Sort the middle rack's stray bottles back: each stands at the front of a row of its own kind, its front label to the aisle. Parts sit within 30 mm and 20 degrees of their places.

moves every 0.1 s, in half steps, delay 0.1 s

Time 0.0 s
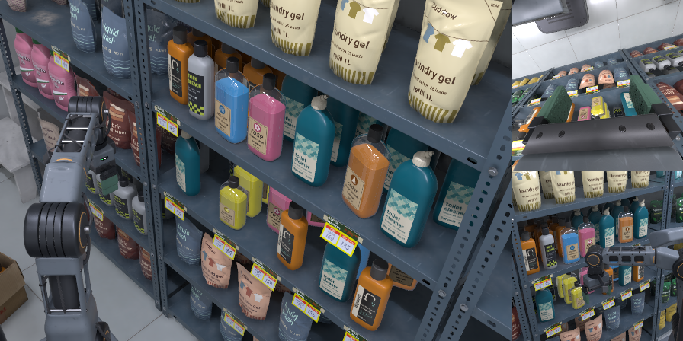C540 R416733510500600500433500574094e420689426

hold
B505500500
B517500500
B529500500
B532500500
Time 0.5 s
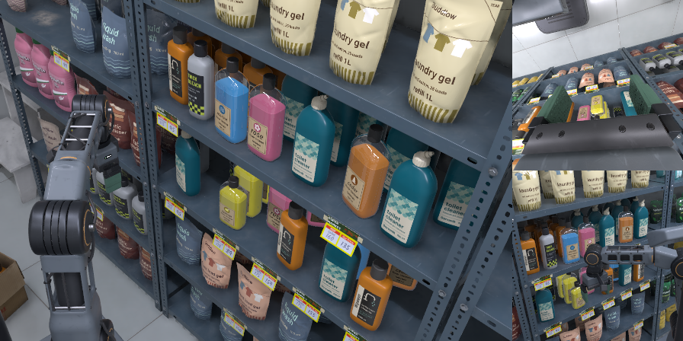C540 R419733513501600500433500574094e423689428

B523500500
hold
hold
hold
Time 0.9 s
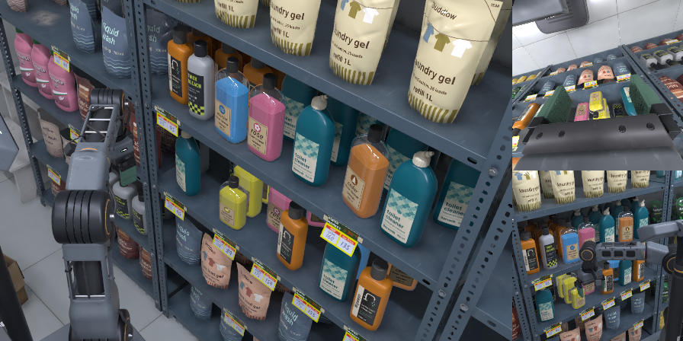C540 R425733518500600500433500574094e430689434

hold
hold
hold
Re500494500
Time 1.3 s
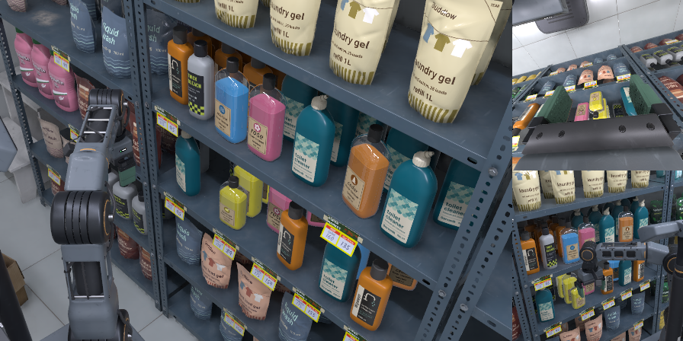C540 R425733518500600500433500574094e429689434

Re500488500
R500502500e500482498
Re500478498
Re500474500
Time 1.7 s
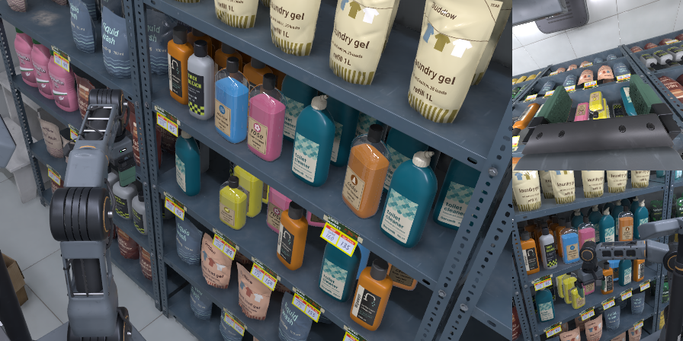C540 R425733518500600500433500574094e429687434

Re500470500
Re500466500
Re500462500
Re500460502
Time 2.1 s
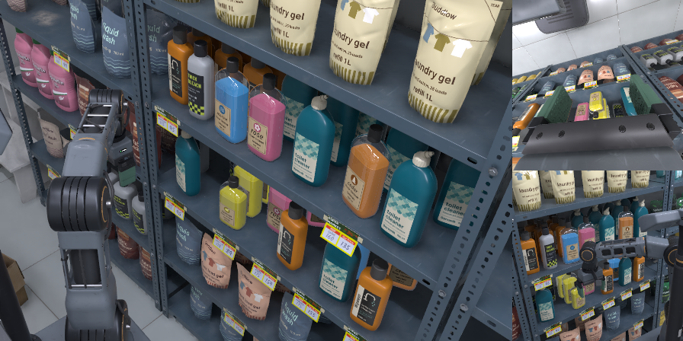C540 R425733518500600500433501574094e429681434

Re499458504
Re499458504
Re499458506
Re499458506
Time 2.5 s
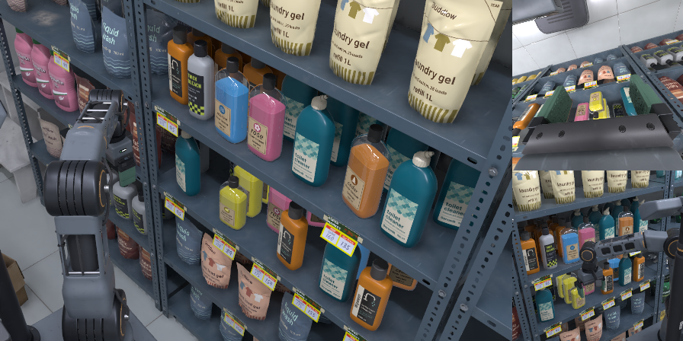C540 R425734518500600500433500574094e429672435

Re499458508
Re499458508
Re499458510
Re499458510
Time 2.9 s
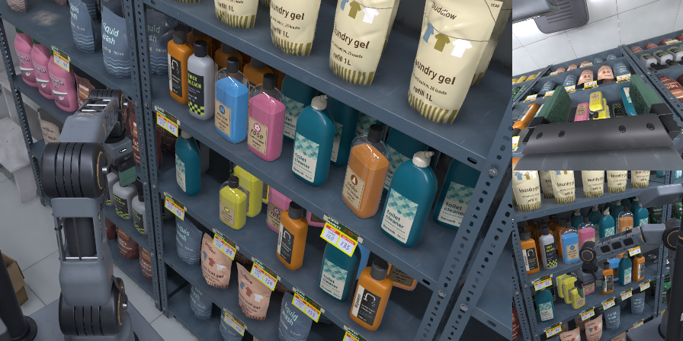C540 R425734518500600500433501574094e429663437

Re498458512
Re500460512
Re498466512
R500498500e499472510
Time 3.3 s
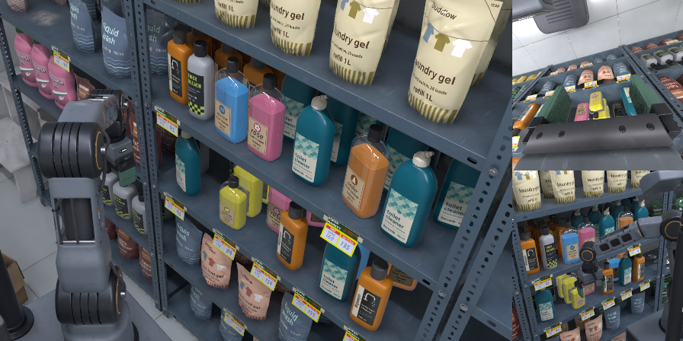C540 R425734518500600500433501574094e429654439

Re499476508
Re499480506
Re499484506
hold
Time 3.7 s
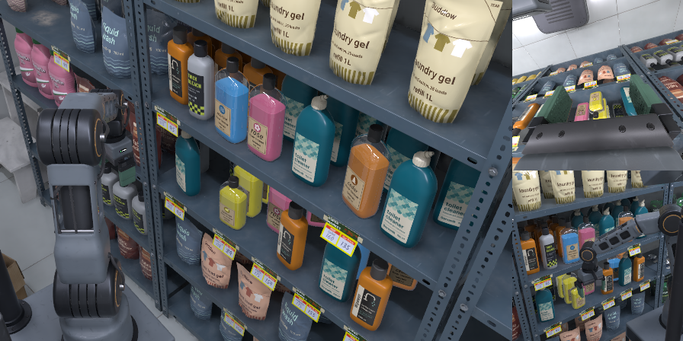C540 R425733518500600500433500574094e429649441

R500498498
hold
hold
hold
R520484491505498497500
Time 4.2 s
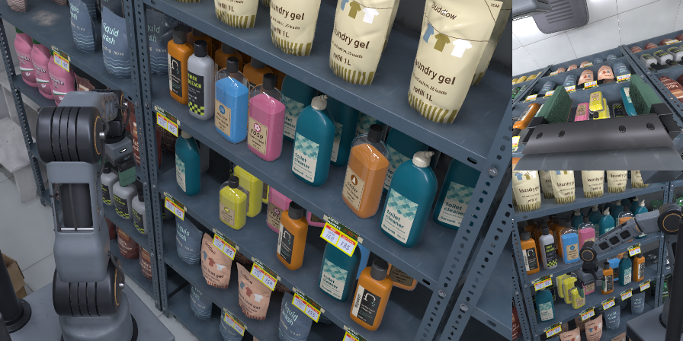C540 R425733518500600500433500574094e429648442

R542466478511496492500
R562450464516492486500
R572442460519490482500
R579438457521490483500
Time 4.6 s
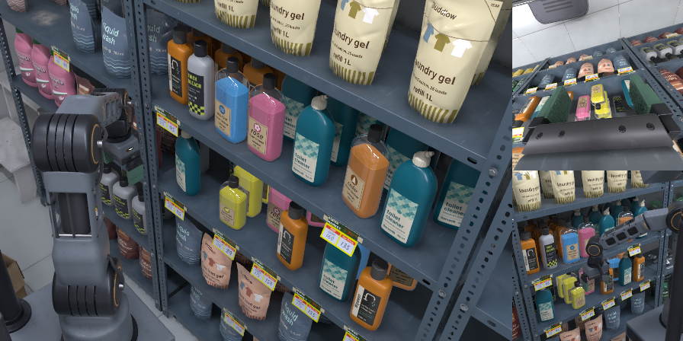C540 R433727514506600507430499572094e430646432

R581436455521490483500
R581436455521490481500
R581436457521490481500
R579436457519490480500
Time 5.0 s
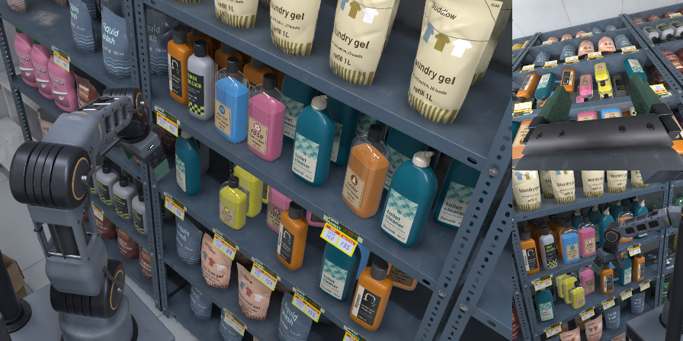C540 R450714504517596523425498566094e428647412

R581434457521490481500
R579434457521492483500
R577436456519492482500
R564448465516492484500
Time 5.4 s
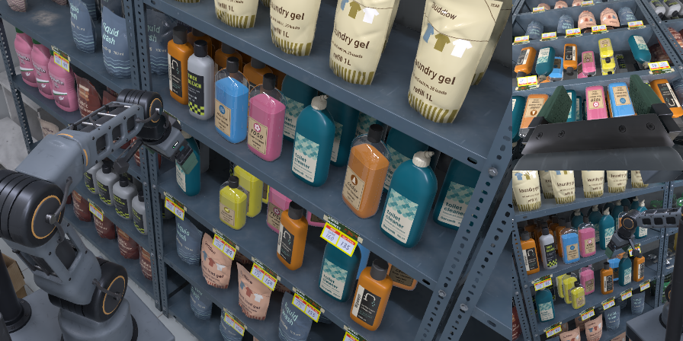C540 R466700495526588539420498560094e419651398

R548462475512494488500
R526478488507498493500
R509492495
hold
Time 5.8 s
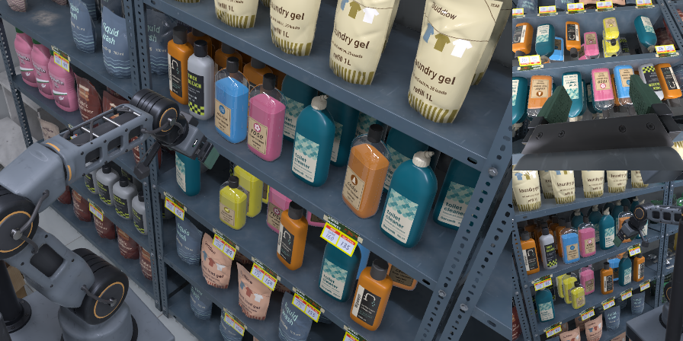C540 R476692489532582548417499556094e411653397

hold
R500530500496500501500
R500562500491500505500
R500588500489500508500
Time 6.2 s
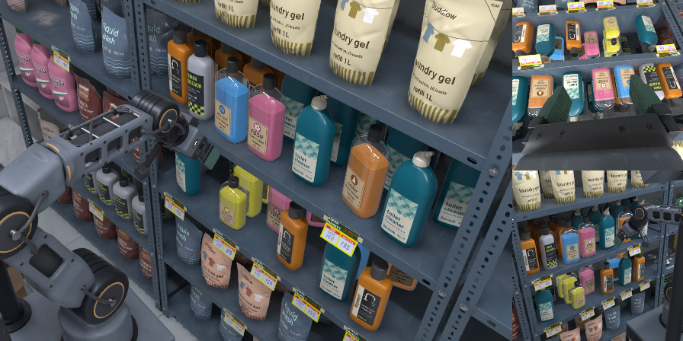C540 R476694489532582547417500556094e411653397

R498604498486500510500
R499614496484500510500
R499616496484500510500
R498614498484500510500
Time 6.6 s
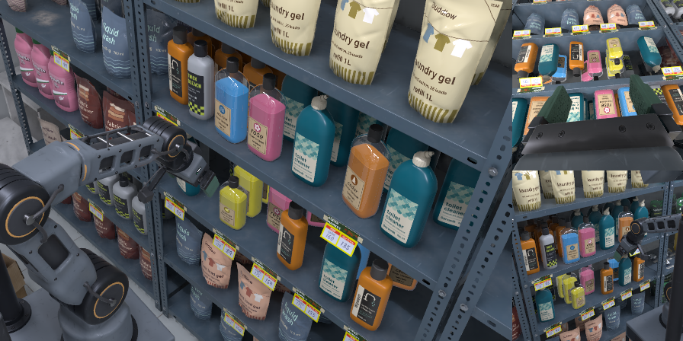C540 R476715489526589539417500556094e416650403

R499610496484500510500
R498592498489500508500
R498566498491500505500
R498534498495500503500
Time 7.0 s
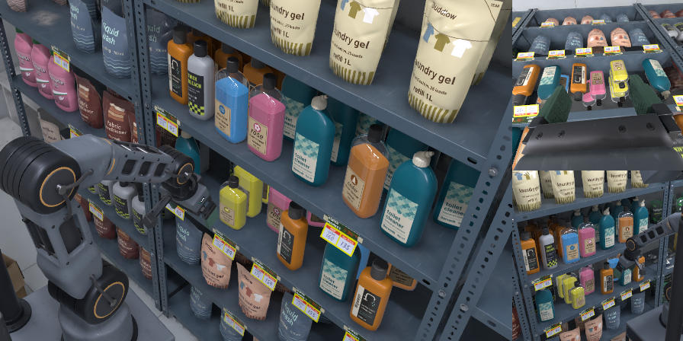C540 R476738488519594529417500556094e424646416

hold
R500500498
hold
R503500505500500498474
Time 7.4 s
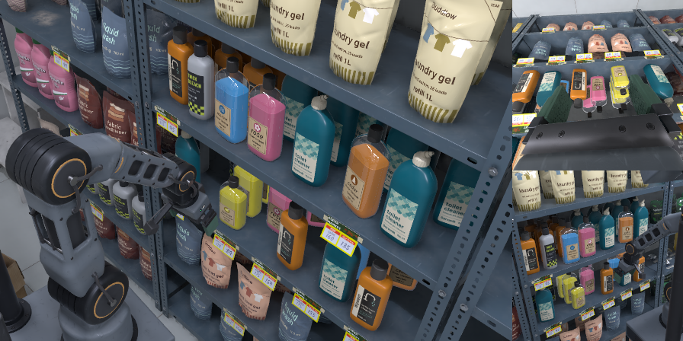C540 R475743488518595527417499556094e427646419

R517504523505496493500
R536510546510492485500
R551516568515488478500
R555518585520486475500
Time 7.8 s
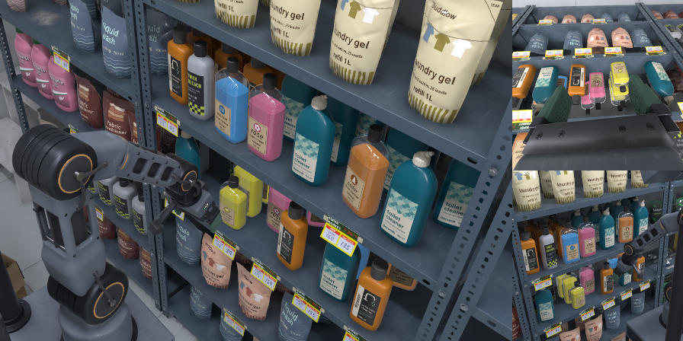C540 R479744493522593531416502554088e430646423

R548520592522482475500
R542520591524480475500
R531522591525478477500
R520524590527476482500
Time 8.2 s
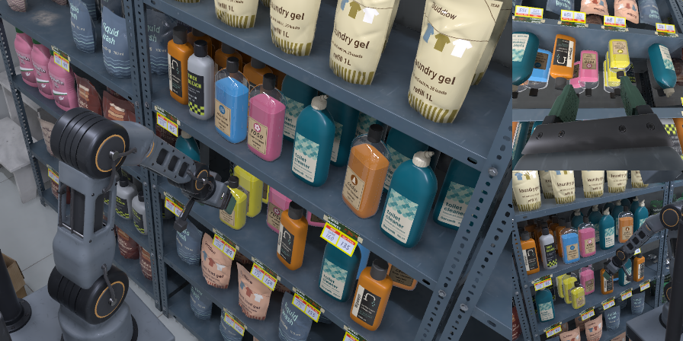C540 R490748511533582547411510544068e440648438

R508526588526474486500
R500528585528474490500
R491530579527474492500
R481532574527472494500
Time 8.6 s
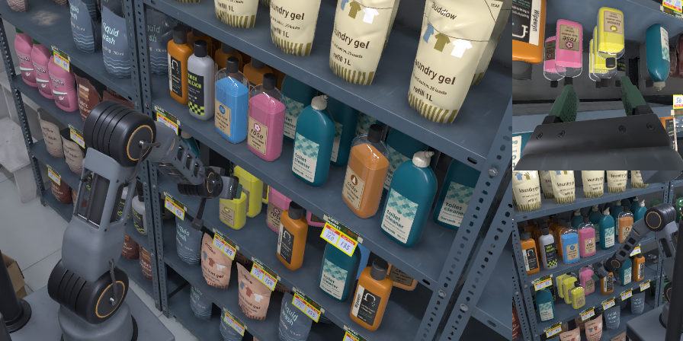C540 R492754530531568567406514530068e448654452

R472532567527472496500
R465534562528472500500
R460534555528472504500
R457534546527472506500
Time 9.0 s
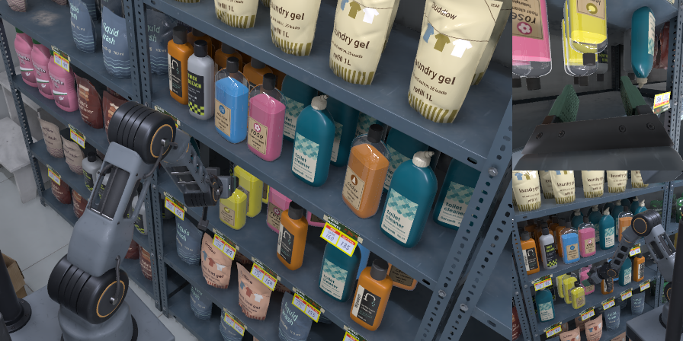C540 R487761544518552583402512513068e455663465

R452534538525472508500
R447536529525472510500
R444534522525472512500
R447532515523474511500
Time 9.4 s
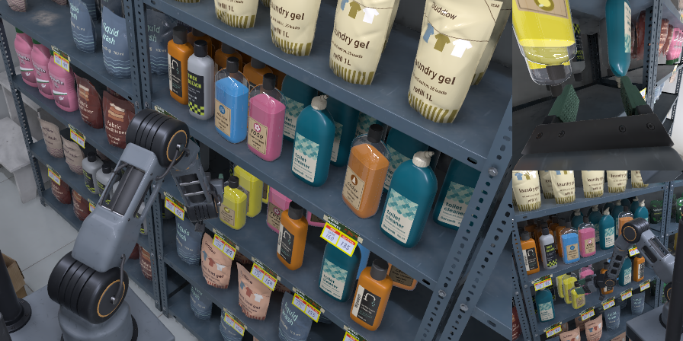C540 R477768553497536593400506495068e460674476

R456524508519478511500
R465518503515484510500
R482508501509490505500
hold
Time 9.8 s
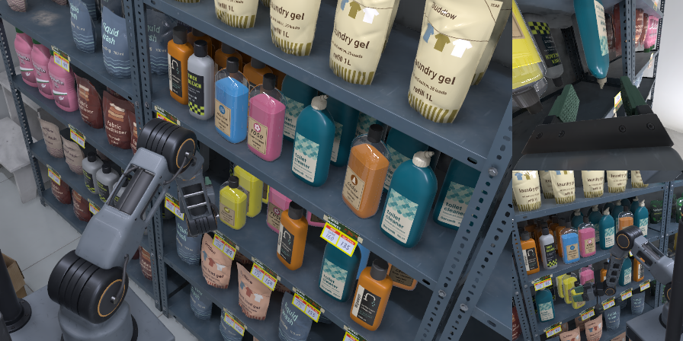C540 R468774555480522596402500480068e463683482

R502500500500500500500
hold
R499498504
R497490522508498503500
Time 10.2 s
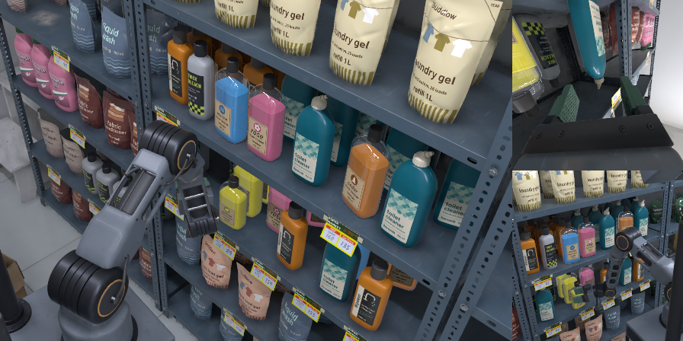C540 R467774555479521595402500478068e463685483

R495480546520496505500
R494470568527496508500
R490462581533494509500
R489458589535494509500
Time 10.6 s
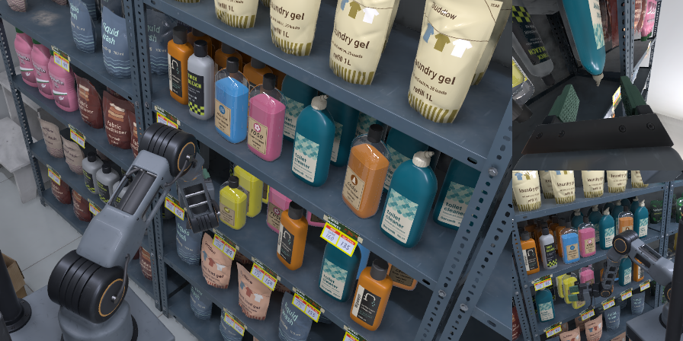C540 R466770564476509597403499476068e462689486

R489460591533494509500
R488464585527494508500
R485470577521496505500
R484478568
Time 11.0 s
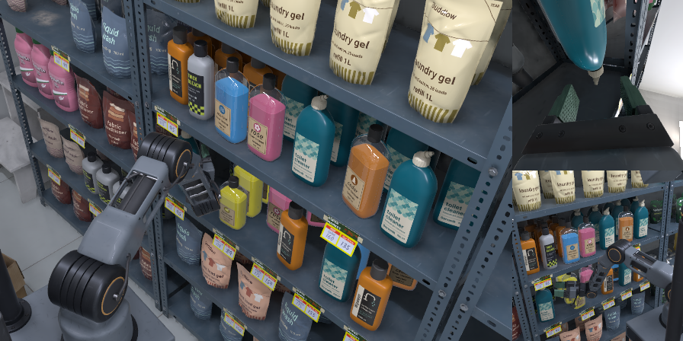C540 R464762583471485595404500471068e459700492

R483484560504500503472
R484486552
R486490544
R492494525
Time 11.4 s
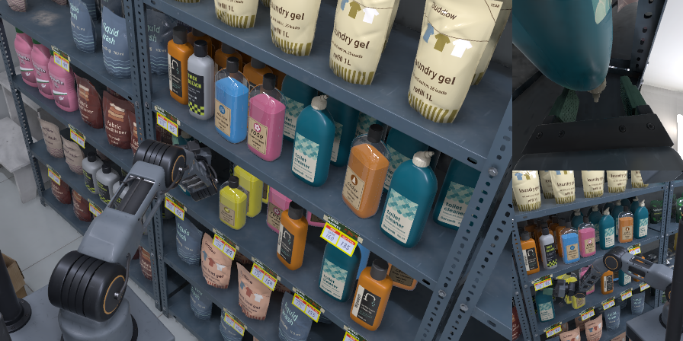C540 R461758597471479593405500470068e456707496

R497498508
hold
R500500500500500500479
hold
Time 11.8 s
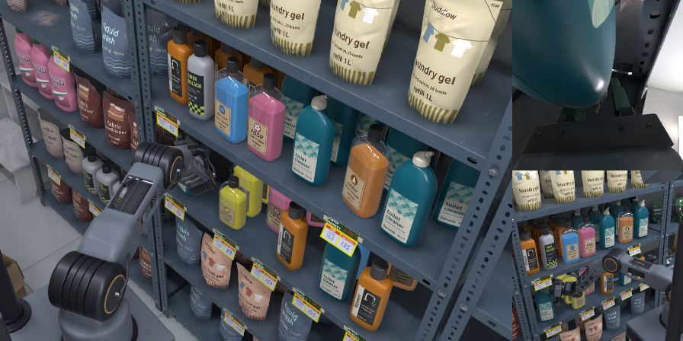C540 R460757600471479593404499470040e455708496

hold
hold
R500500500
R500492500
R500486500
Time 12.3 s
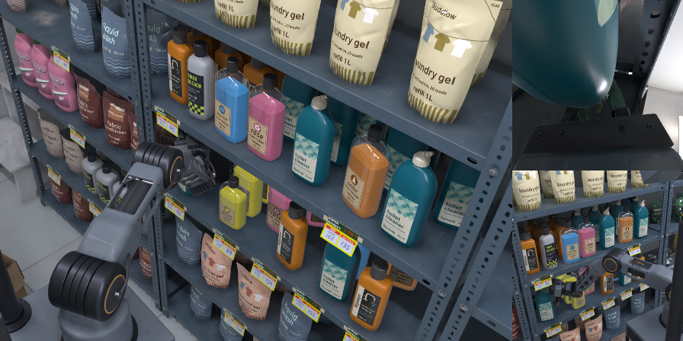C540 R460757600471479593404499470032e455708496

R500484500
hold
hold
hold
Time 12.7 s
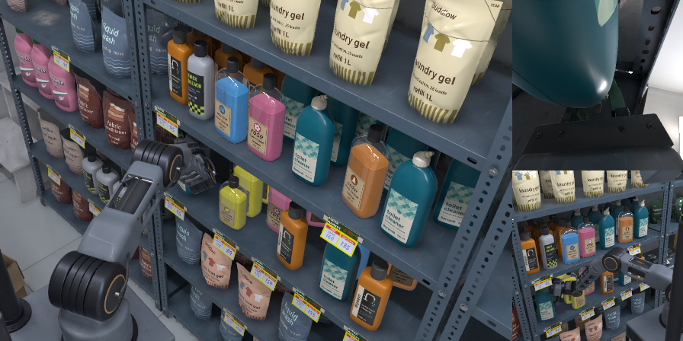C540 R460756600471480594405499470032e454707496

R510494487502504498500
R521492477502508498500
R533490466500512500500
R536488461502514500500
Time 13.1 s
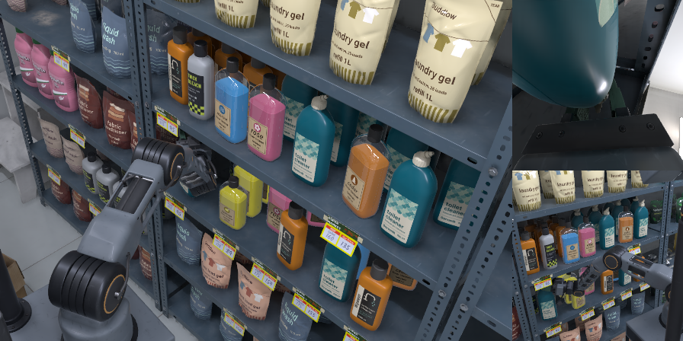C540 R463756597475480595403500474032e455705495

R541490453502516500500
R546490450502516500500
R545492452500516500500
R540496457502514500500
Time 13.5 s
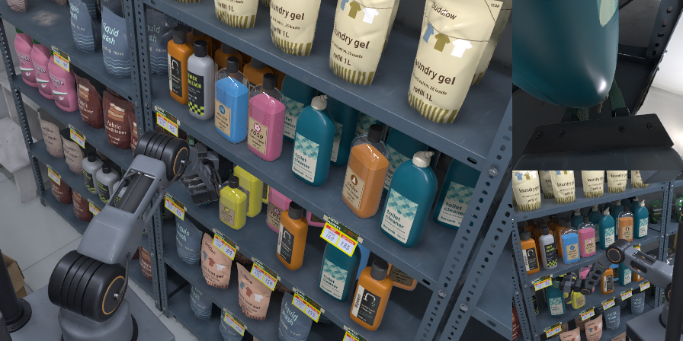C540 R472754587486480597401500485032e458698492

R531502466502512500500
R524506475502508500500
R512508488
R503510496
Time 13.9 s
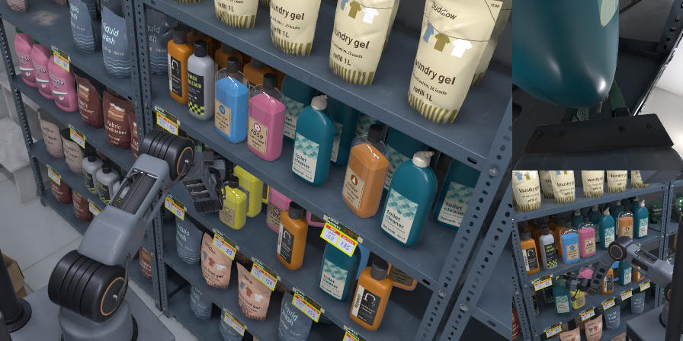C540 R478756580493479598400500493032e461695490

R500508500
R498506500
R500504498
hold
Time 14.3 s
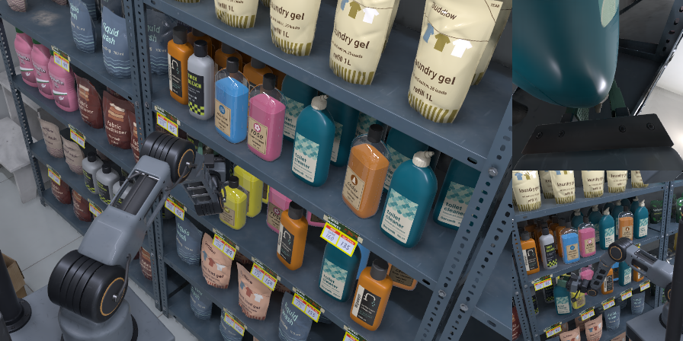C540 R478757580493479597400500493032e461697490

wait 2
R498502500498502500518
R498500500
hold
R500498500
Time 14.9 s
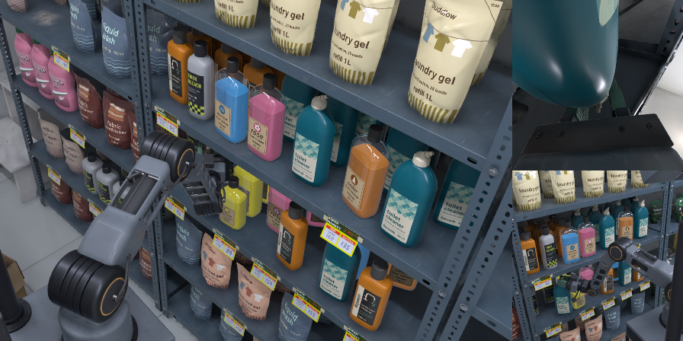C540 R478757580494479598400500494037e461697490

hold
hold
hold
hold
R502506472500500500518
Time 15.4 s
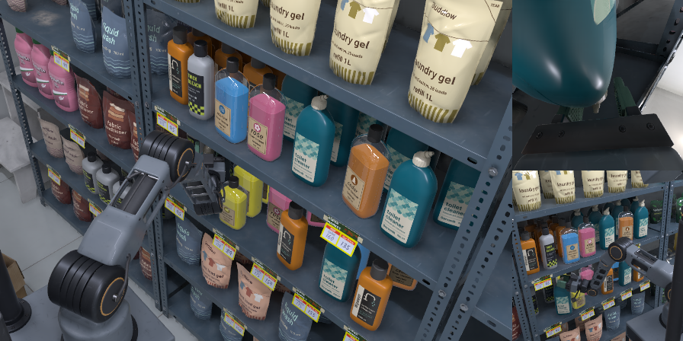C540 R478757580494479598400500494050e461696490

R504512442
R506514416
R506514402500500500500
R503506391498504500500
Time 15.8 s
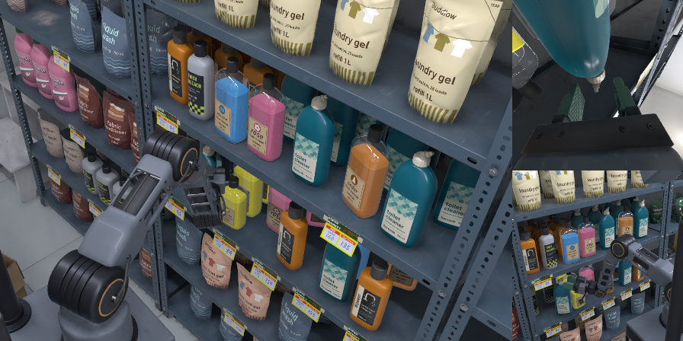C540 R478760567494480598400500494051e464694488

R497490393496510501500
R484460413492518503500
R474432440485524504500
R467412477483528504500
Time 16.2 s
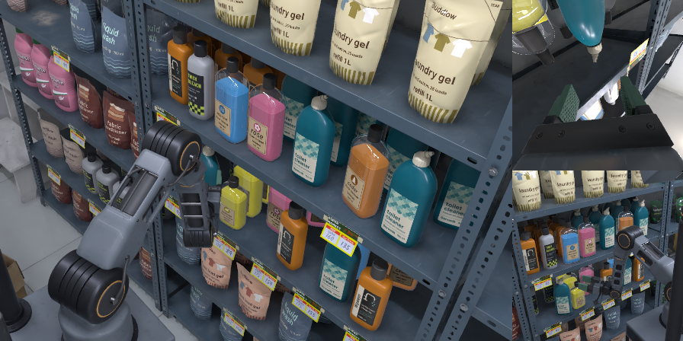C540 R477755546504485599400498504068e465683481

R467404507485530506500
R466402527485528506500
R465402533483528506500
R465404533483528506500
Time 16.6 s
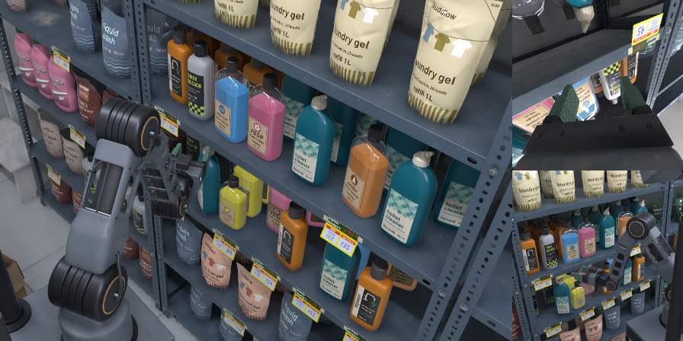C540 R470735548525497597403496525068e447662468

R465404533485528504500
R467406534485528504500
R467404534485528506500
R465406531485526506500
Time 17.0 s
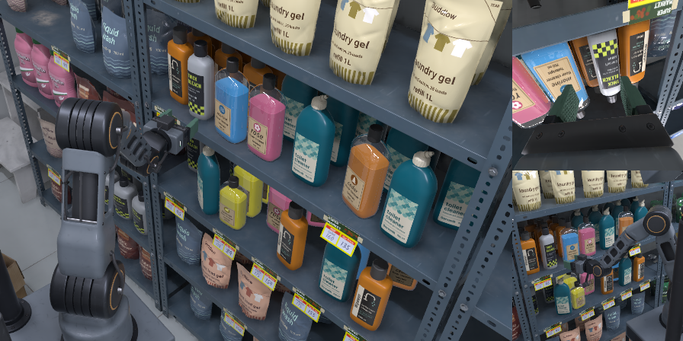C540 R462715556544509589410497544068e434652453

R465408531485526506500
R472426526485522504500
R479446517489516505500
R491472509
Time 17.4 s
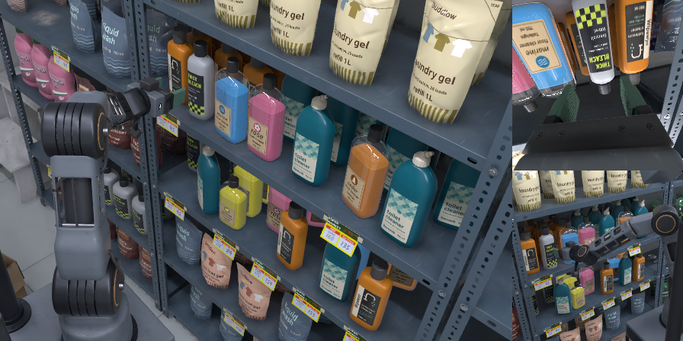C540 R456697562558519579419499559068e429649447

R498490502498504500500
hold
R500502500500500500500
hold
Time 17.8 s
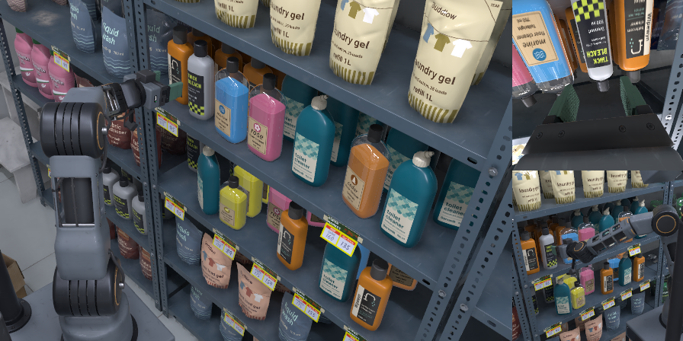C540 R455695562560521577421500561068e429649447

R502500500
R502498500
R507492507507500495500
R512486516514500490500
R519480525520500485500
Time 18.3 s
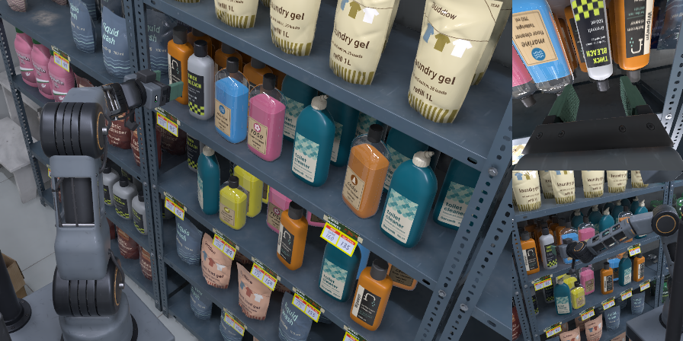C540 R455694563560518578421500561068e429649448

R522474529525500481500
R524472532527500480500
R524472532527498480500
R523472534525498479500
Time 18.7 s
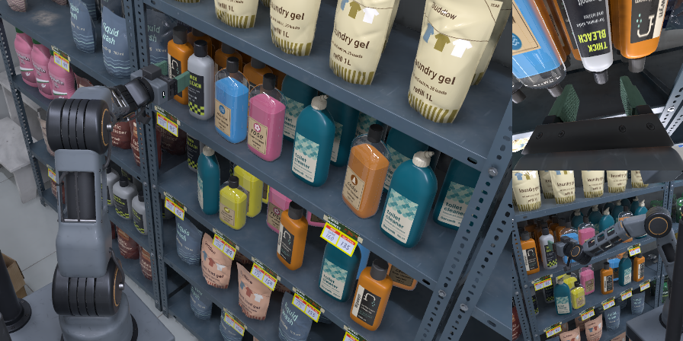C540 R460689569561498579421500561068e430652454

R525474536523500481500
R530476543520500485500
R534480545518500488500
R536486544511500493500
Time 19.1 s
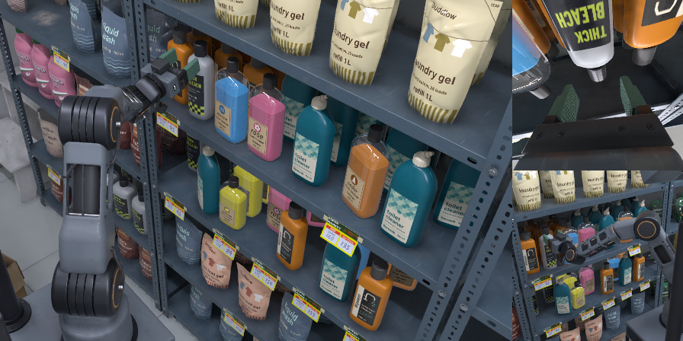C540 R465684577559476577420500561068e432657463

R532490543505500497474
R529492538
R526496532
R516498518
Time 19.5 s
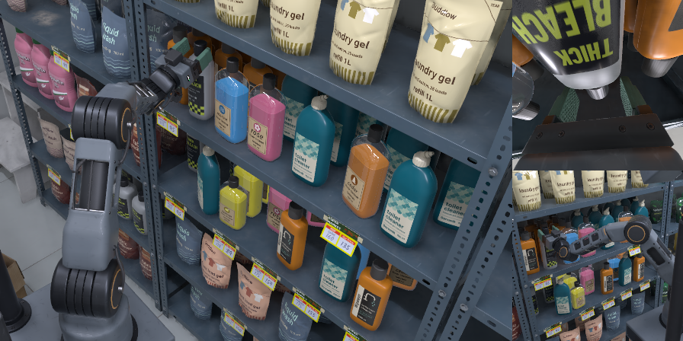C540 R472681586558470576421500561068e435662471

R505500507
hold
R500500500500500500476
R500500500
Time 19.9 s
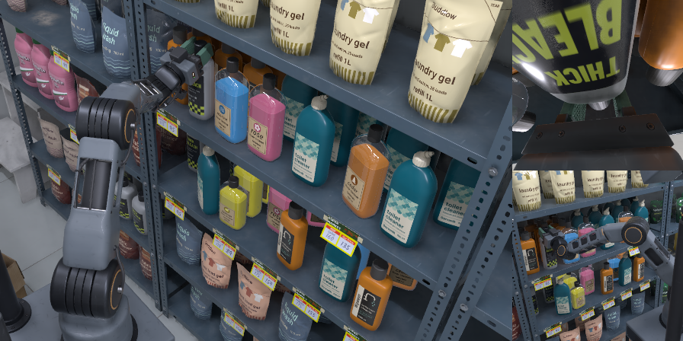C540 R475681589558470576420500561042e436664473

hold
hold
R500498500
R500488500
R500478500
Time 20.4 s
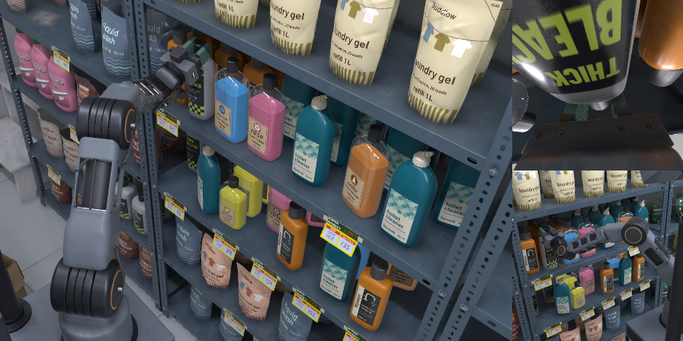C540 R475681589558471576421500561035e436664473

R500476498
hold
R500494498
hold
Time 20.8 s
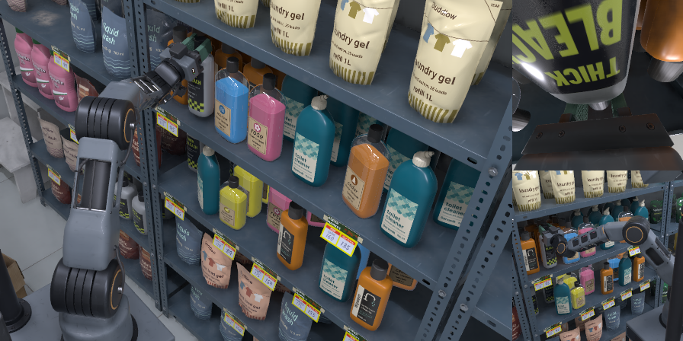C540 R475678589558471576420500561035e436663472

hold
hold
R500494500
R500494498
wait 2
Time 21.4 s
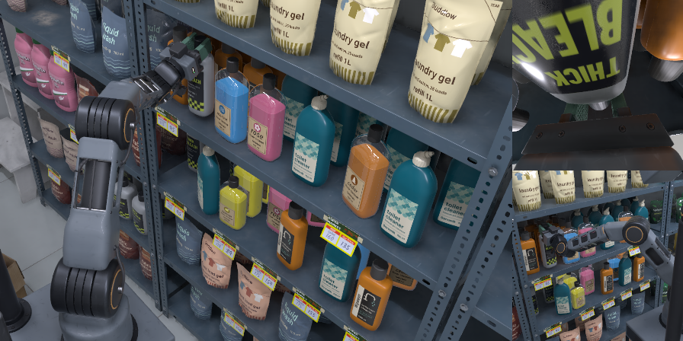C540 R475678589558471576421500561035e436663472

hold
R480498481
R457498460
R434494440
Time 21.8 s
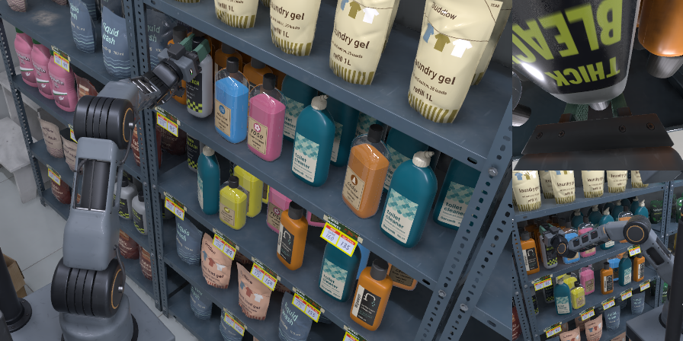C540 R472678586558471576420500561035e435662471

R423494430500500500500
R418496424
R416500423
R421520432
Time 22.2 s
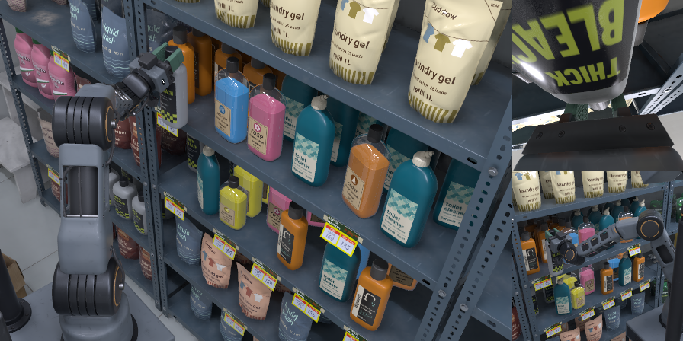C540 R456678571558471576420500560034e430654460

R427546445500502500500
R442574468500504500500
R456594486502504498500
R470606500502504498500
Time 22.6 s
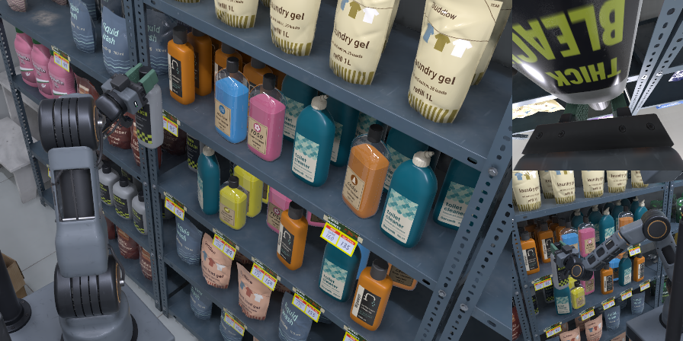C540 R441689562559471575421500562034e425653456

R479610507500504500500
R482608512500504500500
R484610512500504500500
R486610514500504500500
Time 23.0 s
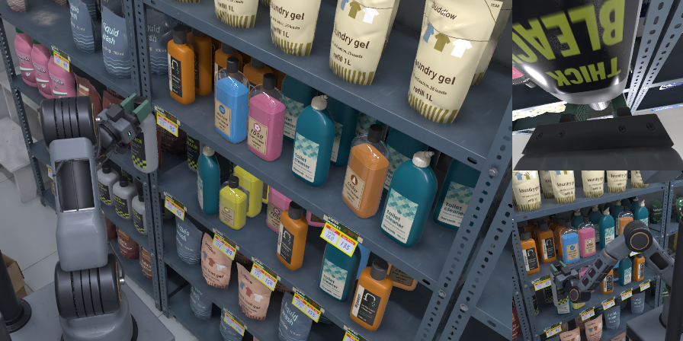C540 R437713563561470573423500564035e419662470

R486608512498504500500
R488606514500504500500
R492606517500504500500
R499600524500504500500
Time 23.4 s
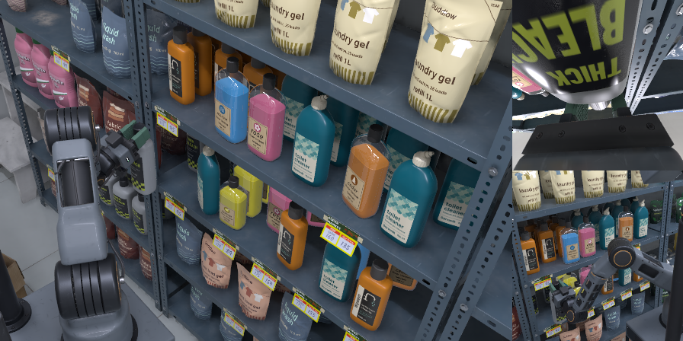C540 R434736567563471571425499566035e414678485

R510594530
R528576542500502500500
R545556553
R558528559
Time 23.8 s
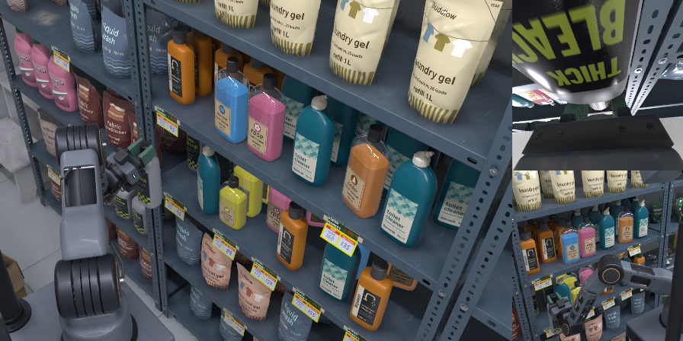C540 R437755575565470570427500568034e413696495

R566510560
R570498560
R568496560
R566498558
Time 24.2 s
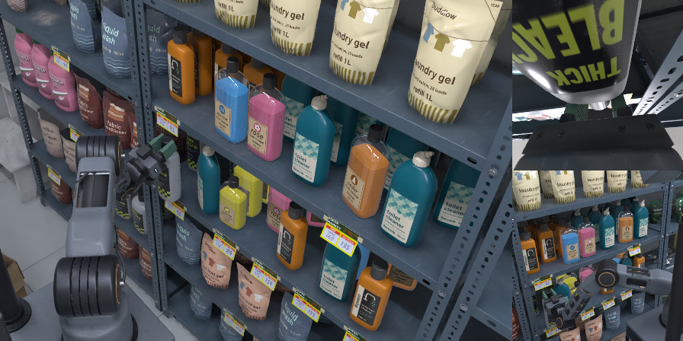C540 R451758587565471570427499568034e422706499

R561500553
R550502544
R536504531
R518506517
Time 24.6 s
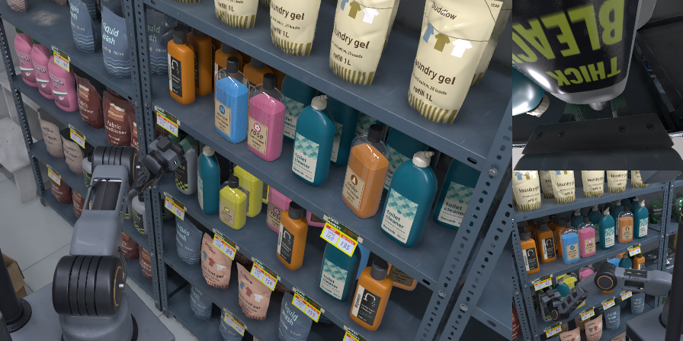C540 R463760597565470570427500568034e429715501

R507506507
R502506500
R500506500
hold
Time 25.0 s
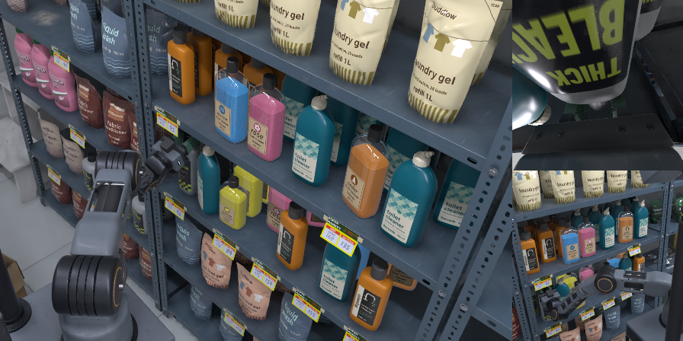C540 R464762599565471570427500568034e431719502

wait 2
R502500498500500500518
R502498498
hold
R500498500
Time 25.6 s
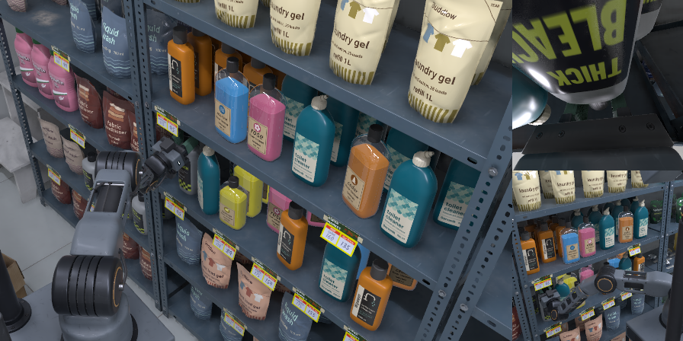C540 R464762599565471570427500568035e431719502

hold
hold
hold
hold
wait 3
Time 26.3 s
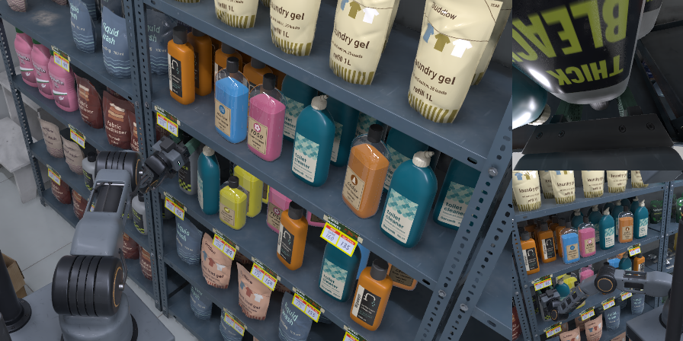C540 R464762599565470570427500568052e431719502

R500500502
hold
R500500500
hold
R499500496500500500516
R481504479
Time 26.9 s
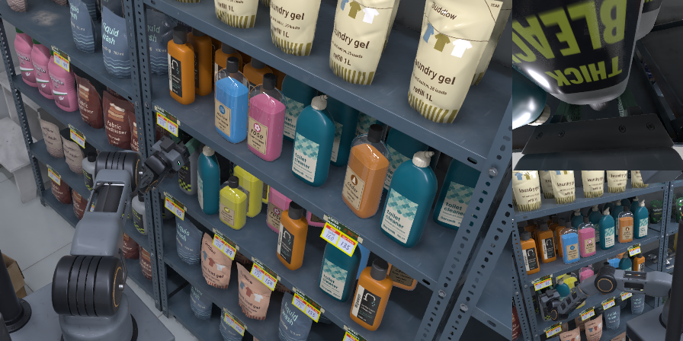C540 R464762599565470570427500568052e431719502

R462506456
R453508433500500502500
R460510415
R495510406497500504500
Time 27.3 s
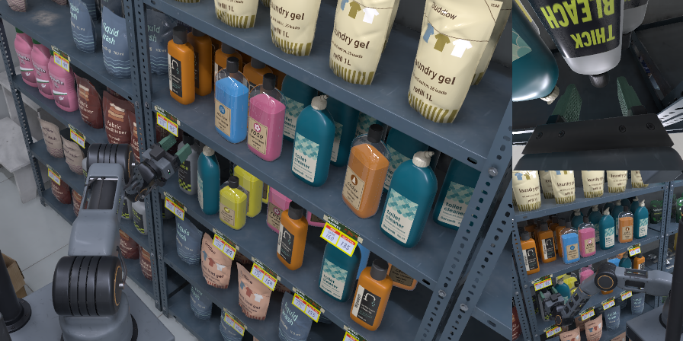C540 R456763588565471570426500568064e427713501

R538510404495500505500
R566508406493500505500
R573508409493500505500
R577506412493500505500
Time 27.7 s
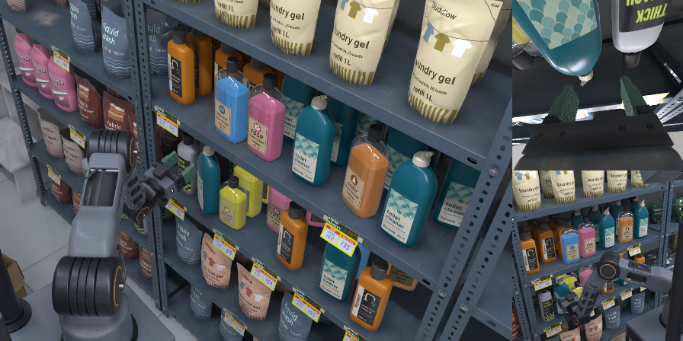C540 R464766569565477572426500567068e429701499

R579506412493500507500
R581508413493500507500
R579508414495500505500
R577506416495500505500
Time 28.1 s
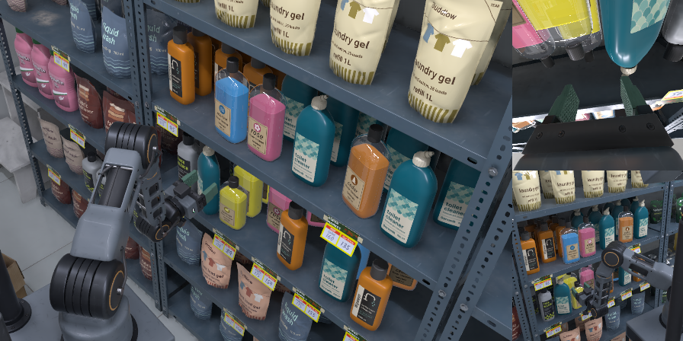C540 R480767550566484574426500567068e442694495

R577508416493500505500
R579506414493500505500
R579508416493500507500
R577506416493500507500
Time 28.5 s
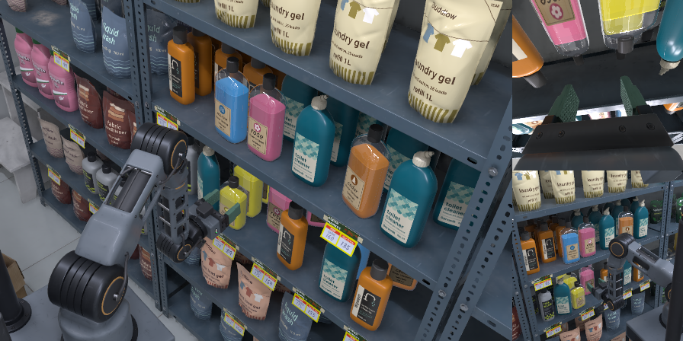C540 R496769532566490574425500566068e458690489

R577508414493498505500
R577508416493498505500
R579508414493500505500
R577506414493500507500
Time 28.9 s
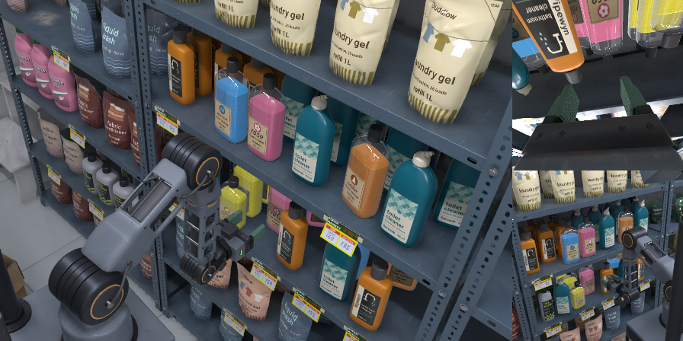C540 R513770514565497576424500565068e476688476

R577506416493498507500
R577508416493498505500
R577508414493500505500
R575508416493500507500
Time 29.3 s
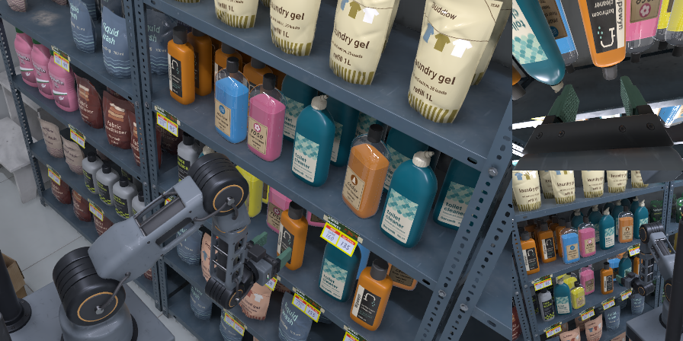C540 R529772495565503576424500565068e490686457

R577506416493500507500
R577506414493498507500
R577506414493498507500
R577506416493500505500
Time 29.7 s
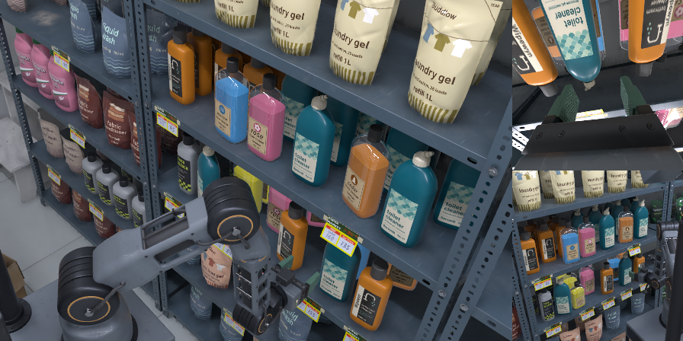C540 R545774477564511577423500564068e497685438

R577508416493500505500
R577508414493500507500
R572508417493500507500
R560506432493500505500
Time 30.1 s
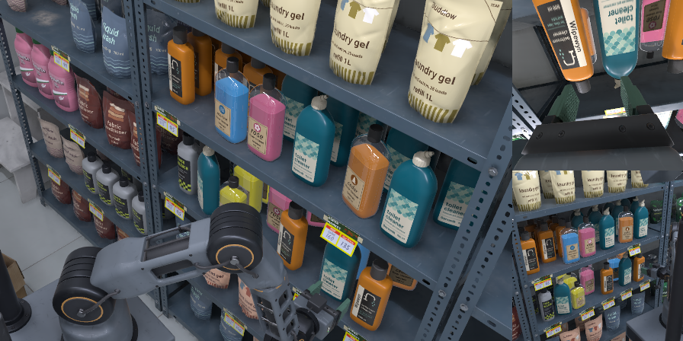C540 R561775459563517576423499564068e499687423

R546504450495500503500
R524502473498500502500
hold
hold
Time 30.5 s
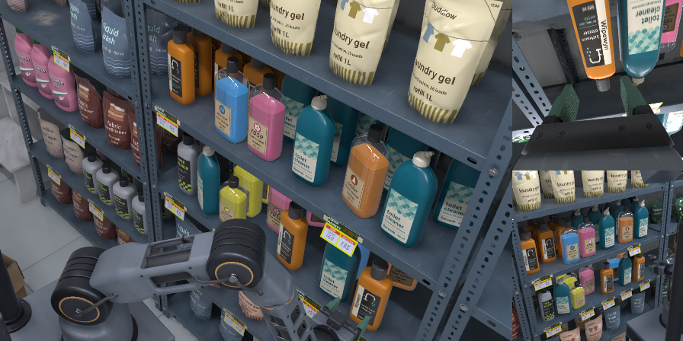C540 R569776450562521576422500563068e501690416

hold
hold
R514484518505500495500
R527468538512500490500
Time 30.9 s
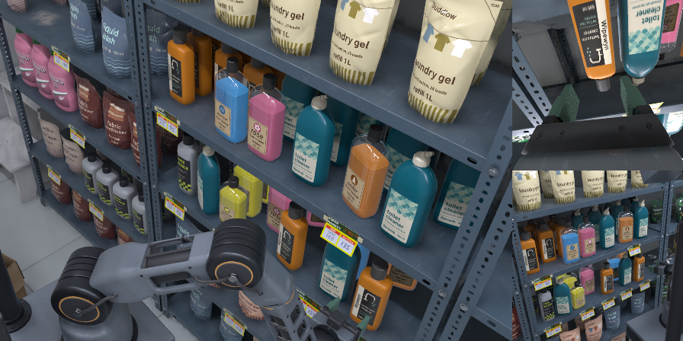C540 R569776450562520576423500563068e500690416

R540456556518500486500
R548452563520500487500
R548460563516500488500
R544472559509502491500
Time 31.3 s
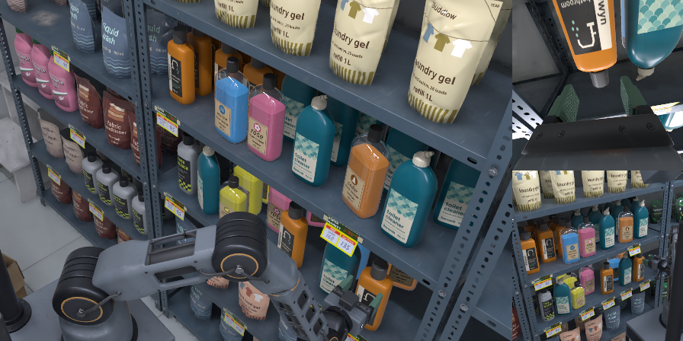C540 R578766462563505577422499563068e502692423

R541486552505502495500
R538496548502500498477
R533500541
R527500534
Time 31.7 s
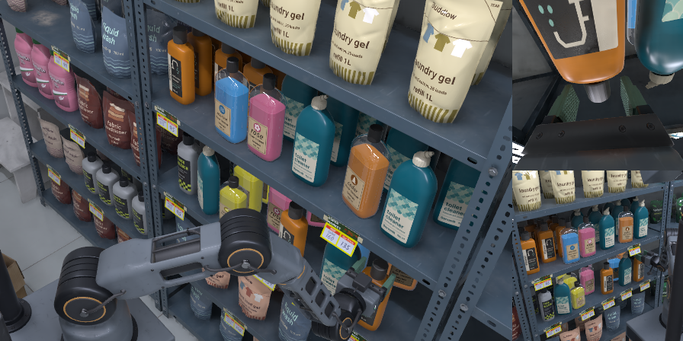C540 R587764473563500578422500563068e503697429

R516500518
R505500507
R500500500
R500500500500500500480
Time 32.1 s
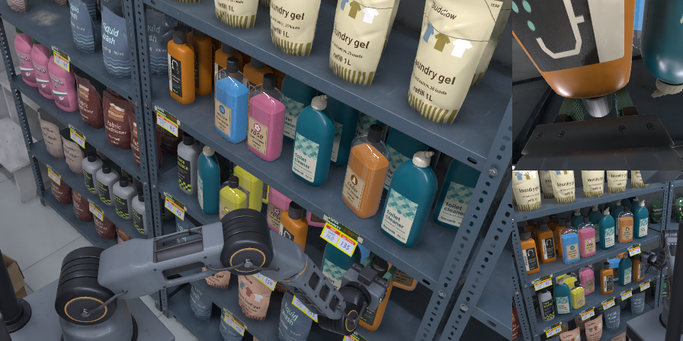C540 R590764477563500577423500563045e504699432

hold
hold
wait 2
R500492500
R500486500
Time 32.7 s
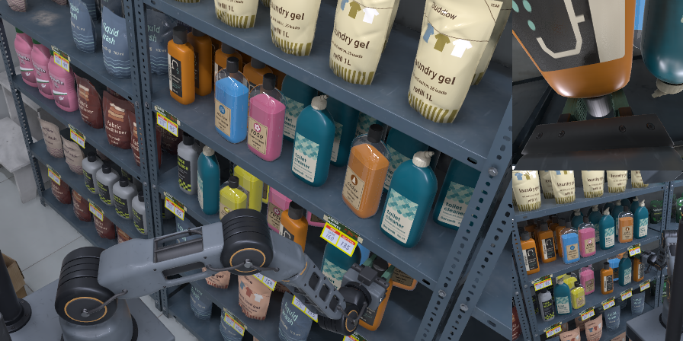C540 R590764477563500577423500563038e504699432

R500484500
hold
R500494500
hold
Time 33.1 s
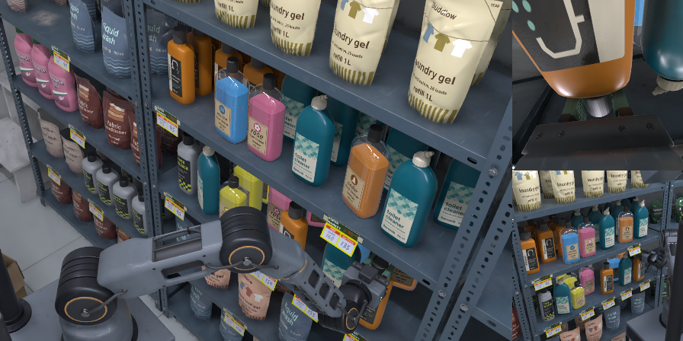C540 R590762477563500577423500563038e503698432

hold
hold
R478496483
R452496465
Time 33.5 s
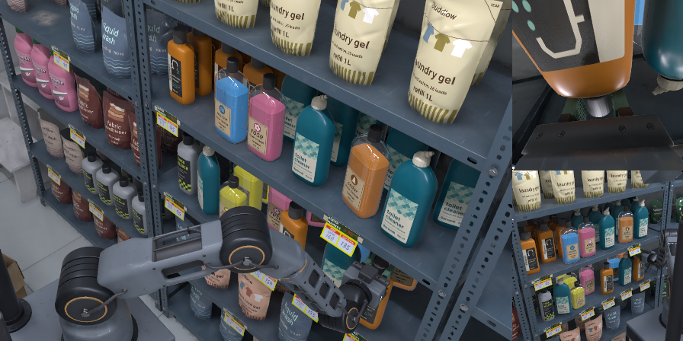C540 R590762477563500577423500563038e503698432

R431496446
R417496442
R406486454
R398472475500500498500
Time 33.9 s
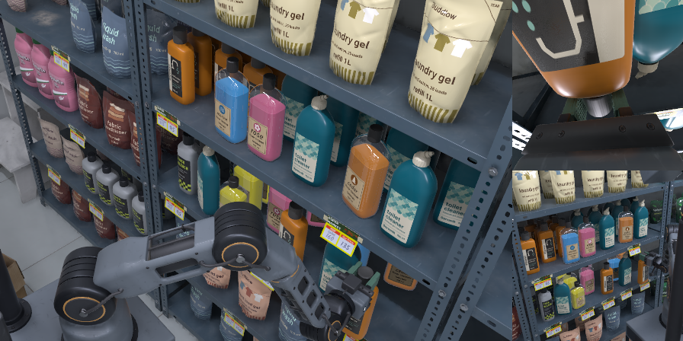C540 R577762467564500577423500564038e500689427

R402458506
R409452529
R416446549502500500500
R419442559
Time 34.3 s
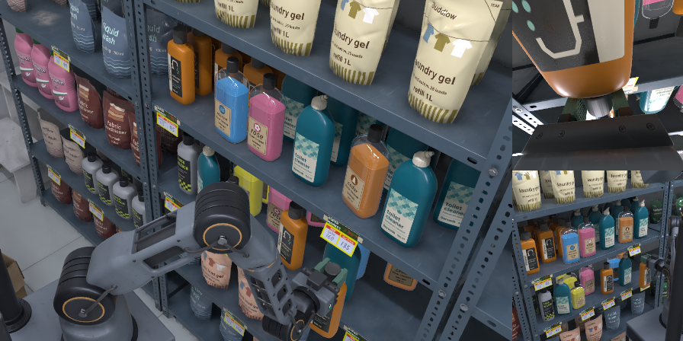C540 R556754466564500577423500564038e492676427

R424442564
R428442565500500498500
R428440567500502498500
R428440567
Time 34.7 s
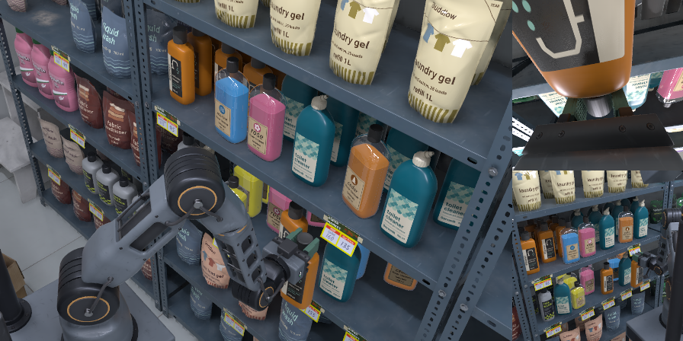C540 R540743479565500576424500565038e479664435

R428442567
R430442565500500500500
R430440565
R428440565
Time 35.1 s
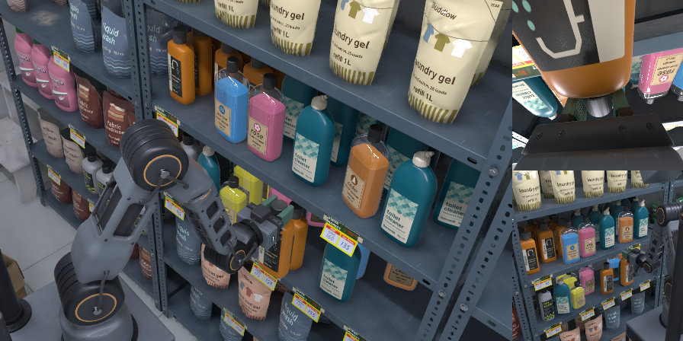C540 R525731494565500576424500565038e461654440

R428442565502500500500
R430442567
R430440567500502500500
R430440565
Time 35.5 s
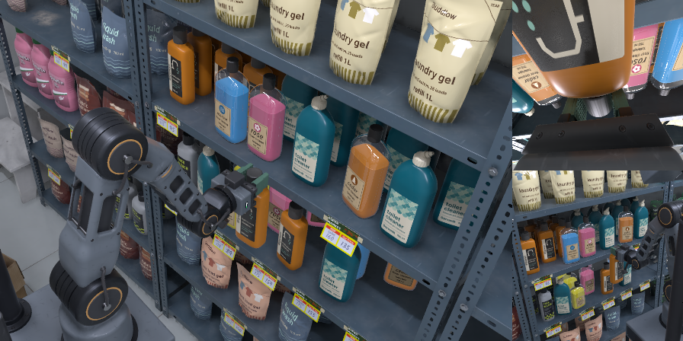C540 R510719508566500575425499566038e444648437

R428440565
R430442565
R430442565
R430442565500500500500
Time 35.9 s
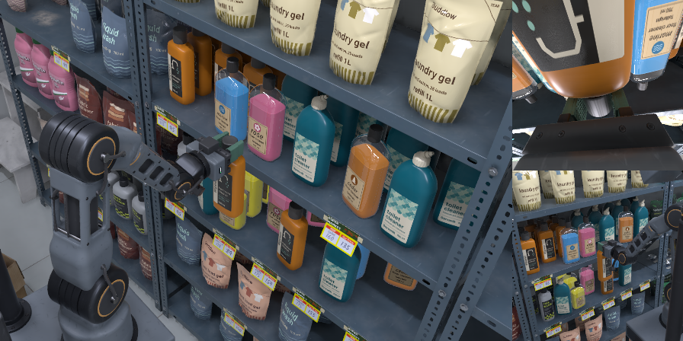C540 R496707522567500574426500567038e434646432

R430440565500502500500
R430440565
R430442565
R430444565
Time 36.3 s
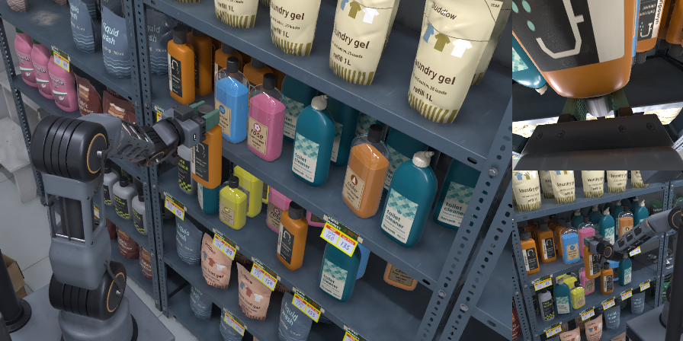C540 R481694536568500574426500568038e432646431

R436446568500500498500
R443446573
R456452579
R472458583502500500500
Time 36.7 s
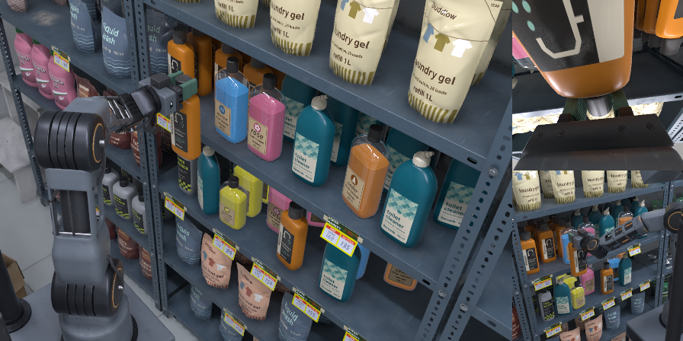C540 R467683551568500573427500568038e430647437

R498472587
R520484586
R539496582
R548502575
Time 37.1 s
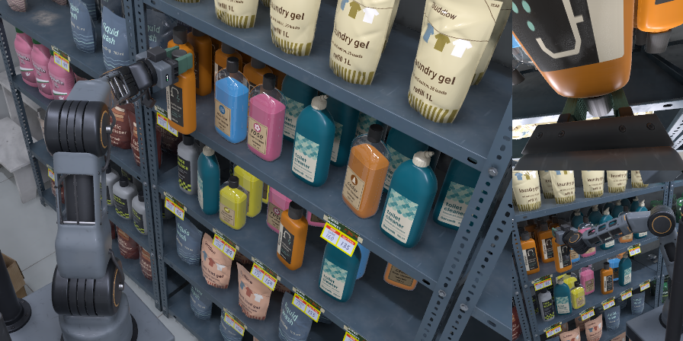C540 R465677569568500573427499568038e430651452

R549508568
R546510561
R536512547
R525514534500500500500
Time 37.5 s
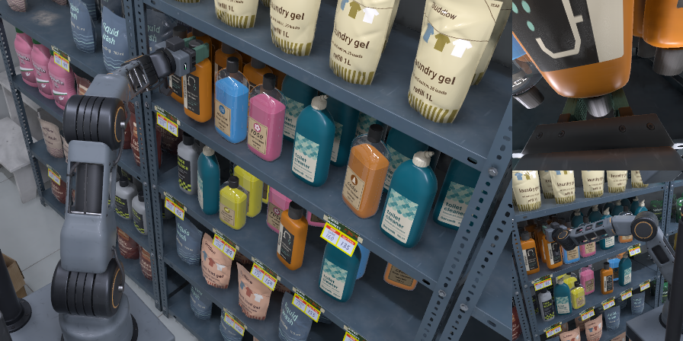C540 R475679584568500573427500568038e434658466

R516514516
R508512503
R503510496
R501508496
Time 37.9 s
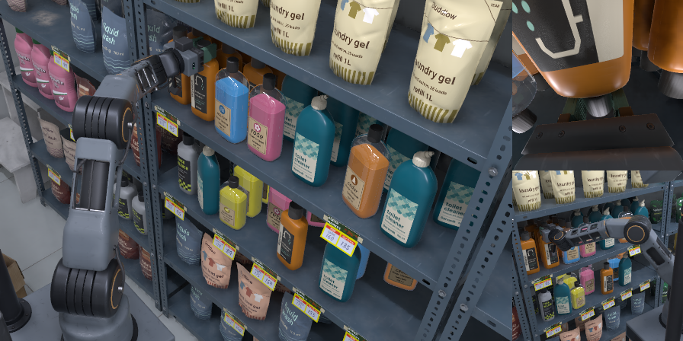C540 R478682589568500573427500568038e435662471

hold
hold
hold
R500504502498500500517
R500500502
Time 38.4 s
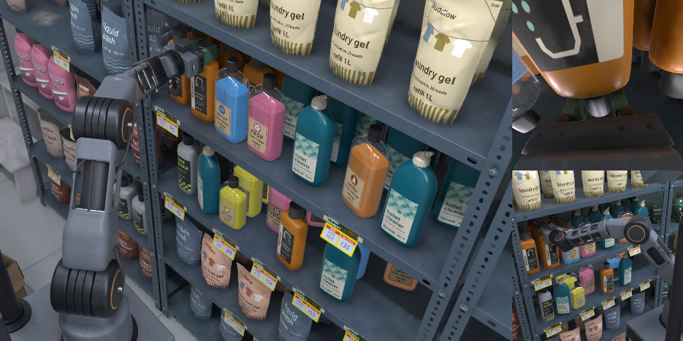C540 R478682589568499573427499568038e435662471

hold
R500498500
hold
hold
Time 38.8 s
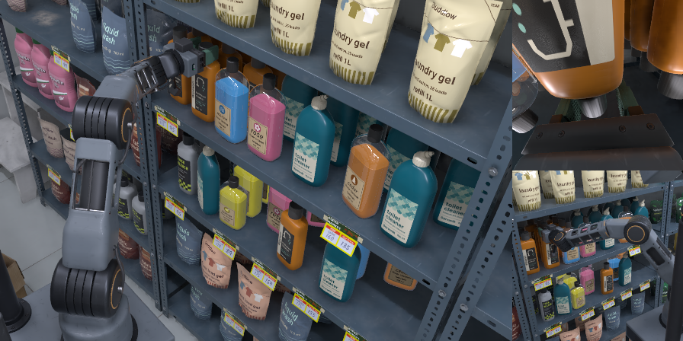C540 R478682589568500573427499568055e435662471

hold
hold
R481498479500500500513
R464498454
R456500425
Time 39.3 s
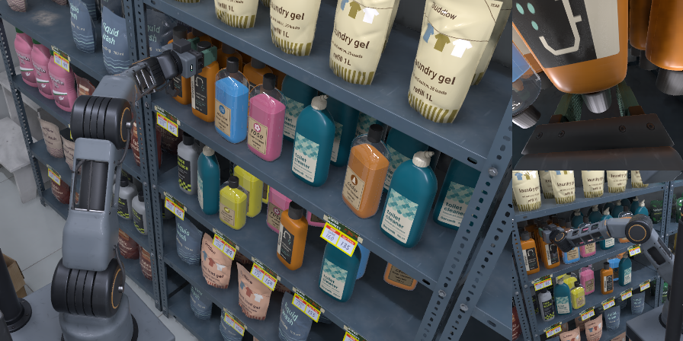C540 R476682586568500573427499568055e435661469

R469506409498502500500
R500508401498504502500
R530510399497504504500
R556514403495504505500
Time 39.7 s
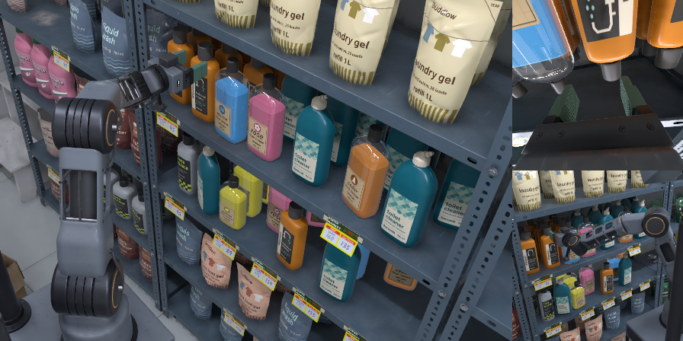C540 R472683567569501572428499569068e432652455

R568514409495504505500
R575514412495504503500
R579514414495506503500
R579514416495506503500
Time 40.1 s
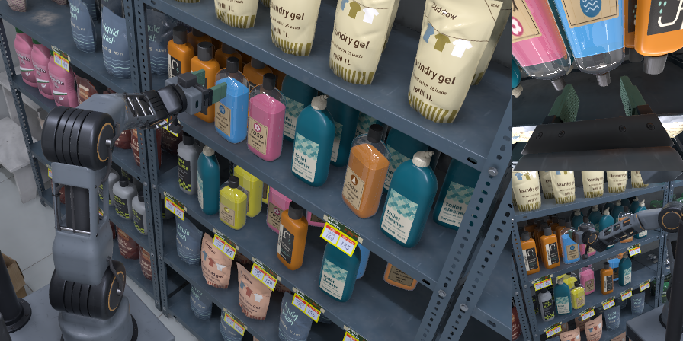C540 R486686548570505571429500571068e433647439

R578512418497504506500
R578512418497504506500
R578514418495504503500
R578514418495506503500
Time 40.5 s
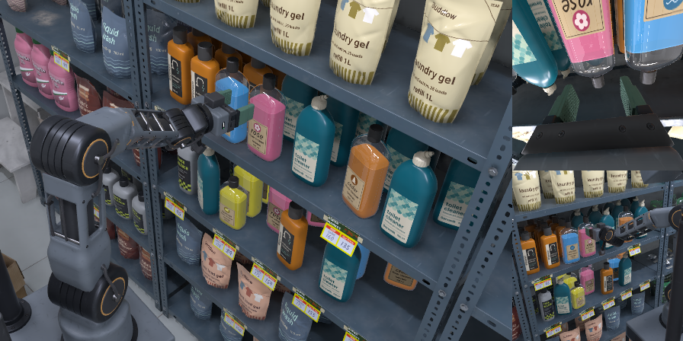C540 R502689530572509569431499573068e433646429

R576512418497506504500
R576512418497504504500
R578514418495504503500
R578512420495504503500
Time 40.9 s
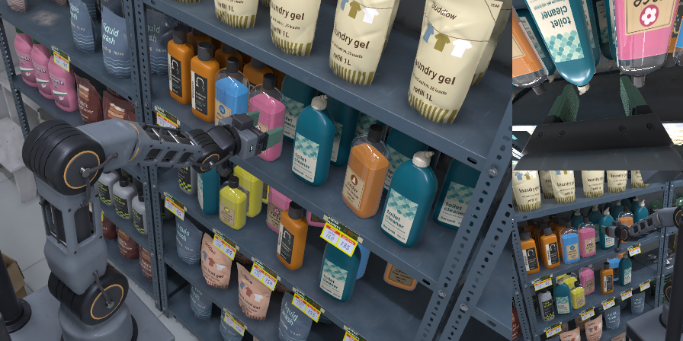C540 R518692512574513566433499574068e431646425

R578512418497504506500
R576512418497504504500
R576512418495504503500
R578512420495504503500
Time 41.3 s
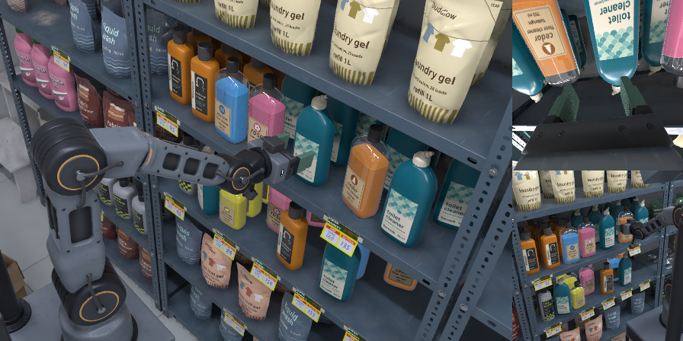C540 R535694495575517564435500576068e433646425

R573512424497504504500
R562512434497504504500
R545508452
R524502475
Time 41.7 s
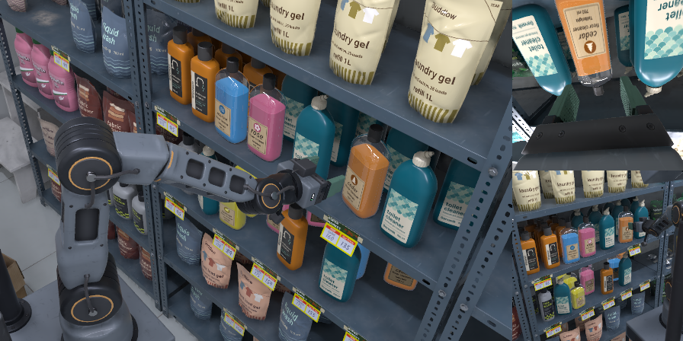C540 R549697479576520562437500578068e439646427

R507500493500502500500
hold
hold
R511482510503500494500
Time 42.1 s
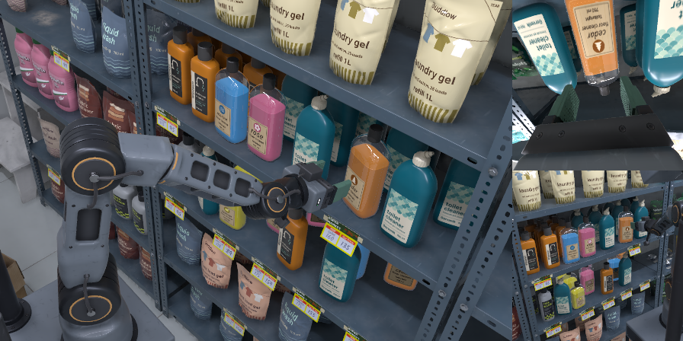C540 R551697478577520561438500578068e441647427

R523462520508500489500
R536442529512500486500
R544434534514500484500
R547440539512500484500
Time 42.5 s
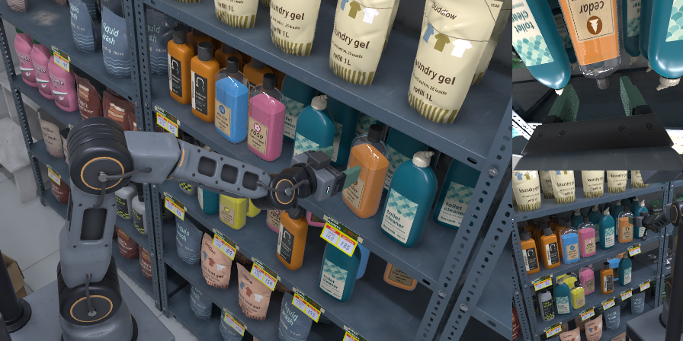C540 R557688482578510562438500578068e444647428

R549458541510500487500
R549474541507500493500
R547486537
R544494534500500498500
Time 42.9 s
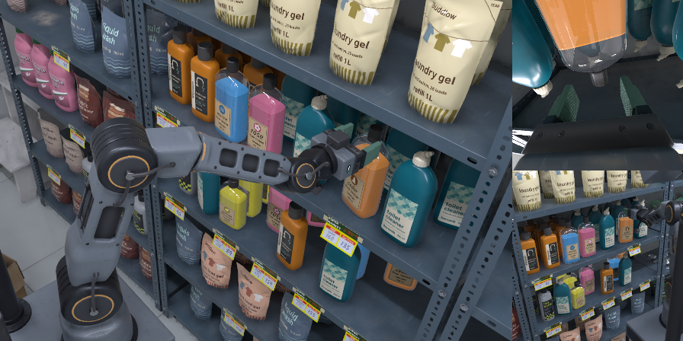C540 R567680491578501562438499578068e453649432

R540500532500500498468
R534502529
R529500524
R518498515
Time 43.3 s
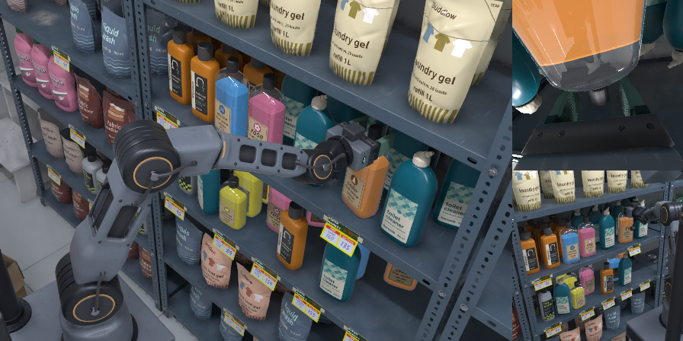C540 R575679497578500562438500578060e461653436

hold
hold
R498500500500500500479
hold
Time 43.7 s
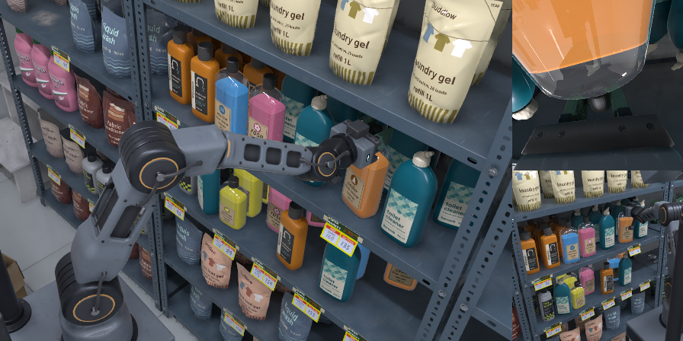C540 R577679499578500562438500578032e463654437

hold
hold
R502500498
R502490498
R500480498
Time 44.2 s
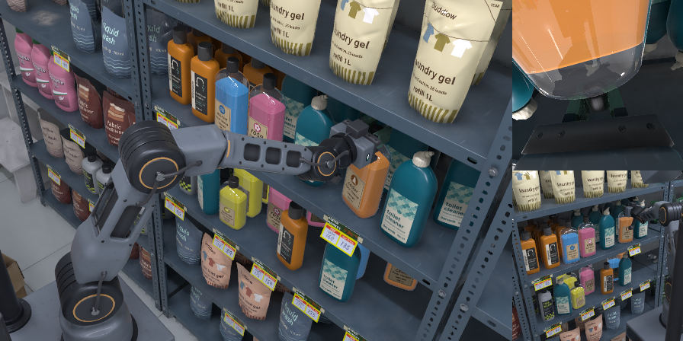C540 R577679499578500562438500578029e463654437

R498478498
R496482499
R498490500
hold
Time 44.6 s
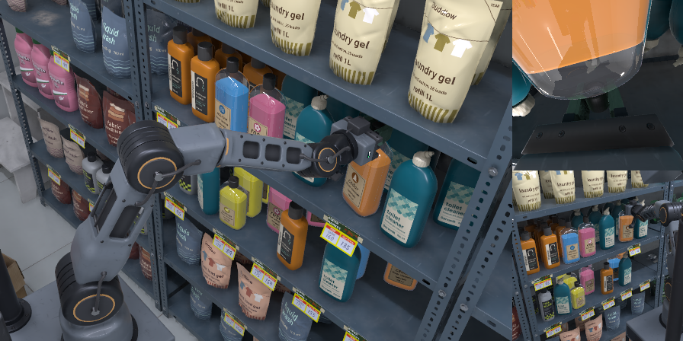C540 R577677498578500562438500578029e462654437

hold
hold
hold
R480496481
R460496458
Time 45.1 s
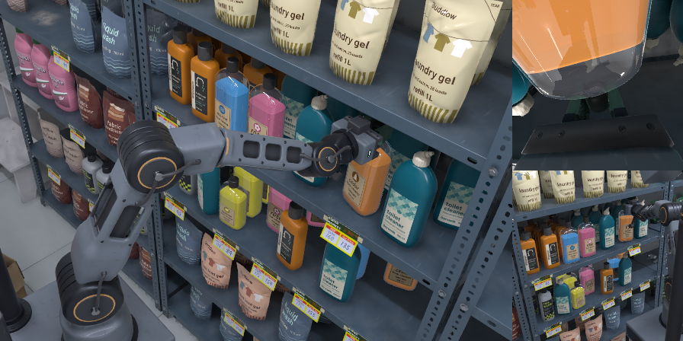C540 R577677498578500562438500578029e462654437

R439494435
R430494423
R427496419
R425498419
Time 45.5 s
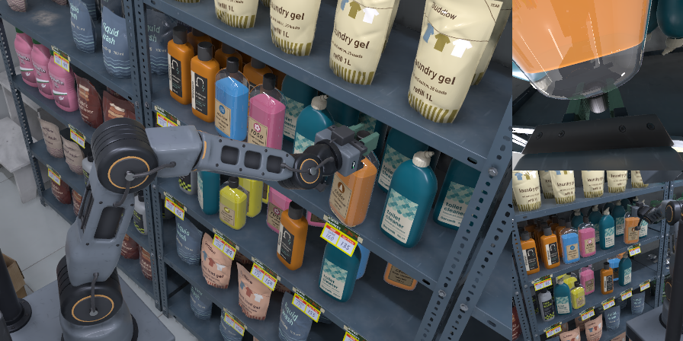C540 R566676487578500562438500578029e450649430

R427504419500498500500
R435516420500496500500
R461548432500492500500
R490580444500490500500
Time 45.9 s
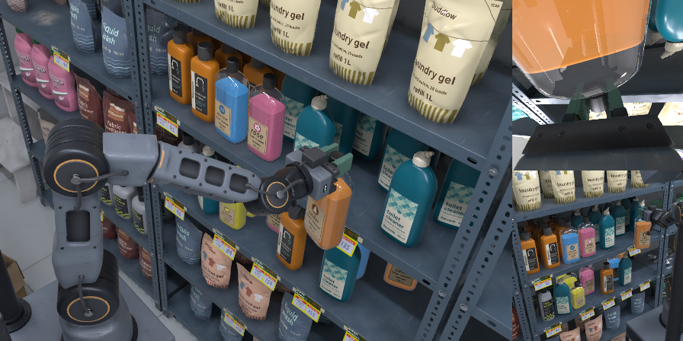C540 R550678470577500563437500577029e435646424

R512598457500486500500
R521602465500486500500
R524604471500486500500
R526604473500486500500
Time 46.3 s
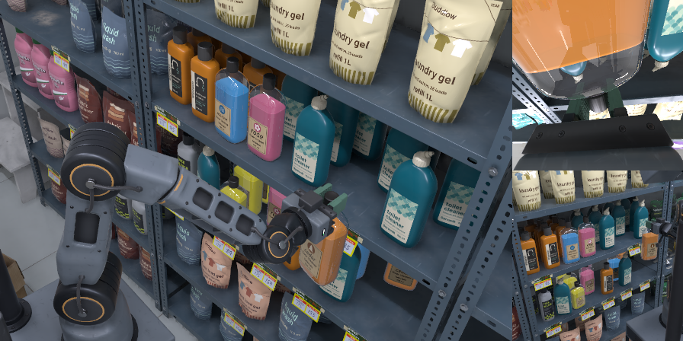C540 R550697460571500570430500571029e446647424

R526602475500486500500
R526602475500486500500
R526602475500486500500
R526600475500486500500
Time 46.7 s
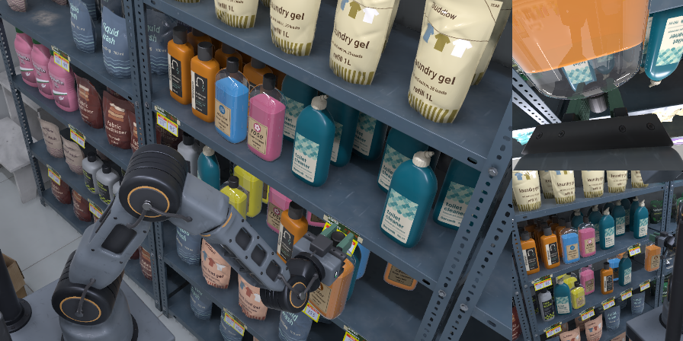C540 R556719455563500577423500563029e469656420

R527598478500486500500
R529596482500486500500
R534594489500488500500
R538584499500488500500
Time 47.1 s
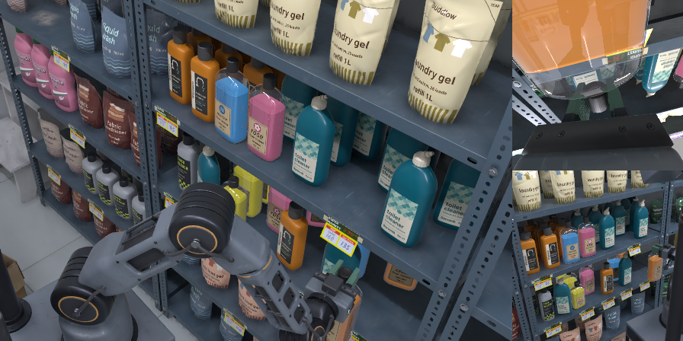C540 R562741450554500584416500554029e488672415

R550560521500492500500
R557534542500496500500
R560512559
R561502565
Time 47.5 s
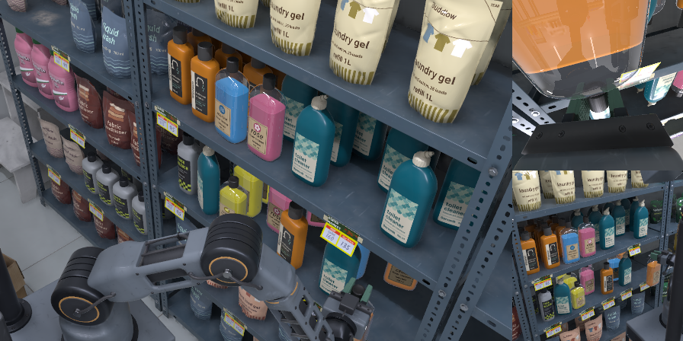C540 R573755453549500587413500549029e499687416

R561496567
R559496567
R557496565
R552498558
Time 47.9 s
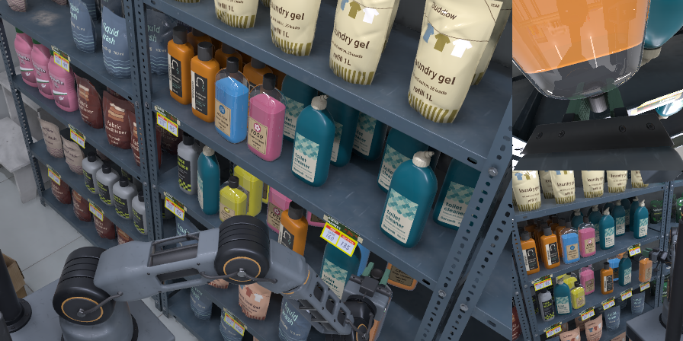C540 R586757467548500588412500548029e503696424

R544502549
R531504535
R518504519
R505504507
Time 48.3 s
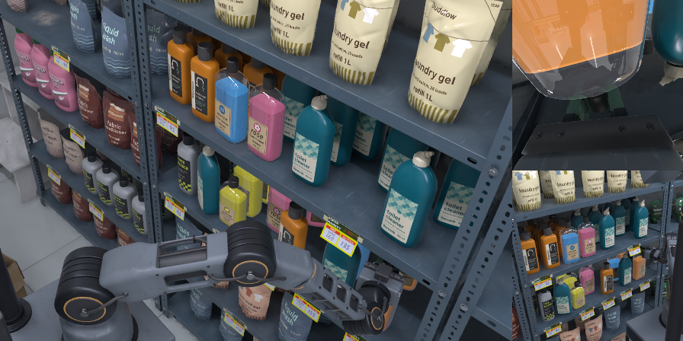C540 R595759478548500587413500548029e506705429

R500506500
R500504498
hold
R500502500
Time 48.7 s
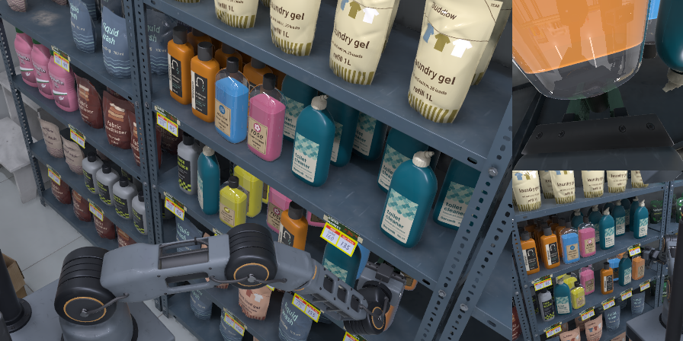C540 R596760478549500587413500549029e506707430

hold
hold
R500502500500500500517
R500498500
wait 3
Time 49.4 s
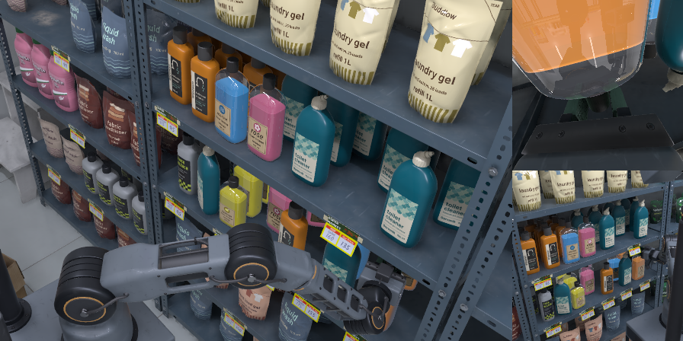C540 R596760478549500587413500549039e506706430

hold
hold
R485500476500500500522
R471500447
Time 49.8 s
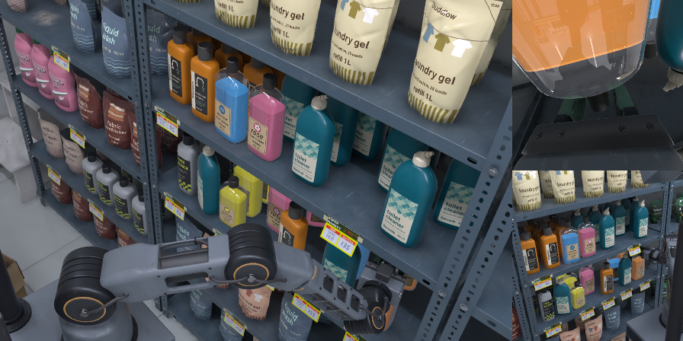C540 R596760478549500587413500549050e506706430

R454498425500502500500
R441502417500506502500
R425508429499514504500
R414510451497524504500
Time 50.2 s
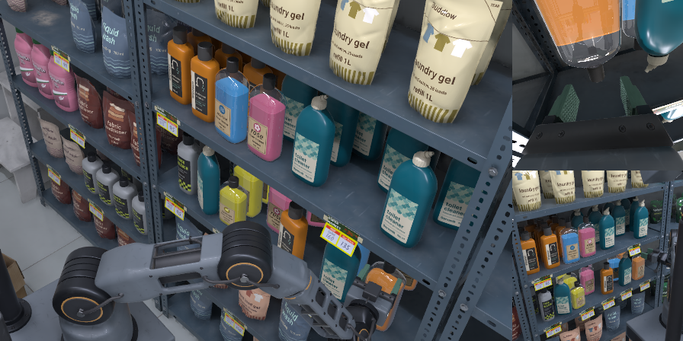C540 R585761462552501585415499552068e504698423

R415514486497530506500
R421516513495534507500
R430518535495536507500
R435518545495538507500
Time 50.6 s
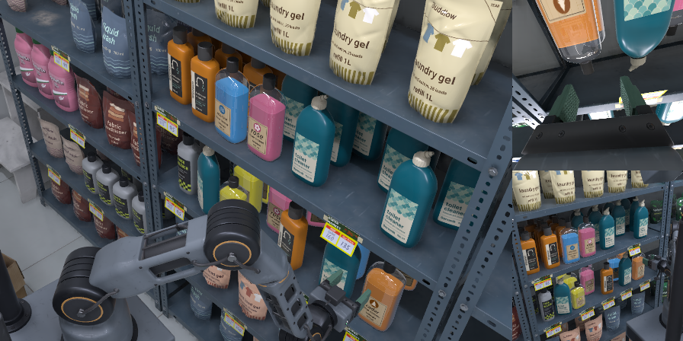C540 R568763461570505571429497570068e498685423

R440520554495538507500
R441520556495536507500
R443518559495536505500
R443518559495538505500
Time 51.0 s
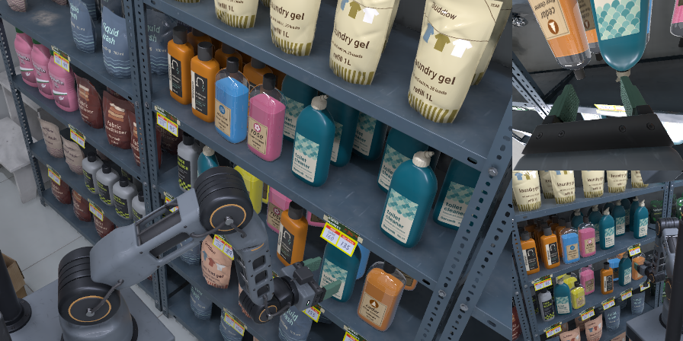C540 R555767472586511550450497587068e493680439

R441516558495538507500
R441516556497538508500
R441516556497538506500
R444518555495536505500
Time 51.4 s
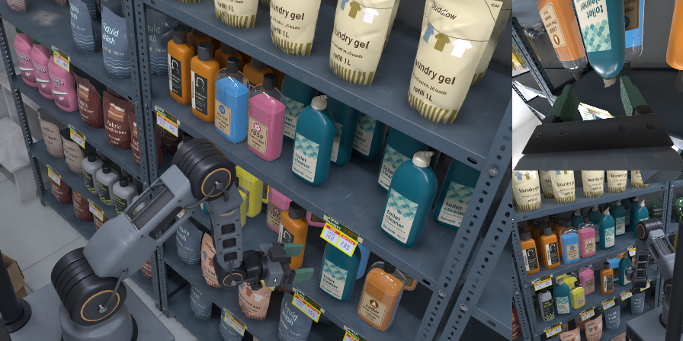C540 R543771484596517524476498597068e483679460

R451514546497530506500
R465510533497522506500
R481506518499512504500
hold
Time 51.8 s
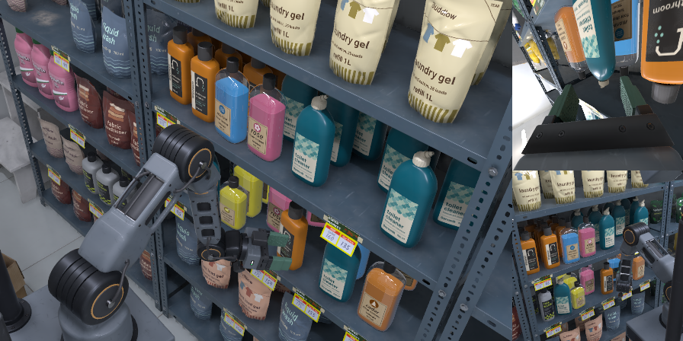C540 R533774493598521505495500600068e472681474

R500500500500502500500
hold
hold
R518490501501500490500
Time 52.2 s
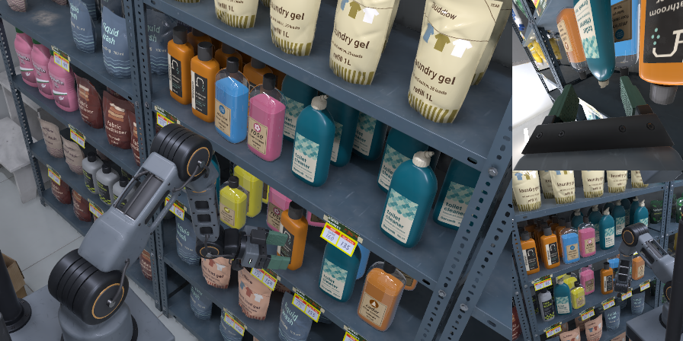C540 R533774494598521504496500600068e471682475

R538478501501498480500
R556470504500498472500
R564464505501500468500
R570460506503500464500
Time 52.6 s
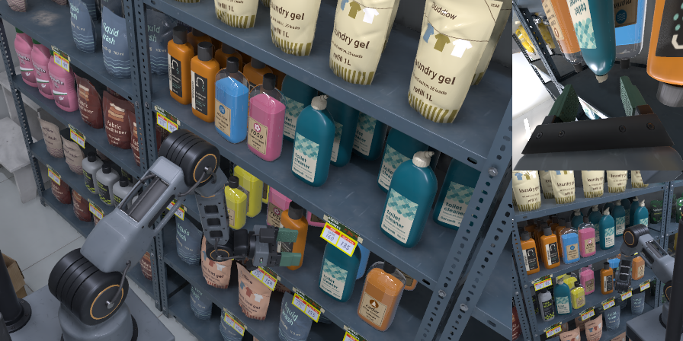C540 R542769494600505505495500600068e475684474

R572460506503500466500
R574464504502498472500
R572470504501498478500
R566478503500500488500
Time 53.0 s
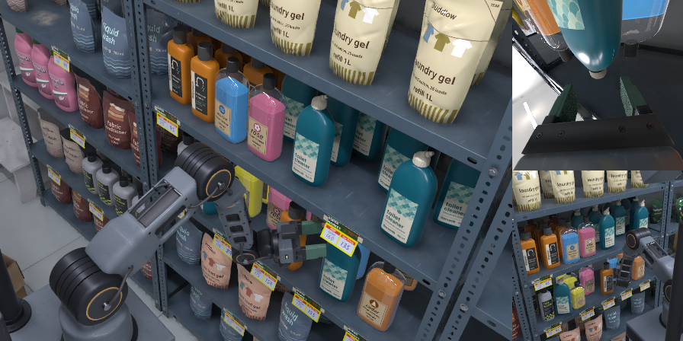C540 R557761495598483505495500600068e482691472

R560484503499500496472
R552488503
R546490503
R528494502
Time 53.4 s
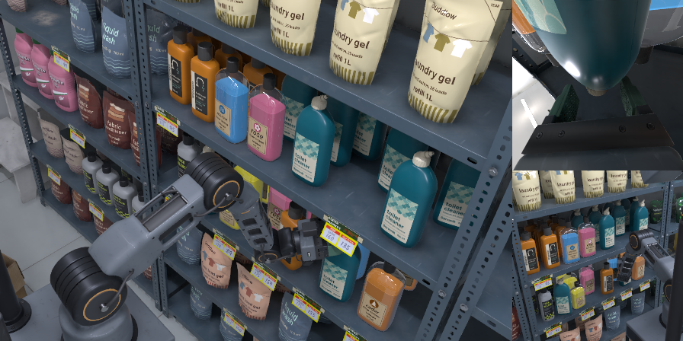C540 R570758496598479505495500600068e487695468

hold
hold
R498500502502500500474
hold
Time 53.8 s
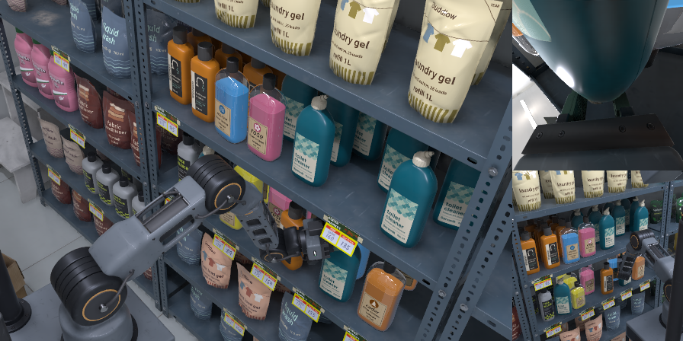C540 R572757496598479505495500600036e488695467

R500500500500500500500
hold
hold
R500492500
R500486500
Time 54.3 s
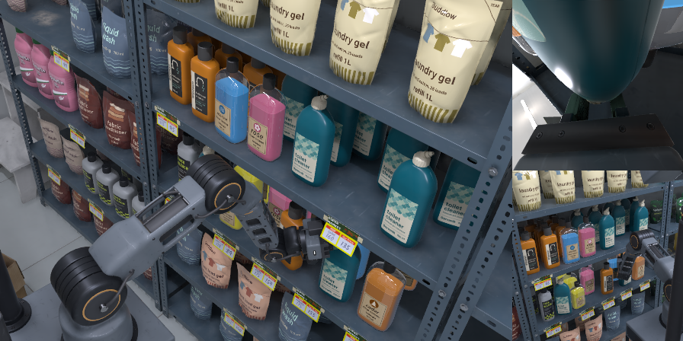C540 R572757496598479505495500600032e488695468

R500484500
hold
hold
R500492500
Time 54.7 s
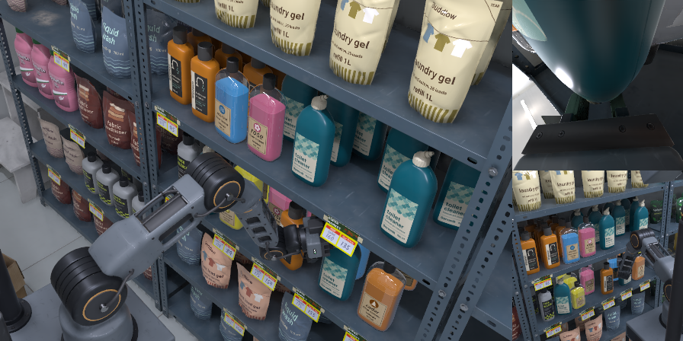C540 R572756496598480505495500600032e488694467

hold
R500494500500500498500
hold
hold
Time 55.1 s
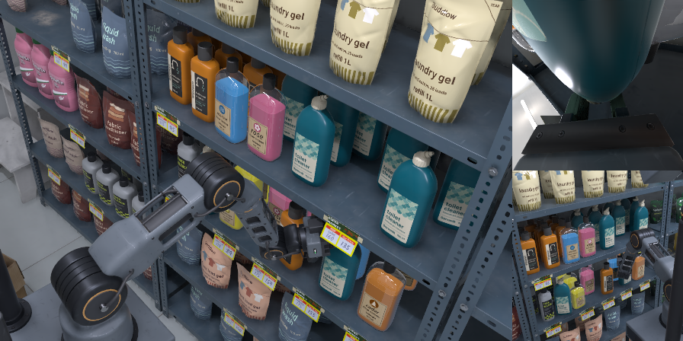C540 R572755496598479505495500600032e488693467

hold
R480496511500494498500
R458496522500488498500
R443494516500488500500
R437494503500490500500
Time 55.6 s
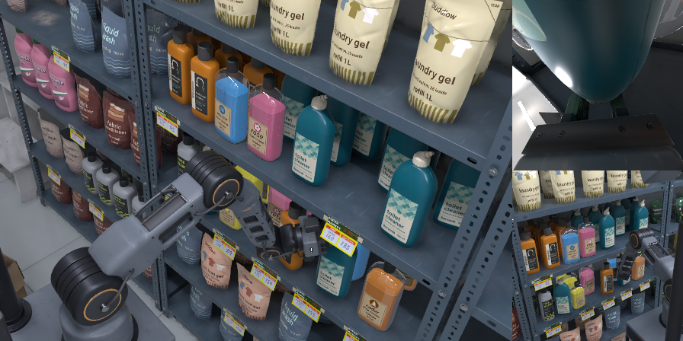C540 R568755498597479509491500600032e486692468

R437496491500492498500
R433496488500494498500
R434496482
R431496474
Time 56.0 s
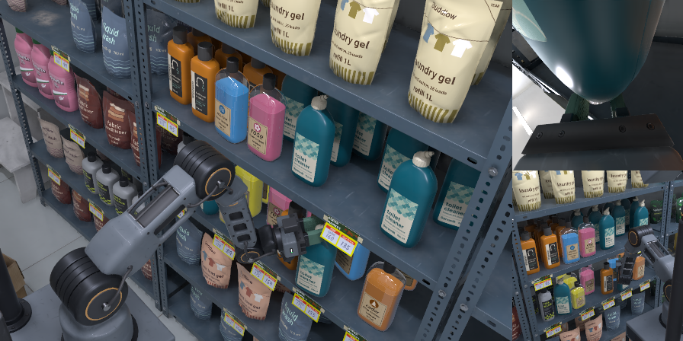C540 R554755498597479515485500599032e482687469

R431494462500506498500
R430488452500512498500
R433472444500514498500
R440456439500516498500
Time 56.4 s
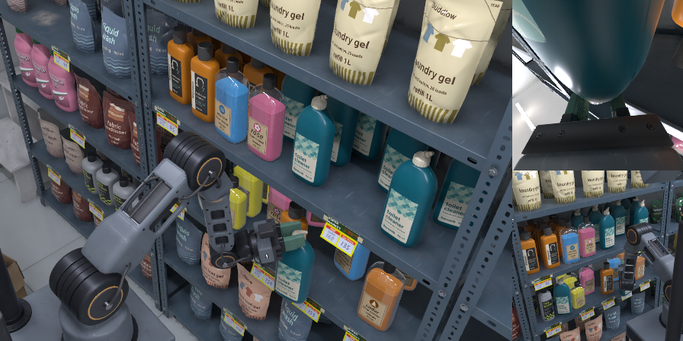C540 R539754491597479512488500599032e477683471

R456434441500514498500
R473418450500512498500
R492404458502508498500
R507396465502506498500
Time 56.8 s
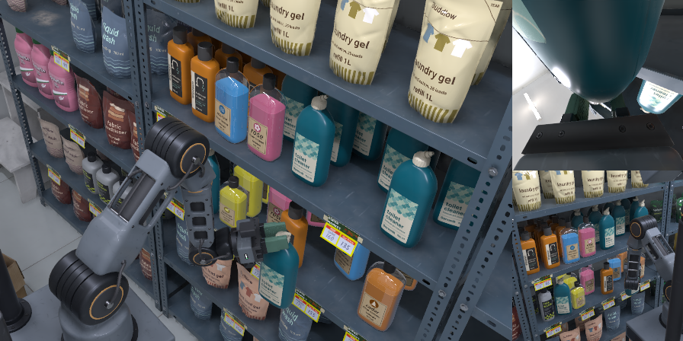C540 R529742479598479503497500600032e469670465

R518392470500504498500
R522390475500504498500
R521390477
R523390479
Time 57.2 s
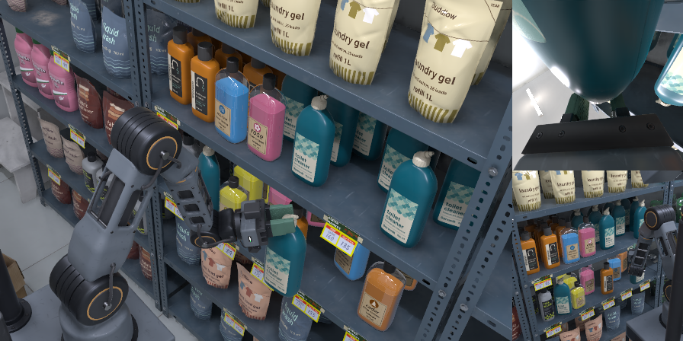C540 R532721473598479500500500600032e457655449

R523392479500502498500
R523392479
R525394481500502500500
R528396486
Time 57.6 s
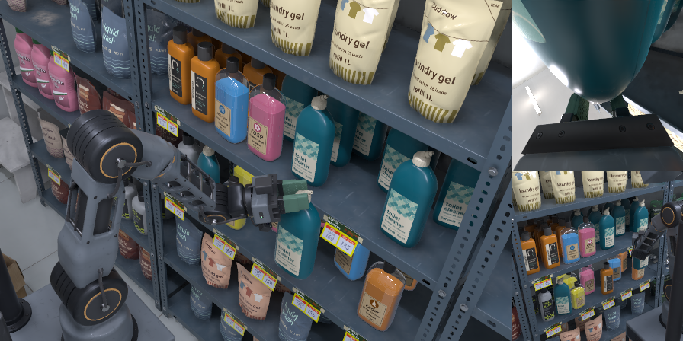C540 R537698468598479498502500600032e443647433

R537398497500502498500
R545406508
R555426526
R561444541
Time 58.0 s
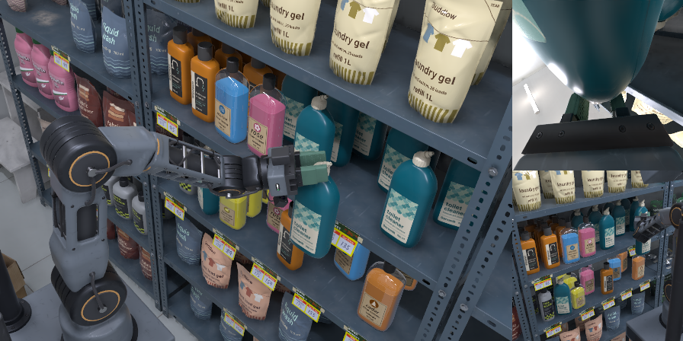C540 R545678467598479497503500600032e436646427

R565468556
R564484564500500500500
R561496567
R559502567
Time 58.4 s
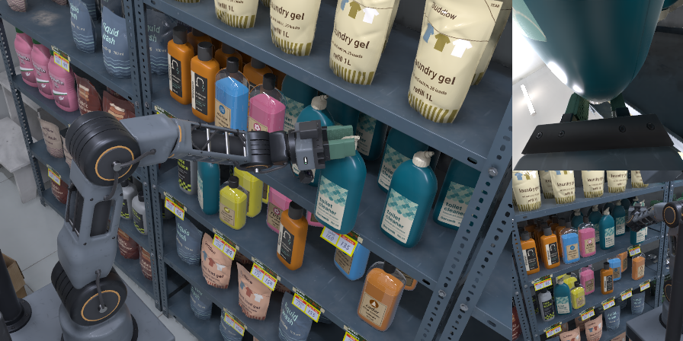C540 R558670478598479497503500600032e446648434

R554508560
R549512555
R536516546
R525516534
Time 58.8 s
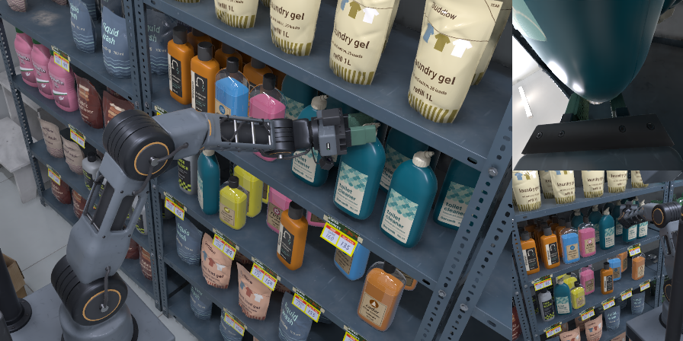C540 R571671490598479497504500600032e458654444

R514516516
R503512505
R498510500
R498508500
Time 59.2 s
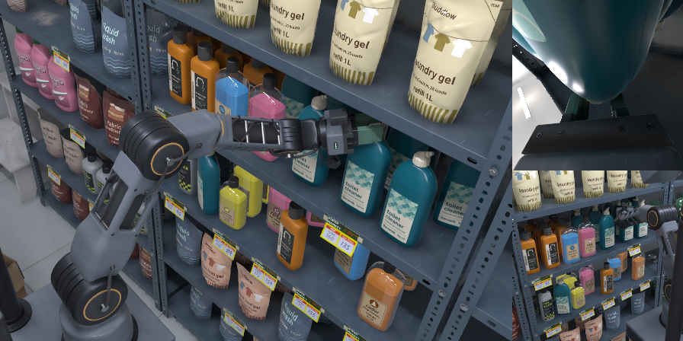C540 R574675495598479497503500600032e462657448

hold
hold
R500500500500500500518
R500498500
hold
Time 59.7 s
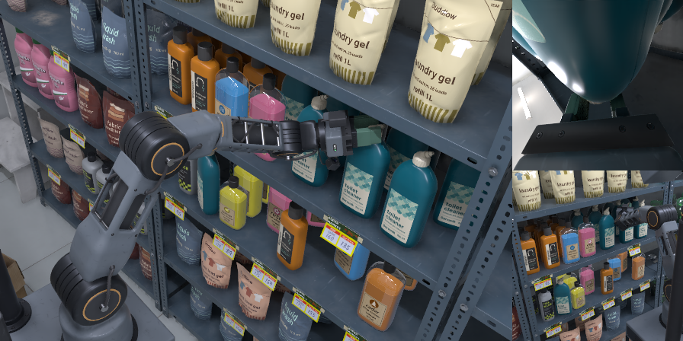C540 R574676495598479497503500600032e462657448

hold
hold
hold
hold
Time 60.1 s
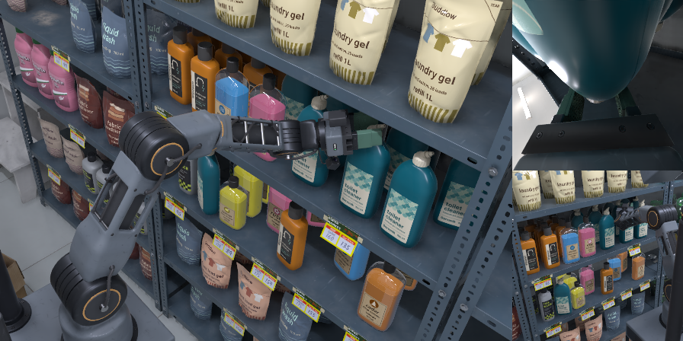C540 R574675495598479497503500600050e462657448

hold
R474506496500500500518
R442512494
R414514494
R400520496
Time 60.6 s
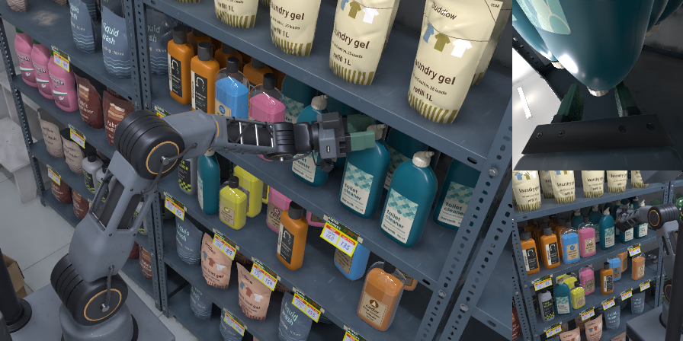C540 R568677494598479497503500600050e459655447

R393522503500500502500
R389522513501500504500
R391520525501498506500
R396522536499496508500
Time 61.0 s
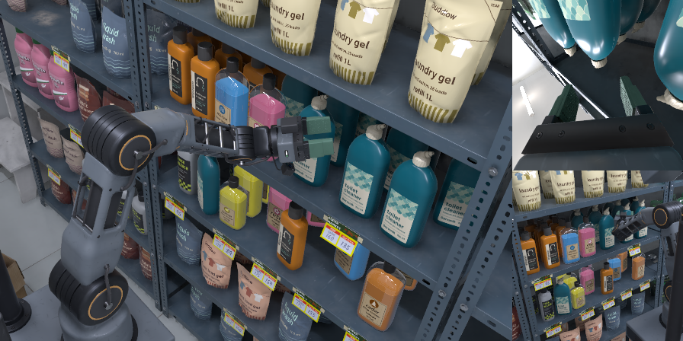C540 R546681495598480498503500600068e447650442

R398520546499496510500
R403518555498494512500
R408518564498494512500
R412518568498494512500
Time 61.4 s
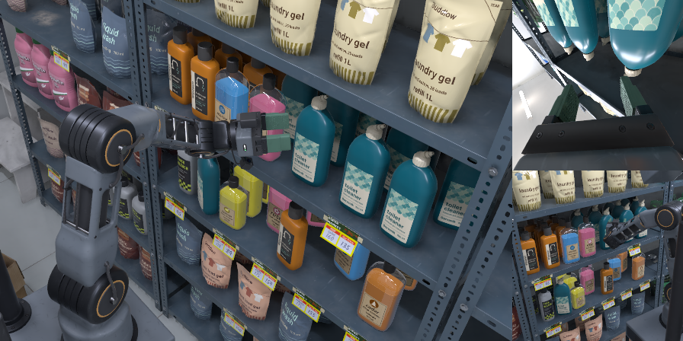C540 R525686504599487501499501600068e440648441

R415516575500492514500
R414514577500492514500
R414516579498492514500
R416518579498492514500
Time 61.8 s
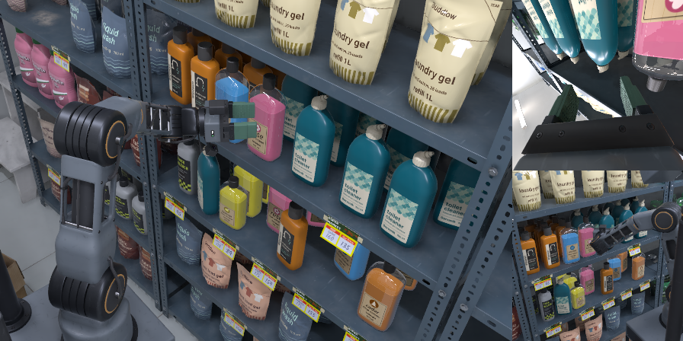C540 R507689519600497506494501600068e436649446

R416516577500492514500
R417514575500492514500
R416514577498492514500
R416516577498492514500
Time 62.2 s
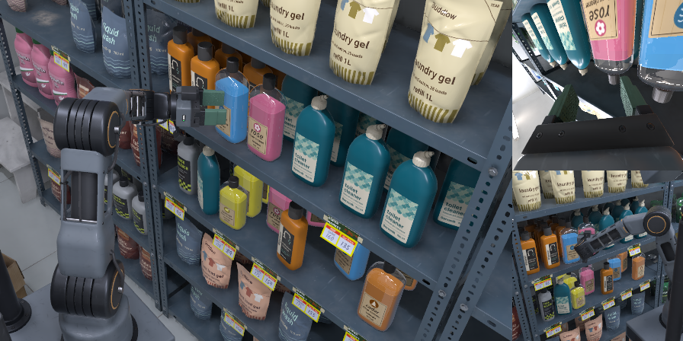C540 R489693536599507512488500599068e433652454

R417516575498492514500
R419516573498492514500
R435512559500494512500
R451508544501494508500
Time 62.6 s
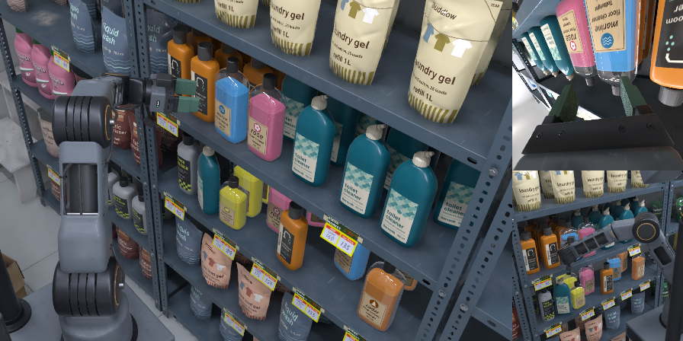C540 R471696552597517516483501599068e427657465

R475504523
hold
hold
hold
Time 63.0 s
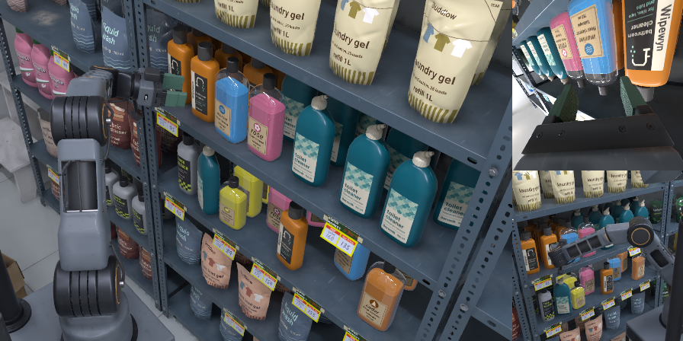C540 R465697558596520519481500598068e425660469

hold
R500500500
R508492501501500496500
R520480505502500488500
R533466507505500479500
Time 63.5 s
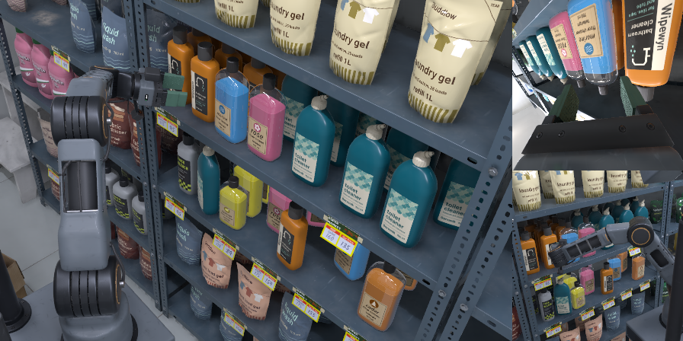C540 R465697558596519519481500598068e425660468

R543456508506500471500
R551450509507500465500
R555448512507498465500
R559454512506498469500
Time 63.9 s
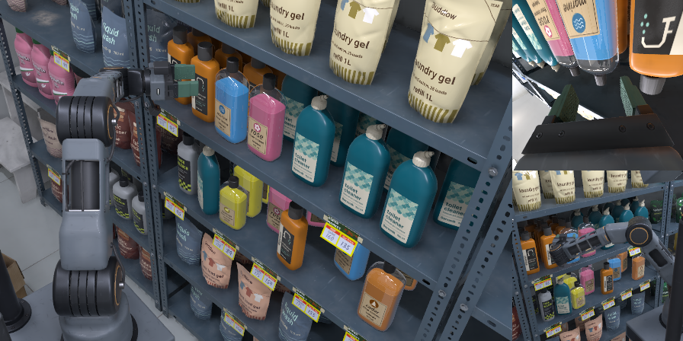C540 R474688559598499519481500598068e428661470

R563462511506500475500
R563472511503500482500
R561482513
R555492512500500498468
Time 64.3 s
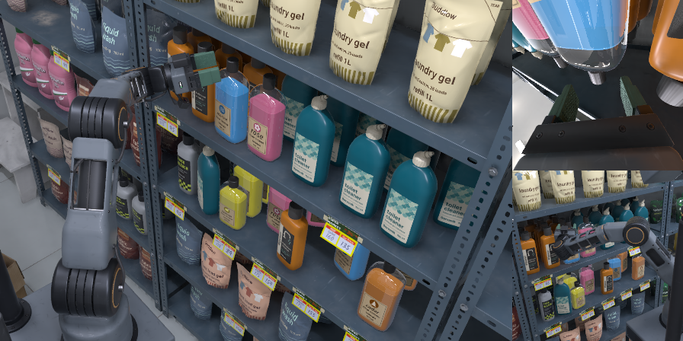C540 R487679562596480519480500598068e433663472

R549494511
R537498507
hold
hold
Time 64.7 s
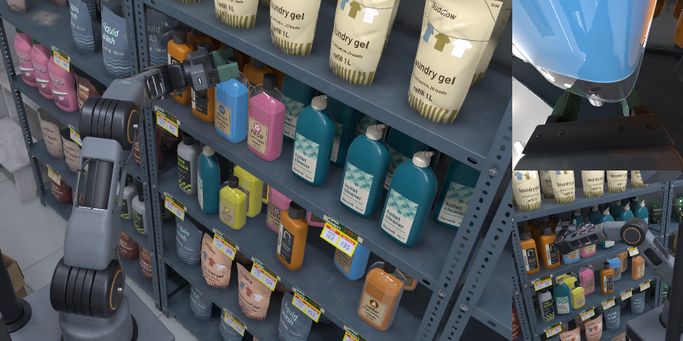C540 R497678564596479519481500598057e437665474

hold
R500500500500498500477
hold
hold
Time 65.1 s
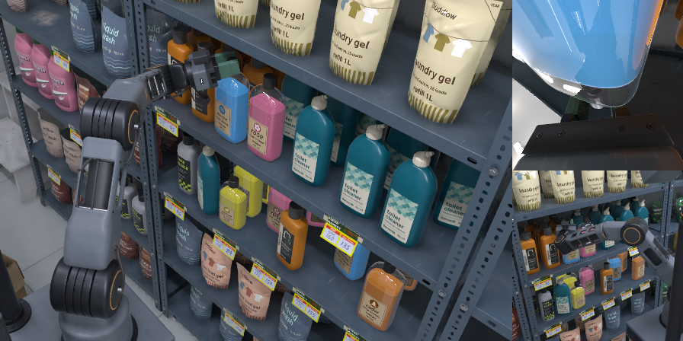C540 R497678564596479520480500598030e437665474

hold
R500492498
R500482500
R500476498
R498480498502500498500
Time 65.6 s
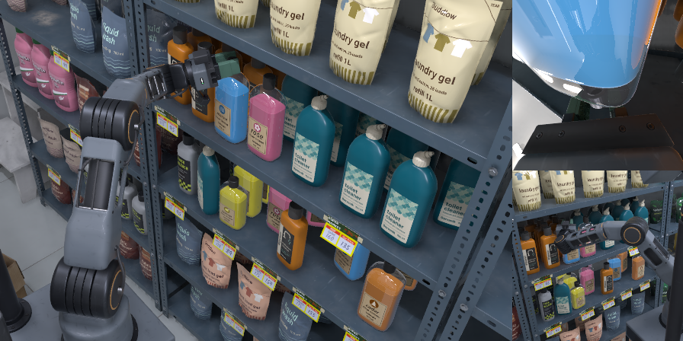C540 R498678564596480520480501598029e437664474

R500490498
hold
hold
hold
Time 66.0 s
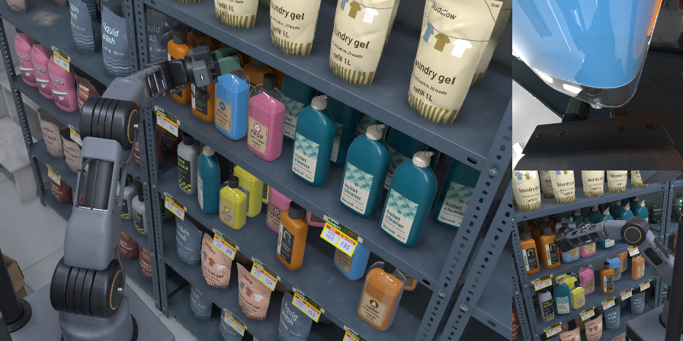C540 R498675564596479520480500598029e437664473

hold
hold
R500494498
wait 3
R481496475
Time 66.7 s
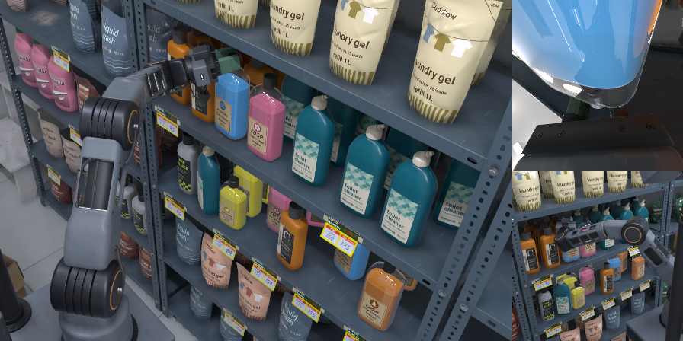C540 R498675564596479520480500598029e437664473

R462496452
R444494427
R437496416500502500500
R434498410
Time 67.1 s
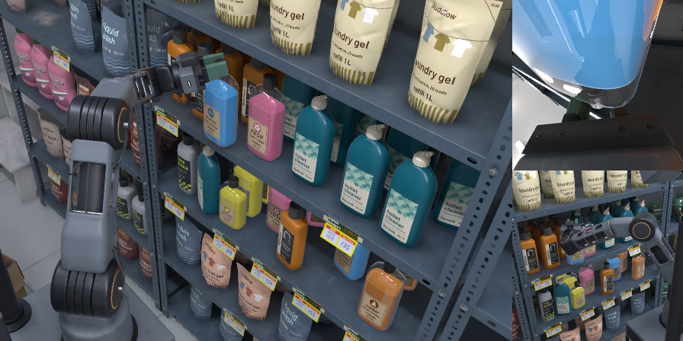C540 R489675554596479521479500598029e434658466

R439502406
R464526410
R496552415500498498500
R525572425500498498500
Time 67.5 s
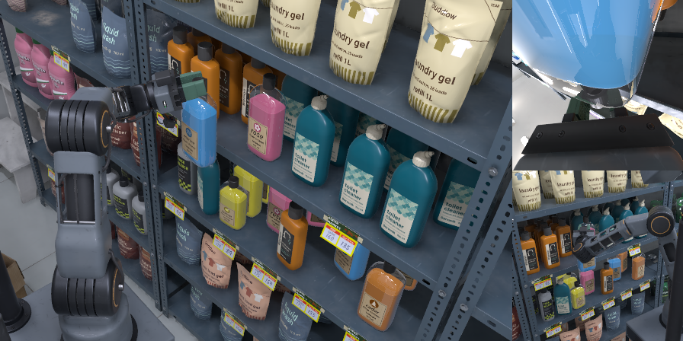C540 R478679535596479521479500598029e430651451

R540580433502498500500
R546584444502498500500
R552584449500496500500
R554584449
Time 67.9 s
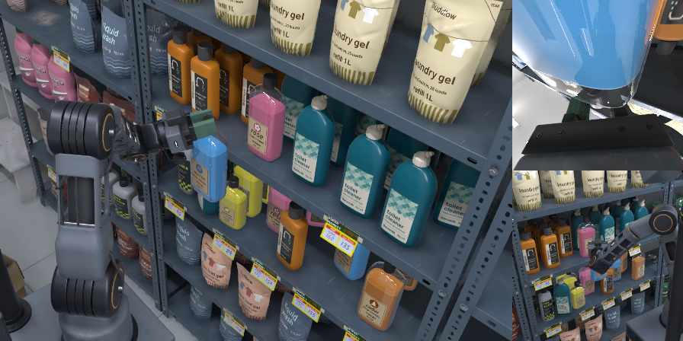C540 R486697522595479523476499597029e432650448

R554584449500498500500
R551584451500496500500
R551584451500496500500
R551584451500496500500
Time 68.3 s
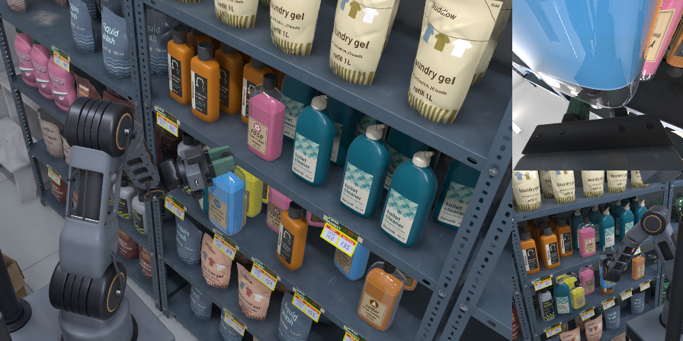C540 R498715511594479526473500596029e438653455

R551582451
R553584451500498500500
R553582451500496500500
R555580455500496500500
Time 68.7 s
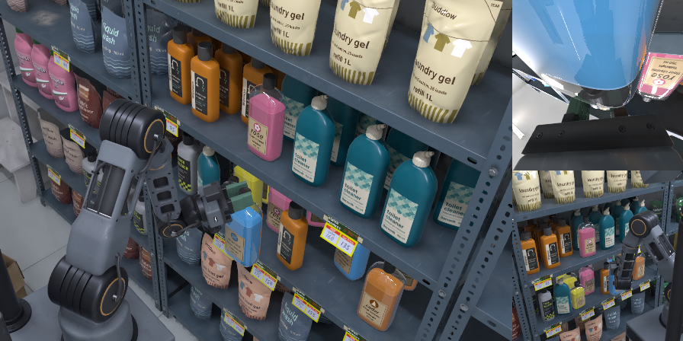C540 R509734501594479528471500596029e450661466

R559576458500496500500
R568570465
R574560474500498500500
R580540491
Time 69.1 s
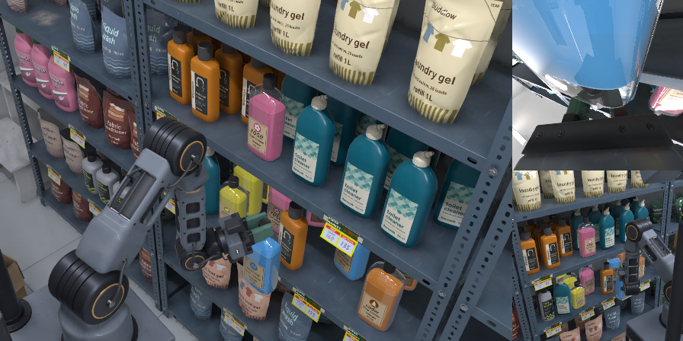C540 R522750493593479531468499595029e468675471

R586522508
R588508521
R587502527
R587496529
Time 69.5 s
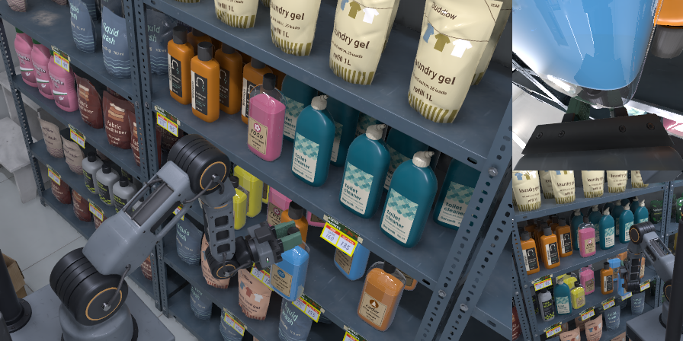C540 R541755494593479531468499595029e480683468

R587494529
R583498526
R575500525
R560502521
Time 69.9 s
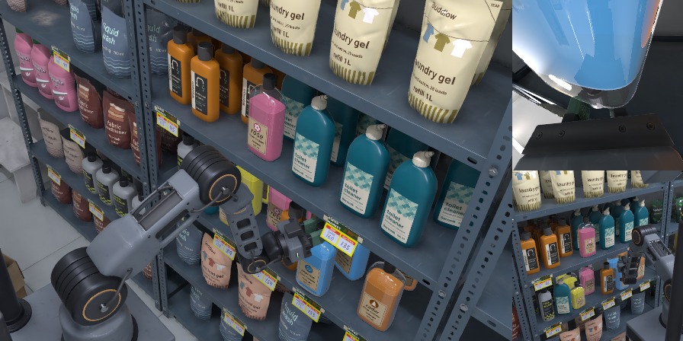C540 R559756500593479531468500595029e486688465

R544504516
R523506509
R507506505
R500506502
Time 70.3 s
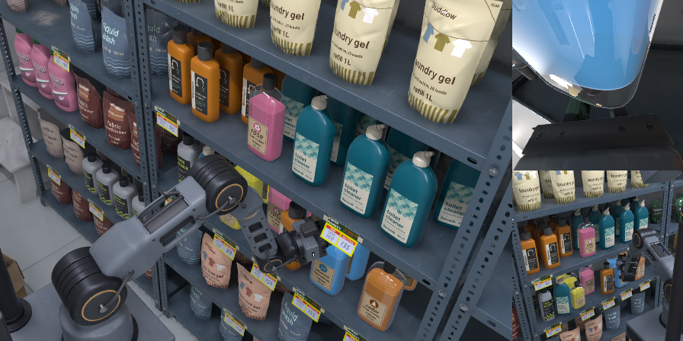C540 R567758502593479531468500595029e489693465

R498504502
hold
R500500500
hold
R500500500
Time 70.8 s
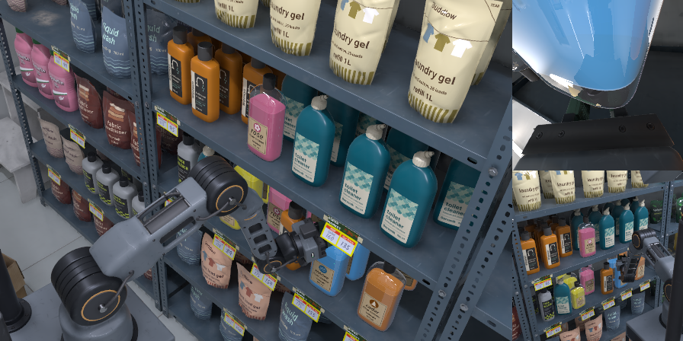C540 R567759502593479531468500595029e489694465

R500502500500498500517
R500500500
R500498500
R500496500
hold
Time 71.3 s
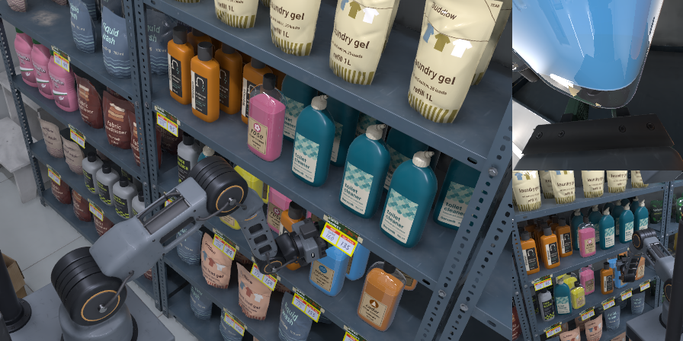C540 R567759503592479532467500594037e490694465

hold
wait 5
R500502502
hold
hold
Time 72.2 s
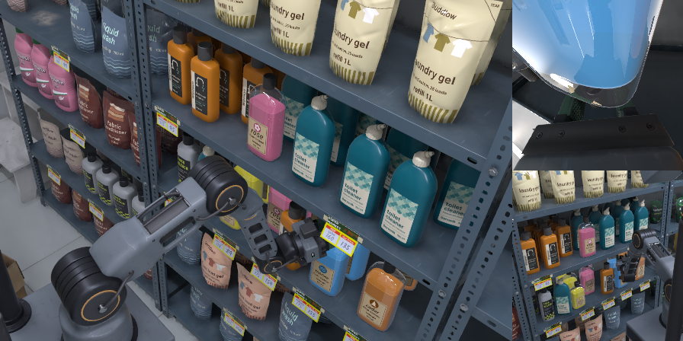C540 R567759503592479532467500594046e489694465

hold
R477500491500500500522
R452504483
R426508477500500502500
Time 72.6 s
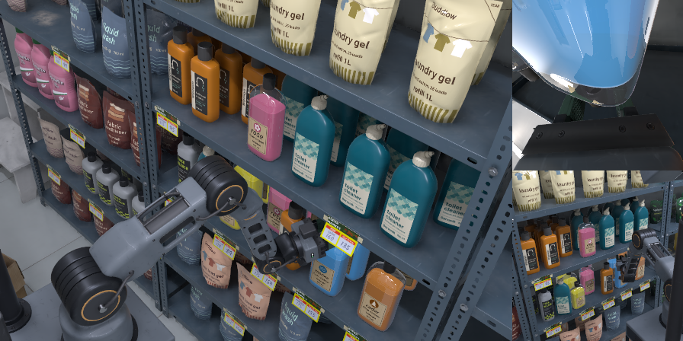C540 R565759502592479532467500594046e489694465

R411512475497496504500
R402518482495490509500
R402524490492486515500
R411530499489480519500
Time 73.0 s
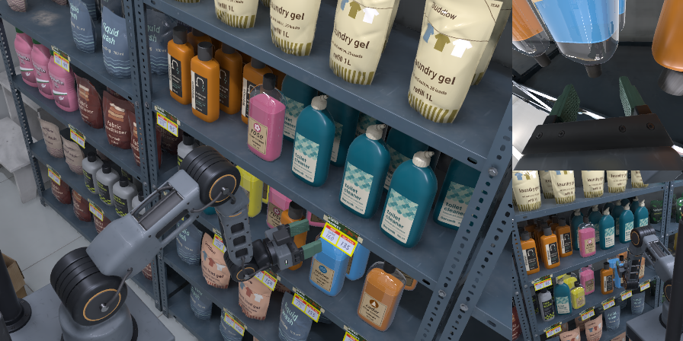C540 R547762498592483536464501593068e485689467

R420532507487478520500
R430532512487476522500
R439532516487476522500
R445532518487476522500
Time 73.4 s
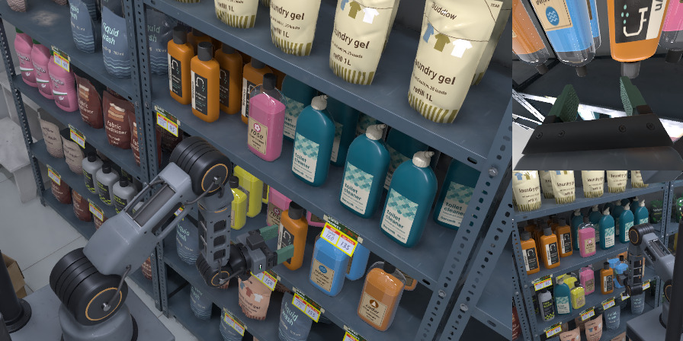C540 R530768499587500550450502587068e480684469

R451528519489476521500
R462522515492480517500
R474518510492486513500
R487510506
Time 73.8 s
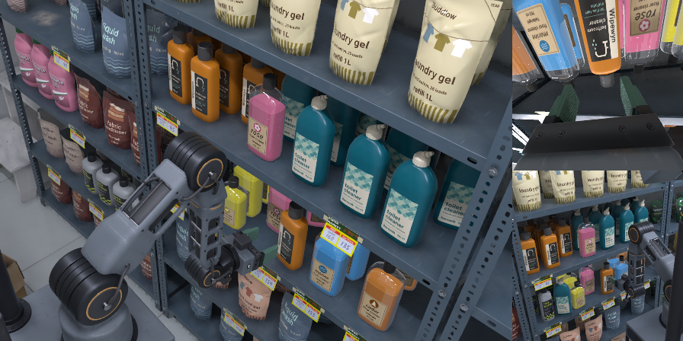C540 R519774502576517562437500577068e478682469

hold
hold
hold
hold
R518484517505500495500
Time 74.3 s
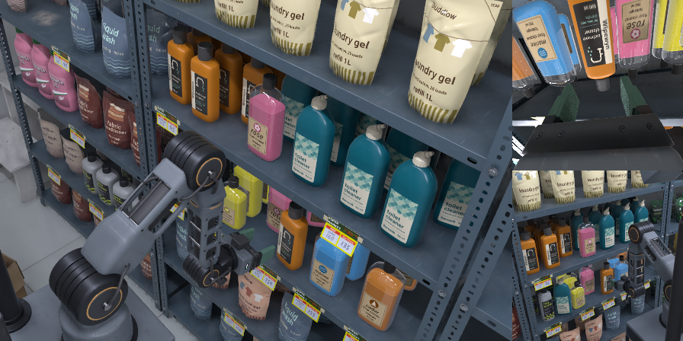C540 R518776503574520564434500575068e478681469

R536468533510500489500
R550454547514500484500
R557452553517500482500
R559460555514500486500
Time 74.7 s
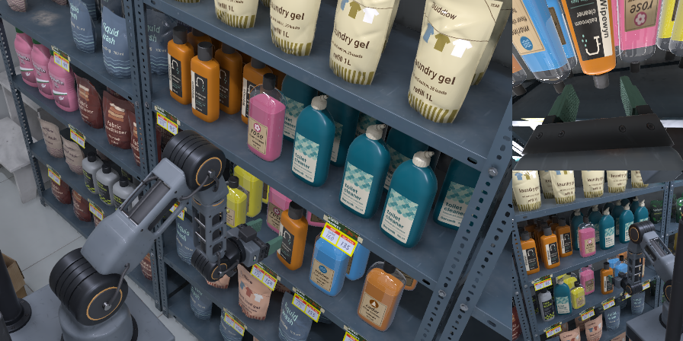C540 R524770509575511565434500575068e478681468

R555472550509500491500
R548484543505500495500
R545494539500500498477
R540500534
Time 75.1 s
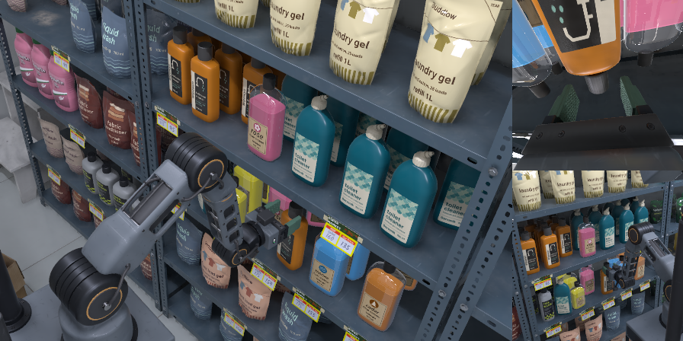C540 R536763520575500566434499575068e479683469

R534500529500500500500
R520502517
hold
hold
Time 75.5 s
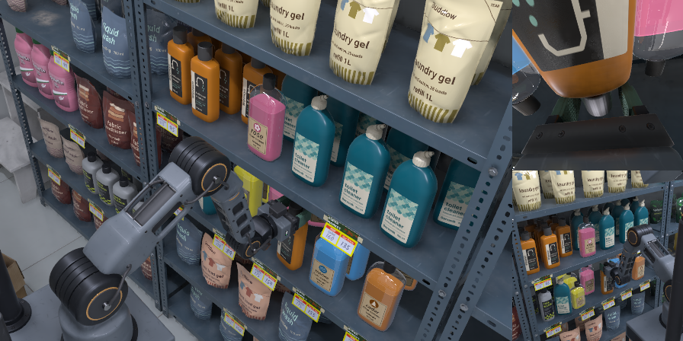C540 R543763526575500566434500575057e480686470

R498500498500502500477
R500500500
R500500500500500500500
hold
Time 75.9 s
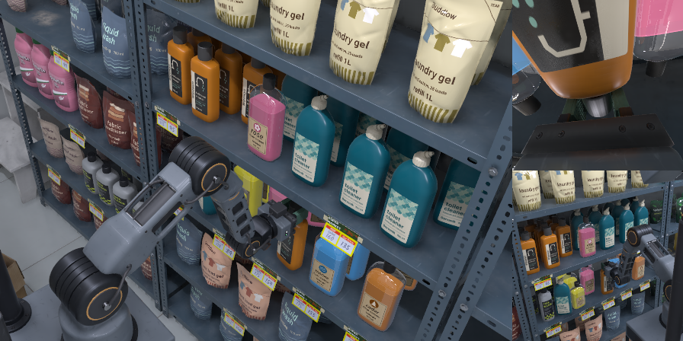C540 R543763526576500565435500576038e480686470

R500498500
R500488500
R500478500
R500478500
hold
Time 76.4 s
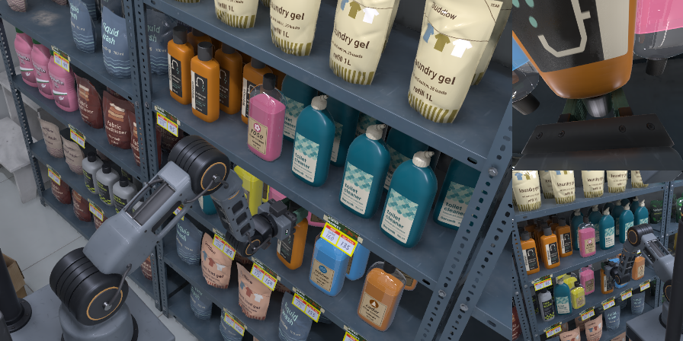C540 R543762526576500565435500576038e480685470

R500496500
hold
hold
hold
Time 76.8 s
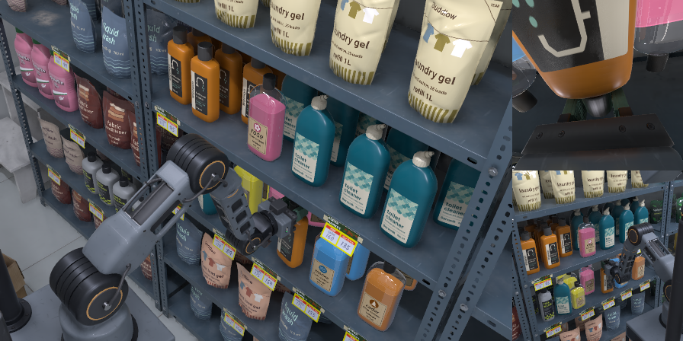C540 R543761526576500565435500576038e479684469

R476496486
R449496473
R421498460
R407496455
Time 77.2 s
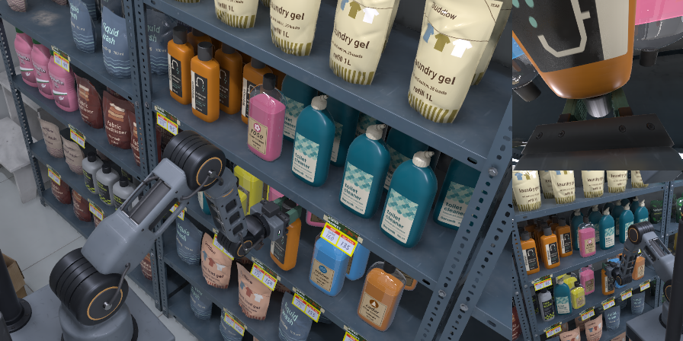C540 R536760522576500565435500576038e478682469

R402488454
R401474460500498498500
R410452477500496498500
R422428495502494500500
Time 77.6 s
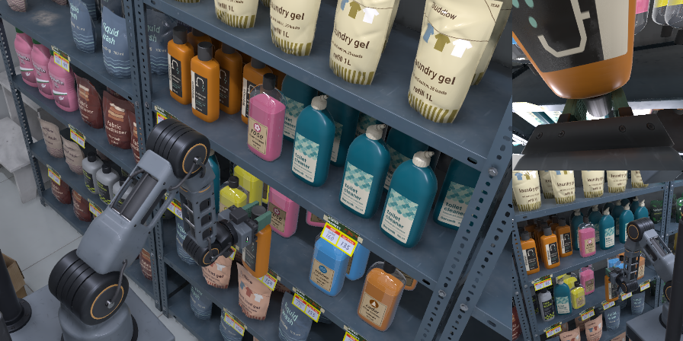C540 R515757513575500566434500575038e470675470

R436408509502494500500
R447398519500492500500
R458394526500492498500
R463394531502492498500
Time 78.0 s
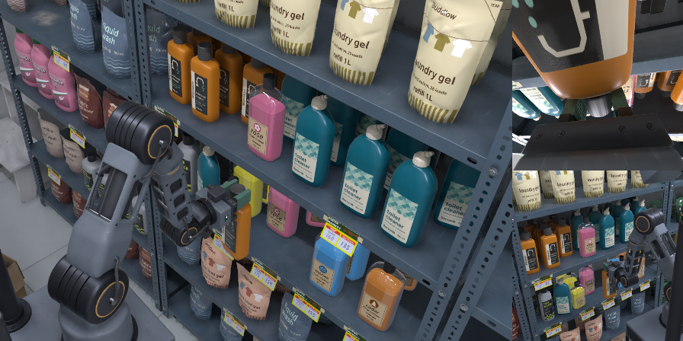C540 R502738516572501570430500572038e454659461

R465394531502492500500
R465394531500490500500
R466394529500492498500
R467394532502492498500
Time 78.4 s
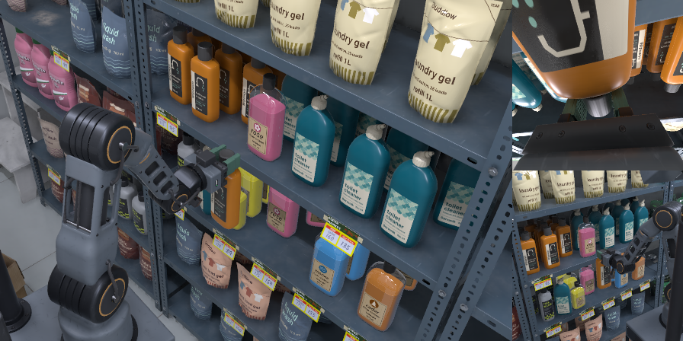C540 R495716522567501574426500567038e440649443

R467394534502492500500
R467396534500492500500
R470398538500492500500
R475404545500492500500
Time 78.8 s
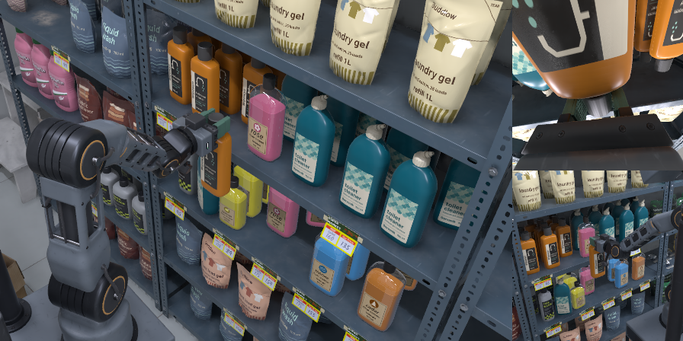C540 R488694529563501577423500563038e432646428

R486414557502492498500
R496426568502494498500
R511452578500496500500
R522476584500496500500
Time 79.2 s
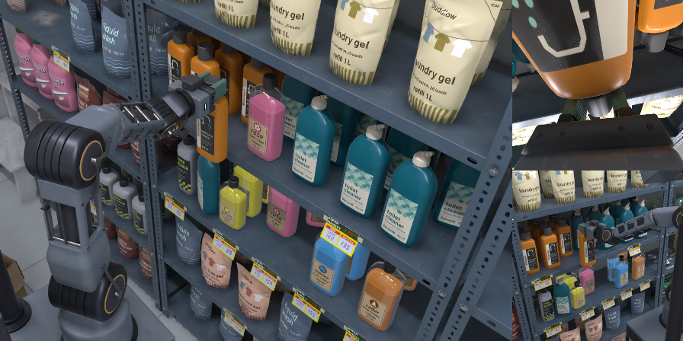C540 R486678542560500580420500560038e431646427

R530494585
R535502584
R534510576
R531512567
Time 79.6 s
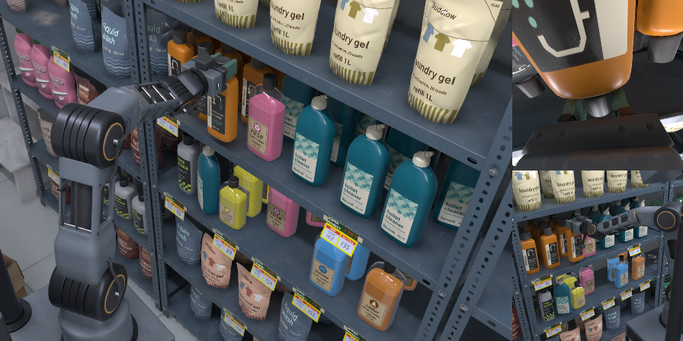C540 R492676561559500581419500559038e436648442

R527516554
R519518539
R509518520
R503514505
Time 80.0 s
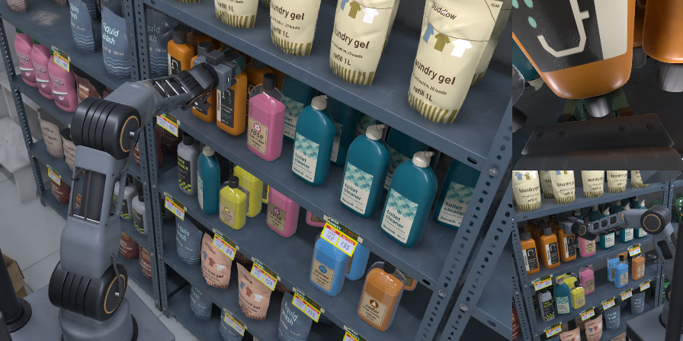C540 R497680571559500581419500559038e441653454

R500510498
R500510498
hold
hold
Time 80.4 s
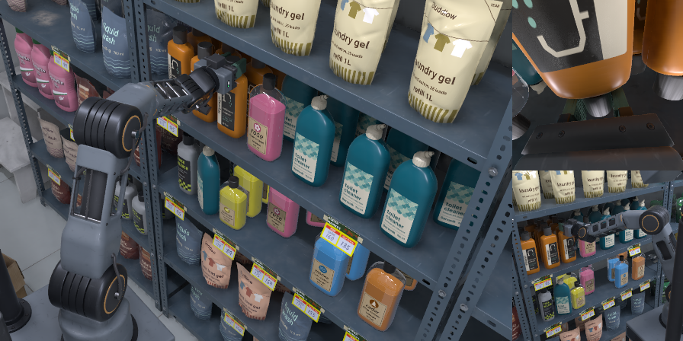C540 R497682571559500581419500559038e441654456

R500500498500500500517
R500498498
R500498500
hold
hold
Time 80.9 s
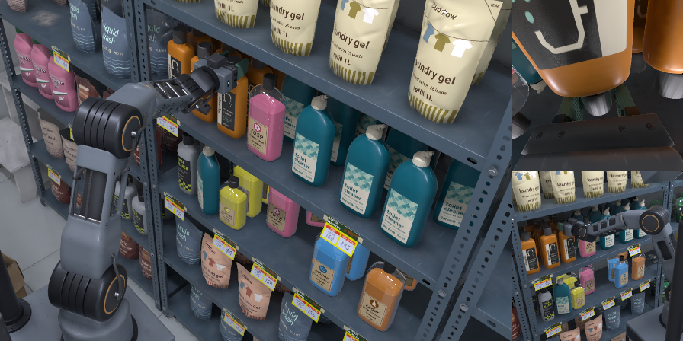C540 R497682571559500581419500559053e441653456

hold
hold
hold
R487500480500500500513
R472500458
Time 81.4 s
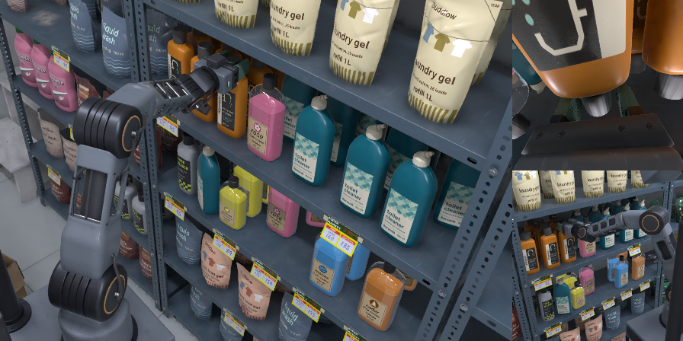C540 R497682571559500581419500559055e441654456

R457500435500502500500
R453504421498502502500
R460510410495504503500
R473516403493506505500
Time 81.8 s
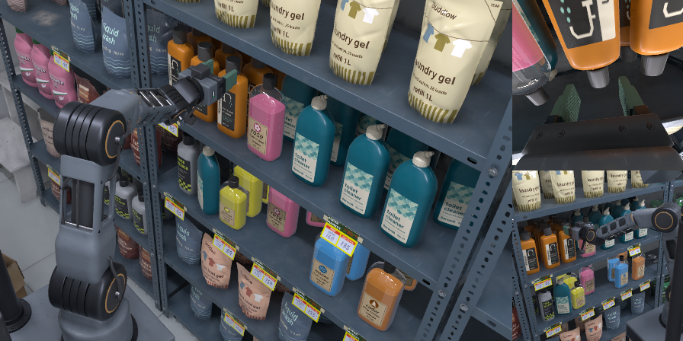C540 R488683557559501581419500559067e436649445

R495528404491510507500
R515538407488514510500
R535544412486516512500
R545546422486516512500
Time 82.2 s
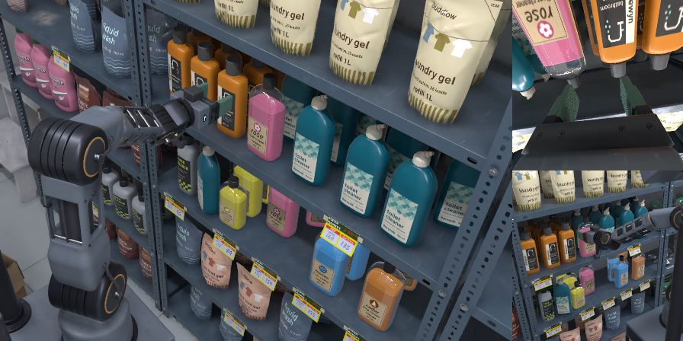C540 R487689537565510575424499565068e432646429

R545540442488514510500
R538530461491512509500
R523516479
hold
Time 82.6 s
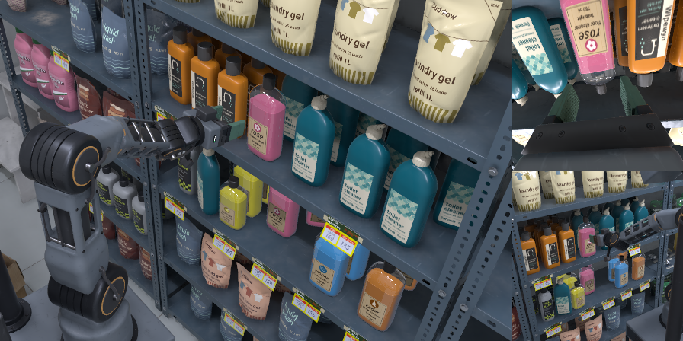C540 R496696526570520568430499572068e430646424

R500502498
hold
R502498502
R510486512505500495500
R521472521510500489500
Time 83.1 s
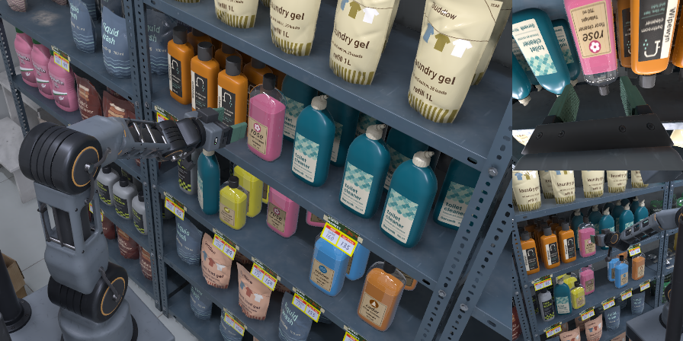C540 R496697525570520568431499572068e430646424

R534456531516500484500
R543446538519500478500
R548444543521500479500
R548448545519500480500
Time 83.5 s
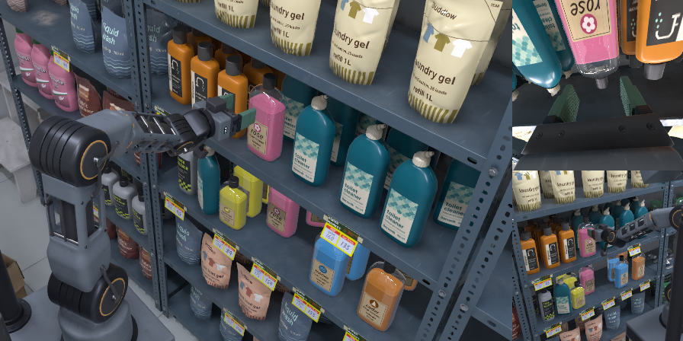C540 R503688531572505569431500572068e433646430

R546462543514500486500
R542476542509500491500
R541488540
R537494536502500498468
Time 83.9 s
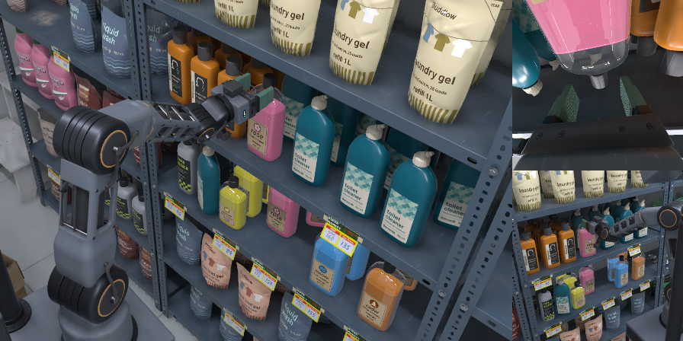C540 R513680541572490569431500572068e439648440

R532496531
R527498526
R516500514
hold
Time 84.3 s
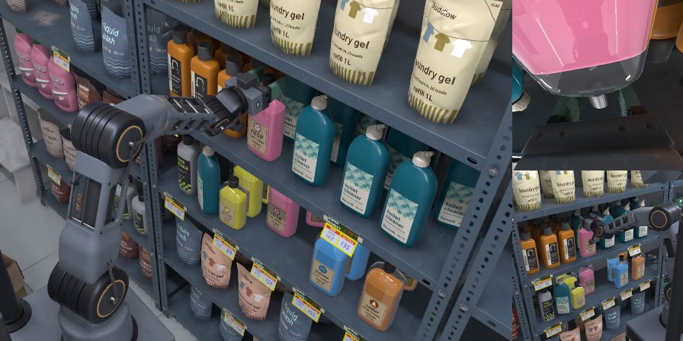C540 R520679548572489569431499572054e444651447

hold
R500500500500500500480
hold
hold
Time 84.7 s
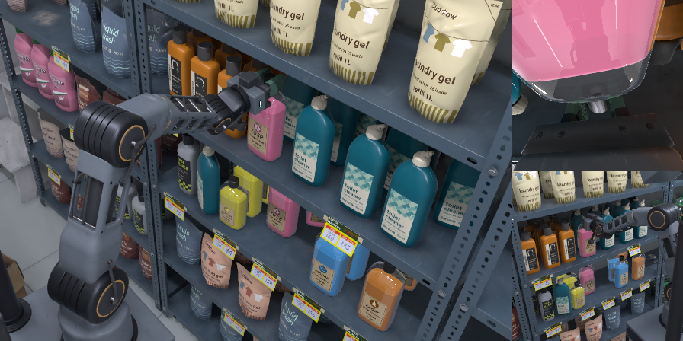C540 R520679548572489569431499572030e445651448

hold
R502498498
R502488498
R500480500
R498476500
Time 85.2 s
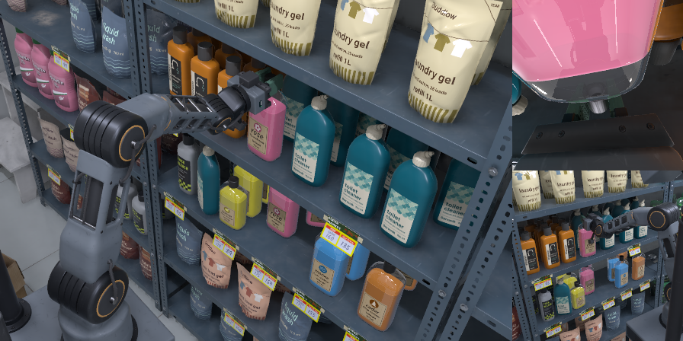C540 R521679548572490569431499572029e444651447

R498484498
R500490498
hold
hold
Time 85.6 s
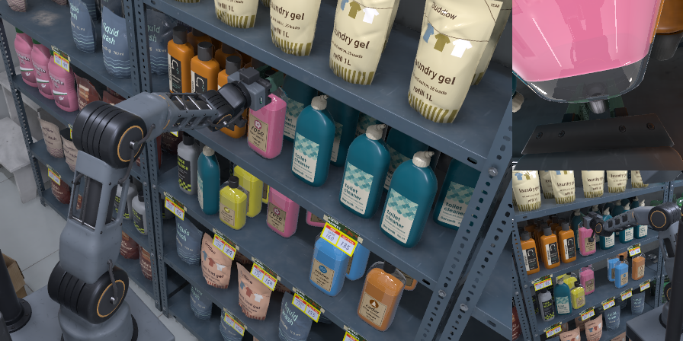C540 R521676548572490569431500572029e444650447

hold
hold
R483496477
R464496453
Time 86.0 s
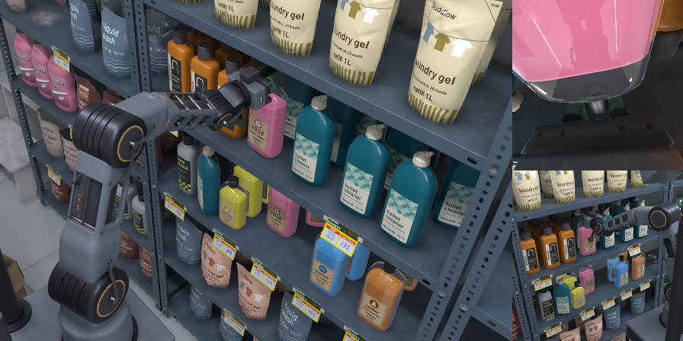C540 R521676548572489569431499572029e444650447

R445496430
R435496416
R432498412
R435502414
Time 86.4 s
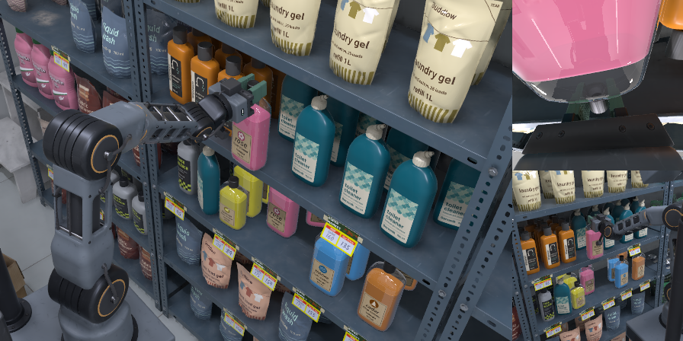C540 R509676533572490569431499572029e436647434

R454536427
R478574444
R499600464500498500500
R510606475
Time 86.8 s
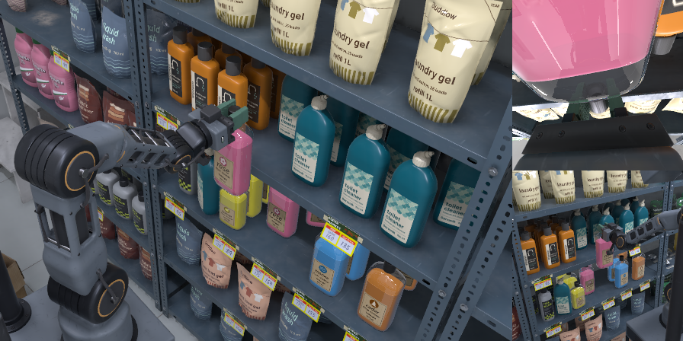C540 R500687519571489569430499572029e429646422

R515608480500498500500
R517610482498498500500
R516608484
R514608484500498500500
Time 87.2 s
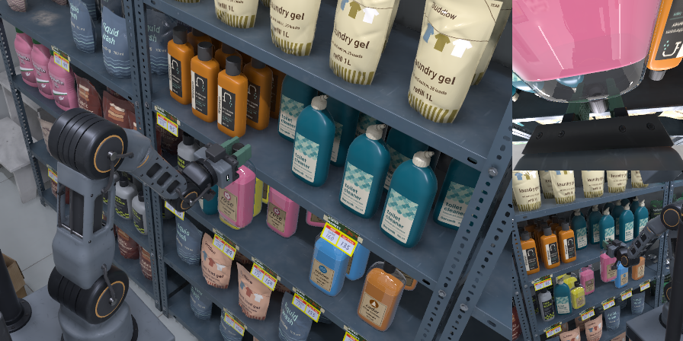C540 R503710515570490571429500570029e438647435

R516608484
R518606484500498500500
R520604487
R521598491500498500500
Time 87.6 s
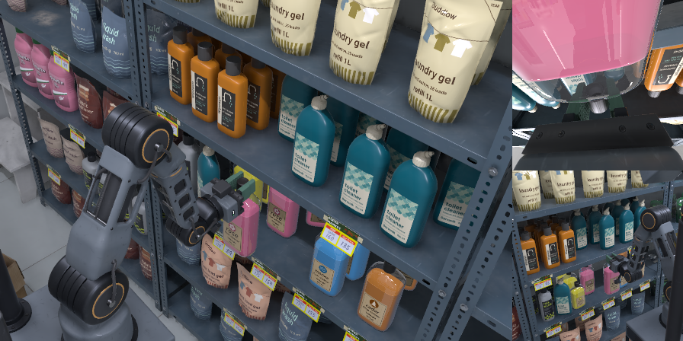C540 R507734512569490572428500569029e454656454

R530592502500498500500
R540578514500498500500
R552548534
R561518551
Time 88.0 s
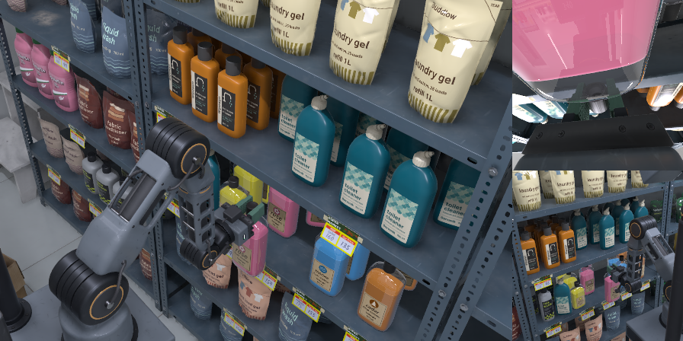C540 R514752513568490573427500568029e470672467

R566502560
R566500560
R563504555
R555506550
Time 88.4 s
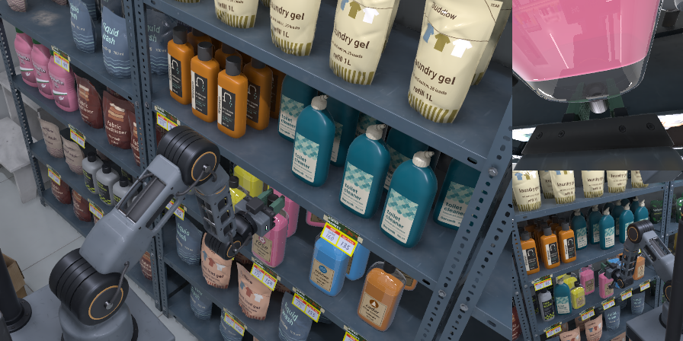C540 R528755526568489573427500568029e475679470

R543510540
R530510529
R516510514
R505508505
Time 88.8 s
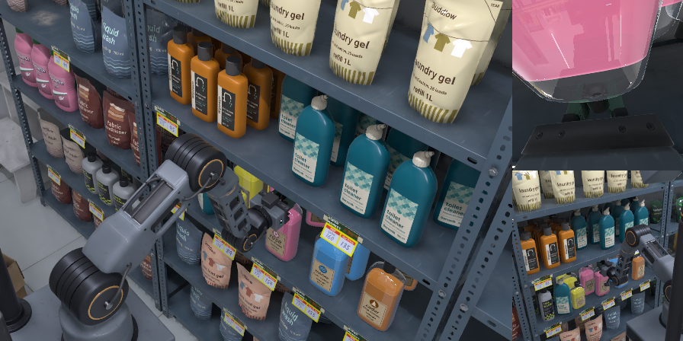C540 R537758533568490573427500568029e478686472

R500506500
R500506500
hold
hold
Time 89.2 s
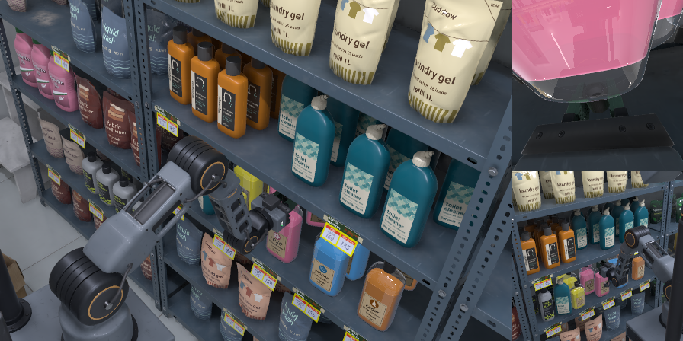C540 R538760534568490573427500568029e479688473

hold
R498500500
R498502500
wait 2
R500502500500500500517
R500498500
hold
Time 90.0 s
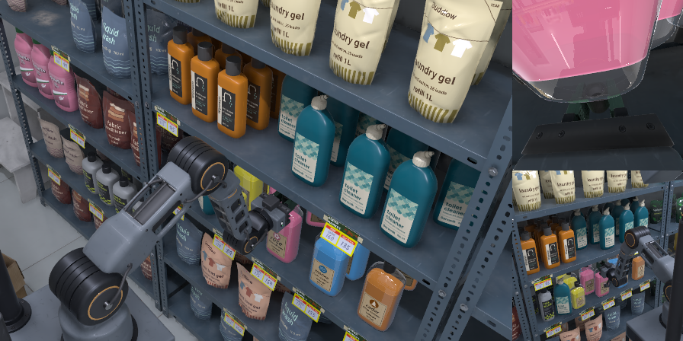C540 R537760533568489573427500568029e479688473

hold
hold
hold
hold
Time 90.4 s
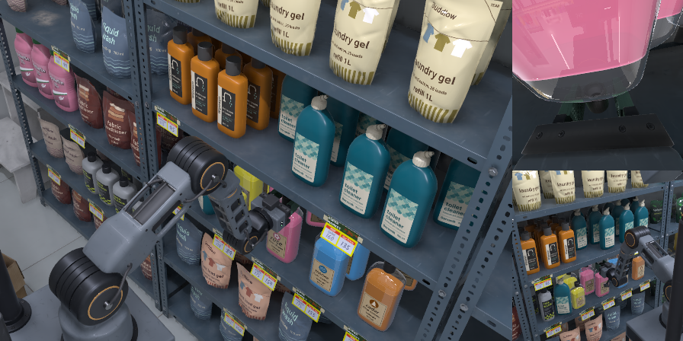C540 R537760534568489573427500568046e479688473

hold
R482500481500500500522
R463502462
R440504451
R422508455498498502500
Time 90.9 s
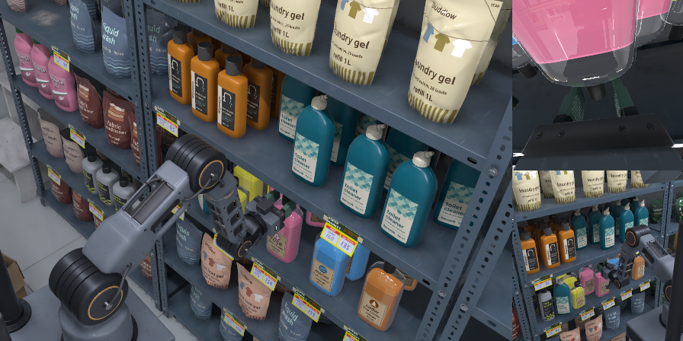C540 R532760528568490573427500568046e478686472

R407512475495498503500
R399516498493498505500
R398518522491496507500
R402518535491496509500
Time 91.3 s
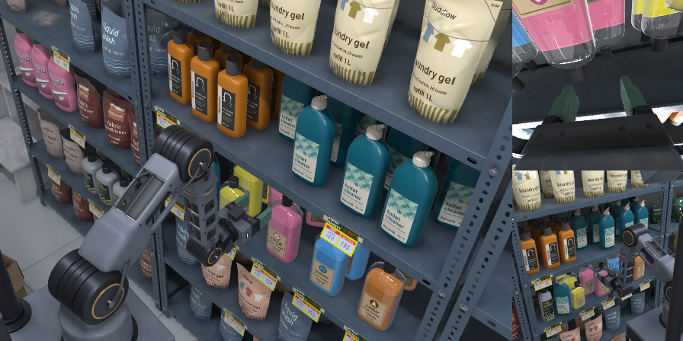C540 R512763525567495574426500567068e472683476

R405518543491496509500
R406518547491496509500
R406518551489496508500
R408518552489496508500
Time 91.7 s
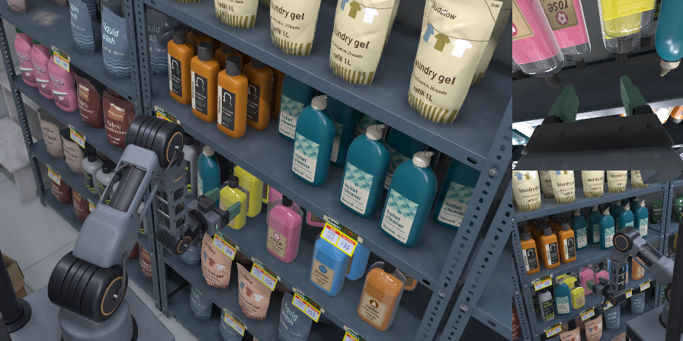C540 R492767534565504576424500565068e457681484

R410518552491496509500
R410518550491496509500
R410516550491496509500
R413516546491498507500
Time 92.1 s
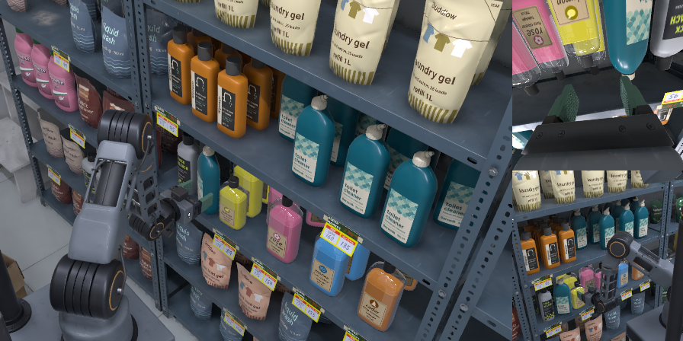C540 R473771545563514577422500563068e441681488

R428514538491498507500
R447512529493498505500
R473506516
R491502505
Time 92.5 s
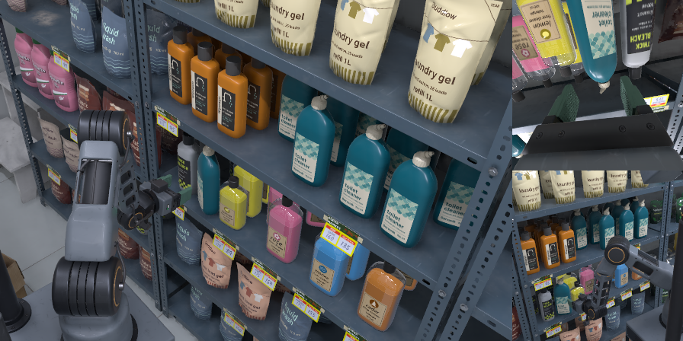C540 R459774553561520577422500562068e429682490

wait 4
R502500500
hold
hold
hold
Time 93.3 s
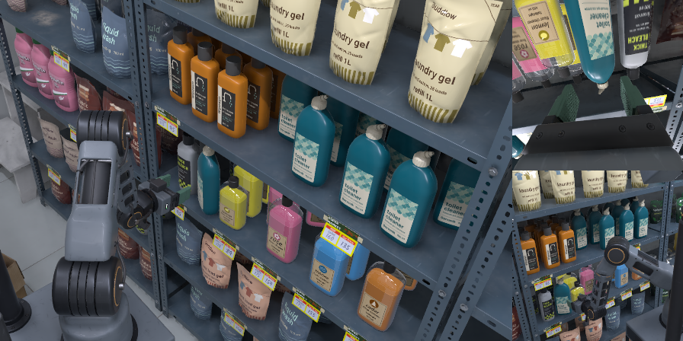C540 R459774553561520577422500562068e429683490

R509490509507500495500
R519478521516500490500
R528470532522500487500
R531464541529502484500
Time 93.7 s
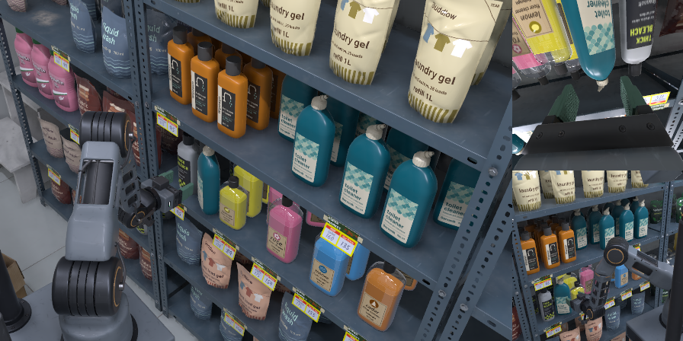C540 R461771556562512578422499562068e430684491

R534462543531502482500
R534462545529502482500
R538464548525502483500
R539468552518500486500
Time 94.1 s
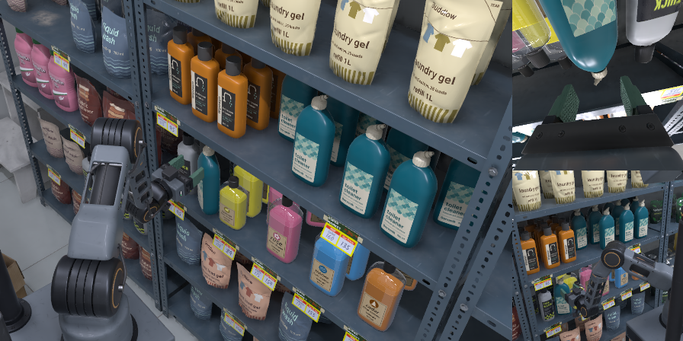C540 R469763566563488577422496563068e434690494

R541476550511500493500
R538484546504500499472
R533488541
R527490534
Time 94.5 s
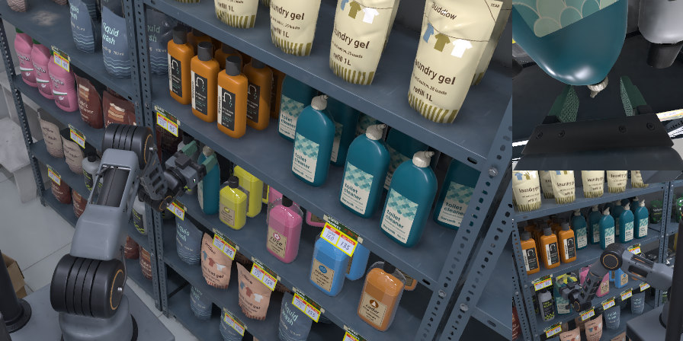C540 R477758576562479575422495563068e439695496

R516494518
R505498507500500500500
hold
R500500500500500500475
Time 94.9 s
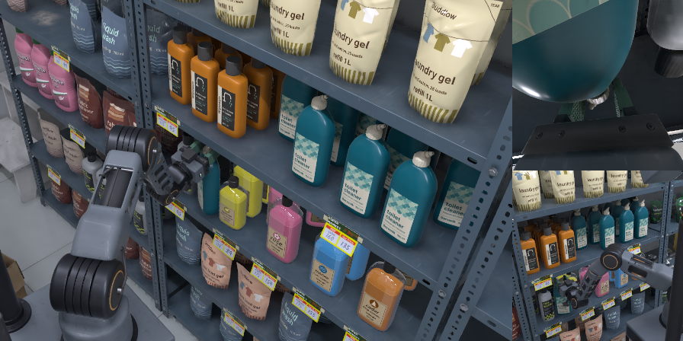C540 R480757580562479575422495563041e441697496

hold
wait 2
R500498500
R500488500
R500478498
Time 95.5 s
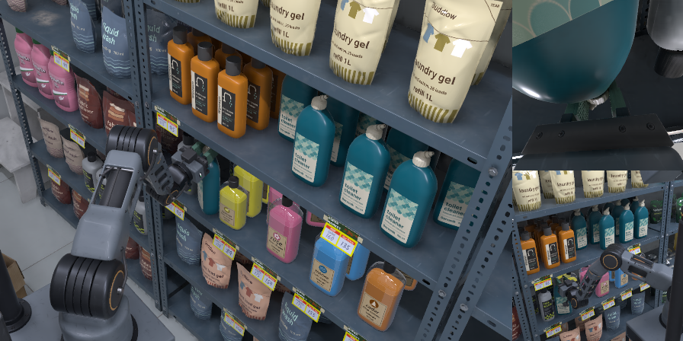C540 R480757580562479575422495563032e441697496

R500476498
R500486500
R500492502
hold
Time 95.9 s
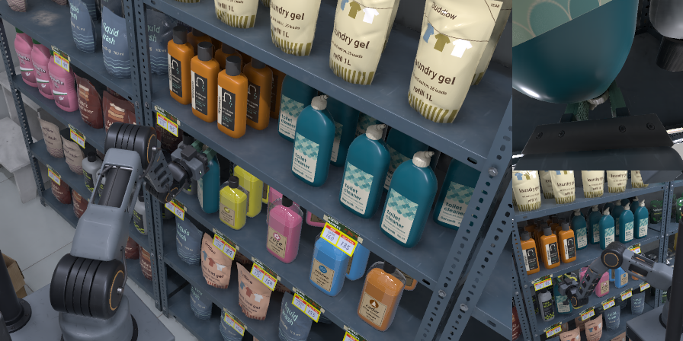C540 R480755579562480576422495563032e441694495

hold
hold
R483496477
R464494453
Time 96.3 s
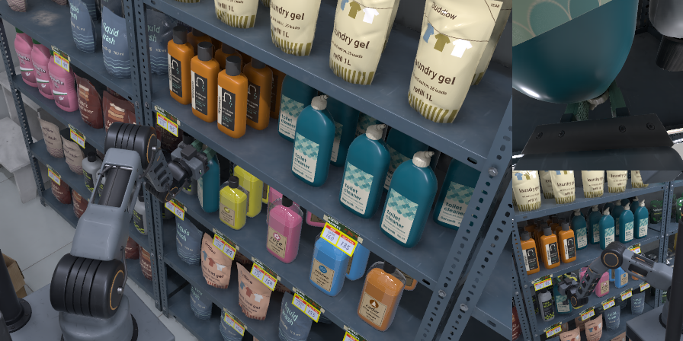C540 R480754580562480576422495563032e441694495

R446496428
R437492416
R438482408502498498500
R448464410502494498500
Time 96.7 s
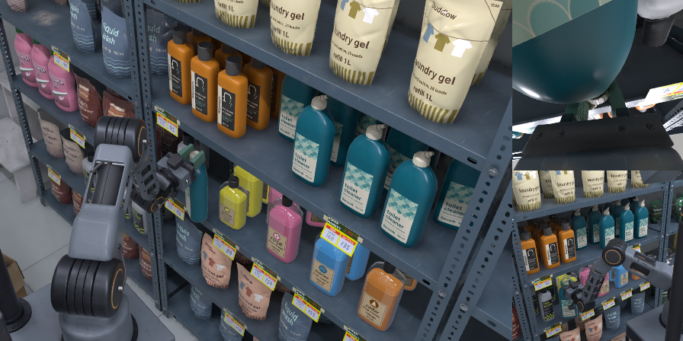C540 R470754566562480576422495563032e436687493

R471440417502490498500
R494418426502486498500
R515402439502484498500
R525398451500484498500
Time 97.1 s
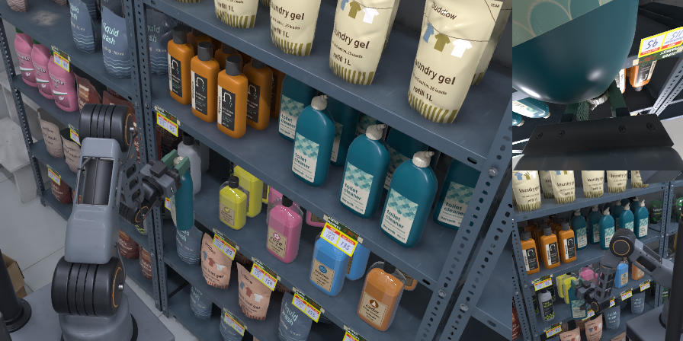C540 R462743549556479580418495557032e433673483

R532394460502484498500
R536394463502482500500
R537394465502482500500
R537394465502482498500
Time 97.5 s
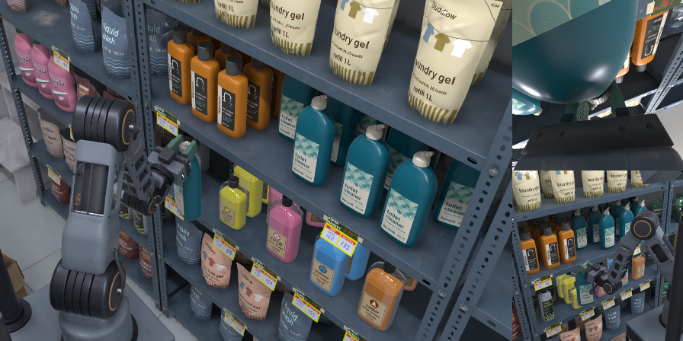C540 R468722540546480587411495546032e438656461

R537394465502482498500
R537394465502482500500
R537394465502482500500
R537394467502482498500
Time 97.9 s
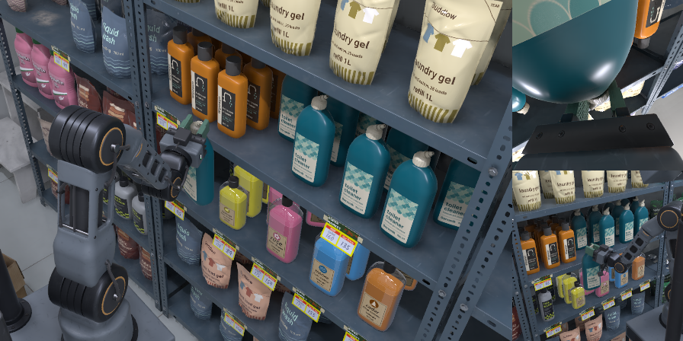C540 R476701532533480592406495533032e436647436

R542400474502484498500
R551404481502484498500
R561416497502486500500
R571430512502488500500
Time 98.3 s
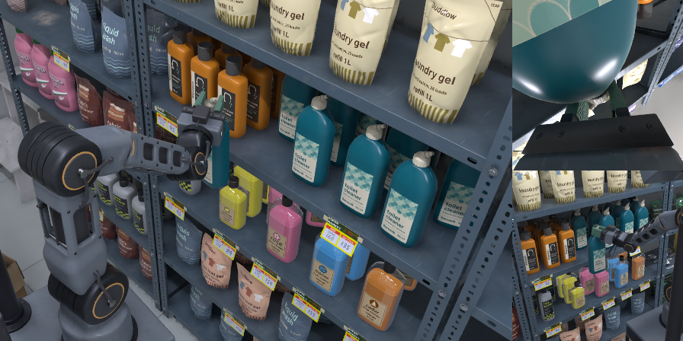C540 R485680526521479595402495521032e430646423

R577452529502492500500
R577474541502496498500
R576490549
R573498553502500500500
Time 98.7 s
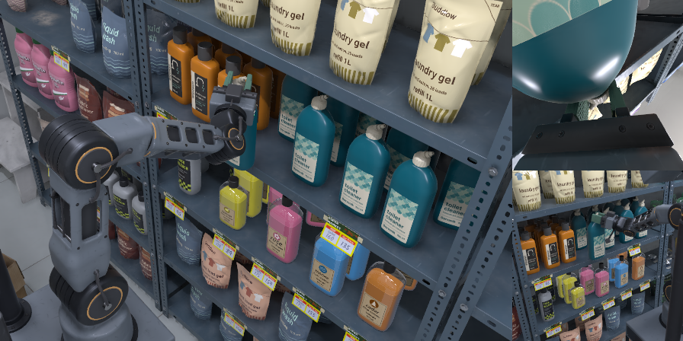C540 R501670531515479597401495514032e437646430

R569506552
R560510547
R547512537
R535514527
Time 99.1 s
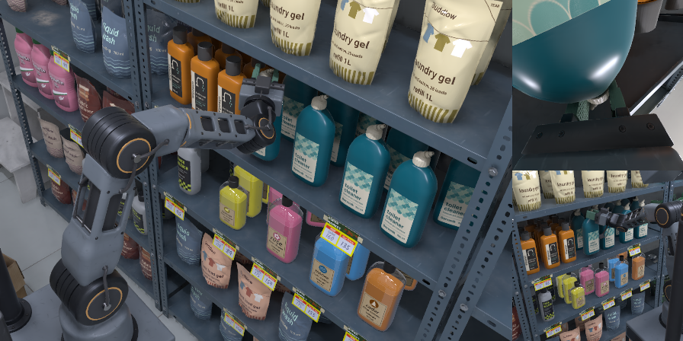C540 R516671542514479597401495514032e450651442

R516514514
R503512505500500500500
R498508500
R498506498
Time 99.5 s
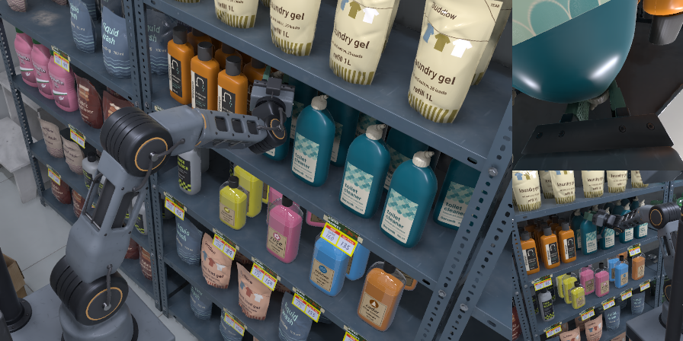C540 R521675546515479597401495514032e455653446

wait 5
R498500500500500500518
hold
R500498500
hold
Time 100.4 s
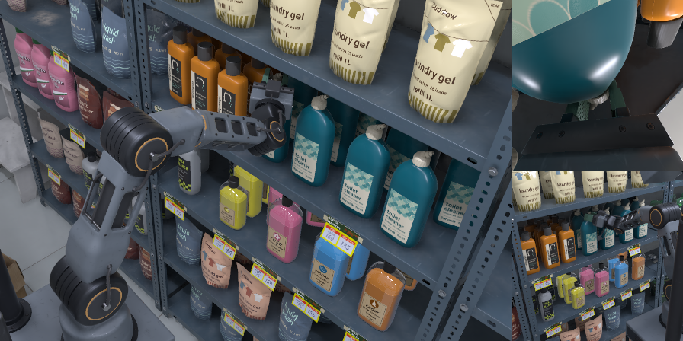C540 R521676546515479597401495514032e455653446

hold
hold
hold
hold
hold
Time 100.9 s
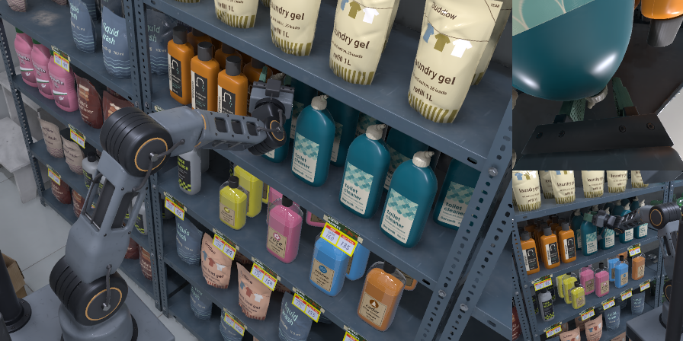C540 R521675546515479597401495514050e455653446

R500502500
hold
hold
R497506475500500500518
R493512447
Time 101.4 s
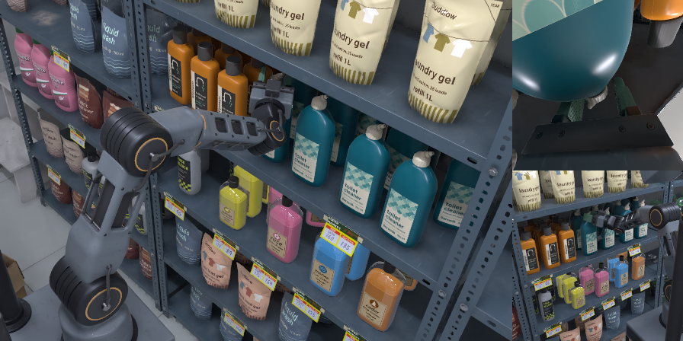C540 R521676546515479597401495514050e455653446

R487516419498502500500
R483522409494504501540
R479528406485510504538
R474532410477518505500
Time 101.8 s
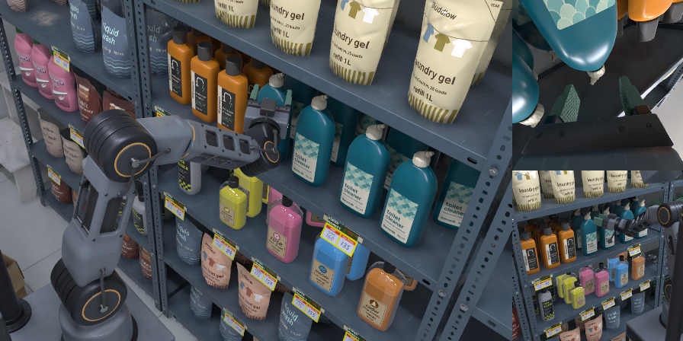C540 R518680528517482597402495517070e450650438

R473534417473520504500
R474534426471520504500
R476534430471522506500
R475532434471522506500
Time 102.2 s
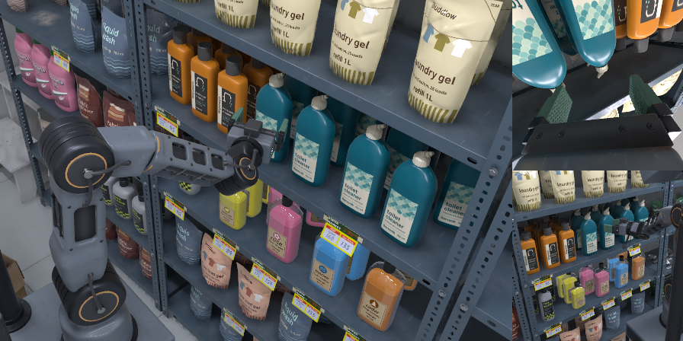C540 R512687511532502595405497532094e435646427

R480526445475518505500
R488518460481512503500
R495510479492506501500
R497504493
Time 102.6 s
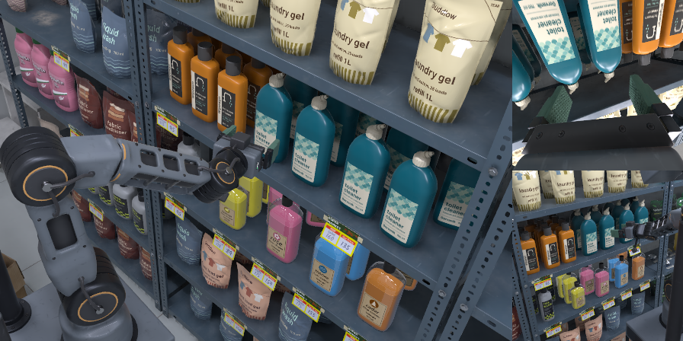C540 R508692501542517589410500543094e422646419

hold
hold
hold
hold
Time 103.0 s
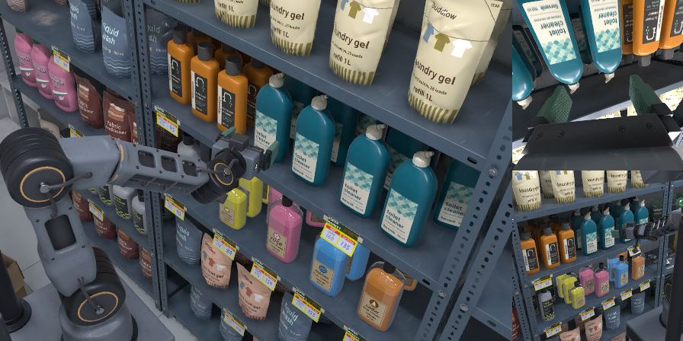C540 R508692501542517589410500543094e421646418

hold
hold
hold
hold
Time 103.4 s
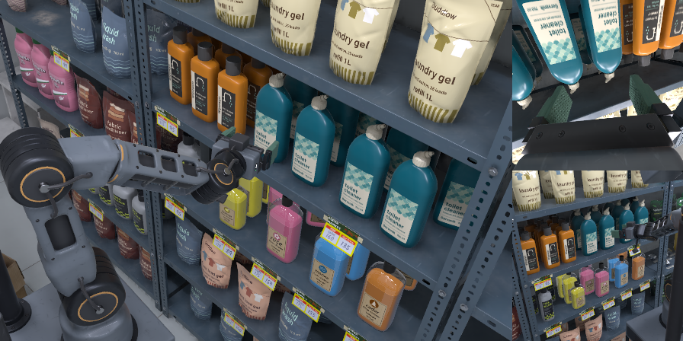C540 R508692501542517589410500543094e421646418

done
